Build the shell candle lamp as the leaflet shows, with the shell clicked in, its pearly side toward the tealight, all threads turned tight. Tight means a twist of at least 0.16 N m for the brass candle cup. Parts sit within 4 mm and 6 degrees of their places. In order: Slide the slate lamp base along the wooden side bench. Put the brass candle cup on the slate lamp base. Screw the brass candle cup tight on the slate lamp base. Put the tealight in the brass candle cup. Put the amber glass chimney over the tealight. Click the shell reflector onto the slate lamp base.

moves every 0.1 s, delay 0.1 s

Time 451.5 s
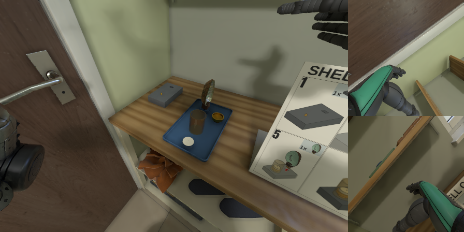C542 R564504328463508593593504537096t515488623i521606624m504606625r487607622l472604602e616491216 L461478330553487584585511448096t515512623i521394624m504394625r487393622l472396602e415562279 E503526

hold
Lt500501499i500498499
Lt500508497i500491496m500495498r500498499
Lt499515492i500484491m500490494r500492495l499495497
Lt501520487i500479485m500482487r500485490l499489492
Lt501517487i500484488m500482486r500483488l498483485
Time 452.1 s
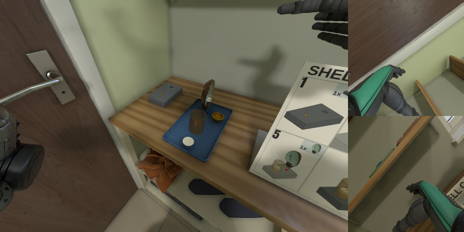C542 R564504328463508593593504537096t515488623i521606624m504606625r487607622l472604602e616491216 L461478330553487584585510448096t515520620i521388622m504389623r487390620l472394602e415562279 E503526

Lt500510491i500490490l499487488
Lm500493495r500492494
Lt499501498i500498497r500494495l499496495
Li500501501m500500501r500498499l500499498
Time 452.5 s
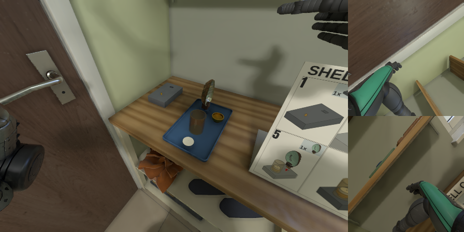C542 R564504328463508593593504537096t515488623i521606624m504606625r487607622l472604602e616491216 L461478330553487584585510448096t515536607i521372609m504372610r487374608l470379588e415562279 E503526

R498495496499500500500 L501505504499500501500t500494505i500508507m500507506r500505504l502505505
R494489490497501501500 L503515510497499501500t500488509i500511509m500512509r500511509l502505506
R490481482495502501500 L505526517495498502500t500492507i500503501m500502501r500506505l501502502
R488476475494503501500 L506535523493498503500t500484509i500509503m500505501r500505504l500501501
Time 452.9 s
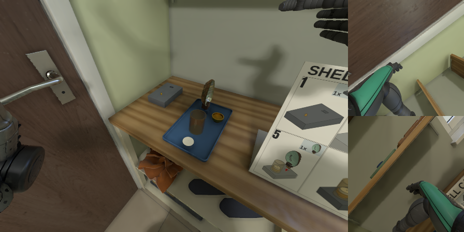C542 R563502326463510593593506536096t515488623i521606624m504606625r487607622l472604602e615490215 L461480332553489584585510448096t515531611i521377614m504376614r487376610l472383592e415563278 E503526

R488474467492503501500 L507543527491498504500t500501499i500503502m500503502e497514490
R490476459491503501500 L509549529489497505500t500503498i500501502e497513490
R493480455492503501500 L509553527488497505500t500505497i500499501m500502503l500501501e499513491
R496485457493503501500 L508555523487496505500e500514491
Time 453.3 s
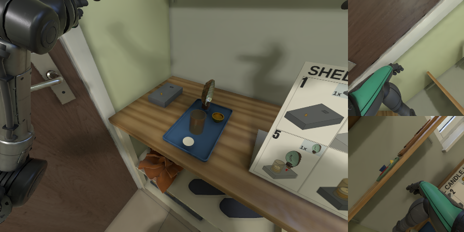C542 R559494315467517593594510532096t515488623i521606624m504606625r487607622l472604602e613487206 L464495342551499586586509449096t515523616i521383616m504380616r487380614l472384593e415570274 E503526

R498490464494502501500 L505557517486496505500t500498501e500514490
R499493471495501501500 L503558510486496506500t500488505i500508503m500505501e498514489
R500496481497501501500 L501560502485497506500t500499501i500501500m500500499e496515487
L499560497485497506500i500498499m500499499e495514485
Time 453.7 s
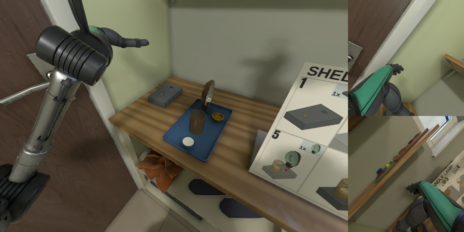C542 R557489297470526592595514527096t515488623i521606624m504606625r487607622l472604602e613491198 L466522351545522587588506453096t515522617i521384617m504383618r487381614l472385594e415576270 E503526

R500499499 L496559494484497505500e494513484
R500500500 L495559492484496505500m500499500e493512483
L494557491485497505500e493511483
L493552491487497505500e494510484
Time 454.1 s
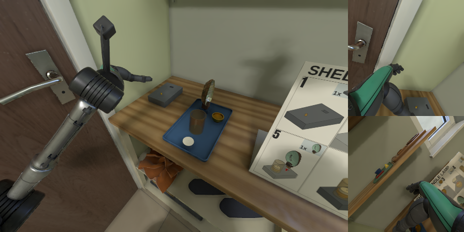C542 R558488295470527592595515527096t515488623i521606624m504606625r487607622l472604602e614491197 L465548349538543582590502457096t515524616i521382617m504382618r487381614l472385594e412581263 E503526

L493545493488497504500e495508487
L494535495491498503500
L497522497494499502500
L499510498
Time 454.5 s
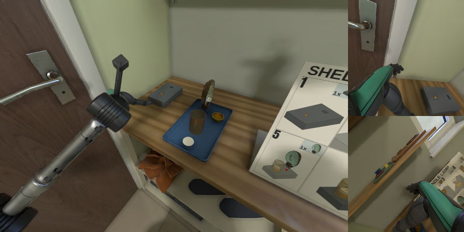C542 R558488295470526592595515527096t515488623i521606624m504606625r487607622l472604602e614491197 L462567346533558575592500460096t515524616i521382617m504382618r487381614l472385594e410585257 E503526

hold
hold
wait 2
L500498500
R500496499 L500495499e505501498
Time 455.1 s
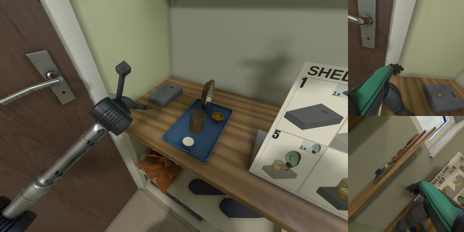C542 R558488295470526592595515527096t515488623i521606624m504606625r487607622l472604602e614491197 L462570345532560573592500460096t515524616i521382617m504382618r487381614l472385594e410585257 E503526

R500490498e498490495 L500490499e511501494
R500485497e497482492 L500484499e515497490
R500481497e496475491 L499480499e516491488
R500477498e496470490 L500476499501500500500e516486488
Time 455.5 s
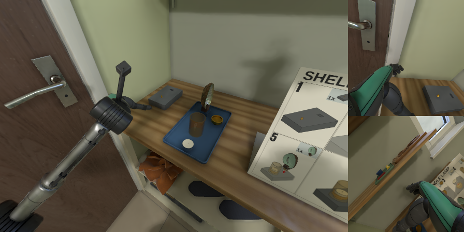C541 R558488296470526592595515527096t515488623i521606624m504606625r487607622l472604602e613491197 L462569347532560573592500460096t515524616i521382617m504382618r487381614l472385594e414589257 E503526

R499474498501500500500e495468490 L500473499e517484489
R499473499e494468491 L500472500e517483491
R500475500e495470492 L500476500e514482491
R500478500e496471493 L500478500e511481491
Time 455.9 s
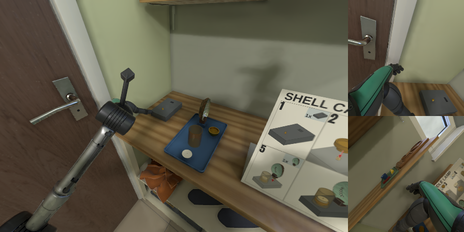C538 R558490301470525592595515527096t515488623i521606624m504606625r487607622l472604602e611491198 L462571352533559574591500460096t515524616i521382617m504382618r487381614l472385594e421594259 E503526

R500479500e496472493 L500480500e510480491
R500480500e497472494 L500479500e509480492
R500479500e497472495 L500479500e509480492
R500478500e496472494 L500478500e510479493
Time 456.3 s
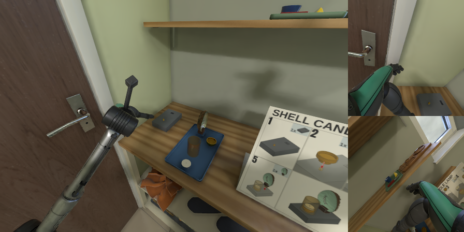C535 R558492306470525592595515527096t515488623i521606624m504606625r487607622l472604602e609490201 L462573358533559574591500460096t515524616i521382617m504382618r487381614l472385594e425598260 E503526

R500478500e496472494 L500479500e509480493
R500480500e497473495 L499481500e508480492
R500479500e497473496 L500479500e509479493
R500479500e497473496 L500479500e509479493
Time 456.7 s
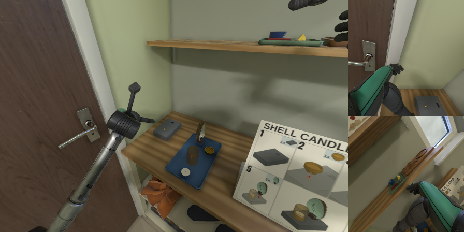C533 R558494311470525592595515526096t515488623i521606624m504606625r487607622l472604602e608489203 L462575362533559574591500460096t515524616i521382617m504382618r487381614l472385594e429600262 E503526

R500479500e497473496 L500478500e510479494
R500480501e497474497 L500480500e509479494
R500479501499500500500e497474497 L500480500e509479494
R500479501e497474497 L500480500e509480494
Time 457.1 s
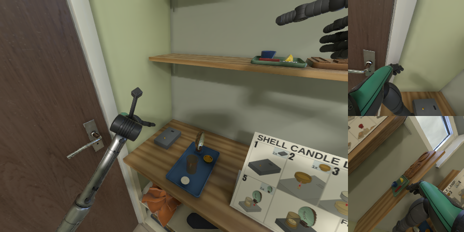C531 R558496315470525592595515526096t515488623i521606624m504606625r487607622l472604602e607489206 L462577367533559574591500459096t515524616i521382617m504382618r487381614l472385594e433602264 E503526

R500479500e498475497 L500479500e510479495
R500480500e498475498 L500480500e510479495
R500480500e498475498 L500480500e510479495
R500479501e498475498 L500479500e512479495
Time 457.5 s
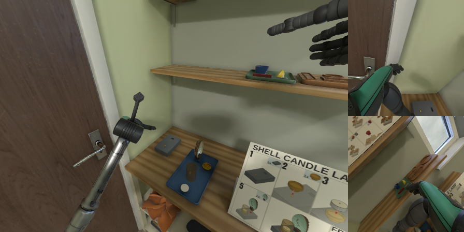C529 R559497319470526592595515526096t515488623i521606624m504606625r487607622l472604602e606488208 L463578370533559574591500459096t515524616i521382617m504382618r487381614l472385594e437603265 E503526

R500479501e498475498 L499479500e512480495
R500480501e498476498 L500480500500499500500e513480495
R500482501e499476499 L500482500e514481494
R500485501e499476500 L500485500e514481492
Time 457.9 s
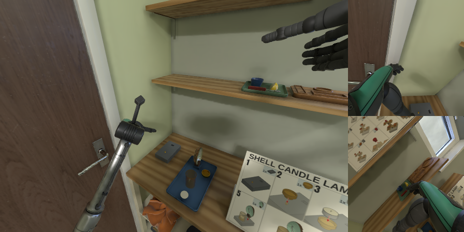C528 R559498322470526592595516526096t515488623i521606624m504606625r487607622l472604602e605488210 L463580372533560573591500460096t515524616i521382617m504382618r487381614l472385594e442605265 E503526

R500489500e500481500 L500489500e514485491
R500494500e500489500 Le514492493
L500499500499500500500
hold
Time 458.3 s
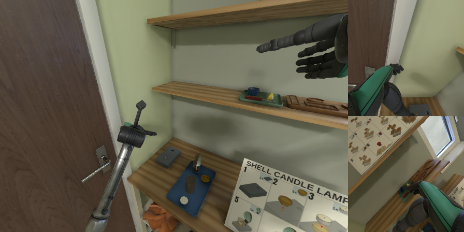C527 R559502324471526592595515526096t515488623i521606624m504606625r487607622l472604602e605488212 L463583374532559574592500460096t515524616i521382617m504382618r487381614l472385594e448607264 E503526

hold
hold
hold
B501499497
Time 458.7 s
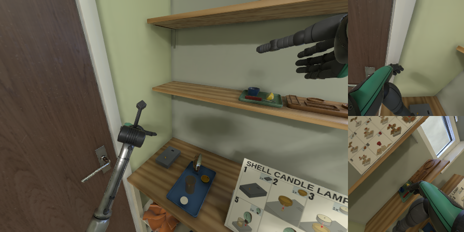C527 R559501324471526592595516526096t515488623i521606624m504606625r487607622l472604602e605487211 L463583374532560573592500460096t515524616i521382617m504382618r487381614l472385594e448607263 E503526

B502495487
B504490472
R503500501499500500500 B506484457
B509479444
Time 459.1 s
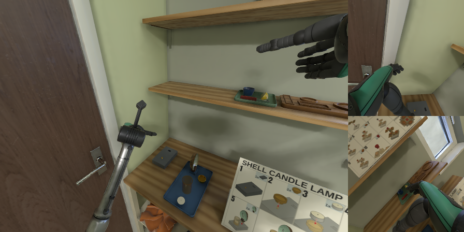C527 R559501324471526592595515526096t515488623i521606624m504606625r487607622l472604602e606487211 L463583374533560573592499460096t515524616i521382617m504382618r487381614l472385594e451607265 E503526

B510475434
B510473427
B510471424
B511471423
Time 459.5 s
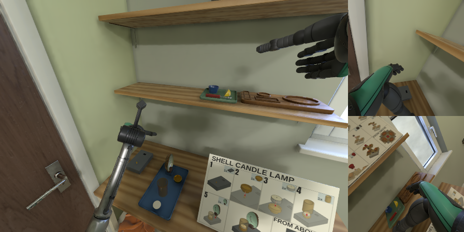C527 R559501324471527592595516526096t515488623i521606624m504606625r487607622l472604602e604487211 L463583374532560573592500460096t515524616i521382617m504382618r487381614l472385594e448607263 E503526

B511472426
B510475432
B508478441
B507483453
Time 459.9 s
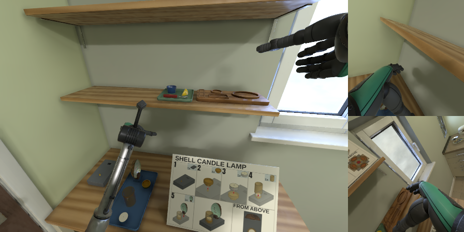C527 R559501324470527592595516526096t515488623i521606624m504606625r487607622l472604602e604487211 L463583374532560573592500460096t515524616i521382617m504382618r487381614l472385594e448607263 E503526

B505488468
B503494484
hold
hold
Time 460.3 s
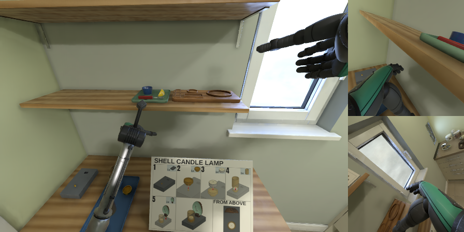C527 R559501324470527592595516526096t515488623i521606624m504606625r487607622l472604602e604487211 L463582374532560573592500460096t515524616i521382617m504382618r487381614l472385594e448607264 E503526

hold
hold
hold
hold
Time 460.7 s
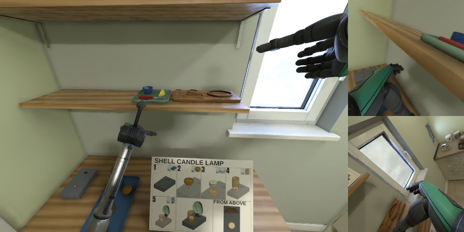C527 R559501324471527592595515526096t515488623i521606624m504606625r487607622l472604602e605487212 L463583374532560573592499460096t515524616i521382617m504382618r487381614l472385594e449607264 E503526

hold
L499500500
hold
hold
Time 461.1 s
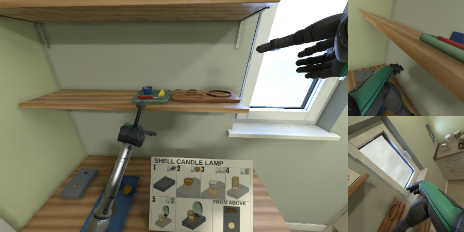C527 R559501324471527592595515526096t515488623i521606624m504606625r487607622l472604602e604487212 L463582374532560573592500460096t515524616i521382617m504382618r487381614l472385594e448607264 E503526

E504502
E523512
E555529
E589547
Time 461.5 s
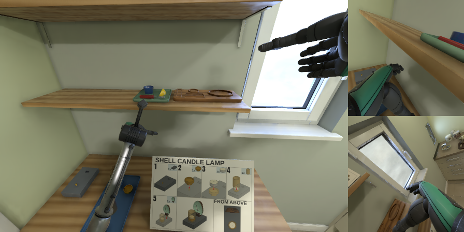C527 R559501323471527592595516525096t515488623i521606624m504606625r487607622l472604602e604487211 L464582374533560573591500459096t515524616i521382617m504382618r487381614l472385594e449606264 E503526

E612560
E618563
E604556
E572539
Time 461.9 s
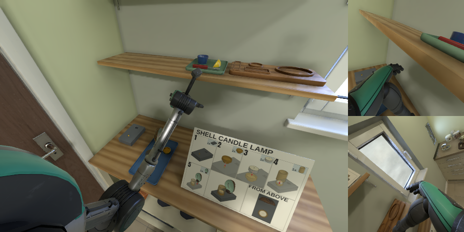C538 R590497299504527596598515491096t515488623i521606624m504606625r487607622l472604602e594483178 L517578380556560557572500431096t515524616i521382617m504382618r487381614l472385594e465602281 E523537

hold
hold
hold
hold
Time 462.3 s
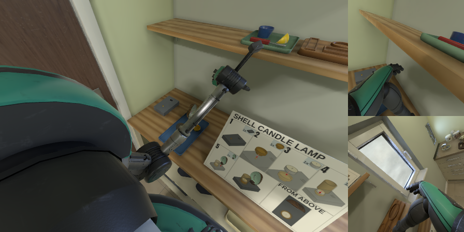C547 R607493271533527591591515462096t515488623i521606624m504606625r487607622l472604602e575479154 L562574370570560538548500412096t515524616i521382617m504382618r487381614l472385594e483598291 E541546

hold
hold
L491506505499499501500e486500510
L481514511499499503500e471500521
L469521518498498504500e462500521
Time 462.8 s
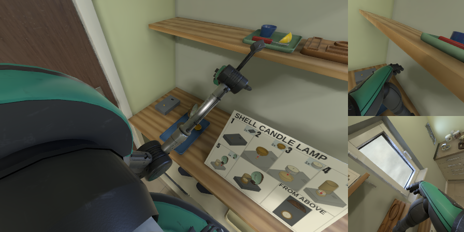C547 R608493270534527590591516461096t515488623i521606624m504606625r487607622l472604602e574479154 L563575370570561537547499412096t515524616i521382617m504382618r487381614l472385594e482598293 E541546

L462527523497497505500e465502511
L456529526496497506500e472504499
L453532527496497507500
L452533527495496508500
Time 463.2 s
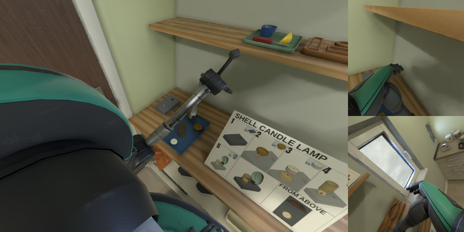C547 R608493270534527590591515461096t515488623i521606624m504606625r487607622l472604602e574479154 L550584377565566538550500414096t515524616i521382617m504382618r487381614l472385594e469599297 E541546

L452533528495495508500
L452533529494495509500
L452533530494495510500e480496508
L453532530493494511500e483493511
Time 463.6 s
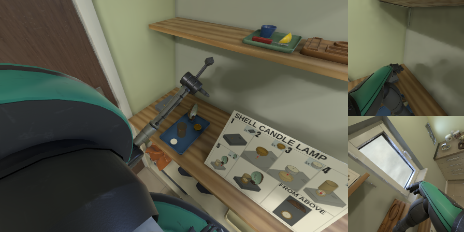C547 R608493270534527590591516461096t515488623i521606624m504606625r487607622l472604602e574479154 L528600390554576535556499417096t515524616i521382617m504382618r487381614l472385594e459600297 E541546

L452532530492493511500e487492513
L452531529492492511500
L452532527492492511500
L452533526492492511500
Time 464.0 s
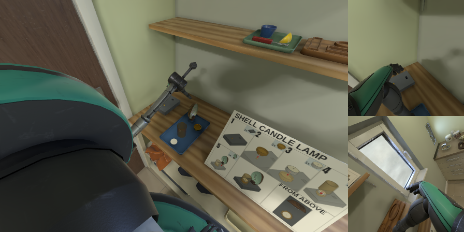C547 R608493270534527590591515461096t515488623i521606624m504606625r487607622l472604602e574479154 L507614402539587530563499422096t515524616i521382617m504382618r487381614l472385594e453597302 E541546

L453536525493492510500
L458537523494493508500
L465538519494494507500
L477535514496495505500
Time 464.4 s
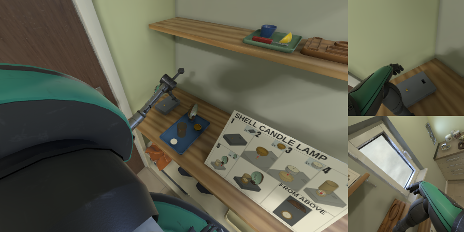C547 R608493270534527590591515461096t515488623i521606624m504606625r487607622l472604602e574479154 L488629411525594524571499430096t515524616i521382617m504382618r487381614l472385594e452593307 E541546

L488529509498497504500
L497517504
L500506501500499501500
hold
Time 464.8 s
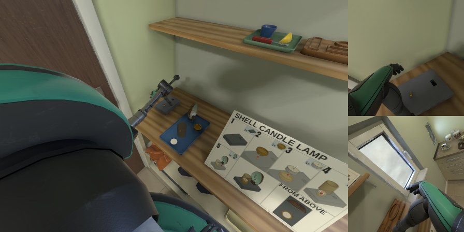C547 R608493270534527590591515461096t515488623i521606624m504606625r487607622l472604602e574479154 L481641415519596520574500433096t515524616i521382617m504382618r487381614l472385594e454591310 E541546

hold
L502508497t500499501i500502502m500502502r500504502l500503502
L503517496500499500500t500495503i500504503m500504503r500505503l500504504
L503522496500498500500i500505503m500504503
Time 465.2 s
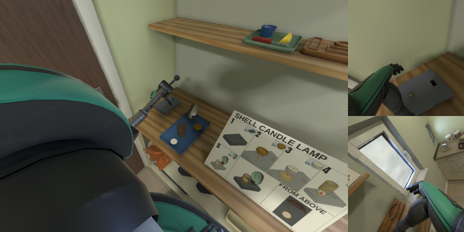C547 R608493270534527590591515461096t515488623i521606624m504606625r487607622l472604602e574479154 L481642415518596521575500434096t515524616i521382617m504382618r487382615l472386595e455591310 E541546

L503519499t500490504i500505502m500502501
L502515500t500501499i500502501m500501501
L501511501t500498500i500502501m500502500
L501509501t500489503i500508503m500505501
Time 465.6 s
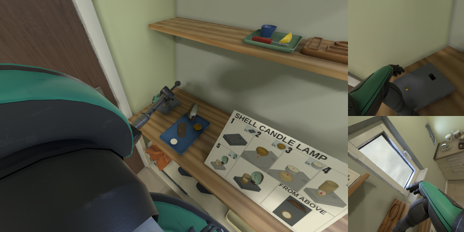C547 R608493270534527590591515461096t515488623i521606624m504606625r487607622l472604602e574479154 L482650414518596521576500435096t515517620i521388620m504386621r487386617l472389597e458592309 E541546

L501508501t500501500i500499500m500501500
L500505501t500494502i500503501m500502501
Lt500507498i500495498m500498500
L500500500m500498500
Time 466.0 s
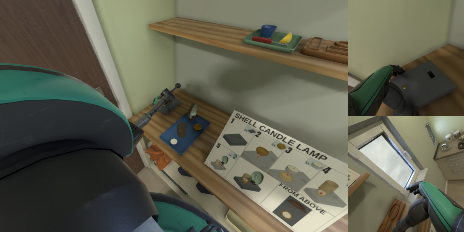C547 R608493270534527590591515461096t515488623i521606624m504606625r487607622l472604602e574479154 L482653415518596521576500435096t515514621i521390621m504389621r487386617l472389597e459591310 E541546

hold
Lt501499501i500502501m500502501r500503502l500502502
Lt500492504i500508504m500508504r500508504l500507505
Lt500489505i500511505m500512504r500512504l500509506
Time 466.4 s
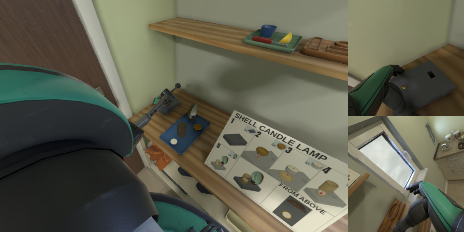C547 R608493270534527590591515461096t515488623i521606624m504606625r487607622l472604602e574479154 L482653415518596521576500435096t515518620i521388620m504387622r487386618l472389598e459591310 E541546

Lt500490503i500510503m500511502r500512502
Lt500499500i500498499m500498499r500503501l500501501
Lt500486503i500504501m500499500r500501500l500501500
Lt500470504i500512503m500504501l500501501
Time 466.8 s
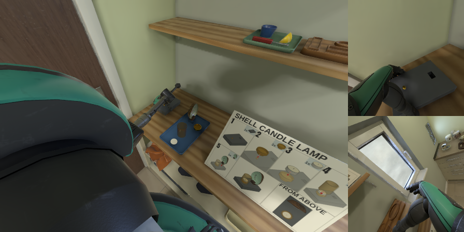C547 R608493270534527590591515461096t515488623i521606624m504606625r487607622l472604602e574479154 L482653415518596521576500435096t515511623i521396624m504397625r488397621l472396602e459591310 E541546

Lt501459502i499520504m500510501r500506501l500503502
hold
Lt501457501i499524505m500514501r500509502
hold
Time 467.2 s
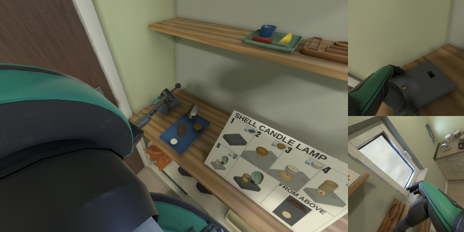C547 R608493270534527590591516461096t515488623i521606624m504606625r487607622l472604602e574479154 L482653415518596521575500434096t515507624i521395624m504396625r487396621l472395602e459592310 E541546

hold
Lr501507501
L500501499
L499501496500496500500e499500500
L499501493500491500500e500501499
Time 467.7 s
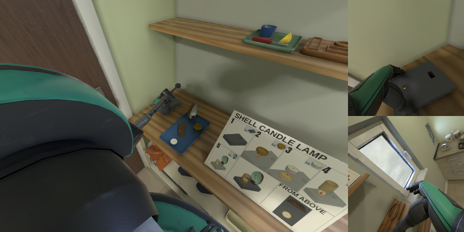C547 R608493270534527590591515461096t515488623i521606624m504606625r487607622l472604602e574479154 L482653415518596521576500435096t515508624i521395624m504397625r487397621l472396602e459592310 E541546

L498501487499487500500e504503496
L497501483499484500500
L496501480499482500500
L496501481500481500500
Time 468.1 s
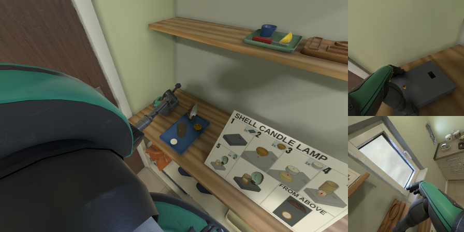C547 R608493270534527590591515461096t515488623i521606624m504606625r487607622l472604602e574479153 L482653411515596524584500445096t515508624i522395624m505396625r488396621l473395602e459593308 E541546

L497501482500481500500
L497501484499481500500
L497501484499482500500
L497501483499482500500
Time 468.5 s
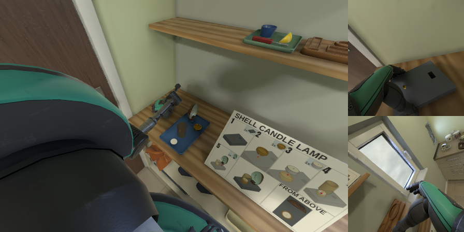C547 R608493270534527590591515461096t515488623i521606624m504606625r487607622l472604602e574479154 L481653404508596527595500469096t515508624i522395624m504397625r488396621l473396602e463594306 E541546

L497501483500481500500
L497501483500481500500
L497501484499481500500t502456502m500512501r500508502l498504502
L497501484499482500500
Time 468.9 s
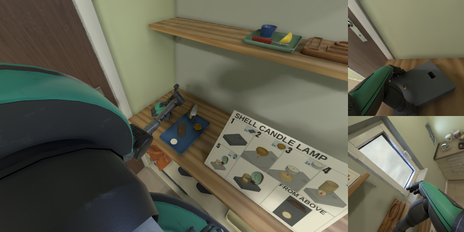C547 R608493270534527590591515461096t515488623i521606624m504606625r487607622l472604602e574479154 L480653398502596528600500492096t515508624i522395624m504397625r488397621l473396602e467594306 E541546

L498501484500482500500i498523504l498502501
L498501484500481500500r500506501l498500500
L498501485499481500500
L498501485499481500500
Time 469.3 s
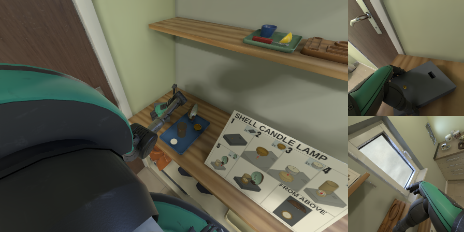C547 R608493270534527590591515461096t515488623i521606624m504606625r487607622l472604602e574479154 L479653393495596528599500515096t516509624i522396625m505397626r489397622l472396602e471593306 E541546

L497500484499481500500
L497501483499481500500t500455502l501501500
L496501483500481500500t501455502i496521504m498511500l501499499
L496501484500481500500
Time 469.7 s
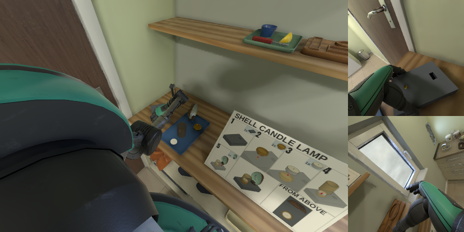C547 R608493270534527590591515461096t515488623i521606624m504606625r487607622l472604602e574479153 L478653389489596526593500537096t515510624i524397625m506397626r489396622l471396602e475591307 E541546

L496501485499482500500
L497501487499484500500
L497501490499489500500t504455502r499508502
L498501493
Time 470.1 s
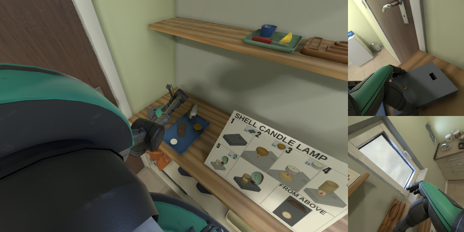C547 R608493270534527590591515461096t515488623i521606624m504606625r487607622l472604602e574479153 L477653385484596523584501555096t514510624i523396625m505397625r489396621l471395601e478589309 E541546

hold
Lt505455502i496521504r499507501
L500499499500500500500
hold
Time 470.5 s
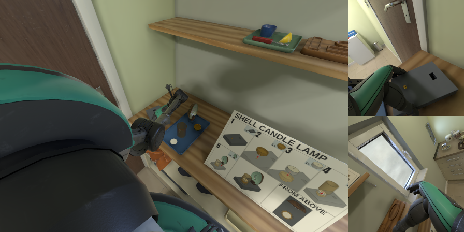C547 R608493270534527590591515461096t515488623i521606624m504606625r487607622l472604602e574479154 L477653384484596523583501556096t515510624i523396625m505397625r488396622l471395601e478589310 E541546

hold
hold
L500499500500500500500
hold
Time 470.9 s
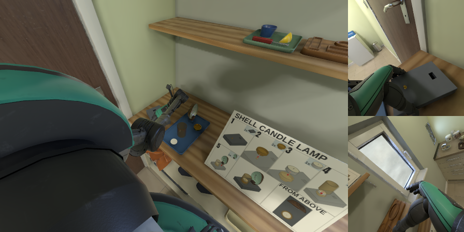C547 R608493270534527590591515461096t515488623i521606624m504606625r487607622l472604602e574479154 L477653385484596523584501554096t515509624i522395625m504397625r487396622l471395601e478589310 E541546

Li497522504r501508502
hold
L500500500500500500500
hold
hold
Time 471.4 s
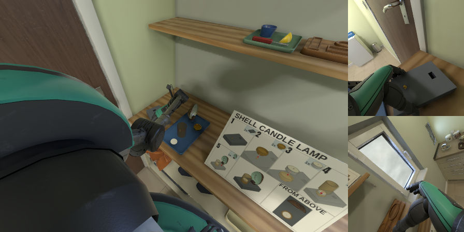C547 R608493270534527590591515461096t515488623i521606624m504606625r487607622l472604602e574479154 L477653385484596523585501553096t516508624i521395624m503396625r487396622l471395601e478589309 E541546

Lt502456501m502513500r502507501
hold
L499500499500498500500t500476503i498513503m501507500r501504501
L498500497500495499500t500498500i500501500m500501500r500501500
L498501496500494499500t500501500i500499500m499499500r500499500l500499499
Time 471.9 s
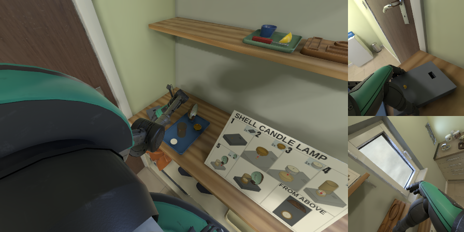C547 R608493270534527590591515461096t515488623i521606624m504606625r487607622l472604602e574479154 L477653385484596523585501553096t516508624i521395624m504396625r487396622l472395601e478590309 E541546

Lt501500500i500498499m499498500r499498500l500498499
Lt501499500i500497498m499497500r499497500l500497498
Lt501499500i500497498m500497499r500497499l500497498
Lt500507496i500491495m500492496r500493496l500493494
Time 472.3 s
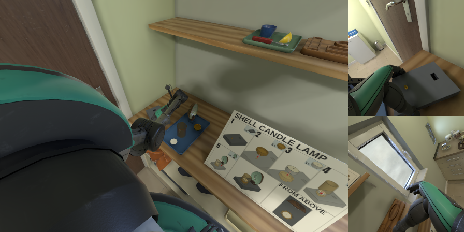C547 R608493270534527590591516461096t515488623i521606624m504606625r487607622l472604602e574479154 L477653384483596523582501557096t517513623i521394623m503394625r487393622l471393600e478589310 E541546

Lt499513493i500487492m501488493r500488493l500489491
Lt496512492i500491494r500490494l500492494
Lt498505496i500497498
Lt500500499r501499499l500502501
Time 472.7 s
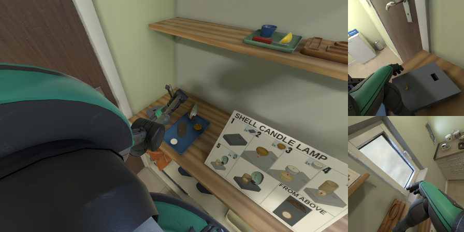C547 R608493270534527590591515461096t515488623i521606624m504606625r487607622l472604602e574479154 L477653384483596522582501558096t515525615i521381616m504382618r487382615l471382591e478589310 E541546

Lt501499501l500503503
Ll500502502
hold
hold
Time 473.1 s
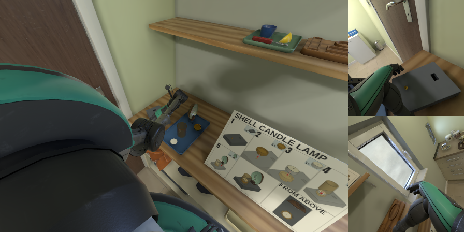C547 R608493270534527590591515461096t515488623i521606624m504606625r487607622l472604602e574479154 L477653384483596523582501558096t515525616i521382617m504381618r488381614l471384593e478589310 E541546

hold
L500496499500500499500
L499490499502500497500l500499499
L499482499503502494500
L498475499504506493500
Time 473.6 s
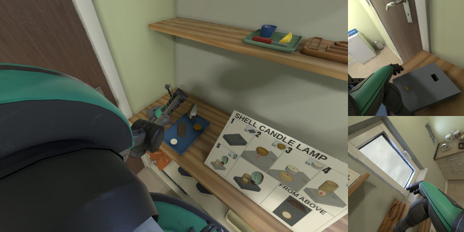C547 R608493270534527590591515461096t515488623i521606624m504606625r487607622l472604602e574479154 L477651383485596523582499557096t515524616i521382617m504381618r488381614l472386595e477591308 E541546

L498471499505509492500
L498472499505513492500
L498477500504512493500
L499488500502507496500
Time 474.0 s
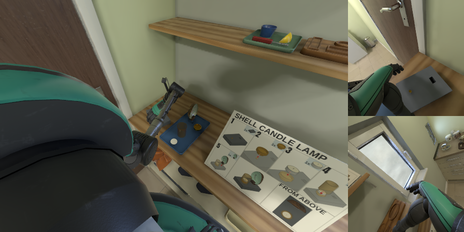C547 R608493270534527590591515461096t515488623i521606624m504606625r487607622l472604602e574479154 L477642383497595530586487549096t515524616i521382617m504381618r488381614l472386595e471597300 E541546

hold
hold
hold
Lm500501500
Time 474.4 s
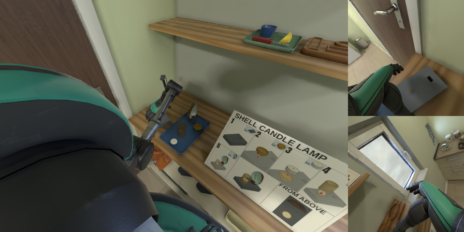C547 R608493270534527590591515461096t515488623i521606624m504606625r487607622l472604602e574479154 L477638384505594533589482541096t515524616i521382617m504381618r488381614l472386595e469598298 E541546

Lt500498502i498503503m500512503r500507502l500499499
Lt501494504i496507505m500550494r500539503l501517509
Lt503491506i495511506m501567473r501570480l504552508
Lt502490505i496510504m502554459r502565455l506571482
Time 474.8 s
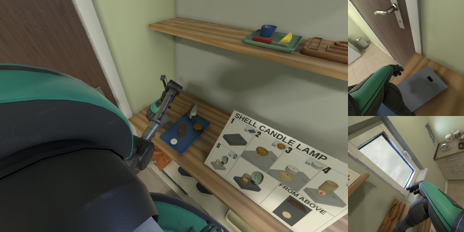C547 R608493270534527590591515461096t515488623i521606624m504606625r487607622l472604602e574479154 L477638384504594533589482541096t515522618i519385619m504402620r488396618l473390598e469598299 E541546

Lt499493503m501523467r501534454l505553458
Li499502501m501507482r501508476l502520461
Ll501502480
Lm501501496r500500498l501500496
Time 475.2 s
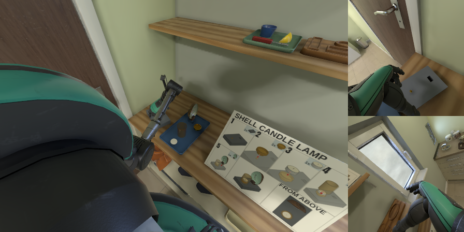C547 R608493270534527590591515461096t515488623i521606624m504606625r487607622l472604602e574479154 L477638384504594532589482541073t516513623i515394623m505455580r489459573l478462572e469598299 E541546

Ll501500498
L499500503499505500500t500491501i500505501m500500499r500500496l500500497
L499500510498515500500t500489502i500510502
L499500516496523501500t500488501i500512501l500500499
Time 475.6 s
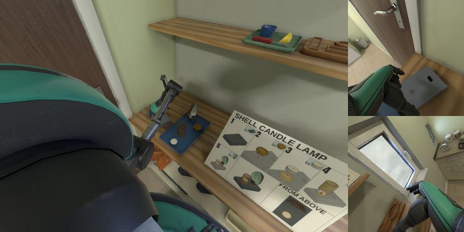C547 R608493270534527590591515461096t515488623i521606624m504606625r487607622l472604602e574479154 L477638384505595532590482539069t515510624i515396624m506456574r490460569l479461561e469598299 E541546

L499500518496526501500t500488500i500513500
L500500517496527502500t500490500i500512500
L502500514496527502500t500491500i500505500
L504499510496526503500t500495500i500505500e483498505
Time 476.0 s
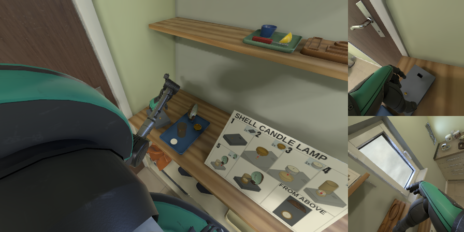C547 R608493270534527590591515461096t515488623i521606624m504606625r487607622l472604602e574479154 L477638390513596523599485507045t515494625i515413625m506456574r490460567l479461560e464597301 E541546

L506498507497526503500t500501500i500501500
L507497504497526503500t500493500i500510500m500500499r500500498l500500499
L509496500497526503500t499500500i500501500m500501500r500500499l501500500
L512495495498526504500t500495500i500506500m500500499
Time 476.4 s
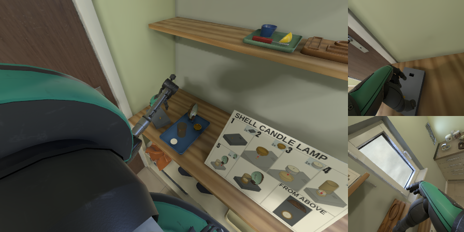C547 R608493270534527590591515461096t515488623i521606624m504606625r487607622l472604602e574479154 L479637393516598513595489471037t515490625i515418625m506456574r490460566l478461559e457597302 E541546

L516494489498526504500t500502500i500497500m500500501
L519492484499526504500
L522491478499526504500
L525491472498526504500
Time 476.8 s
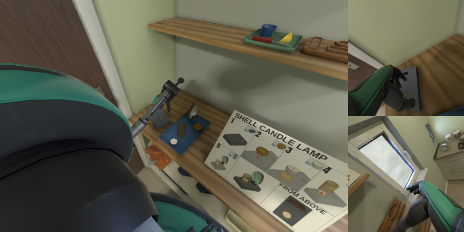C547 R608493270534527590591515461096t515488623i521606624m504606625r487607622l472604602e574479154 L484635390513599505581492442034t515487625i515420626m506457574r490460566l479461559e451598300 E541546

L527489468498526504500e483501490
L530489466499526504500e484500492
L532489464499526504500
L533490465499526504500
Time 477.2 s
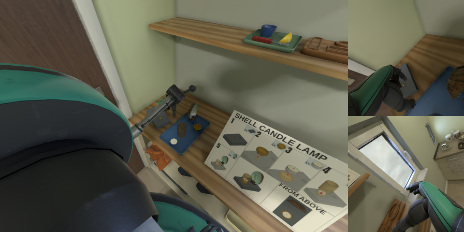C547 R608493270534527590591515461096t515488623i521606624m504606625r487607622l472604602e574479154 L496631377507600500551496414036t515489625i515418625m506456575r490460566l479461559e445598295 E541546

L533490467499526504500
L532493470499526504500
L532494475500526505500
L531497481501526505500
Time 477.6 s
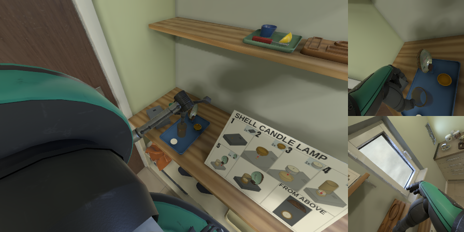C547 R608493270534527590591515461096t515488623i521606624m504606625r487607622l472604602e574479154 L508627365500600498520498402037t515489625i515418625m506456575r490460566l479461559e443598294 E541546

L529499487501526504500
L527502492501526504500e500493513
L526504498501526504500
L524506503501526504500
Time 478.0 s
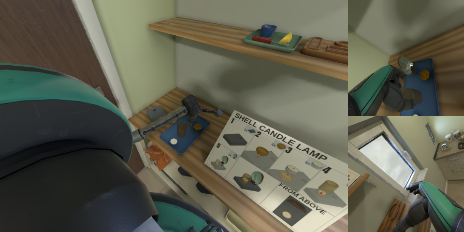C547 R608493270534527590591515461096t515488623i521606624m504606625r487607622l472604602e574479154 L521626357491600501479499402037t515489625i515418625m506456575r490460566l479461559e443597298 E541546

L522509507502526504500
L520513510503526503500
L518517513503526503500
L514521515503524502500
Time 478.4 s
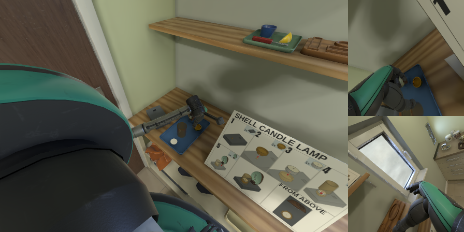C547 R608493270534527590591515461096t515488623i521606624m504606625r487607622l472604602e574479154 L529629359486599507449499414037t515489625i515418625m506456575r490460566l479461559e444594304 E541546

L509525514503520501500
L504522509502514500500
L500512505
hold
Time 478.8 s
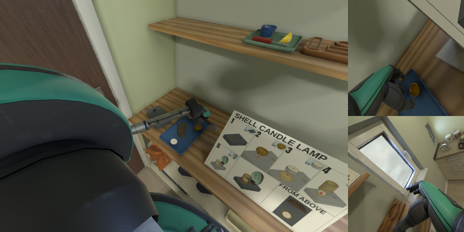C547 R608493270534527590591515461096t515488623i521606624m504606625r487607622l472604602e574479154 L535639365486598516423499436037t515489625i515418625m506456575r490460566l479461559e445592307 E541546

hold
hold
L501508504500500500500
L501516508
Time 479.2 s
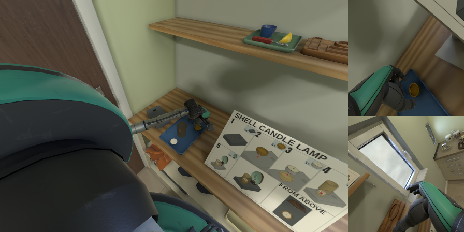C547 R608493270534527590591515461096t515488623i521606624m504606625r487607622l472604602e574479154 L535640366487598516422500437037t515489625i515418625m506456575r490460566l479461559e444591307 E541546

L500521508
L499519506
L499516503
L499512501
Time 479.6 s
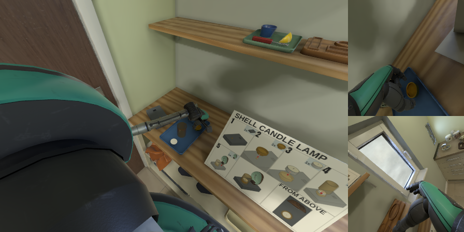C547 R608493270534527590591515461096t515488623i521606624m504606625r487607622l472604602e574479154 L535647369487598516422500437037t515489625i515418625m506456575r490460566l479461559e447592306 E541546

L499509501
L499507501
L500504501
hold
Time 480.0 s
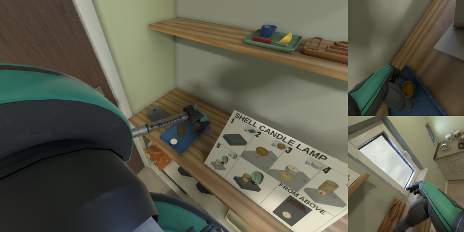C547 R608493270534527590591515461096t515488623i521606624m504606625r487607622l472604602e574479154 L534652369487598516422500437037t515489625i515418625m506456575r490460566l479461559e447593306 E541546

hold
hold
Lt500495500i500505500
Lt500489500i500511500
Lt500488500i500512500
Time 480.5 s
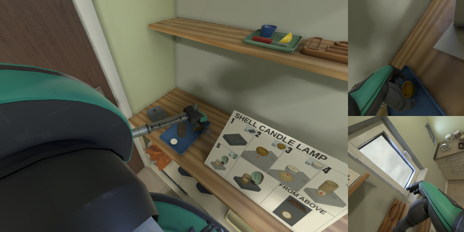C547 R608493270534527590591515461096t515488623i521606624m504606625r487607622l472604602e574479154 L534652369487598516422500437033t515486625i515421626m506456575r490460566l479461559e448593306 E541546

Lt500497500i500501500
Lt500494499i500506499m500500498r500500499l500500499
Lt501486497i502514497m500500497r500500497l500500498
Lt501481495i502519495m500500497l501500497
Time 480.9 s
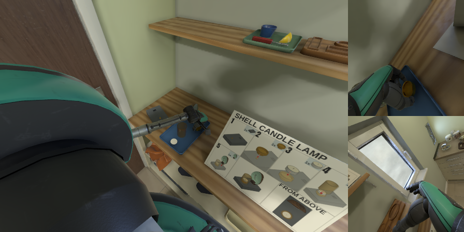C547 R608493270534527590591515461096t515488623i521606624m504606625r487607622l472604602e574479154 L534652369487598516422500437026t515482625i515425626m506456574r490460566l479461559e448593306 E541546

L500500500t501482496m500500497r500500497
L500497500t501479495i502522495m500500497r500500497l501499497
L500491500i502521495m500500497
L500485500m500500497r500500497l500500498
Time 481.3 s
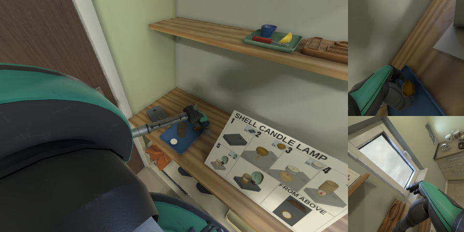C547 R608493270534527590591515461096t515488623i521606624m504606625r487607622l472604602e574479154 L534652369487598516422500437024t515481624i515427625m506456570r490460562l479460555e447593306 E541546

L500481500m500500497r500499497l500500498
L499477498500498500500
L499471493500496500500m500500497r500499498l500499498
L496467485500491500500
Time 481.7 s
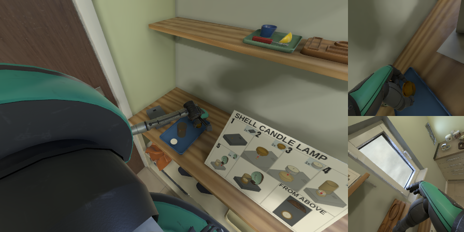C547 R608493270534527590591515461096t515488623i521606624m504606625r487607622l472604602e574479154 L534643369487598516424500436024t515481624i514427625m506456566r490459558l479460553e446592307 E541546

L491464477500484500500
L482467477500478500500m500499498r500499498l500499499
L470472484500476501500
L458479500500476501500
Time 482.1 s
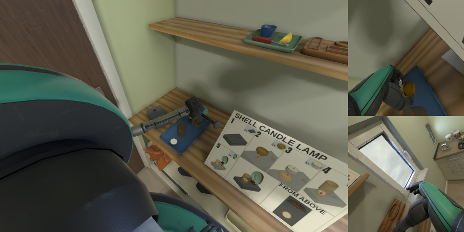C547 R608493270534527590591515461096t515488623i521606624m504606625r487607622l472604602e574479154 L530631361485598513437501422024t515481624i514427625m506456564r490459557l478459552e443593304 E541546

L450487516500477501500r499498499e478493497
L446494527499479501500e476490500
L445499532499481501500
L445503533500482501500
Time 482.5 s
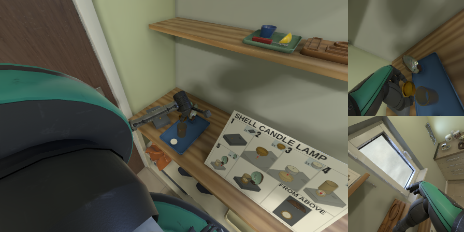C547 R608493270534527590591515461096t515488623i521606624m504606625r487607622l472604602e574479154 L508625366481598507468500405025t515481624i514427625m506455563r490457556l478459551e435591302 E541546

L446506533501482501500
L449511531500483501500
L455517527500484500500t500479496
L465521521500487500500
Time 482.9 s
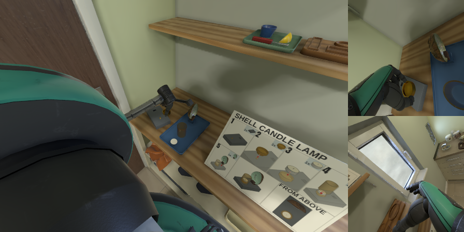C547 R608493270534527590591515461096t515488623i521606624m504606625r487607622l472604602e574479154 L489628378480598502489500401025t515481624i514427625m506455563r489457556l478459551e428588300 E541546

L477524513501491501500
L489520506501495501500
hold
L500501500
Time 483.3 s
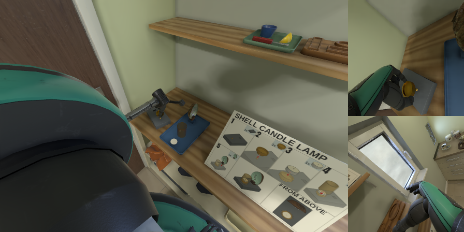C547 R608493270534527590591515461096t515488623i521606624m504606625r487607622l472604602e574479154 L478637384479598499504500400025t514481625i514427625m506455563r489457556l478459551e427589298 E541546

hold
hold
L499505502
L499510503500500501500
L499511502
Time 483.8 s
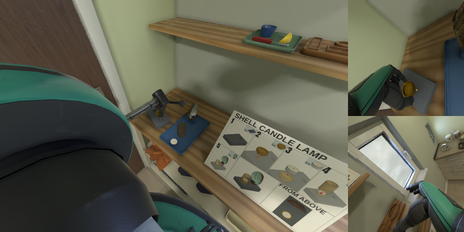C547 R608493270534527590591515461096t515488623i521606624m504606625r487607622l472604602e574479154 L478638384479598500504500400025t514481625i514427625m506455563r489457556l478459551e428590298 E541546

L500508501
L500507500
L501506499
hold
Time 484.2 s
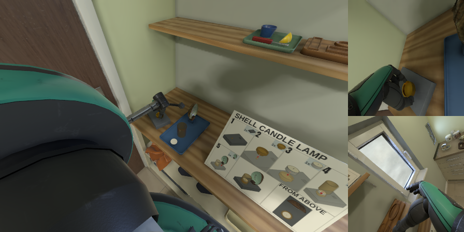C547 R608493270534527590591515461096t515488623i521606624m504606625r487607622l472604602e574479154 L477642385478598499504500400025t514481625i514427625m506455563r489457556l478459551e429590298 E541546

hold
hold
L500500500500503500500
L500500500500510500500
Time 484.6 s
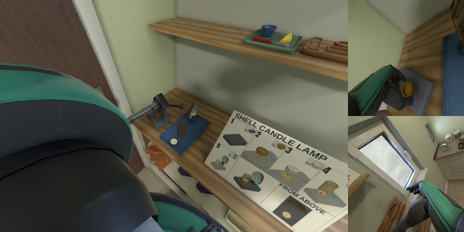C547 R608493270534527590591515461096t515488623i521606624m504606625r487607622l472604602e574479154 L478644384478598499504500400025t514481625i514427625m506455563r489457556l478459551e429591298 E541546

L500500499500516500500
L500501498500519500500
L500501498500519499500
L500501498500518499500
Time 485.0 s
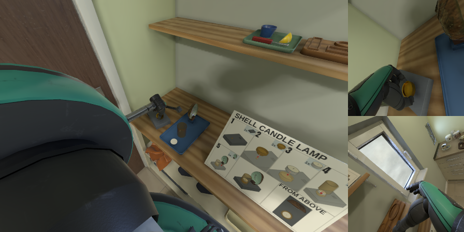C547 R608493270534527590591515461096t515488623i521606624m504606625r487607622l472604602e574479154 L478644385478598503488500401025t514481625i514427625m506455563r489457556l478459551e424588298 E541546

L500501499500518500500
L500501498500519500500
L499501498499519500500
L499501499499518500500
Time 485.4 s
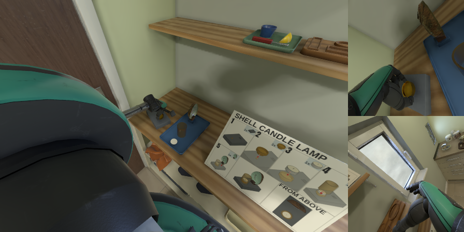C547 R608493270534527590591515461096t515488623i521606624m504606625r487607622l472604602e574479154 L478644385480597509463501407025t514481625i514427625m506455563r489457556l478459551e417582298 E541546

L499501499499518500500
L499501498500518499500
L499501499500514499500
hold
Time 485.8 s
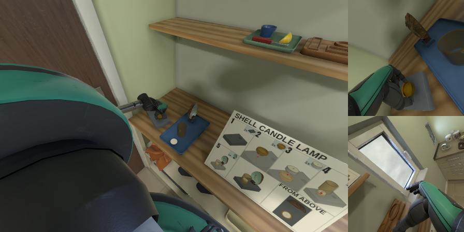C547 R608493270534527590591515461096t515488623i521606624m504606625r487607622l472604602e574479154 L478644384483598514437501422025t514481625i514427625m506455563r489457556l478459551e412574301 E541546

L500501499499502500500
hold
hold
hold
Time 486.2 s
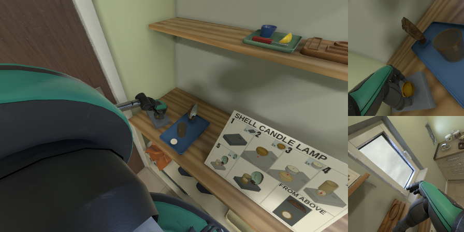C547 R608493270534527590591515461096t515488623i521606624m504606625r487607622l472604602e574479154 L478644384484598515432501427025t513481625i514427625m506455563r489457556l478459551e411572302 E541546

L500497500500500500500
L499495499
hold
hold
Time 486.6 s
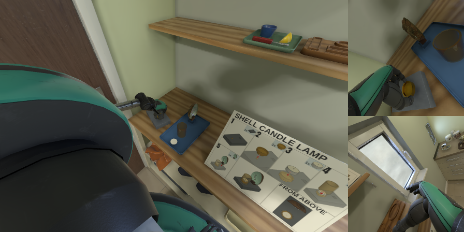C547 R608493270534527590591515461096t515488623i521606624m504606625r487607622l472604602e574479153 L477643384485598515432501427024t514480625i514426625m506455563r489457556l478459551e410571302 E541546

hold
L500497500500497500500t501485497i503517497
L500497501499493500500t500495499i501506499
L500497501499487499500t500501500i499500500
L500498502499480498500t500501500i499499500
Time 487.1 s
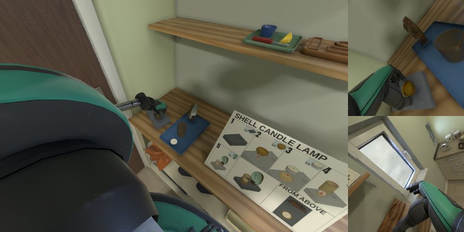C547 R608493270534527590591515461096t515488623i521606624m504606625r487607622l472604602e574479154 L477643384484598514435500424025t514480625i515425626m506455563r489457556l478459551e411572301 E541546

L500498502498471497500t500502500i499499500
L500499502498464496500t500502500i500498500
L500499502499460496500t501506500i501495500m500500502r500501501l500501501
L500500501500459495500t501506500i501494500m500501506l501502503
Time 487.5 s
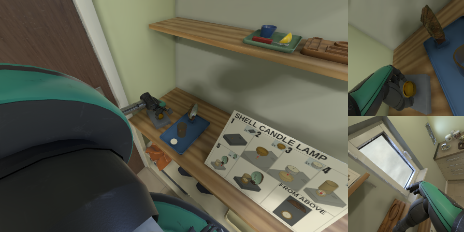C547 R608493270534527590591515461096t515488623i521606624m504606625r487607622l472604602e574479154 L477643385485599505467500405029t514483625i514423626m506455563r489457556l478459551e417583298 E541546

L500499501500459495500t501504500i501497500r500502506l501502505e532523496
L499500500501459495500m500500506r500501504l501501503
L499499500502459496500m500500506r501503504l500500502
L499500500502460496500r500501505l500500502
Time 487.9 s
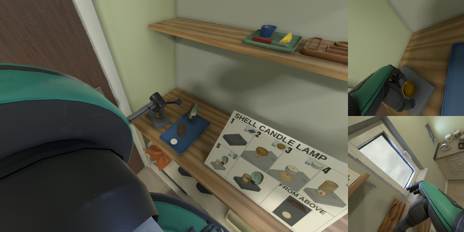C547 R608493270534527590591515461096t515488623i521606624m504606625r487607622l472604602e574479154 L477643385493600498524500403036t515488625i515418626m506456569r490459560l479461555e430593295 E541546

L500500500503460497500t500499500
L500500500503459498500m500500501r500499503e538507508
L501500500502459499500l501500502
L501499500501462500500r500500501
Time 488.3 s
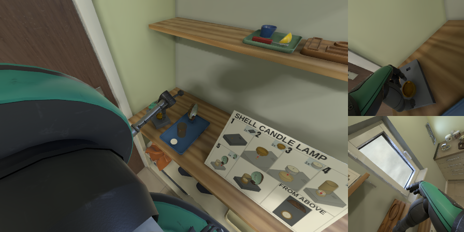C547 R608493270534527590591515461096t515488623i521606624m504606625r487607622l472604602e574479154 L477643384500600500573500432035t515488625i515418626m506456574r490460565l478461557e445598296 E541546

L501500500500475501500
Ll500500501
hold
hold
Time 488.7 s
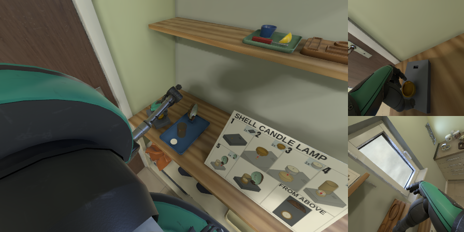C547 R608493270534527590591516461096t515488623i521606624m504606625r487607622l472604602e574479154 L477643384500600500593500462035t515488625i515418626m506456574r490460566l479461559e456598300 E541546

L499499500500503500500t500495500i500505500
L500499500500507500500t500489500i500511500
L500500499500513500500t500496500i500505500
L500500499500520500500t501494499i501506499m500500499r500500499
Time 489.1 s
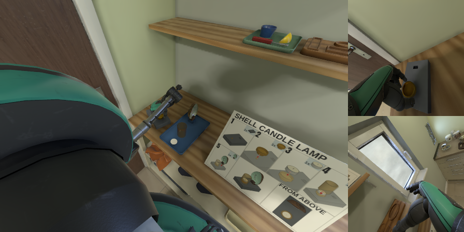C547 R608493270534527590591515461096t515488623i521606624m504606625r487607622l472604602e574479154 L477643384500600500592500460031t515485625i515421626m506456574r490460566l479461559e455598300 E541546

L499500499499533499500t501489497i502513497m500500497r500500497l500500498
L499500500499546499500t501482496i502520496l501500497e449494487
L499500500500554499500m500500497r500500497
L499500500500556499500t500481496i502519496m500500497r500500497l501499497
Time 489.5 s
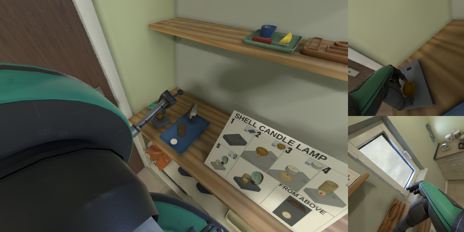C547 R608493270534527590591516461096t515488623i521606624m504606625r487607622l472604602e574479154 L477643384500600500571500430025t516480624i515425625m506456572r490460564l478461558e442598295 E541546

L500500500500556499500m500500497r500500497
L500500500500555499500t499481496m500500497r500500497l500500498
L500501500499554499500m500500497r500499497l500500498
L500501500499553499500
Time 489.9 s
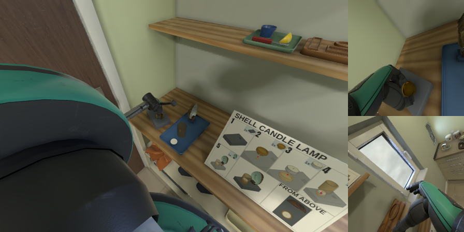C547 R608493270534527590591515461096t515488623i521606624m504606625r487607622l472604602e574479154 L477643385499600500491500400024t516480624i515426625m506456568r490460560l479460554e421587294 E541546

L500501500499549499500m500500497r500499498l500499498
L499501501499543499500
L498501502499541499500m500499498r500499498
L499501502500542499500
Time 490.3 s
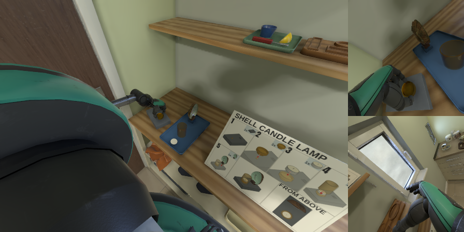C547 R608493270534527590591515461096t515488623i521606624m504606625r487607622l472604602e574479154 L477643385498600500435499424024t514480624i515426625m506456565r490459558l478459552e411571304 E541546

L500501502500544499500m500499499l500499499
L500501502499547499500r499499499
L501501502499552499500
L501502502499555499500
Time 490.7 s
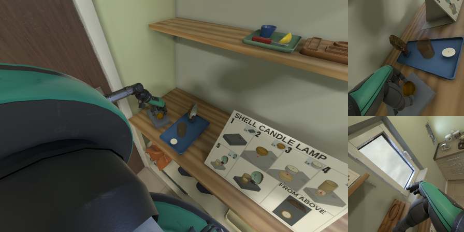C547 R608493270534527590591516461096t515488623i521606624m504606625r487607622l472604602e574479154 L477643385499600501402499483025t516480624i515426625m506455563r490458556l478458551e419572311 E541546

L501502502499555499500
L502500501499540500500
L501499501499519501500
L501500500499505501500
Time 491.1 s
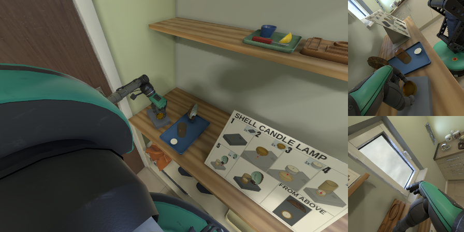C547 R608493270534527590591516461096t515488623i521606624m504606625r487607622l472604602e574479154 L477643385500600501414500550025t517480624i515426625m506455563r490458556l478458551e439573323 E541546

Lt497481496r500499500
Lt497483496i502517496
L501500501500498500500t499492499i501508499
L501500501500495500500t501500500i500499500r500501500
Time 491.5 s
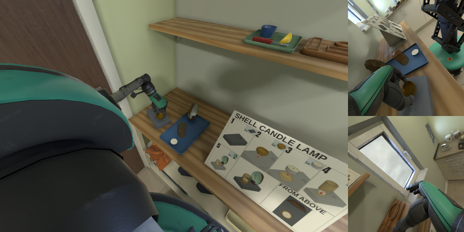C547 R608493270534527590591515461096t515488623i521606624m504606625r487607622l472604602e575479154 L478643385500600500416500554025t516480624i515426625m506455563r490457556l478458551e441572324 E541546

L501500500500490500500t501501500
L500500500500483500500t501501500i500498500
L499501499500470500500t501501500i500498500
L499500498500456500500t501503500i500496500
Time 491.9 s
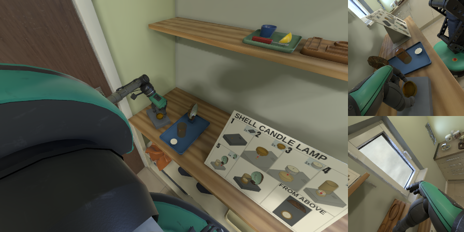C547 R608493270534527590591516461096t515488623i521606624m504606625r487607622l472604602e574479154 L478643385500600500409500542029t516483624i515425625m506455563r490458556l478458551e436573321 E541546

L499499498501448500500t500505500i500495500m500501505r500500503l501502504
L499499499501447500500t499504500m500500506r500501504l500501503
L499499499501449500500m500500506r500501507l501502505
L501499499501453499500t499500500m500500506r500501505l500500503e475491481
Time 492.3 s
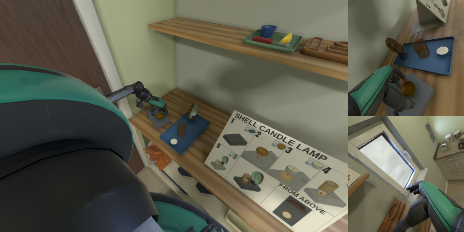C547 R608493270534527590591515461096t515488623i521606624m504606625r487607622l472604602e574479154 L477643385499600500403499477035t516487625i515420625m506456567r490459559l478460554e418573310 E541546

L503499499501456499500t499500500m500501505r500501505l500500503e488511476
L502500499501456499500r500500502l500500502
L500500500501455500500r500500502e509533474
L499498501501453501500m500500501l501500501
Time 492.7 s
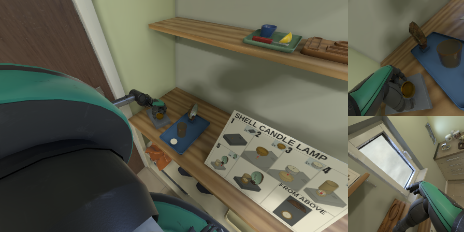C547 R608493270534527590591515461096t515488623i521606624m504606625r487607622l472604602e574479154 L477643384500600499430499428035t516488625i515419625m506456573r490460565l478460557e412575301 E541546

L499499502501448501500l501500501
L499499502501445501500
L500500501501444502500l500501501
L501500500500444502500
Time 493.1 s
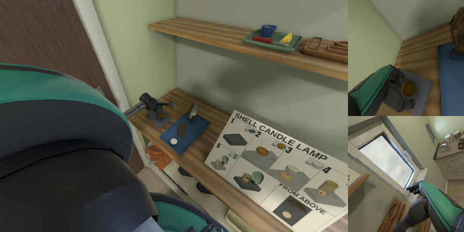C547 R608493270534527590591515461096t515488623i521606624m504606625r487607622l472604602e574479154 L477643384501600500502500400035t515488625i515419625m506456574r490460566l479460559e423590292 E541546

L501500500500444502500e558518510
L501499500500444502500
L501499500500445502500
L502500499499458501500
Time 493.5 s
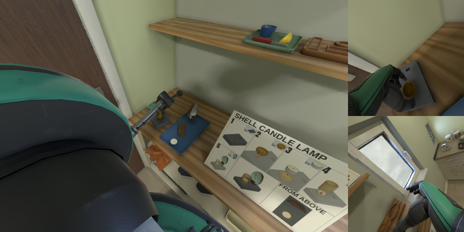C547 R608493270534527590591515461096t515488623i521606624m504606625r487607622l472604602e574479154 L477643384501600501572500431035t515488625i515419625m506456574r490460566l479461560e446599295 E541546

L502500499499479501500
hold
hold
hold
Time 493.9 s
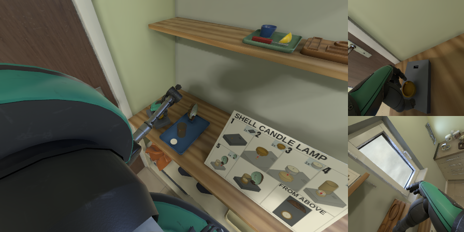C547 R608493270534527590591516461096t515488623i521606624m504606625r487607622l472604602e574479154 L477643384500600500593500462035t515488625i515419625m506456574r490460566l479461560e458599299 E541546

hold
L500500500500503500500t500497500i500503500
L500500500500507500500t500491500i500509500
L499500499500513500500t500499500i500502500
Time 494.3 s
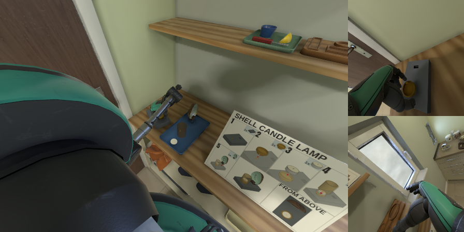C547 R608493270534527590591515461096t515488623i521606624m504606625r487607622l472604602e574479154 L477643384500600500592500461034t515487625i515420625m506456574r490460566l479461560e457599299 E541546

L500499499500520500500t500494499i500506499m500500499r500500499l500500499
L499500499500533500500t500489498i501511498m500500497r500500497l501500498e463500489
L499500500499546500500t501480496i502519496l501499497
L500500500499554500500m500500497r500500497
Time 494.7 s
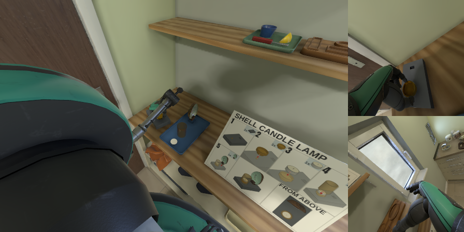C547 R608493270534527590591515461096t515488623i521606624m504606625r487607622l472604602e574479154 L477643384500600500582500442026t515482624i515424625m506456574r490460566l478461559e449599295 E541546

L500500500499556499500t500482496i502518496m500500497r500500497l501500497
L500501500500556499500m500500497r500500497l500500498e445473497
L500502499500555499500m500500497r500500497l500500498
L500503499499554499500t500489498i502514498m500500497r500500497l500500498
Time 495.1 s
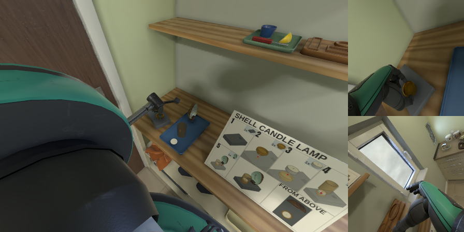C547 R608493270534527590591515461096t515488623i521606624m504606625r487607622l472604602e574479154 L477643384499600500520500402023t516479624i515426625m506456569r490460562l479461555e427592292 E541546

L500505498498553499500t501495500i501507500m500500497r500499498l500499498
L500506499498549499500t501493499i501508499m500499498
L499506499498545499500t502492498i502509498r500498499e491469525
L498507499498542500500t502490498i502510498l500499500e503483522
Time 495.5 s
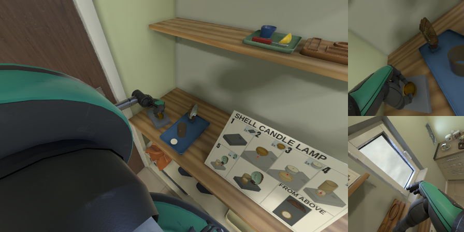C547 R608493270534527590591515461096t515488623i521606624m504606625r487607622l472604602e575479154 L478642385499600501440500420015t514474623i515432625m506456565r490459558l479460553e412575301 E541546

L498507500498543500500t501489498i502511498m500500499l500499499
L499507500498544500500r499499499
L499507499498548500500m500500498r499499498
L499507499498552500500t500491498i501508498l500500499
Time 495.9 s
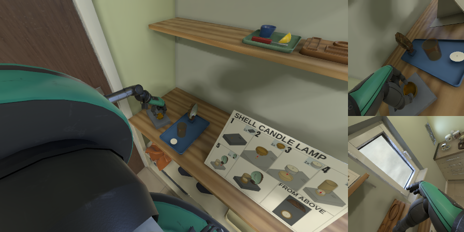C547 R608493270534527590591516461096t515488623i521606624m504606625r487607622l472604602e574479154 L477642386499600501405500468016t516475624i515433625m506455564r490458558l478459552e416572309 E541546

L499508500498555500500t500494499i501505499
L500508500499555501500t500496499i501503499
L500507500499539501500
Lt499495499i501506499
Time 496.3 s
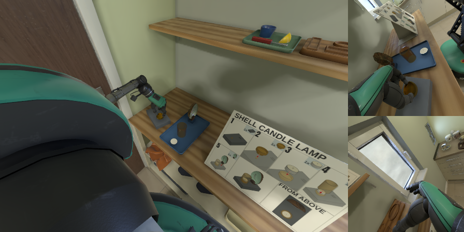C547 R608493270534527590591516461096t515488623i521606624m504606625r487607622l472604602e574479155 L478642385501600501409500541016t517474624i515432624m506455563r490457556l478459551e435573322 E541546

L499506500499504501500t499489498i501511498
Lt499486497i501513497
L499501501500500500500
Li502514496
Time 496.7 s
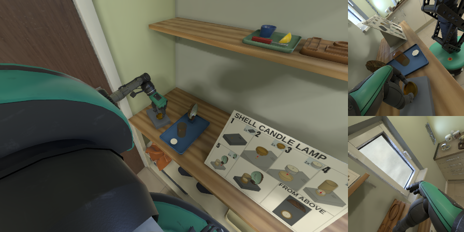C547 R608493270534527590591516461096t515488623i521606624m504606625r487607622l472604602e574479154 L478642385500600501416500554016t517474624i515432624m506455563r490457556l478459551e440572324 E541546

hold
hold
L500500500
hold
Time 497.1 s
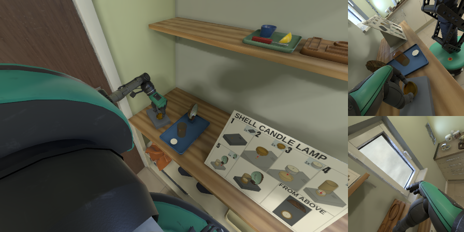C547 R608493270534527590591516461096t515488623i521606624m504606625r487607622l472604602e574479154 L477642385500600501416500554015t517474624i515432625m506455563r490457556l478459551e439572324 E541546

hold
hold
hold
L500500500
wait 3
L500503500500497500500t500488497i502513497
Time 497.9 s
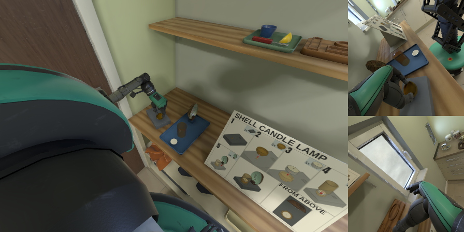C547 R608493270534527590591515461096t515488623i521606624m504606625r487607622l472604602e574479154 L477642384500600501416500554015t516474624i515432625m506455563r490457556l478459551e439572323 E541546

L500506500499494500500t500495499i502506499m500500503r500501502l501500501
L500507500499488501500t499507500i500494500m500502507r500501504l501501503
L500507500500480501500t500513501i500487501m500501507r500502509l501502507
L499507500500466501500t500515501i499485501m500500506l501502507
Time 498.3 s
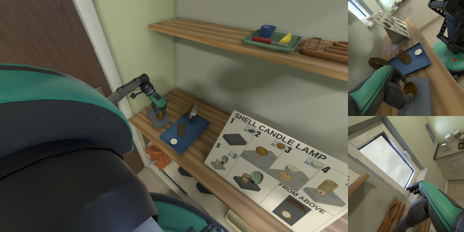C547 R608493270534527590591516461096t515488623i521606624m504606625r487607622l472604602e574479154 L478642385500600500410500543016t515475624i516432624m506457568r490458559l479459553e437573323 E541546

L498507500500453500500t500516501i499483502m500499505l500501504
L499503500500446499500i500494500m500500504r500500502l500500502
L499499499501445500500t500501500i500500499
L501498498501448500500t500497500i500503500
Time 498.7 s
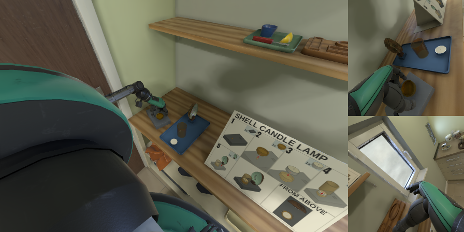C547 R608493270534527590591515461096t515488623i521606624m504606625r487607622l472604602e574479153 L477644384499600499401499490040t515491625i515416626m506456574r490460565l478461559e421574311 E541546

L503498498501453499500e480502476
L503498499501455499500e494521471
L500499500501455500500
L500499501502453500500e515535472
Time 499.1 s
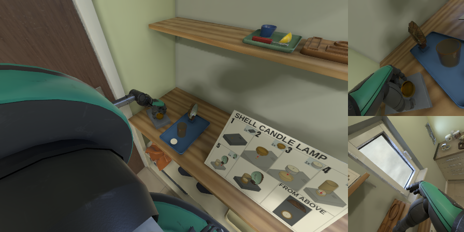C547 R608493270534527590591516461096t515488623i521606624m504606625r487607622l472604602e574479154 L477643384499600499436499423035t515488625i515419626m506457574r490460566l479461559e413575302 E541546

L500499501502449500500
L500499500502446501500
L500498500501444501500
L501499500501444501500e552529499
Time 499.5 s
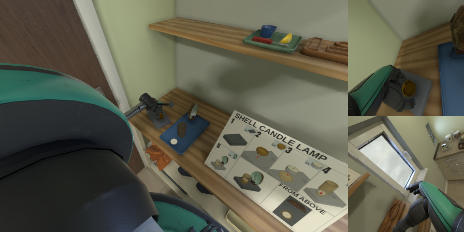C547 R608493270534527590591515461096t515488623i521606624m504606625r487607622l472604602e574479154 L477644384501600500502500400035t515488625i515419626m506457574r490460566l479461559e423590292 E541546

L501499500500444501500
L500500501500444502500
L501500500500444502500
L502499499500449502500
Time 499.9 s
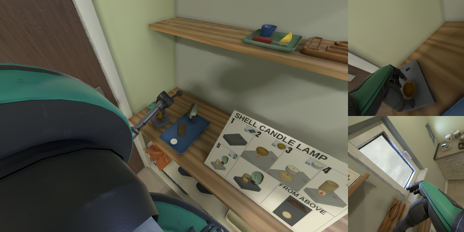C547 R608493270534527590591515461096t515488623i521606624m504606625r487607622l472604602e574479154 L476643384501600500565499424035t515488625i515419626m506457574r490460566l479461559e444599293 E541546

L502499499500468501500
L501499499
hold
hold
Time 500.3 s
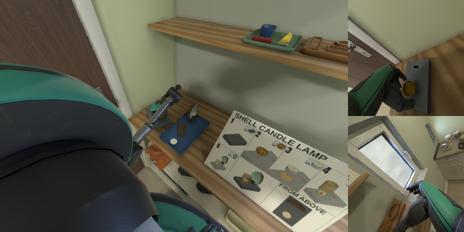C547 R608493270534527590591516461096t515488623i521606624m504606625r487607622l472604602e574479154 L477643384500600500593500462035t515488625i515419626m506457574r490460566l479461559e459599298 E541546

hold
Lt500501500
L501500500500503500500t500495500i500506500
L500500500500506500500t500490500i500512500
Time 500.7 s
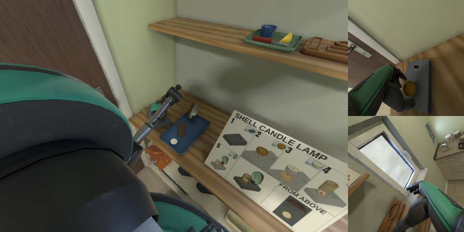C547 R608493270534527590591515461096t515488623i521606624m504606625r487607622l472604602e574479154 L477643384500600500592500462035t515488625i515419626m506457574r490460566l479461559e459599298 E541546

L499500500500512500500t500489500
L500500500500520500500t500501499i500502499e477501493
L500500500500534500500t500495499i501508498m500500498r500500499l500500499
L500500500499547500500t500488497i502515496m500500497r500500497l501500497
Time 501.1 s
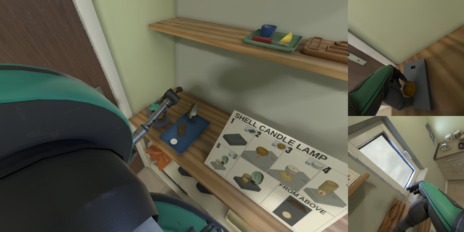C547 R608493270534527590591515461096t515488623i521606624m504606625r487607622l472604602e574479154 L477643384500600500582500443027t515483624i515425626m506457574r490460566l479461559e454600296 E541546

L500500500499554499500t501482497i503519496m500500497
L500500500500555499500m500500497r500500497l501499497e443483491
L501500500500555499500t501482497i503520496m500500497r500500497
L501500500500555499500m500500497l500500498
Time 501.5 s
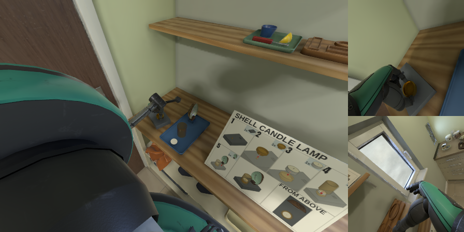C547 R608493270534527590591515461096t515488623i521606624m504606625r487607622l472604602e574479154 L477643384499600500521500402024t515481624i516426625m506456570r490460562l479460556e433596291 E541546

L501500499499556498500m500500497r500500497l500500498
L501501499499555498500i502521495m500500497l500500498
L501502499499551499500t503484497i502521495m500500497r500499497l500499498
L500501499499546499500
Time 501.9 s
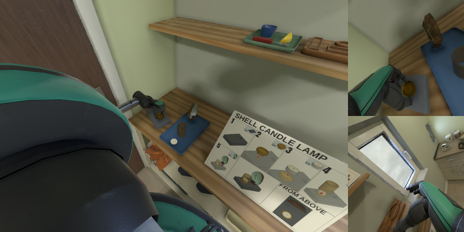C547 R608493270534527590591515461096t515488623i521606624m504606625r487607622l472604602e574479154 L477643384499600500446500416024t513480624i515426625m507456566r490460559l479460553e415581296 E541546

L499501500499544499500m500499497r500499498l500499498
L499501501499544499500
L500501500499546499500
L501501499498550499500m500499499r500499499
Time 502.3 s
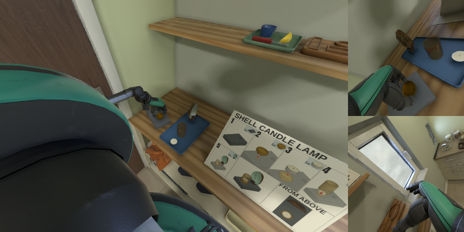C547 R608493270534527590591515461096t515488623i521606624m504606625r487607622l472604602e574479154 L477643385499600501410499457025t515481624i515426625m507456563r490459557l478459551e414572306 E541546

L501502499498554499500
L501502500499556500500
L501501500499551500500
L500500499499532501500
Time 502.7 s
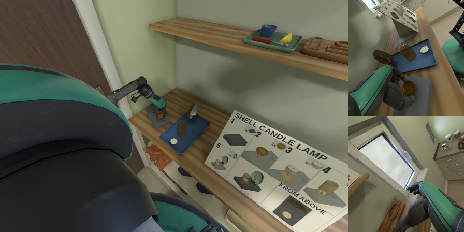C547 R608493270534527590591515461096t515488623i521606624m504606625r487607622l472604602e574479154 L478643385500600501407500537025t516481624i515427625m506455563r490458556l478459551e432574318 E541546

Lt500482496r500499499
L499501499500502501500
hold
hold
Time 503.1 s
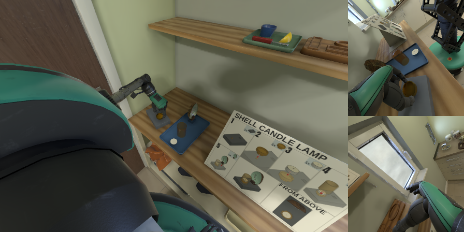C547 R608493270534527590591516461096t515488623i521606624m504606625r487607622l472604602e574479154 L477643385500600500416500554026t516482624i515427625m506455562r490457556l478459551e441573324 E541546

L499501500499497500500t501487498i502513498
L499500500499493500500t501496500i501504500
L499500500500487500500t501501500i500499500
L499501500501480501500t501501500
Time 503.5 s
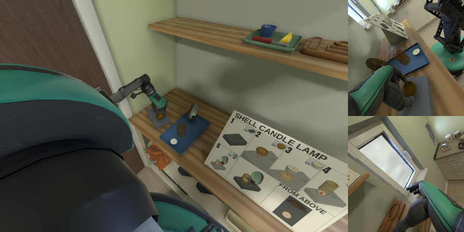C547 R608493270534527590591516461096t515488623i521606624m504606625r487607622l472604602e574479154 L477643385500600500414500551027t515482624i515427626m506455562r490457556l478459551e440573323 E541546

L499501499501466501500t501502500i500498500
L499500499500453500500t500502500i500498500
L499499500501446499500t500506500i500494500m500501502r500501502l500501501
L499499500501445500500t500504500i500494500m500502506r500502504l500501503
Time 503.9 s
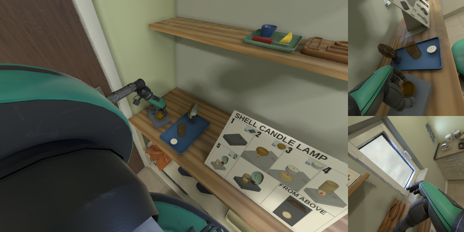C547 R608493270534527590591515461096t515488623i521606624m504606625r487607622l472604602e574479154 L477644384499600499400499499031t515485625i515423626m506455563r490457556l478459551e426575314 E541546

L500499499501448500500i500496500m500502507r500501503
L502498499501452499500i500499500m500501507r500501506l501501505e481503475
L502498500502454499500m500500506e495522470
L501499501502453500500l500500503
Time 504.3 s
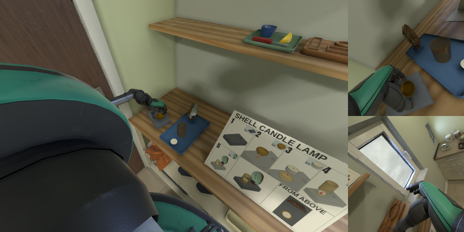C547 R608493270534527590591515461096t515488623i521606624m504606625r487607622l472604602e574479154 L477644384499600499420498440036t515488625i515418626m506457570r490459560l478460555e413573304 E541546

L500499501502452500500t500499500r500500502l500500502
L500498501501449500500r500500502l500500502
L499499501501446501500
L500499502501444502500
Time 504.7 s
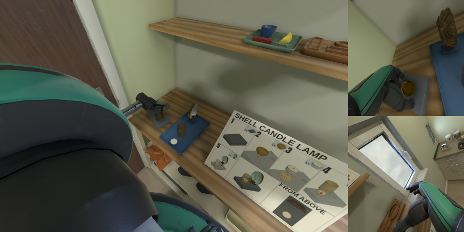C547 R608493270534527590591515461096t515488623i521606624m504606625r487607622l472604602e574479154 L477644384501600499475499403035t515488625i515418626m506457574r490459565l478461558e419586293 E541546

L501499501501444502500r500501501
L501499500501444501500
L501500500500444501500
L501500500500445501500e559503521
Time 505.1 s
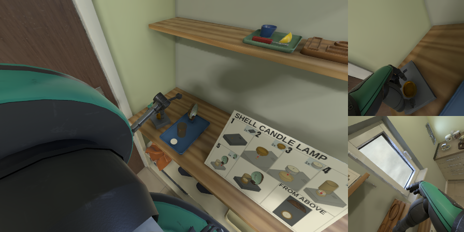C547 R608493270534527590591515461096t515488623i521606624m504606625r487607622l472604602e574479154 L476644384501600501551500414035t515488625i515418626m506457574r490460566l478461559e440599291 E541546

L502499500499451502500
L502499499499471502500
L502499499499489501500
hold
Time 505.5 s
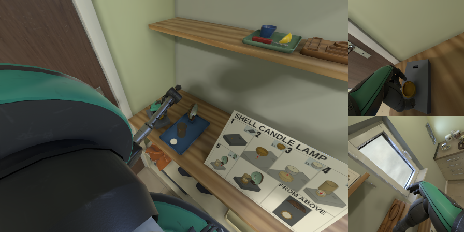C547 R608493270534527590591516461096t515488623i521606624m504606625r487607622l472604602e574479154 L477644384500600500592500462035t515488625i515418626m506457574r490460566l478461559e459599298 E541546

hold
L500500500500503501500t500496500i500504500
L500500500500507500500t500491500i500509500
L500500500500513500500t500499500i500502500
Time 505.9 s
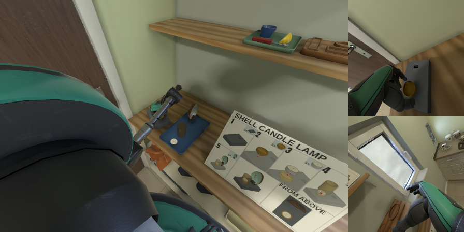C547 R608493270534527590591515461096t515488623i521606624m504606625r487607622l472604602e574479154 L477644384500600500592501460032t515486625i515421626m506457574r490460566l478461559e459599298 E541546

L500500500500520500500t500494499i500506499m500500499r500499499
L500500500499534500500t500487498i501512498m500500497r500500497l501500498
L500500500499547500500t501480496i502519496e450498485
L500500499500554499500m500500497r500500497l501500497
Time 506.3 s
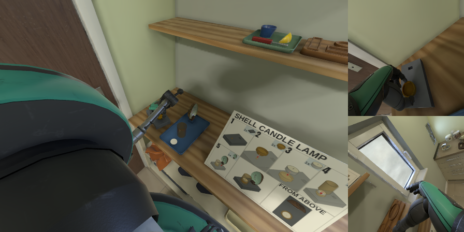C547 R608493270534527590591516461096t515488623i521606624m504606625r487607622l472604602e574479154 L477644384499600500571500430025t516481624i515425625m507457572r490460564l479460558e451600294 E541546

L499500499500555499500t500481496i502519496m500500497r500500497
L499500500499555499500m500500497r500500497l500500498
L500500500499556499500m500500497r500500497l500500498e448467506
L500500499499556499500m500500497r500500497l500499498
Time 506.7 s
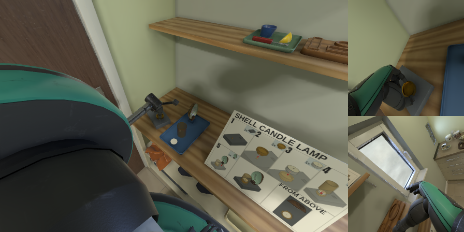C547 R608493270534527590591515461096t515488623i521606624m504606625r487607622l472604602e574479154 L477644384499600499502499400024t516480624i514426625m507457568r491460561l479460555e429594290 E541546

L500501499499555499500
L500502499499551498500m500500497r500499498l500499498
L499501500499546498500
L499501501499544499500
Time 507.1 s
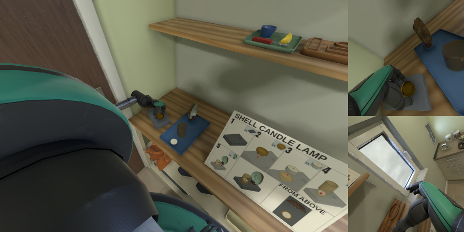C547 R608493270534527590591515461096t515488623i521606624m504606625r487607622l472604602e574479154 L478644384498600500439499421024t515480624i514426625m507457565r491460558l479459553e414578299 E541546

L499501501499545499500m500499499r499499499l500499499
L499501501499547499500
L500501501499550499500
L500501501499553499500i503519496m500499499r500499499l500500499
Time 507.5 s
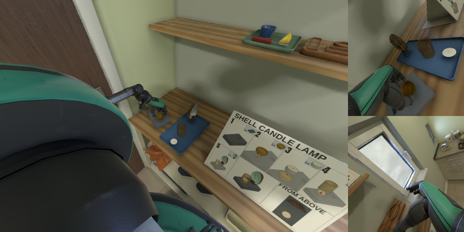C547 R608493270534527590591516461096t515488623i521606624m504606625r487607622l472604602e574479154 L477644385499600500402499481024t516480624i514426625m507456563r490459557l478458552e418574308 E541546

L501501501499555499500
L501501501499551500500
L501500501499533500500
hold
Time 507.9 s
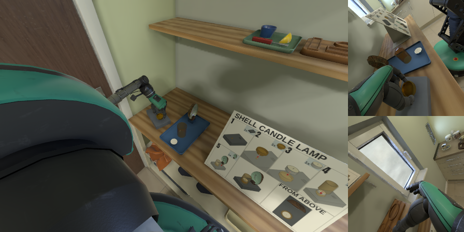C547 R608493270534527590591515461096t515488623i521606624m504606625r487607622l472604602e574479154 L477644385500600501413500550025t517480624i515426625m507455562r490458556l478458551e437574321 E541546

Lt497481496r500499500
hold
Lt498487498i501513498
L501500501499497500500t501496500i501504500r500501500
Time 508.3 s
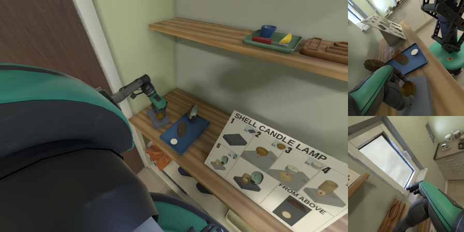C547 R608493270534527590591515461096t515488623i521606624m504606625r487607622l472604602e574479154 L477644385500600501416500554025t516480624i515426625m507455562r490457556l478458551e441573324 E541546

L501500501500493500500t501500500i500499500
L501500501500487500500t501501500i500499500
L500501500500479500500t501501500i500498500
L500501500500465500500t501502500i500498500
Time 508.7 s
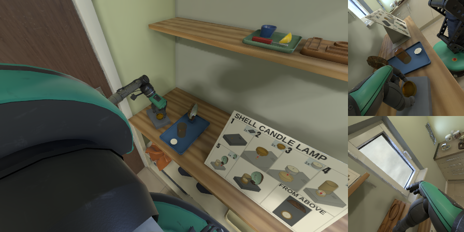C547 R608493270534527590591516461096t515488623i521606624m504606625r487607622l472604602e574479154 L477644385500600500409500542028t516483625i515424626m507455562r490458556l478458551e438574322 E541546

L500500499500452500500t500505500i500495500m500501502r500500502l500501501
L499499499501445500500t499505500m500502507r500500504l500501503
L498499499501445500500m500501508r500501503l501502506e454488472
L500499498501449500500t499501500m500501507r500501506e466489477
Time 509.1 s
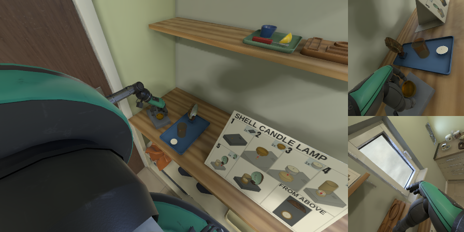C547 R608493270534527590591515461096t515488623i521606624m504606625r487607622l472604602e574479154 L477644385499600500401499487034t516487625i515420626m507456565r490458558l478459552e422575311 E541546

L502499498501453499500m500500505l500500502e484509473
L502498500501454499500r500501504l500500502e498525469
L500499500501454500500r500500502
L500499501501452501500m500500501r500500502
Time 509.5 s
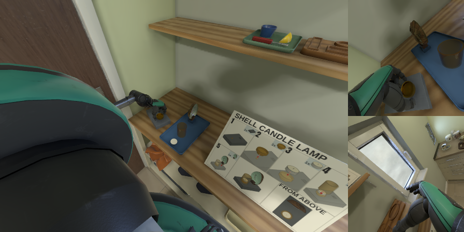C547 R608493270534527590591515461096t515488623i521606624m504606625r487607622l472604602e574479154 L477644384500600499432499427035t515488625i515419626m507457573r490460564l478460557e413577300 E541546

L499499501501448501500l500500502
L500499501501445501500
L500500501501444502500l501500501
L501500501501444502500
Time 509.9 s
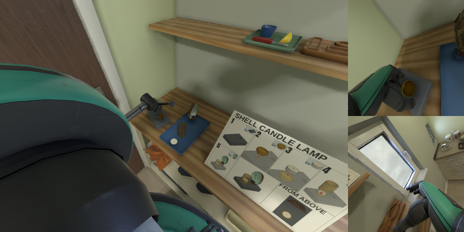C547 R608493270534527590591515461096t515488623i521606624m504606625r487607622l472604602e574479154 L477644384501600499497499400035t515488625i515419626m507457574r490460566l478461559e424592291 E541546

L501500500500444502500
L501500499500445502500
L501500499500445502500
L502499499500453502500
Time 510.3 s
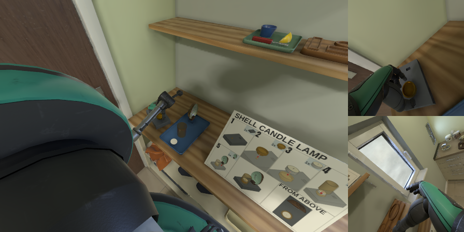C547 R608493270534527590591515461096t515488623i521606624m504606625r487607622l472604602e574479154 L477644384501600501575500434035t515488625i515419626m506457574r490460566l479461559e447600292 E541546

L502499499499472501500
L501499499499490501500
L500500499
hold
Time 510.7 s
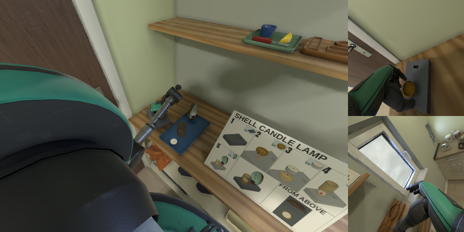C547 R608493270534527590591516461096t515488623i521606624m504606625r487607622l472604602e574479154 L477644384500600500593500463035t515488625i515419626m506457574r490460566l479461559e460599297 E541546

L500500500500501500500t500496500i500504500
L500500500500504500500t500490500i500510500
L500500500500508500500t500492500i500508500e489500498
L500500500499514500500t500496499i500504499
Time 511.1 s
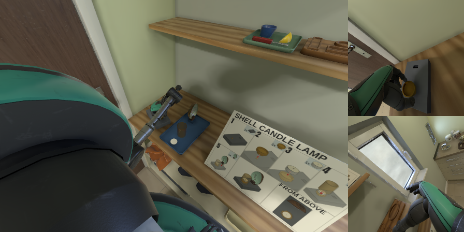C547 R608493270534527590591515461096t515488623i521606624m504606625r487607622l472604602e574479154 L477644384500600500592500460027t515482625i515424626m506457574r490460566l479461559e460600297 E541546

L500500500499524500500t500491498i501510498m500500497r500500497l500500498
L499500499500539500500t500484496i502517496
L499500499500550500500t500484497i502517497m500500497r500500497l500500497
L499499499500554499500t500482496i503519496m500500497r500500497e442490487
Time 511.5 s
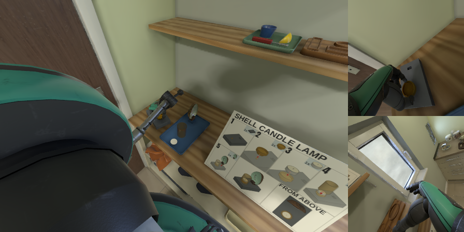C547 R608493270534527590591516461096t515488623i521606624m504606625r487607622l472604602e574479154 L477644384499600500567500426024t516480624i515425625m507457571r490460563l479461557e450600293 E541546

L500499500499555499500m500500497l501499498
L500500500499556499500i502519496m500500497r500500497l501499498
L500500500500556499500m500500497r500500497l500499498
L500501499500556499500
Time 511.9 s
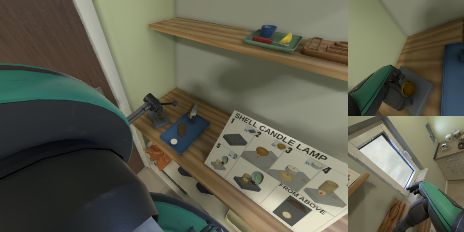C547 R608493270534527590591515461096t515488623i521606624m504606625r487607622l472604602e574479154 L477644384499600500496499400024t516480624i515425625m507457568r491460560l479460555e428594290 E541546

L500501499499554499500m500500497r499499497l500500498
L500501500499549498500
L499501501499545498500m500499498l500499498e494473526
L499500501499545499500
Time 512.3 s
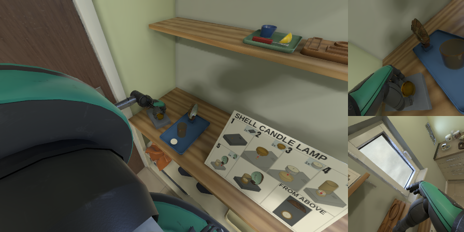C547 R608493270534527590591515461096t515488623i521606624m504606625r487607622l472604602e574479154 L477644384499600500430499429024t515480624i515426625m507457564r490459557l479459552e414577299 E541546

L499500501499547500500m500499499r500499499
L500501502499549499500
L501501502499552499500
L501501501499555499500t499483497r500498499
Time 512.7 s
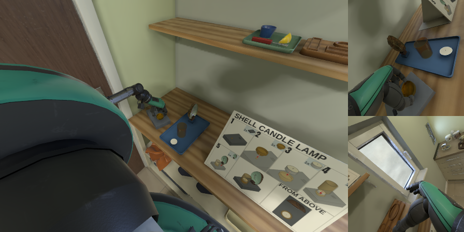C547 R608493270534527590591516461096t515488623i521606624m504606625r487607622l472604602e574479154 L477644385499600501401499488024t517480624i515426625m507455563r490458556l478458551e419575309 E541546

L501501501499556500500
L501500501499544500500
L501499501499523501500
L500500500499507501500
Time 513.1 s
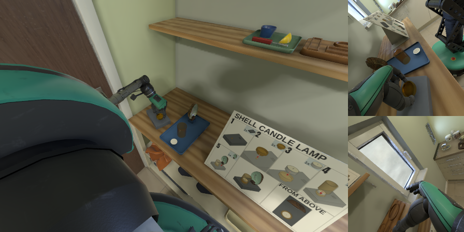C547 R608493270534527590591516461096t515488623i521606624m504606625r487607622l472604602e574479154 L477644385501600501415500552025t517481624i515427625m507455563r490457556l478458551e439574322 E541546

L500500500
hold
hold
L501500501500497500500t499491498i501509498
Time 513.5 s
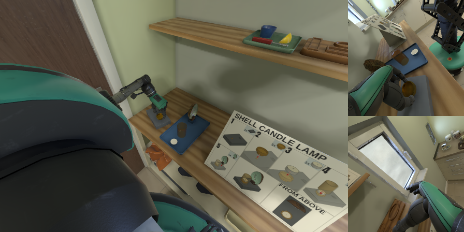C547 R608493270534527590591515461096t515488623i521606624m504606625r487607622l472604602e574479154 L478644385500600500416500554025t516481624i515427625m507455563r490457556l478458551e442573324 E541546

L501500501500494500500t501500500i500501500
L500500500500488500500t500501500i500499500
L500500500500480500500t500501500i500498500
L499501500500466500500t500501500i500498500
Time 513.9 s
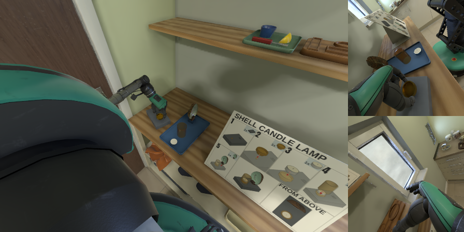C547 R608493270534527590591516461096t515488623i521606624m504606625r487607622l472604602e574479154 L478644385500600500410500543028t516483624i515425625m507455563r490457556l478458551e439574322 E541546

L499500500500453500500t501502500i500497500
L499499499501446500500t500505500i500495500m500501504r500502504l500501501
L499499498501445500500t499504500m500500506l501503503
L500499498501447500500m500500506r500502507l501502505e469500470
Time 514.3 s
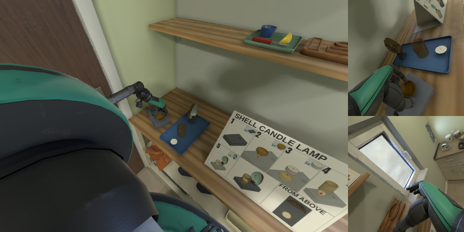C547 R608493270534527590591515461096t515488623i521606624m504606625r487607622l472604602e574479154 L477644385499600500401499489032t517485624i515422625m507456564r490457556l478459552e422576311 E541546

L502499499501450499500m500500506r500500504l500501503e486516467
L501499500501451499500t499500500m500501505r500500504l500500502e499526467
L500499500501452500500l500500502
L499499500501450501500r500500502
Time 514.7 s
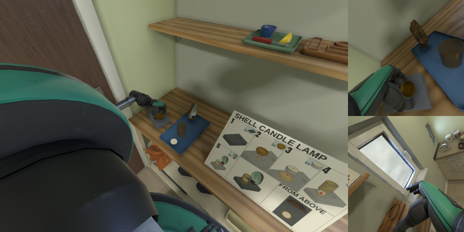C547 R608493270534527590591515461096t515488623i521606624m504606625r487607622l472604602e574479154 L477644384500600499432499426035t516488624i515419625m507456572r490459563l478461556e415580298 E541546

L499499501502447501500r500500502l500500502
L500499501502445501500m500500501
L501499501501444501500r500501501l500500502
L501499500500444501500
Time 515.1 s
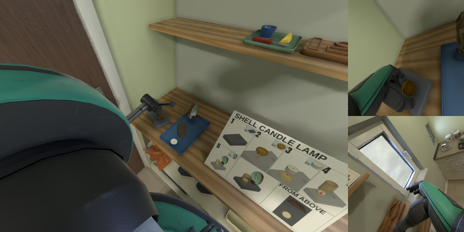C547 R608493270534527590591515461096t515488623i521606624m504606625r487607622l472604602e574479154 L477644384501600500508500400035t515488624i515419625m507457574r490459566l478461559e427594289 E541546

L501500500500444502500l501500501
L501500500500444502500
L501500500500444502500e558500523
L501499499500454502500
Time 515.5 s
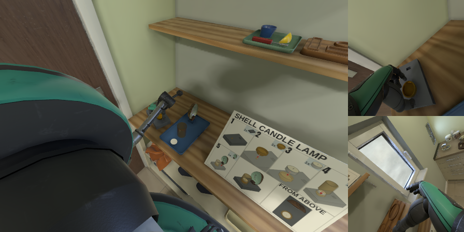C547 R608493270534527590591515461096t515488623i521606624m504606625r487607622l472604602e574479154 L477644384501600500576499435035t515488624i515419625m507457574r490460566l479461560e450601291 E541546

L501499499500474502500
hold
hold
L500499499499503500500t500498500i500502500
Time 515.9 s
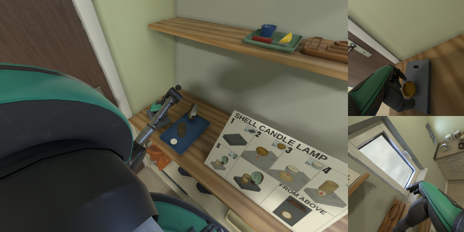C547 R608493270534527590591515461096t515488623i521606624m504606625r487607622l472604602e574479154 L477644384500600501593500463035t515488624i515419625m507457574r490460566l479461560e462600296 E541546

L500499500499507500500t500492500i500508500
L500500501500513500500t500492500i500508500
L500500501500520500500i500505500m500500499l500500499
L500500500500534500500t501490498i501510498m500500497r500500497l500500498
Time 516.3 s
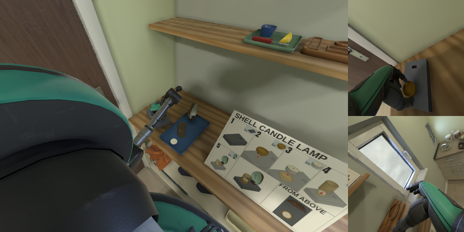C547 R608493270534527590591515461096t515488623i521606624m504606625r487607622l472604602e574479154 L477644384500600500587500451026t515482625i515425625m507457574r490460566l479461560e460600295 E541546

L499500500500546500500t501484497i502516497l500500497e451500483
L499500499500554499500t500484497i502517497m500500497r500500497
L499500499499556499500t500481496i502518496m500500497r500500497l501499497
L500501500499556499500i502519496m500500497r500500497
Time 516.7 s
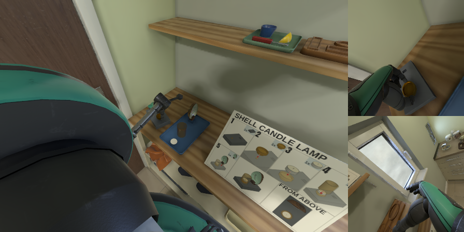C547 R608493270534527590591516461096t515488623i521606624m504606625r487607622l472604602e574479154 L477644384499600500549500413024t516481624i515426625m507457571r490460563l479461557e443600289 E541546

L500501500500555499500t499482496m500500497r500500497l501499498
L500501499500555499500m500500497r500500497l500500498
L500501499499555499500
L499502500499553499500m500500497r500499498l500500498
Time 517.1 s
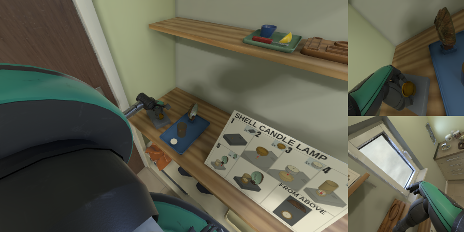C547 R608493270534527590591516461096t515488623i521606624m504606625r487607622l472604602e574479154 L477644384499600500463500407023t515480624i514426625m507457567r491460559l479460554e422590291 E541546

L499502500499550499500
L499502501499548499500
L499502501499549499500m500499498r499499499l500499499
L500502501499551499500
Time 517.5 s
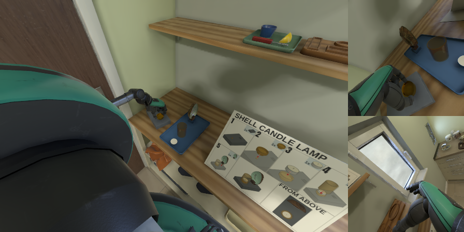C547 R608493270534527590591515461096t515488623i521606624m504606625r487607622l472604602e574479154 L477644385499600501412499453024t515480624i515426625m507457564r491459558l479460552e415576303 E541546

L500502501498554499500
L500502501498555499500m500499499r500499499l500499499
L500502501499556500500
L501501501499544500500
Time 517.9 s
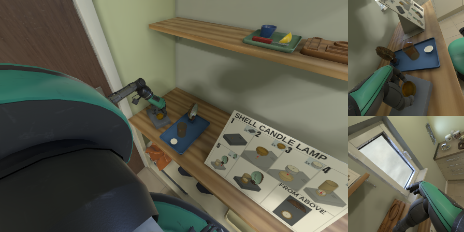C547 R608493270534527590591515461096t515488623i521606624m504606625r487607622l472604602e574479154 L477644385500600501401500517024t515480624i515426625m507455563r490458557l478459551e429576316 E541546

L501500501499524500500
hold
hold
hold
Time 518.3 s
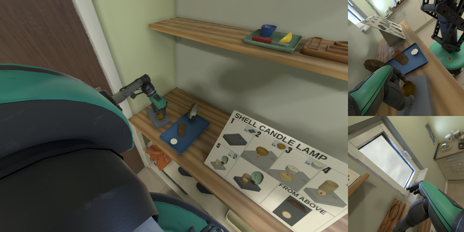C547 R608493270534527590591515461096t515488623i521606624m504606625r487607622l472604602e574479154 L477644385500600501416500554025t516480624i515426625m507455562r490458556l478458551e441573324 E541546

L500500500500500500500
hold
hold
hold
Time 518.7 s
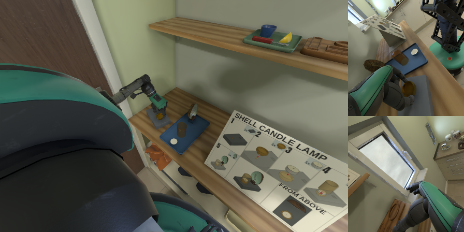C547 R608493270534527590591515461096t515488623i521606624m504606625r487607622l472604602e574479154 L477644384500600501416500555025t516480624i515426625m507455562r490458556l478458551e441574323 E541546

L500500500
hold
Lt498482496r500499500
hold
Lt499487498i502514498
L501500501500497500500t500496500i500504500r500501500
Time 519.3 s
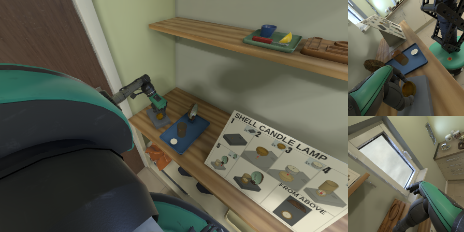C547 R608493270534527590591515461096t515488623i521606624m504606625r487607622l472604602e574479154 L477644384500600501416500554025t515480624i515426625m507455562r490457556l478458551e441574323 E541546

L501501501500493501500t501501500i500499500
L501501500500487501500t501501500i500499500
L500501500500479500500t501502500i500498500
L499501500500464500500t500502500i500498500
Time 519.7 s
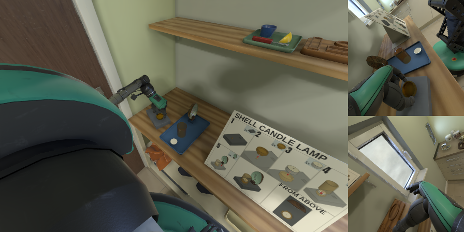C547 R608493270534527590591515461096t515488623i521606624m504606625r487607622l472604602e574479154 L478644385499600500410499543028t516483625i515425626m507455562r490458556l478458551e438574322 E541546

L499500499500452500500t500505500i500494500m500501502r500500502l500501501
L499499498501446500500i500495500m500502507r500501504l500502504
L499499499501445499500m500502507l501503504
L501499499501448499500m500501507r500501506l501501505e472504468
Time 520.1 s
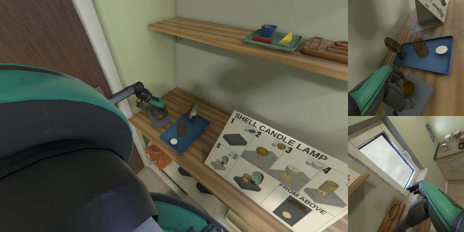C547 R608493270534527590591515461096t515488623i521606624m504606625r487607622l472604602e574479154 L477644385498600500403498478035t516487625i515419626m507457567r490459559l478460553e422576310 E541546

L502499499501450499500m500500505e490519465
L501499500501451500500t499500500m500499504r500501504l500500503e502528465
L499499501501450500500r500500502
L499500501501448501500r500500502l500500502
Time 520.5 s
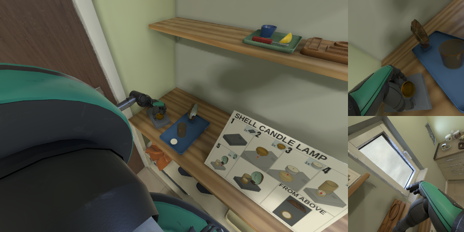C547 R608493270534527590591515461096t515488623i521606624m504606625r487607622l472604602e574479154 L477644384500600499434499425036t515488625i515419626m507457573r490460564l479461557e416582297 E541546

L499499501501446501500
L500499501501444502500
L500499500501444502500
L501500500501444502500
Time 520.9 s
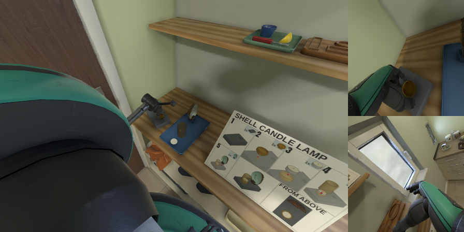C547 R608493270534527590591515461096t515488623i521606624m504606625r487607622l472604602e574479154 L477644384501600499503499400036t515488625i515419626m507456574r490460566l478461559e430596288 E541546

L501500500501444502500
L501500500500444502500
L501499499500444501500
L502499499500458501500
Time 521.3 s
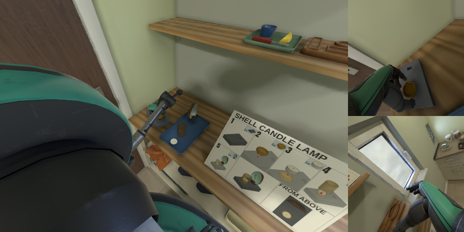C547 R608493270534527590591515461096t515488623i521606624m504606625r487607622l472604602e574479154 L476644384501600501579499439036t515488625i515419626m507456574r490460566l478461559e453602290 E541546

L502499499499479502500
hold
hold
L500500499500501500500
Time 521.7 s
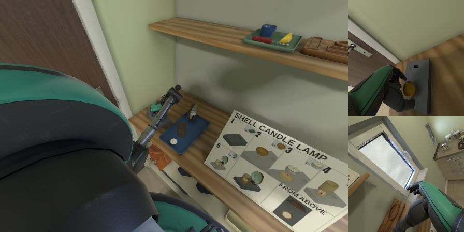C547 R608493270534527590591515461096t515488623i521606624m504606625r487607622l472604602e574479154 L477644384500600500593500463036t515488625i515419626m507456574r490460566l478461559e464600296 E541546

L501500500500503500500t500494500i500506500
L501500500500506500500t500488500i500512500
L500500500500512500500t500492500i500508500e485502495
L500500500500520500500t501496499i501504499r500500499
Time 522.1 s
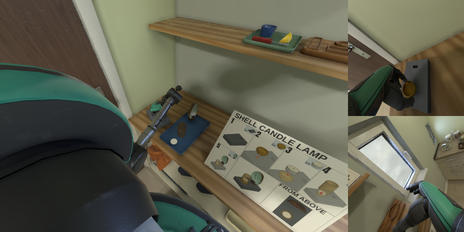C547 R608493270534527590591515461096t515488623i521606624m504606625r487607622l472604602e574479154 L477644384500600500591500460028t515483625i515424626m507456574r490460566l478461559e463600295 E541546

L499500500500534500500t501490498i502511498m500500497r500500497l501500498
L500500500499547500500t500483496i502517496
L500499499499554499500i502517496m500500497r500500497l501500497
L499500500500556499500t500481496i502520495m500500497r500500497e441489489
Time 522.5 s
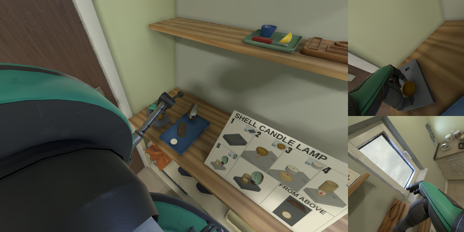C547 R608493270534527590591516461096t515488623i521606624m504606625r487607622l472604602e574479154 L477644384499600500565500424024t516480624i515426625m507456571r490460564l479461558e450602290 E541546

L500500500500556499500t500482496m500500497l500500498
L500500499500556499500m500500497r500500497l500500498
L500500499499555499500i503519496m500500497l500500498
L500500499499555499500t500482496m500500497r500500497l500499498
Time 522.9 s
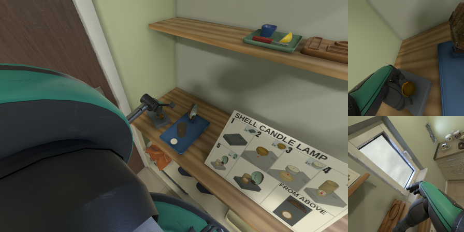C547 R608493270534527590591515461096t515488623i521606624m504606625r487607622l472604602e574479154 L477644384499600500482500402024t515480624i514426625m507456567r491460560l479460555e428595288 E541546

L500501499499553499500
L499501500499550498500m500500497r499499498l500499498e486468529
L499501500498548499500
L500500501499549499500
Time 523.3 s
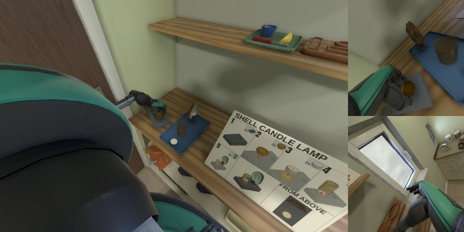C547 R608493270534527590591515461096t515488623i521606624m504606625r487607622l472604602e574479154 L477644384499600500426499432024t514480624i515426625m507456565r490460558l479459553e416580299 E541546

L500501501499551499500m500499499r500499499l500499499
L500501501499554499500
L500501501499555500500
L501501501499556500500t502482496r500498499
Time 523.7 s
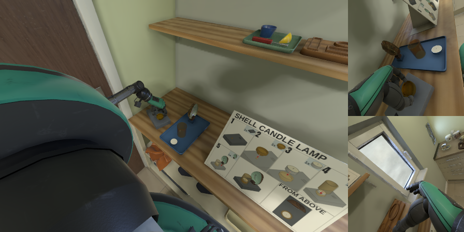C547 R608493270534527590591515461096t515488623i521606624m504606625r487607622l472604602e574479154 L477644385499600501400500498024t514480624i515426625m507455563r490459556l478458551e425578311 E541546

L501500500499544500500
L501500500499523500500
hold
L500500500500501501500
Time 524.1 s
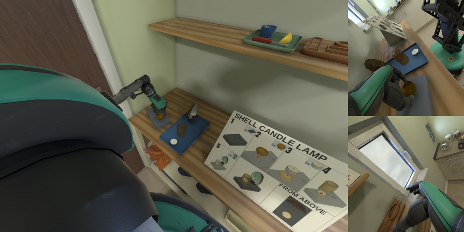C547 R608493270534527590591516461096t515488623i521606624m504606625r487607622l472604602e574479154 L477644384501600500416501554025t516481624i516427625m507455562r490457556l478458551e441574323 E541546

hold
L500501500500499501500t500490498i501509498
L500500500500496501500t501500500i500501500
L500500500500491500500t500501500i500499500
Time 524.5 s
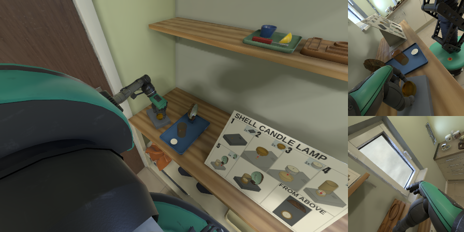C547 R608493270534527590591515461096t515488623i521606624m504606625r487607622l472604602e574479154 L478644385500600500416500554025t516481624i515427625m507455562r490457556l478458551e442574324 E541546

L499500500500484500500t500501500i500498500
L499501500500473500500t500501500i500498500
L499501499501459500500t500502500i500498500
L499500499501449500500t500505500i500495500m500501504r500502504l501502502
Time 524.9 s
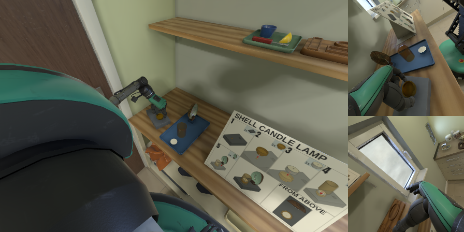C547 R608493270534527590591515461096t515488623i521606624m504606625r487607622l472604602e574479154 L477645385499600500406500534029t516483624i515424625m507455562r490457556l478458551e435576319 E541546

L499499499501444500500m500501506l501502503
L500499499501445500500t499503500m500500506r500502507l500502506
L502498498501448499500m500500506e480512465
L502498499501449499500m500500505l500501503e497526463
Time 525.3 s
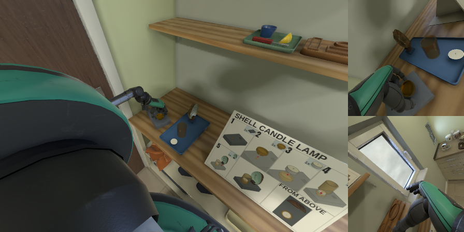C547 R608493270534527590591515461096t515488623i521606624m504606625r487607622l472604602e574479154 L477645384499600499412498453036t515488624i515419625m507456569r490459562l478461556e418577305 E541546

L500499500501449500500m500501504r500500502l501500502
L499499501502449501500r500500502e521533470
L499499501502447501500r500500502l500500502
L500499501501444501500m500500501l500500501
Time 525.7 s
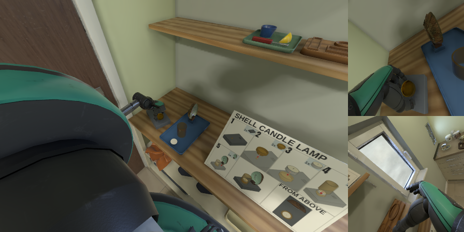C547 R608493270534527590591515461096t515488623i521606624m504606625r487607622l472604602e574479154 L477645384500600499464499407035t515488624i515419625m507457574r490459565l479461559e420588292 E541546

L500499501501443501500
L501499501501444502500
L501500500501444502500e557515508
L501500500500444502500
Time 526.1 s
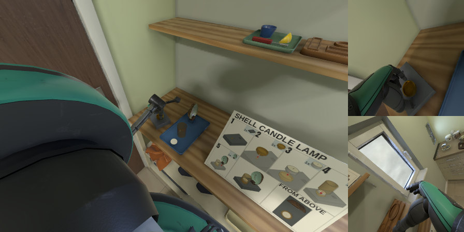C547 R608493270534527590591515461096t515488623i521606624m504606625r487607622l472604602e574479154 L477644384501600500541500409035t515488624i515419625m507457574r490459566l479461559e440601286 E541546

L501500500500444501500
L502499500500449501500e548491527
L502499499500468502500
hold
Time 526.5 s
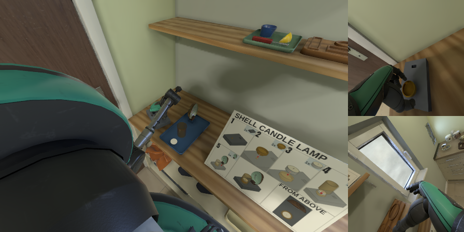C547 R608493270534527590591515461096t515488623i521606624m504606625r487607622l472604602e574479154 L477645384501600501592500460035t515488624i515419625m507457574r490459566l479461559e461601294 E541546

L500500499499498501500
L500499500
Lt500496500i499503500
L500500500500503500500t500491500i499509500
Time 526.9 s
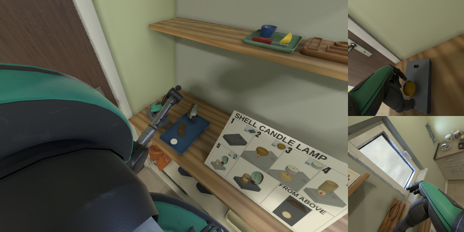C547 R608493270534527590591515461096t515488623i521606624m504606625r487607622l472604602e574479154 L477644384500600500593500464035t515488624i515419625m507457574r490459566l479461559e464600296 E541546

L500500500500507500500t500488500i500511500
L500500500500513500500t500495500i501505500m500500499
L500500500500522500500t501492498i502510498m500500497r500500498l500499498
L499500500499538500500t501485496i502517496r500500497l501500497e461504485
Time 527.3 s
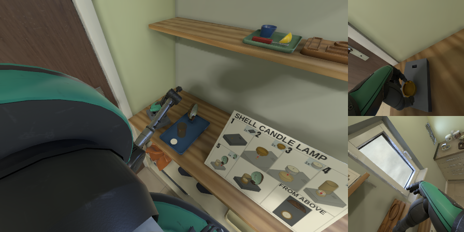C547 R608493270534527590591515461096t515488623i521606624m504606625r487607622l472604602e574479154 L477644384500600500588501452026t515481625i515424626m507457574r490459565l479461559e462601294 E541546

L499500500499552500500t501484496i502517496m500500497l501500497
L500500500499559499500t500482496i502519496m500500497r500500497l501499498
L500500500500560499500m500500497r500500497l500500498e437485491
L500500499500560499500m500500497l500500498
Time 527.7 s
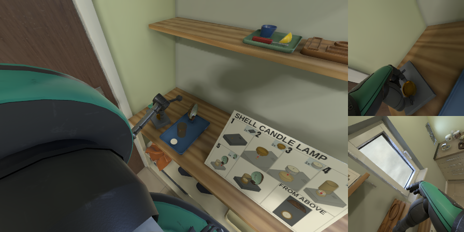C547 R608493270534527590591515461096t515488623i521606624m504606625r487607622l472604602e574479154 L477645384499600499544500410024t516480624i515426625m507457570r490460562l479460556e443601288 E541546

L500500499499560499500m500500497r500500497l500500498
L500500499499557498500
L500501499499554498500t500483497m500500497r500499497l500499498
L500501499499551499500e480465529
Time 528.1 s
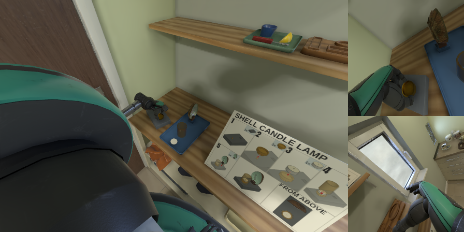C547 R608493270534527590591515461096t515488623i521606624m504606625r487607622l472604602e574479154 L477644384499600500463500407024t515480624i514425625m507457566r490460559l479460554e420588291 E541546

L499500500499549499500
L500500501499543499500m500499498r499499499l500499499
L500500501499531499500
L500500500499519499500
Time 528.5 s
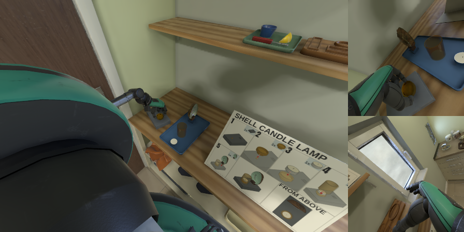C547 R608493270534527590591515461096t515488623i521606624m504606625r487607622l472604602e574479154 L477644384499600501413499452024t514480624i514426625m507456564r490459557l478459552e416578303 E541546

L500500500499514499500t501484497i503517497m500499500r500499499
L500500500500513500500t501490498i502511498m500499500l500500499
L500500500500513500500t501493499i502508499r500499499
L500500500500513500500i501508499
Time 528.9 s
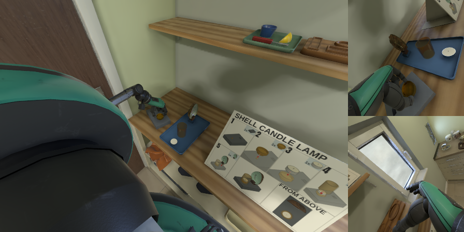C547 R608493270534527590591515461096t515488623i521606624m504606625r487607622l472604602e574479154 L477644385500600500403500474025t515481624i515426625m507455563r490458556l478458551e420578306 E541546

L500500500499513500500
L500500500499512500500t500492499
L500500500500512500500
L500500500500513500500t499491499i501509499
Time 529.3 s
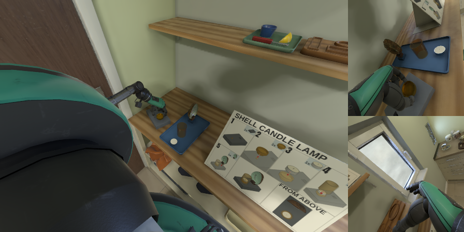C547 R608493270534527590591515461096t515488623i521606624m504606625r487607622l472604602e574479154 L477644385500600500400500494026t516481624i515426625m507455563r490457556l478458551e424578310 E541546

L500500500500513500500t499489498i501511498
L500500500500513500500t499487498i502513498
L500500500500513500500t499485497i503515497
L500500500500513500500t498483496i503517496
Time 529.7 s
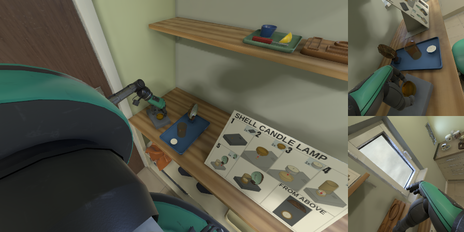C547 R608493270534527590591515461096t515488623i521606624m504606625r487607622l472604602e574479154 L477644385500600500401500512025t517481624i514426625m507455563r490457556l478458551e428578313 E541546

L500500500500513500500t498482496i503519496
L500500500499513500500t497482496
L500500500500514501500
L500500500500512501500t496482496
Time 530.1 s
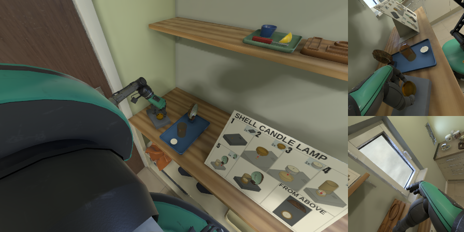C547 R608493270534527590591515461096t515488623i521606624m504606625r487607622l472604602e574479154 L477644384500600500405500530025t518480624i514426625m507455563r490457556l478458551e433577317 E541546

L500500500500509500500
L500500500500499500500
hold
hold
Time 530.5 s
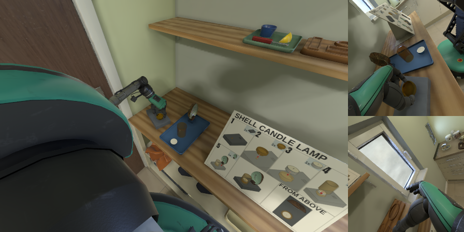C547 R608493270534527590591515461096t515488623i521606624m504606625r487607622l472604602e574479154 L477644384500600500406500535025t517480624i514426625m507455563r490457556l478458551e436576319 E541546

hold
hold
L500500500500503500500t496481496i504521495
L500500500500506500500t496480495i504522494
L500500500500508500500
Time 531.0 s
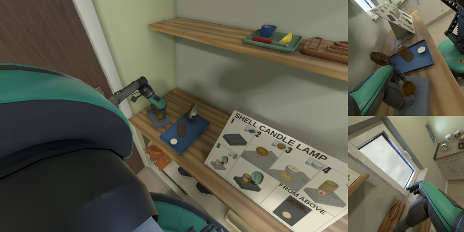C547 R608493270534527590591515461096t515488623i521606624m504606625r487607622l472604602e574479154 L477644384500600500407500536025t517480624i515426625m507455563r490457556l478458551e435576319 E541546

L500500500500508500500
L500500500500499500500
hold
hold
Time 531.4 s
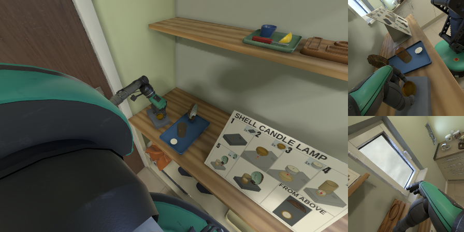C547 R608493270534527590591516461096t515488623i521606624m504606625r487607622l472604602e574479154 L477644385500600500409500541025t517480624i516426625m507455563r490457556l478458551e437576320 E541546

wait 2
Lt497482496i502518496
Lt498492499i500508499
Lt500501500i500499500
Lt500501500
Lt500502500i501499500
Lt500502500i501499500
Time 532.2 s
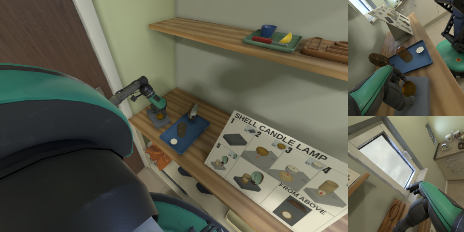C547 R608493270534527590591515461096t515488623i521606624m504606625r487607622l472604602e574479154 L477644385500600500408500539028t517482624i516424625m507455563r490457556l478458551e437576320 E541546

Lt499505500i500496500m500500501
Lt499505500i500495500m500501505r500501502l500501501
Li499496500m500500506r500502506l501502505
Lt499501500m500500506r500502505l501501504
Lm500500505r500503504l501501506
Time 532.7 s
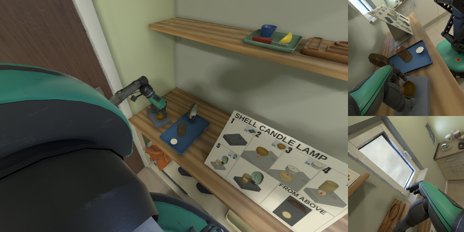C547 R608493270534527590591515461096t515488623i521606624m504606625r487607622l472604602e574479154 L477644384500600500408500539035t516487624i516419625m507455567r490458558l478460552e437576320 E541546

Lm500501505r500502503
Lr500501503l500501504
Ll500500502
Lr500499502
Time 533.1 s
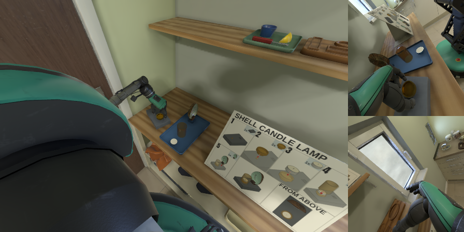C547 R608493270534527590591515461096t515488623i521606624m504606625r487607622l472604602e574479154 L477644384500600500408500539035t515488624i515419625m507456574r490461564l478461559e437576320 E541546

L500499500t500501500i500499500
L500495500
L500489500r500499501
L500485500
L500484500
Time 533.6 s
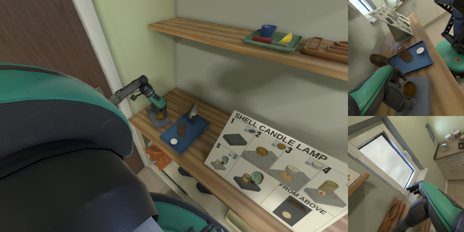C547 R608493270534527590591515461096t515488623i521606624m504606625r487607622l472604602e574479154 L477642384500600500408500539036t515488624i515418625m507456574r490460565l478461559e436575320 E541546

L500483500
L500481500
L501476499499497500500
L504470498499492501500
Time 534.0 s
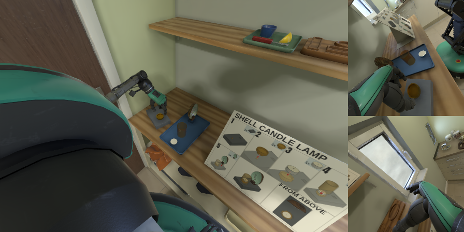C547 R608493270534527590591515461096t515488623i521606624m504606625r487607622l472604602e574479154 L477636385500600501408500539036t515488624i515418625m507456574r490460566l478461559e433574319 E541546

L507468496499484503500
L511469494499478503500
L514473492499474503500
L515477492499473503500
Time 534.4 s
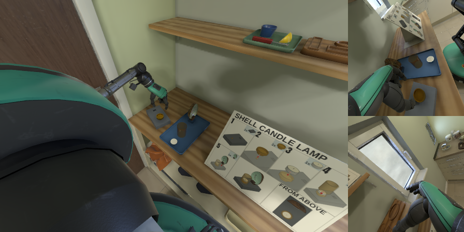C547 R608493270534527590591515461096t515488623i521606624m504606625r487607622l472604602e574479154 L479625383497600499403497525036t515488624i515418625m507456574r490459566l478461559e424571316 E541546

L516481492498473503500
L516483493497473503500
L516486492497473502500
L517487492497473502500e491492498
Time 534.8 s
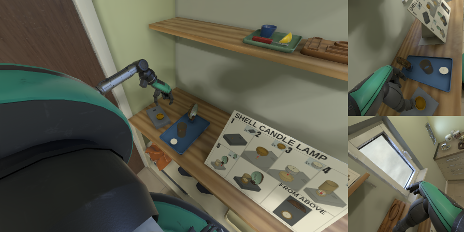C547 R608493270534527590591515461096t515488623i521606624m504606625r487607622l472604602e574479154 L486615380493600494402492482036t515488624i515418625m507456574r490459566l478461559e418568313 E541546

L517489491497473502500e494493499
L517490491497473502500
L518492491496473500500
L519493491496473500500
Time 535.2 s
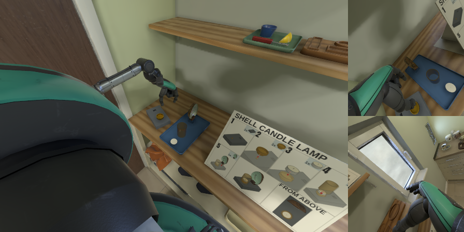C547 R608493270534527590591515461096t515488623i521606624m504606625r487607622l472604602e574479154 L492610377493599489413489451036t515488624i515418625m507456574r490459566l478461559e415566312 E541546

L519495490496473499500
L519497489497473499500
L519500489497473498500
L519501489497473498500
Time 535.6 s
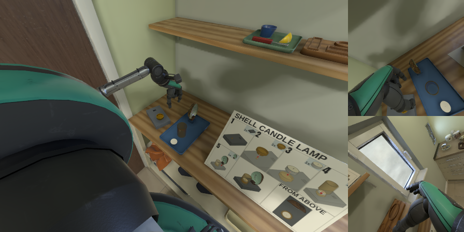C547 R608493270534527590591515461096t515488623i521606624m504606625r487607622l472604602e574479154 L501608372501598481441485420036t515488624i515418625m507456574r490459566l478461559e417568312 E541546

L519503488497473497500
L519505487498473496500
L518508485498473495500
L516509484499474494500
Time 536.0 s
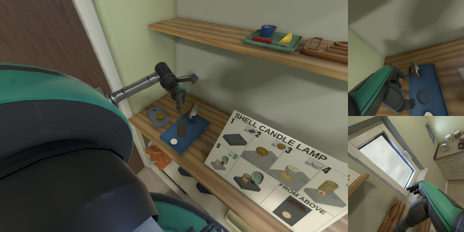C547 R608493270534527590591515461096t515488623i521606624m504606625r487607622l472604602e574479154 L509609367513597480475484405036t515488624i515418625m507456574r490459566l478461559e423575312 E541546

L514511483500474494500
L511514482501474493500
L507517480503474492500
L502519478504475492500
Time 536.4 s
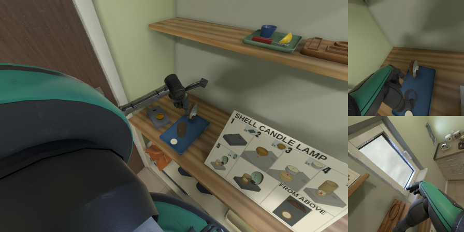C547 R608493270534527590591515461096t515488623i521606624m504606625r487607622l472604602e574479154 L516614361528595488510484402036t515488624i515418625m507456574r490459566l478461559e428584307 E541546

L493522475506476491500e491516468
L484525473509477489500e481511461
L471528470512478488500e469503452
L462530469513480488500e464495445
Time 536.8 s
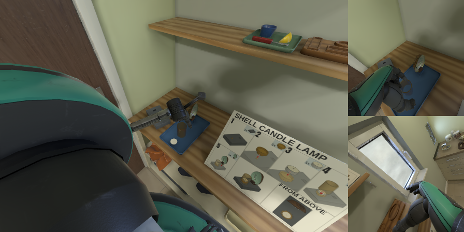C547 R608493270534527590591516461096t515488623i521606624m504606625r487607622l472604602e574479154 L514623352542591508541489410036t515488624i515418625m507456574r490459566l478461559e425591294 E541546

L457532472514482489500e466489444
L458534477514484490500e474488449
L469533486512487492500e488495461
L483530494508489495500e502504474
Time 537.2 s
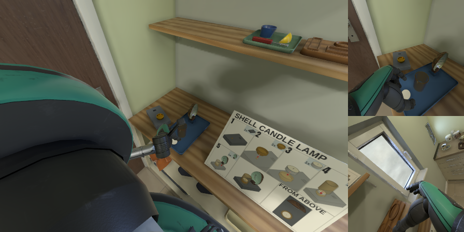C547 R608493270534527590591515461096t515488623i521606624m504606625r487607622l472604602e574479154 L500634343549581533560496420036t515488624i515418625m507456574r490459566l478461559e412587272 E541546

L494520500505493497500
L498508501502497499500
L499501501
hold
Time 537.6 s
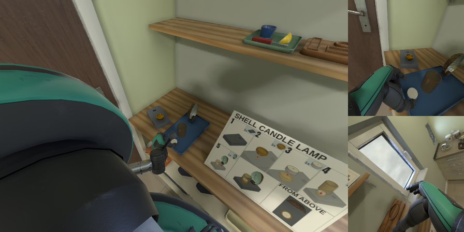C547 R608493270534527590591516461096t515488623i521606624m504606625r487607622l472604602e574479154 L494644341549573548570500428036t515488624i515418625m507456574r490459566l478461559e413589265 E541546

L500500500t500498500i500502500
L502506501
L505514503t500491499i500509499m500500499r500500499l501500499
L507518505t500498500i500502500m500500501r500501500l501500500
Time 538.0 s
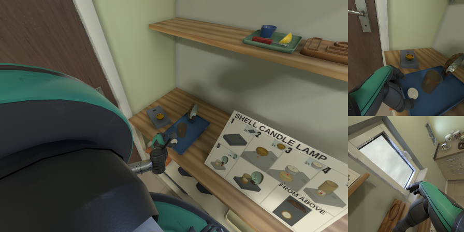C547 R608493270534527590591515461096t515488623i521606624m504606625r487607622l472604602e574479154 L494645341549573548570500428034t515487624i515419625m507456574r490459566l478461559e413589265 E541546

L508518505t500493499i500507499m499500500r500500499
L506514505t500502500i500498500m500500501r500500501
L505510504
L504508503
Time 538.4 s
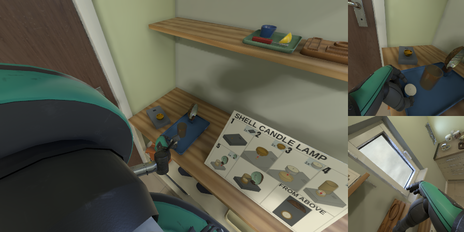C547 R608493270534527590591515461096t515488623i521606624m504606625r487607622l472604602e574479154 L496652343549573548570500429026t515481624i515425625m506456574r490460565l479461559e418593265 E541546

L503507502
L502504502
hold
hold
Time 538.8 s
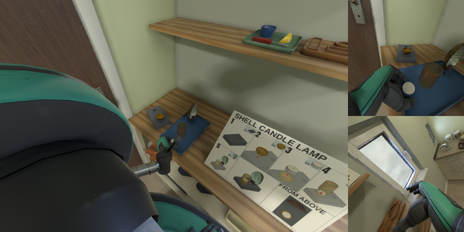C547 R608493270534527590591515461096t515488623i521606624m504606625r487607622l472604602e574479154 L498655344549573548570500428030t515484624i515422625m507456574r490460566l479461559e420594266 E541546

hold
Lt500496500i500504500
Lt500490500i500510500
Lt500488500i500511500
Lt500497500i500502500r500500499
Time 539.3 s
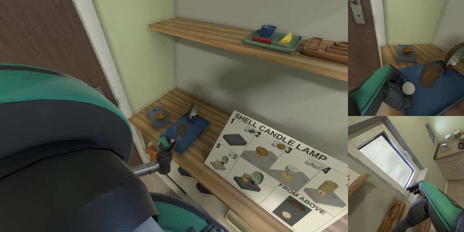C547 R608493270534527590591515461096t515488623i521606624m504606625r487607622l472604602e574479154 L498655344549573548570500428021t515479624i515428625m507456574r490460566l479461559e420594266 E541546

Lt500494499i501506499m500500498r500500498l500500498
Lt501489497i502512497m500500497r500500497
L500498500t501488497i502513497m500500497r500500497l500500497
L500492500t501486497i502515497m500500497r500500497e496498504
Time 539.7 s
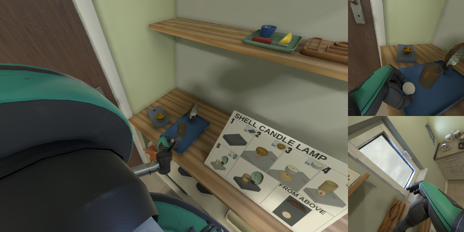C547 R608493270534527590591515461096t515488623i521606624m504606625r487607622l472604602e574479154 L498655344549573548570500428019t515477624i515429625m507456572r490460564l479461558e420594266 E541546

L500486500i501514497m500500497r500500497l501499498
L499481500m500500497r500500497l501499498
L497477504m500500497r500500497l500499498
L491475511500498500500
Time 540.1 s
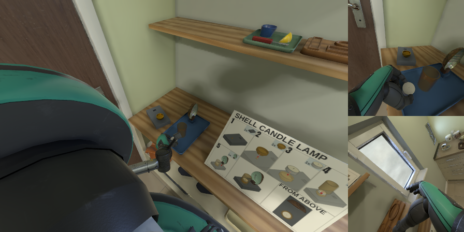C547 R608493270534527590591515461096t515488623i521606624m504606625r487607622l472604602e574479154 L498650344549573548570500428019t515477624i515430625m507456569r490460561l479460555e418593266 E541546

L484478522500497500500m500500497r500499497l500500498e491492510
L477487536500495501500e492493516
L474491548500494501500m500500497l500499498e496494521
L476486555500494500500e499495525
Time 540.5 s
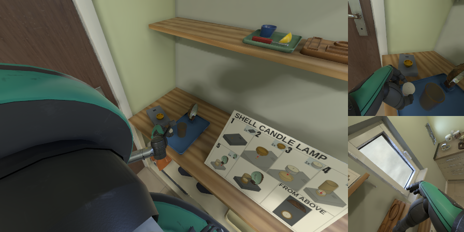C547 R608493270534527590591515461096t515488623i521606624m504606625r487607622l472604602e574479154 L490641355546573550574500432019t515477624i515430625m507456565r490459557l479460552e415590270 E541546

L478478556500495500500m500499498r499499499l500499499e499494527
L478477552500496500500e499493526
L479483544500496500500e500494521
L483500531r500498499e503498514
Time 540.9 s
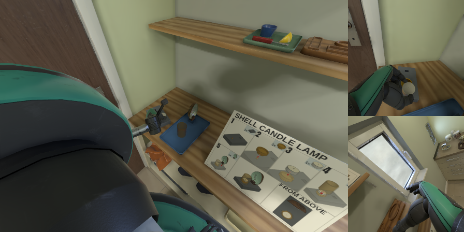C547 R608493270534527590591515461096t515488623i521606624m504606625r487607622l472604602e574479154 L481634374543573553578500437020t515477624i515430625m507455563r490458556l478458551e414588280 E541546

L489511518500498501500e505502507
L495510507e504502502
Le502501500
hold
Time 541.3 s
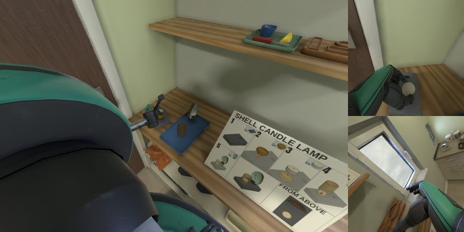C547 R608493270534527590591515461096t515488623i521606624m504606625r487607622l472604602e574479154 L476636384541574554579500439020t515477624i515430625m507455563r490457556l478458551e415587284 E541546

hold
L500507499501500499500
L499515499
L498516499
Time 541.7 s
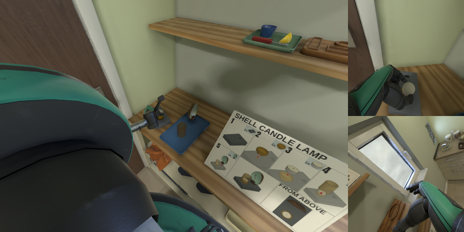C547 R608493270534527590591515461096t515488623i521606624m504606625r487607622l472604602e574479154 L476638384542573554579500439020t515477624i515430625m507455563r490457556l478458551e415588284 E541546

L499511500501500500500
L500508500
L500507500
L500504500
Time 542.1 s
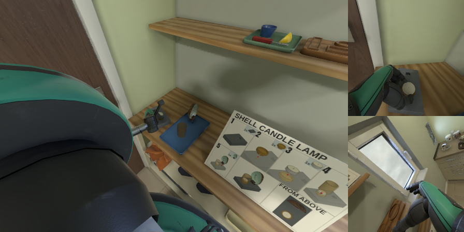C547 R608493270534527590591515461096t515488623i521606624m504606625r487607622l472604602e574479154 L476643384542572555579501439020t515477624i515430625m507455563r490457556l478458551e417590282 E541546

hold
hold
Lt501489498i502510498
Lt500496499i500504499
Lt500501500i500499500
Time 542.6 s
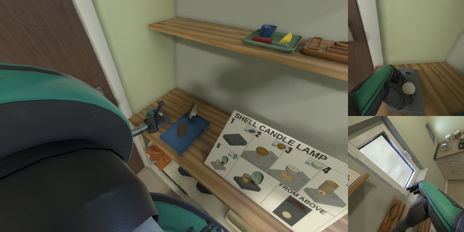C547 R608493270534527590591515461096t515488623i521606624m504606625r487607622l472604602e574479154 L476643384542572555579501439020t515477624i515430625m507455563r490457556l478458551e418590282 E541546

Lt500501500i500499500
Lt500502500i500498500
Lt500502500i500498500
L500500500t500506500i500494500m500501502r500501501l500501501
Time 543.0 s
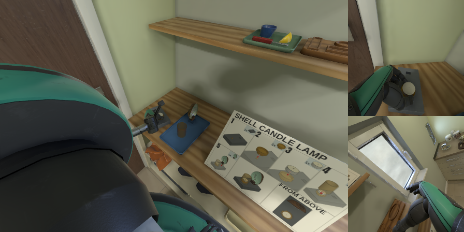C547 R608493270534527590591515461096t515488623i521606624m504606625r487607622l472604602e574479154 L476643383542572555579501439023t515479624i515427625m507455563r490457556l478458551e418590282 E541546

Lt500511500i500489500m500501505r500501502l500500503
Lt500514500i500486500m500502507r500502506l500501504
Lt500510500m500501507r500501504l501503504
Lm499500506r500503504l501502504
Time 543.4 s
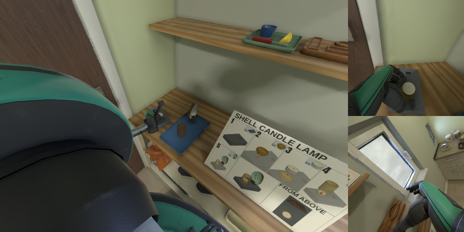C547 R608493270534527590591515461096t515488623i521606624m504606625r487607622l472604602e574479154 L476643383542572555579501439041t515492624i515414625m507457569r490459560l478459555e418590282 E541546

Li500499500r500502504l501501504
hold
Lm500500501
L500499499r500499501
L498495497r500499501e495495502
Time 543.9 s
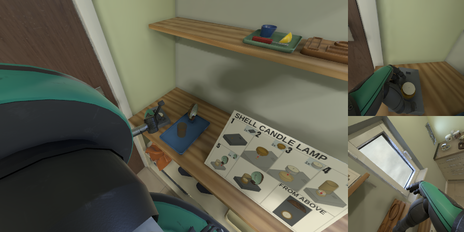C547 R608493270534527590591515461096t515488623i521606624m504606625r487607622l472604602e574479154 L476643383542572555579501439046t515495624i515412625m506457574r490461564l479461559e418590282 E541546

L496490495r500499501
L496487494
L495487494r500500501
L495485494
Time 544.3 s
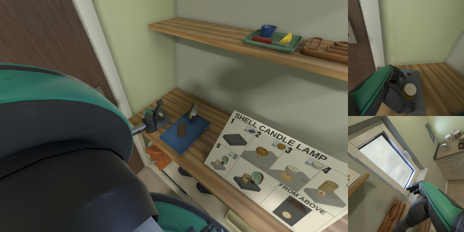C547 R608493270534527590591515461096t515488623i521606624m504606625r487607622l472604602e574479154 L475641382542572555579501439046t515495624i515412625m506457574r490460565l479461559e415588282 E541546

L494483492
L495480487
L499478482501502499500e486489490
L513487476502504498500e491494488
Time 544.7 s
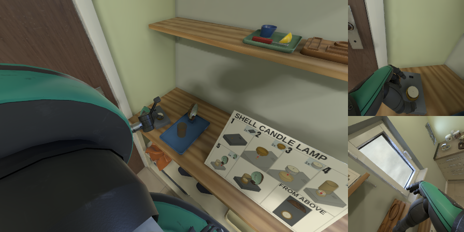C547 R608493270534527590591515461096t515488623i521606624m504606625r487607622l472604602e574479154 L472633378542572555579501439046t515495624i515412625m506457574r490460566l479461559e411585279 E541546

L528499470504507496500e500503486
L538505464506509494500e505509481
L542505460507510493500e506510478
L538501458506510493500e503506478
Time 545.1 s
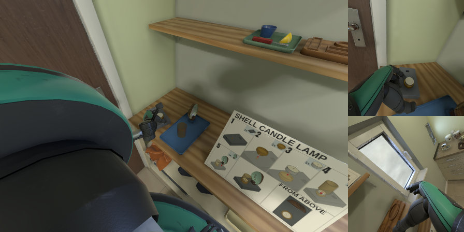C547 R608493270534527590591515461096t515488623i521606624m504606625r487607622l472604602e574479154 L482631366550567555574500432046t515495624i515412625m506457574r490460566l479461559e409585273 E541546

L532500460505510493500e501502480
L527506475503508495500
L523512493502505497500
L514510502
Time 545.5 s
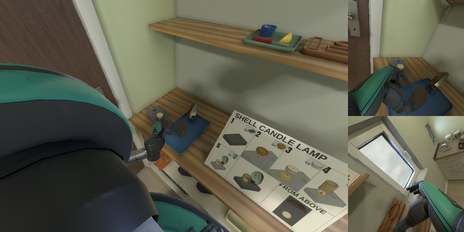C547 R608493270534527590591515461096t515488623i521606624m504606625r487607622l472604602e574479154 L497632352562559552564500423046t515495624i515412625m506457574r490460566l479461559e411587266 E541546

hold
hold
hold
hold
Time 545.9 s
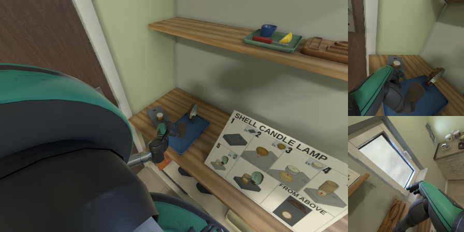C547 R608493270534527590591515461096t515488623i521606624m504606625r487607622l472604602e574479154 L500634352563558551563500422046t515495624i515412625m506457574r490460566l479461559e414590266 E541546

hold
L505506506
L510513510
L513515512
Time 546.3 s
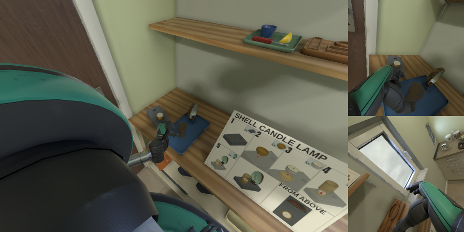C547 R608493270534527590591515461096t515488623i521606624m504606625r487607622l472604602e574479154 L501635353563558551563500422046t515495624i515412625m506457574r490460566l479461559e415590266 E541546

L512514510e513509509
L510510508501500500500
L507508506
L506506505
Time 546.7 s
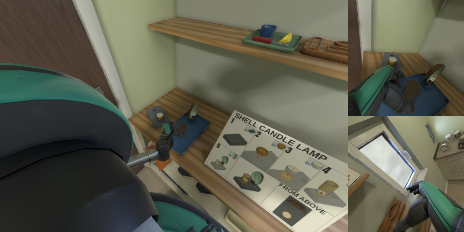C547 R608493270534527590591516461096t515488623i521606624m504606625r487607622l472604602e574479154 L506641357563557552563500422046t515495624i515412625m506457574r490460566l479461559e420595269 E541546

L505505504
L503503502
hold
hold
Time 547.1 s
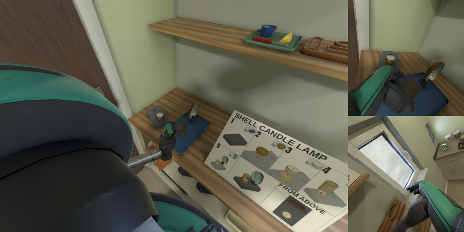C547 R608493270534527590591515461096t515488623i521606624m504606625r487607622l472604602e574479154 L508643359563557552563501422046t515495624i515412625m506457574r490460566l479461559e423596270 E541546

hold
Lt500494500i500506500
Lt500488500i500511500
Lt500488500i500512500
Lt500499500i500501500
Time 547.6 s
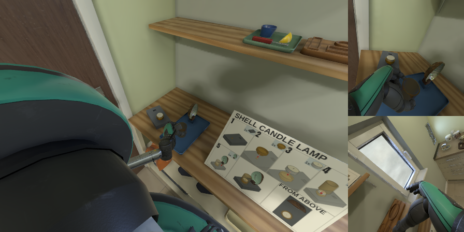C547 R608493270534527590591515461096t515488623i521606624m504606625r487607622l472604602e574479154 L508643359563557552563501422034t515487624i515420625m506457574r490460566l479461559e423596270 E541546

Lt500495500i501506500m500500499r500500499
Lt501485498i502515498m500500497r500500497l500500498
Lt502477496i503523496l501500497
Li502521496m500500497r500500497
L500496500t502476496i502524495m500500497r500500497l501499497
L500491500m500500497r500500497
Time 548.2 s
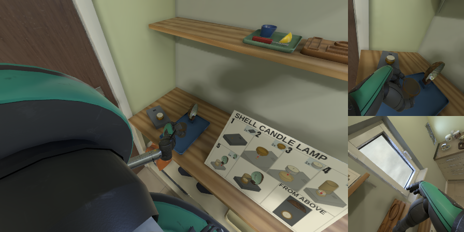C547 R608493270534527590591515461096t515488623i521606624m504606625r487607622l472604602e574479154 L508643359563557552563501422030t515485624i515422625m506457571r490460563l479461557e423596270 E541546

L500485500t502476495m500500497r500500497l500500498
L500481501m500500497r500500497l500500498
L497477503e492494506
L491473507500498500500m501500497r500499498l500499498e489492508
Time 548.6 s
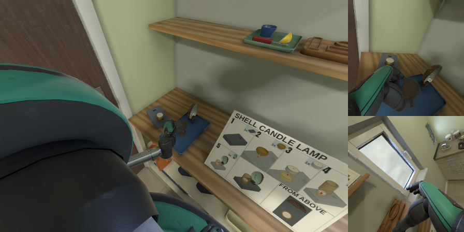C547 R608493270534527590591515461096t515488623i521606624m504606625r487607622l472604602e574479154 L508638359563557552563500422030t515484624i515422625m506457567r491460559l479460554e422595270 E541546

L481476515500496500500e488490507
L470483524500494499500e487490506
L461485531500493500500m500499499r499499499l500499499e485487508
L457480533499492500500e482484509
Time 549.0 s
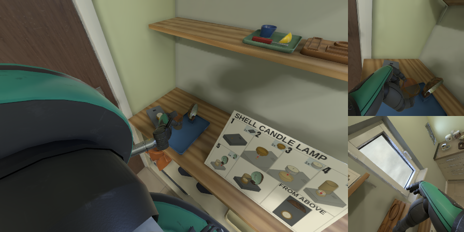C547 R608493270534527590591515461096t515488623i521606624m504606625r487607622l472604602e574479154 L500628365561557555567500426030t515484624i515422625m507457564r491459558l479459552e417592273 E541546

L457475533500493500500e482482509
L458478530500494500500m500499499r500499499e484483507
L465489525500494500500e489489504
L475504517e497496501
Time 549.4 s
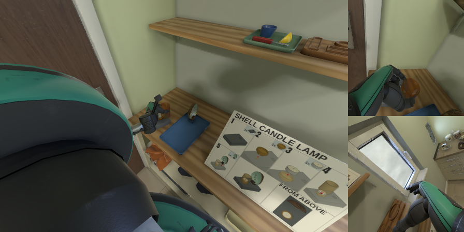C547 R608493270534527590591515461096t515488623i521606624m504606625r487607622l472604602e574479154 L482620378556557560573499432031t515484624i514422625m507455563r490458557l478459551e410585276 E541546

L487512509500497500500e501502499
L494508503
hold
L500499500
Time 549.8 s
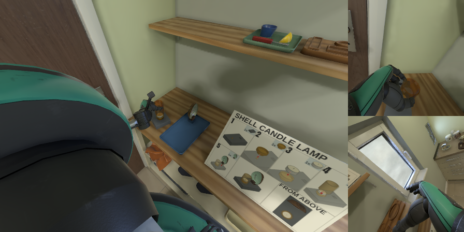C547 R608493270534527590591515461096t515488623i521606624m504606625r487607622l472604602e574479154 L475622382553557562576499436031t515484624i514422625m507455562r490458556l478459551e409584277 E541546

hold
L500505499502500500500
L499514499504500499500
L499519498504500499500
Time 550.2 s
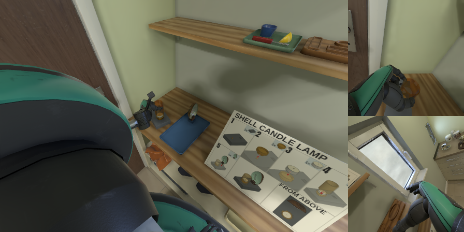C547 R608493270534527590591515461096t515488623i521606624m504606625r487607622l472604602e574479154 L475622383553557562577499436031t515484624i514422625m507455562r490458556l478459551e409584276 E541546

L500517498
L500514499e504504498
L500513500e503502500
L500513500
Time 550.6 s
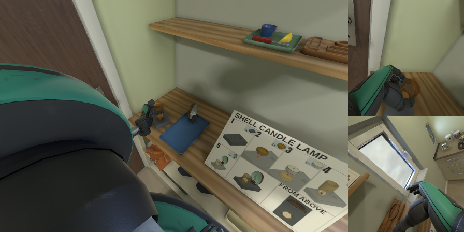C547 R608493270534527590591515461096t515488623i521606624m504606625r487607622l472604602e574479154 L475629382554554565577501436031t515484624i514422625m507455562r490458556l478459551e412588273 E541546

L499513500
L500510499
hold
hold
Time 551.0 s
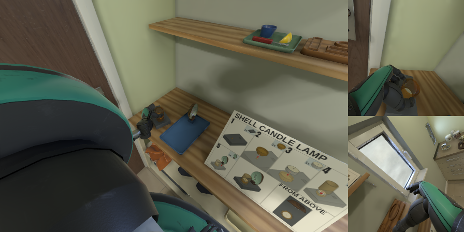C547 R608493270534527590591515461096t515488623i521606624m504606625r487607622l472604602e574479154 L475635382554554565576501436031t515484624i514422625m507455562r490458556l478459551e414590273 E541546

hold
hold
Lt500482497i502519497r500499500
Lt500494499i501506499
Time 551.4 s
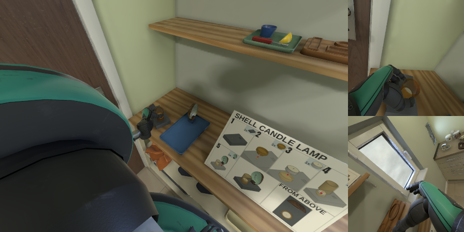C547 R608493270534527590591515461096t515488623i521606624m504606625r487607622l472604602e574479154 L475635382554554565577501436031t515484624i514422625m507455562r490458556l478459551e414590273 E541546

L499500500t500501500i500499500r500501500
Li500499500r500501500
Lt501501500i500499500
Lt500502500i500498500
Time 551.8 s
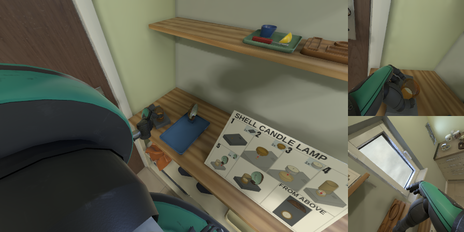C547 R608493270534527590591515461096t515488623i521606624m504606625r487607622l472604602e574479154 L475635382554554565577501436034t515487624i514420625m507455562r490458556l478459551e414590273 E541546

Lt500506500i500495500m500501502r500500501l500501501
Lt500509500i500491500m500501506r500502503l501502503
Lt500507500i500494500r500501506l500502505
Lt500503500m499500506r500501504
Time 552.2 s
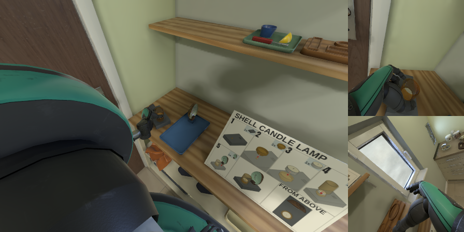C547 R608493270534527590591515461096t515488623i521606624m504606625r487607622l472604602e574479154 L475635382554554565577501436042t515492624i514414625m507456565r490459558l478460552e414590273 E541546

Lm499500506r500500503
Li501500500r500500502l501500502
Lm500500503r500500502
Lr500500502l500500502
L500499499r500500502l500500502
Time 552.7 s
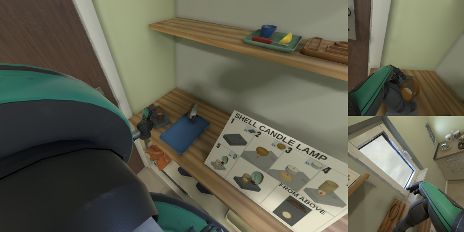C547 R608493270534527590591515461096t515488623i521606624m504606625r487607622l472604602e574479154 L475635382554554565577501436046t515495624i515412625m506456574r490460564l479461558e414590273 E541546

L497496496r500500502
L494492493
L492490491
L492490491e489491493
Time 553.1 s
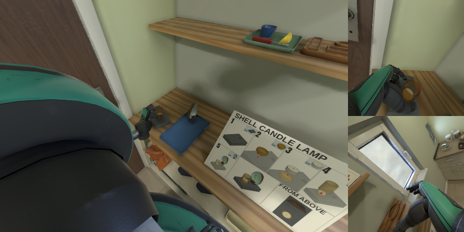C547 R608493270534527590591515461096t515488623i521606624m504606625r487607622l472604602e574479154 L473634380553554565577501436046t515495624i515412625m506456574r490460566l479461559e413589271 E541546

L492490490e489490493
L492488489e490491490
L491484485e493494479
L494481482e495495476
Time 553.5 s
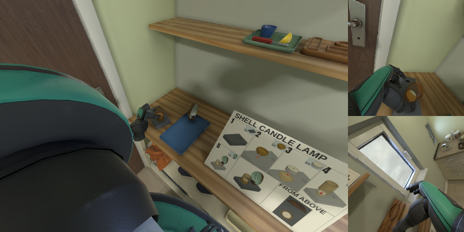C547 R608493270534527590591515461096t515488623i521606624m504606625r487607622l472604602e574479154 L470629376553554565576501436046t515495624i515412625m506456574r490460566l479461559e409585268 E541546

L513482484498501501500
L536487489497502503500
L554497497496502504500
L561508502495501504500e535529531
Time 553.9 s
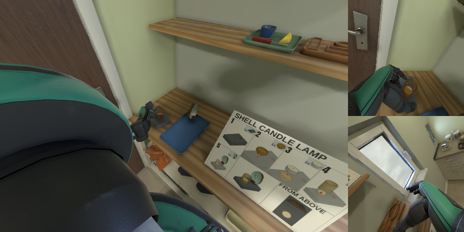C547 R608493270534527590591515461096t515488623i521606624m504606625r487607622l472604602e574479154 L478623370553558562575502434046t515495624i515412625m506456574r490460566l479461559e409585264 E541546

L559522501494500504500e541529528
L553534497494500504500
L546539495495500503500
L541537497496500503500
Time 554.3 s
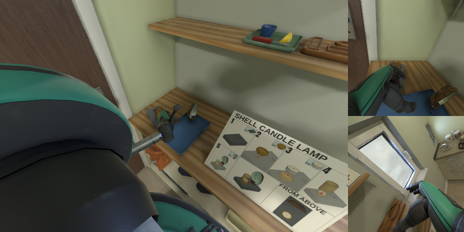C547 R608493270534527590591515461096t515488623i521606624m504606625r487607622l472604602e574479154 L501634370550565557575500434046t515495624i515412625m506456574r490460566l479461559e425597274 E541546

L534528504
L526518510e526507513
L514509509e513502510
hold
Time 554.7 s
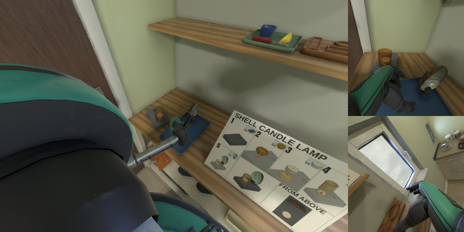C547 R608493270534527590591515461096t515488623i521606624m504606625r487607622l472604602e574479154 L514644372548568556576500435046t515495624i515412625m506456574r490460566l479461559e440603278 E541546

hold
hold
hold
hold
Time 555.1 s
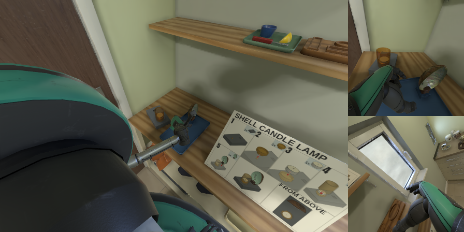C547 R608493270534527590591515461096t515488623i521606624m504606625r487607622l472604602e574479154 L514644372548568556576500434046t515495624i515412625m506456574r490460566l479461559e442603279 E541546

L508504508499500501500t500495500i500505500
L516508516t500490500i500511500
L521509521t500489500i500511500
L520509521t500497500i500503500
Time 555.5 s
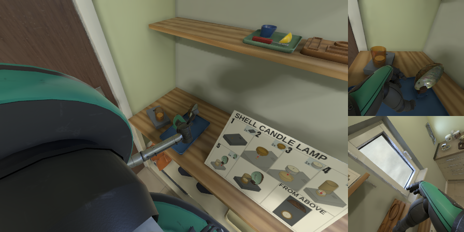C547 R608493270534527590591515461096t515488623i521606624m504606625r487607622l472604602e574479154 L518646377548569555576500434036t515488625i515419626m506456574r490460566l479461559e446603281 E541546

L516507518t501490499i501510499m500500498r500500498l500500498
L512505513t500499500i500502500m500500501r499500500l500500501
L508503509t500499500i500503500m500500501r500500501l500500501
L506503507i499497500
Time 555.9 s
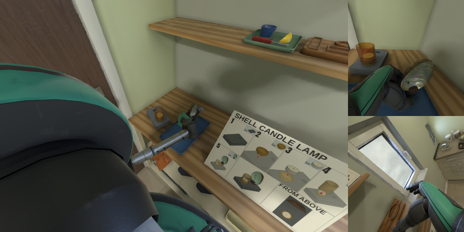C547 R608493270534527590591516461096t515488623i521606624m504606625r487607622l472604602e574479154 L524649383548569555576500434026t515482624i516426625m506456574r490460565l478461559e455603286 E541546

hold
hold
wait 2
Lt500494500i500505500
hold
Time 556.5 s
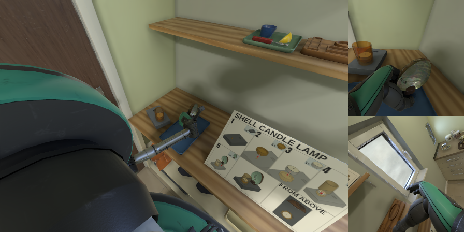C547 R608493270534527590591515461096t515488623i521606624m504606625r487607622l472604602e574479154 L525650385548569555576500434028t515483624i515424625m506456574r490460566l478461560e457603288 E541546

hold
Lt500496500i500504500
Lt500496500i500504500
Lt500496500i500504500
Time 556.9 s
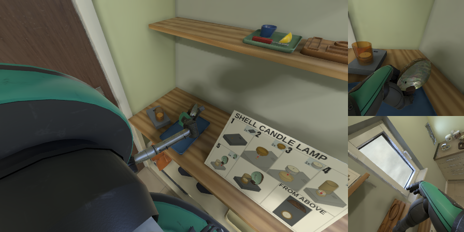C547 R608493270534527590591515461096t515488623i521606624m504606625r487607622l472604602e574479154 L525650385548569555576500434019t515477624i515429625m506456574r490460566l478461560e457603288 E541546

Lt500496500i500504500
Lt500496500i500504500
Lt500495500i500504500
Lt500499500i500501500
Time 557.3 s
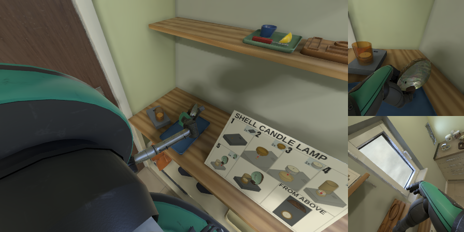C547 R608493270534527590591515461096t515488623i521606624m504606625r487607622l472604602e574479154 L525650385548569555576500434013t515472625i515433626m506456574r490460566l478461560e457603288 E541546

Lt501482494i502517494m500500498r500500498l501500499
Lt504465484i506534484m500500497r500500497l501500497
Lt506454474i509544474m500500497
Lt506456475m500500497r500500497l501500497
L501496500t506456475i509544474m500500497r500500497
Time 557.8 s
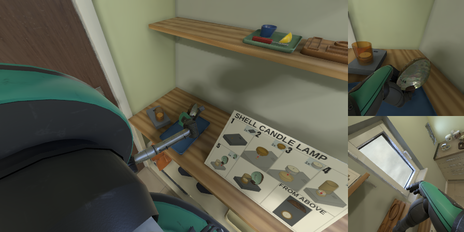C547 R608493270534527590591515461096t515488623i521606624m504606625r487607622l472604602e574479154 L525650385548569555576500434008t515469624i515435625m506456571r490460563l479461557e457603288 E541546

L500491500t506457476i509545473m500500497r500500497l500500498
L500484501t506459477m500500497r500500497l500500498e495499503
L499480501e494498504
L498473502m500500497r500499497l500499498e494498504
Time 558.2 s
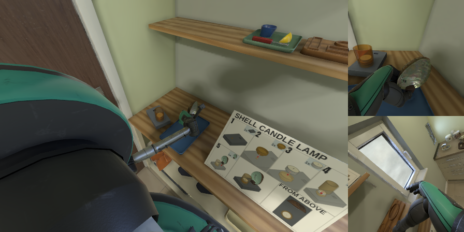C547 R608493270534527590591515461096t515488623i521606624m504606625r487607622l472604602e574479154 L525646385548569555576500435008t515467623i515433625m506456568r491460560l479461554e456603288 E541546

L496466504e493498504
L493457507m500500497r499499498l500499498e491497507
L490450510e490495510
L484445514500501500500i509546473m500499497r499499499l500499499e487493512
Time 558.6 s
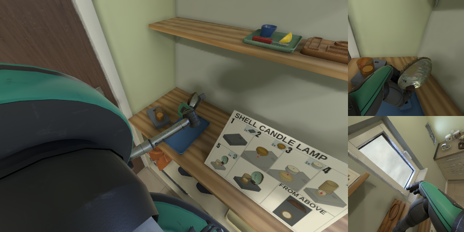C547 R608493270534527590591515461096t515488623i521606624m504606625r487607622l472604602e574479154 L523631387548569555576500434008t515467623i515433625m506455565r490459557l479460552e453602290 E541546

L480443516500502500500e485491515
L474443516500504500500e480489516
L469444516500505500500r500498499l500499499e475487515
L461450516500508500500
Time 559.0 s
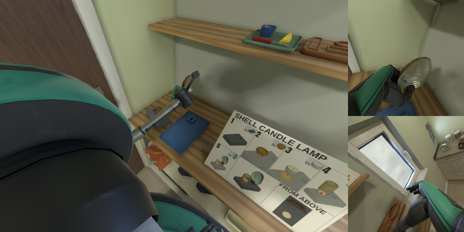C547 R608493270534527590591515461096t515488623i521606624m504606625r487607622l472604602e574479154 L514608393550569553573500432008t515467623i515433625m506454562r490458557l478459551e446599296 E541546

L453458515500512500500
L446470513500515500500
L440482511500517500500
L438498508500518500500
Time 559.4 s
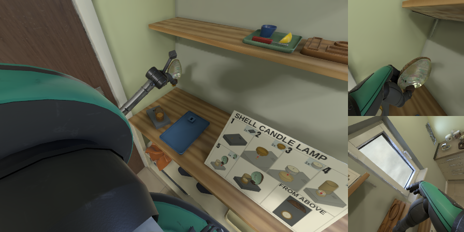C547 R608493270534527590591516461096t515488623i521606624m504606625r487607622l472604602e574479154 L498593397557569545562500422008t515467623i515433625m506454562r490457556l478458551e430591298 E541546

L439513506500516500500
L446530505501511499500
L457544505501506499500e483494479
L470555504500500500500e495503484
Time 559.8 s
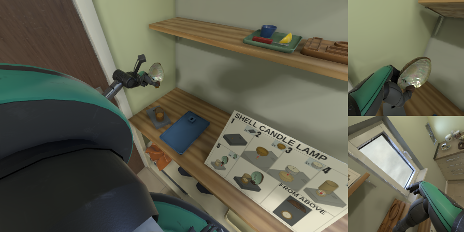C547 R608493270534527590591515461096t515488623i521606624m504606625r487607622l472604602e574479154 L474598400566569532544500410008t515467623i515433625m506454562r490457556l478458551e413584288 E541546

L481560503500496500500
L489562502500493500500
L495559502500492500500
L499551501500494500500
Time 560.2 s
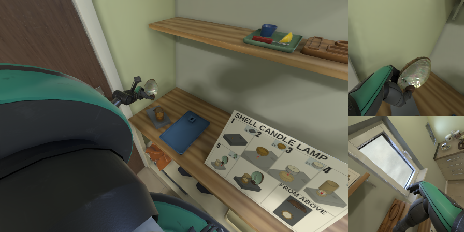C547 R608493270534527590591515461096t515488623i521606624m504606625r487607622l472604602e574479154 L464624401564568535547500412008t515467623i515433625m506454562r490457556l478458551e415588282 E541546

L502541500500496500500
L502526499
L502511499
hold
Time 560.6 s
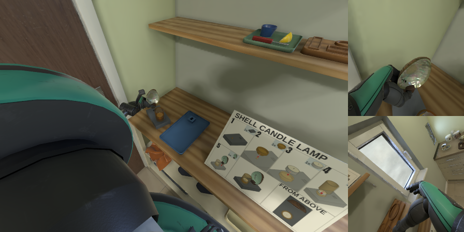C547 R608493270534527590591515461096t515488623i521606624m504606625r487607622l472604602e574479154 L464639402563568538551500414008t515467623i515433625m506454562r490457556l478458551e423594281 E541546

L500499500
hold
L500502500500499500500
L502507499501498499500
L502510498501498498500
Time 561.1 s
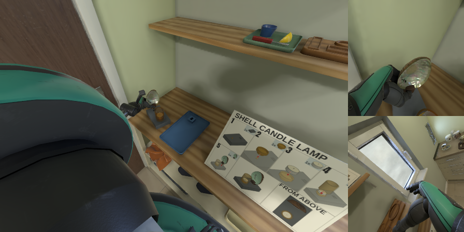C547 R608493270534527590591515461096t515488623i521606624m504606625r487607622l472604602e574479154 L464640402563568538552500415008t515467623i515433625m506454562r490457556l478458551e424595281 E541546

L501509499
L500507500
L500506500
L500505499
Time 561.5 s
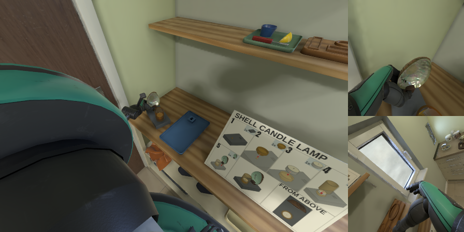C547 R608493270534527590591515461096t515488623i521606624m504606625r487607622l472604602e574479154 L464643401563567540553500415008t515467623i515433625m506454562r490457556l478458551e426596280 E541546

hold
hold
hold
L500503500t506458476i509546474
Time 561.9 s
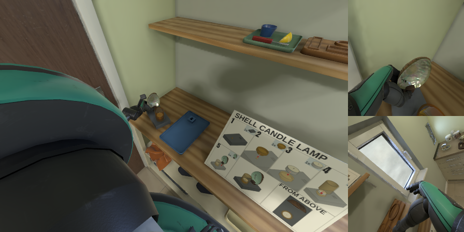C547 R608493270534527590591515461096t515488623i521606624m504606625r487607622l472604602e574479154 L465645401563567540553500415008t515467623i515433625m506454562r490457556l478458551e426596280 E541546

L500508500
L499512499
L499512499
L499511499
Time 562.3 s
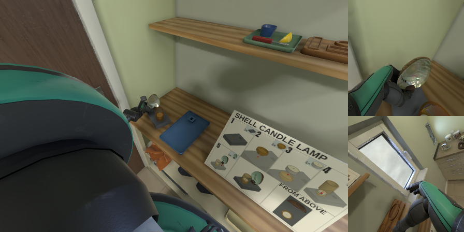C547 R608493270534527590591515461096t515488623i521606624m504606625r487607622l472604602e574479154 L465647401563566540553500415008t516467623i516433625m506455562r490457556l478458551e427597281 E541546

L500513500
L500515500
L500515499
L500516499
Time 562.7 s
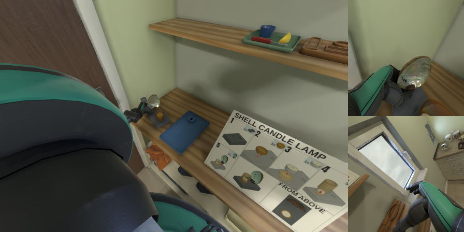C547 R608493270534527590591516461096t515488623i521606624m504606625r487607622l472604602e574479155 L464648403563566541553501415008t517467623i516433625m506454562r490457556l478458551e427597282 E541546

L500516499
L500516499
hold
hold
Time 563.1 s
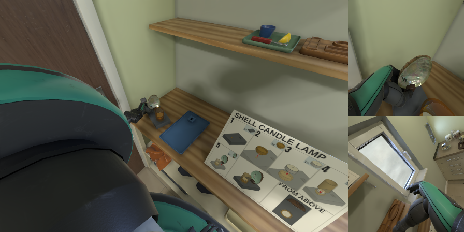C547 R608493270534527590591516461096t515488623i521606624m504606625r487607622l472604602e574479155 L464649402564565541553502415008t518467623i516433625m506454562r490457556l478458551e428597282 E541546

hold
L500507501498500500500
L500510500497500501500
hold
L500509500
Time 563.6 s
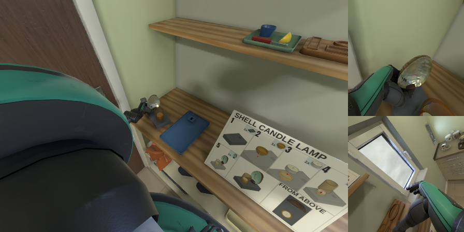C547 R608493270534527590591516461096t515488623i521606624m504606625r487607622l472604602e574479154 L465649402563566541553501415008t518466623i516433625m506454562r490457556l478458551e427597281 E541546

L500509500
hold
hold
L500505500
L500502500
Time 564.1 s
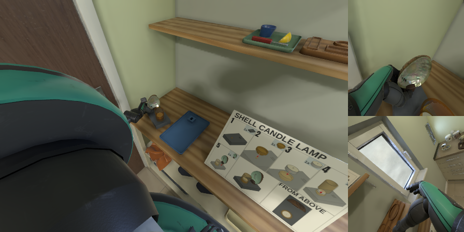C547 R608493270534527590591516461096t515488623i521606624m504606625r487607622l472604602e574479155 L465649402563566540553501415008t518466623i516433625m506454562r490457556l478458551e427597281 E541546

L500500500
L499498500
L499498500
hold
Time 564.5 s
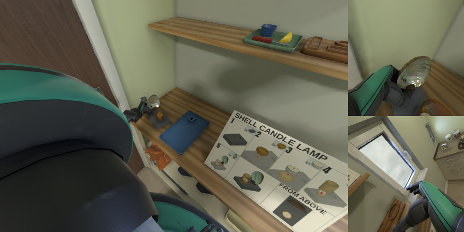C547 R608493270534527590591515461096t515488623i521606624m504606625r487607622l472604602e574479154 L465648401563567540553500415008t517466623i515432625m506454562r490457556l478458551e427597280 E541546

hold
L499497500
hold
L499497500
hold
hold
L500499499
hold
hold
hold
Lt506459476
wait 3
L500499500t504470486i506536485
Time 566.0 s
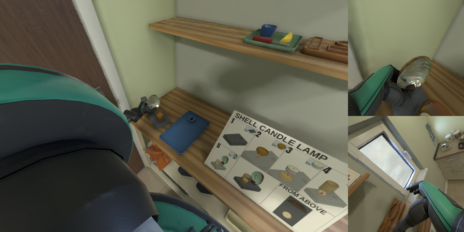C547 R608493270534527590591515461096t515488623i521606624m504606625r487607622l472604602e574479154 L465648401563567539553500415008t516466623i515432625m506454562r490457556l478458551e427597280 E541546

L499498500t501491497i501511497
L499497500t500501500i500499500
Li500498500
Lt500501500i500498500
Lt500501500i500498500
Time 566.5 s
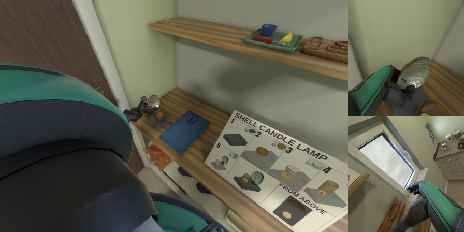C547 R608493270534527590591515461096t515488623i521606624m504606625r487607622l472604602e574479154 L465648401563567539553500415012t516469624i515430625m506454562r490457556l478458551e427597280 E541546

Lt500507500i500494500m500500502r500501502l500501501
Lt499515500i500491500m500501504r500502504l500502504
Lt499512500i500494500m500502509r500503505l501503504
Li500499500r500501506l501501505
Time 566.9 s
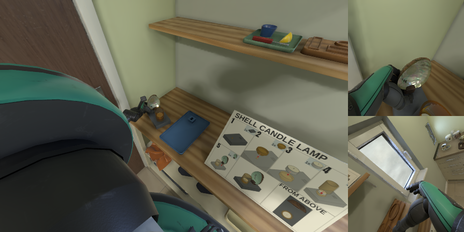C547 R608493270534527590591515461096t515488623i521606624m504606625r487607622l472604602e574479154 L464647401563567539553500415026t516479624i515423625m506455565r490459559l478460553e427597280 E541546

Lt500501501i500502500m500500510
Lr500500504l500500503
Lm500500502
Ll500500502
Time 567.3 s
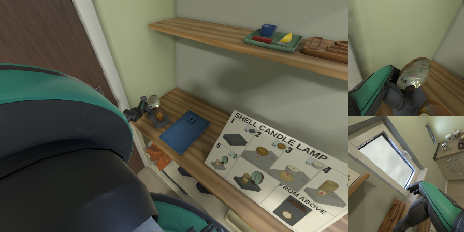C547 R608493270534527590591515461096t515488623i521606624m504606625r487607622l472604602e574479154 L465647401563567539553500415028t515483624i515423625m506456576r490459564l478461557e427597280 E541546

L498499499r500500501
L494497496m500500499l501500501
L489495493
L485494490
L482492487
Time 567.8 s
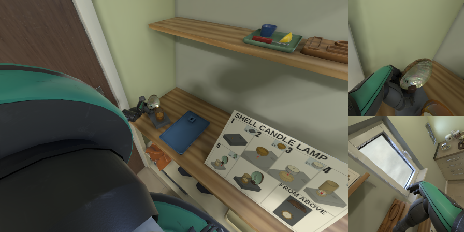C547 R608493270534527590591515461096t515488623i521606624m504606625r487607622l472604602e574479154 L463647400563567539553500415028t515482625i515424625m506456575r490460566l479461559e425596278 E541546

L480489480499500501500
L480487472498499503500
L483488462496498505500
L484490455495497507500
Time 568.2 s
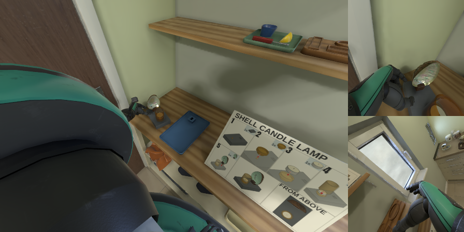C547 R608493270534527590591515461096t515488623i521606624m504606625r487607622l472604602e574479154 L455643393562568539553500415028t515482625i515424625m506456574r490460566l479461559e418593270 E541546

L477493456496498507500
L470496461497498505500e483481465
L470499470497499504500
L476500478497499503500
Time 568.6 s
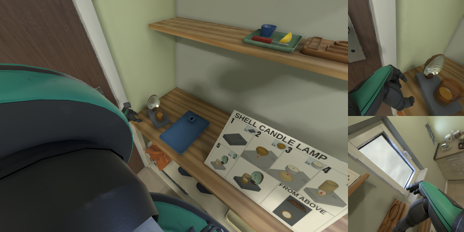C547 R608493270534527590591516461096t515488623i521606624m504606625r487607622l472604602e574479154 L447640376554576537556500417027t515482625i515424625m506456574r490460566l479461559e414589253 E541546

L487500489
hold
hold
hold
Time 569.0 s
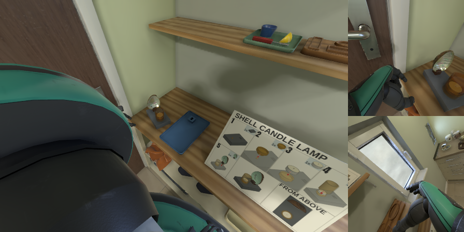C547 R608493270534527590591515461096t515488623i521606624m504606625r487607622l472604602e574479154 L439640368551578536558500418027t515482625i515424625m506456574r490460566l479461559e411585248 E541546

L500500500
hold
hold
hold
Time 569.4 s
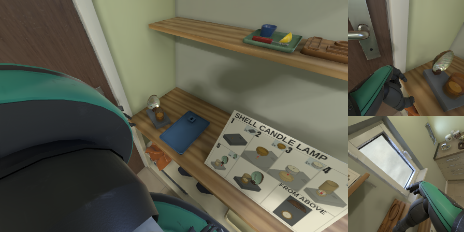C547 R608493270534527590591515461096t515488623i521606624m504606625r487607622l472604602e574479154 L439640368551578535558499418027t515482625i515424625m506456574r490460566l479461559e411585248 E541546

L500500500
hold
hold
hold
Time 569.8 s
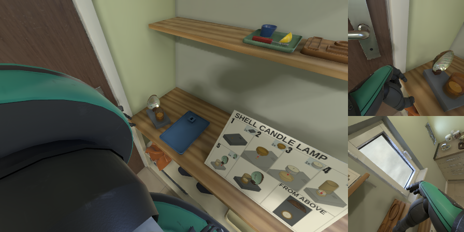C547 R608493270534527590591515461096t515488623i521606624m504606625r487607622l472604602e574479154 L439640368551578535558499418027t515482625i515424625m506456574r490460566l479461559e411585248 E541546

done
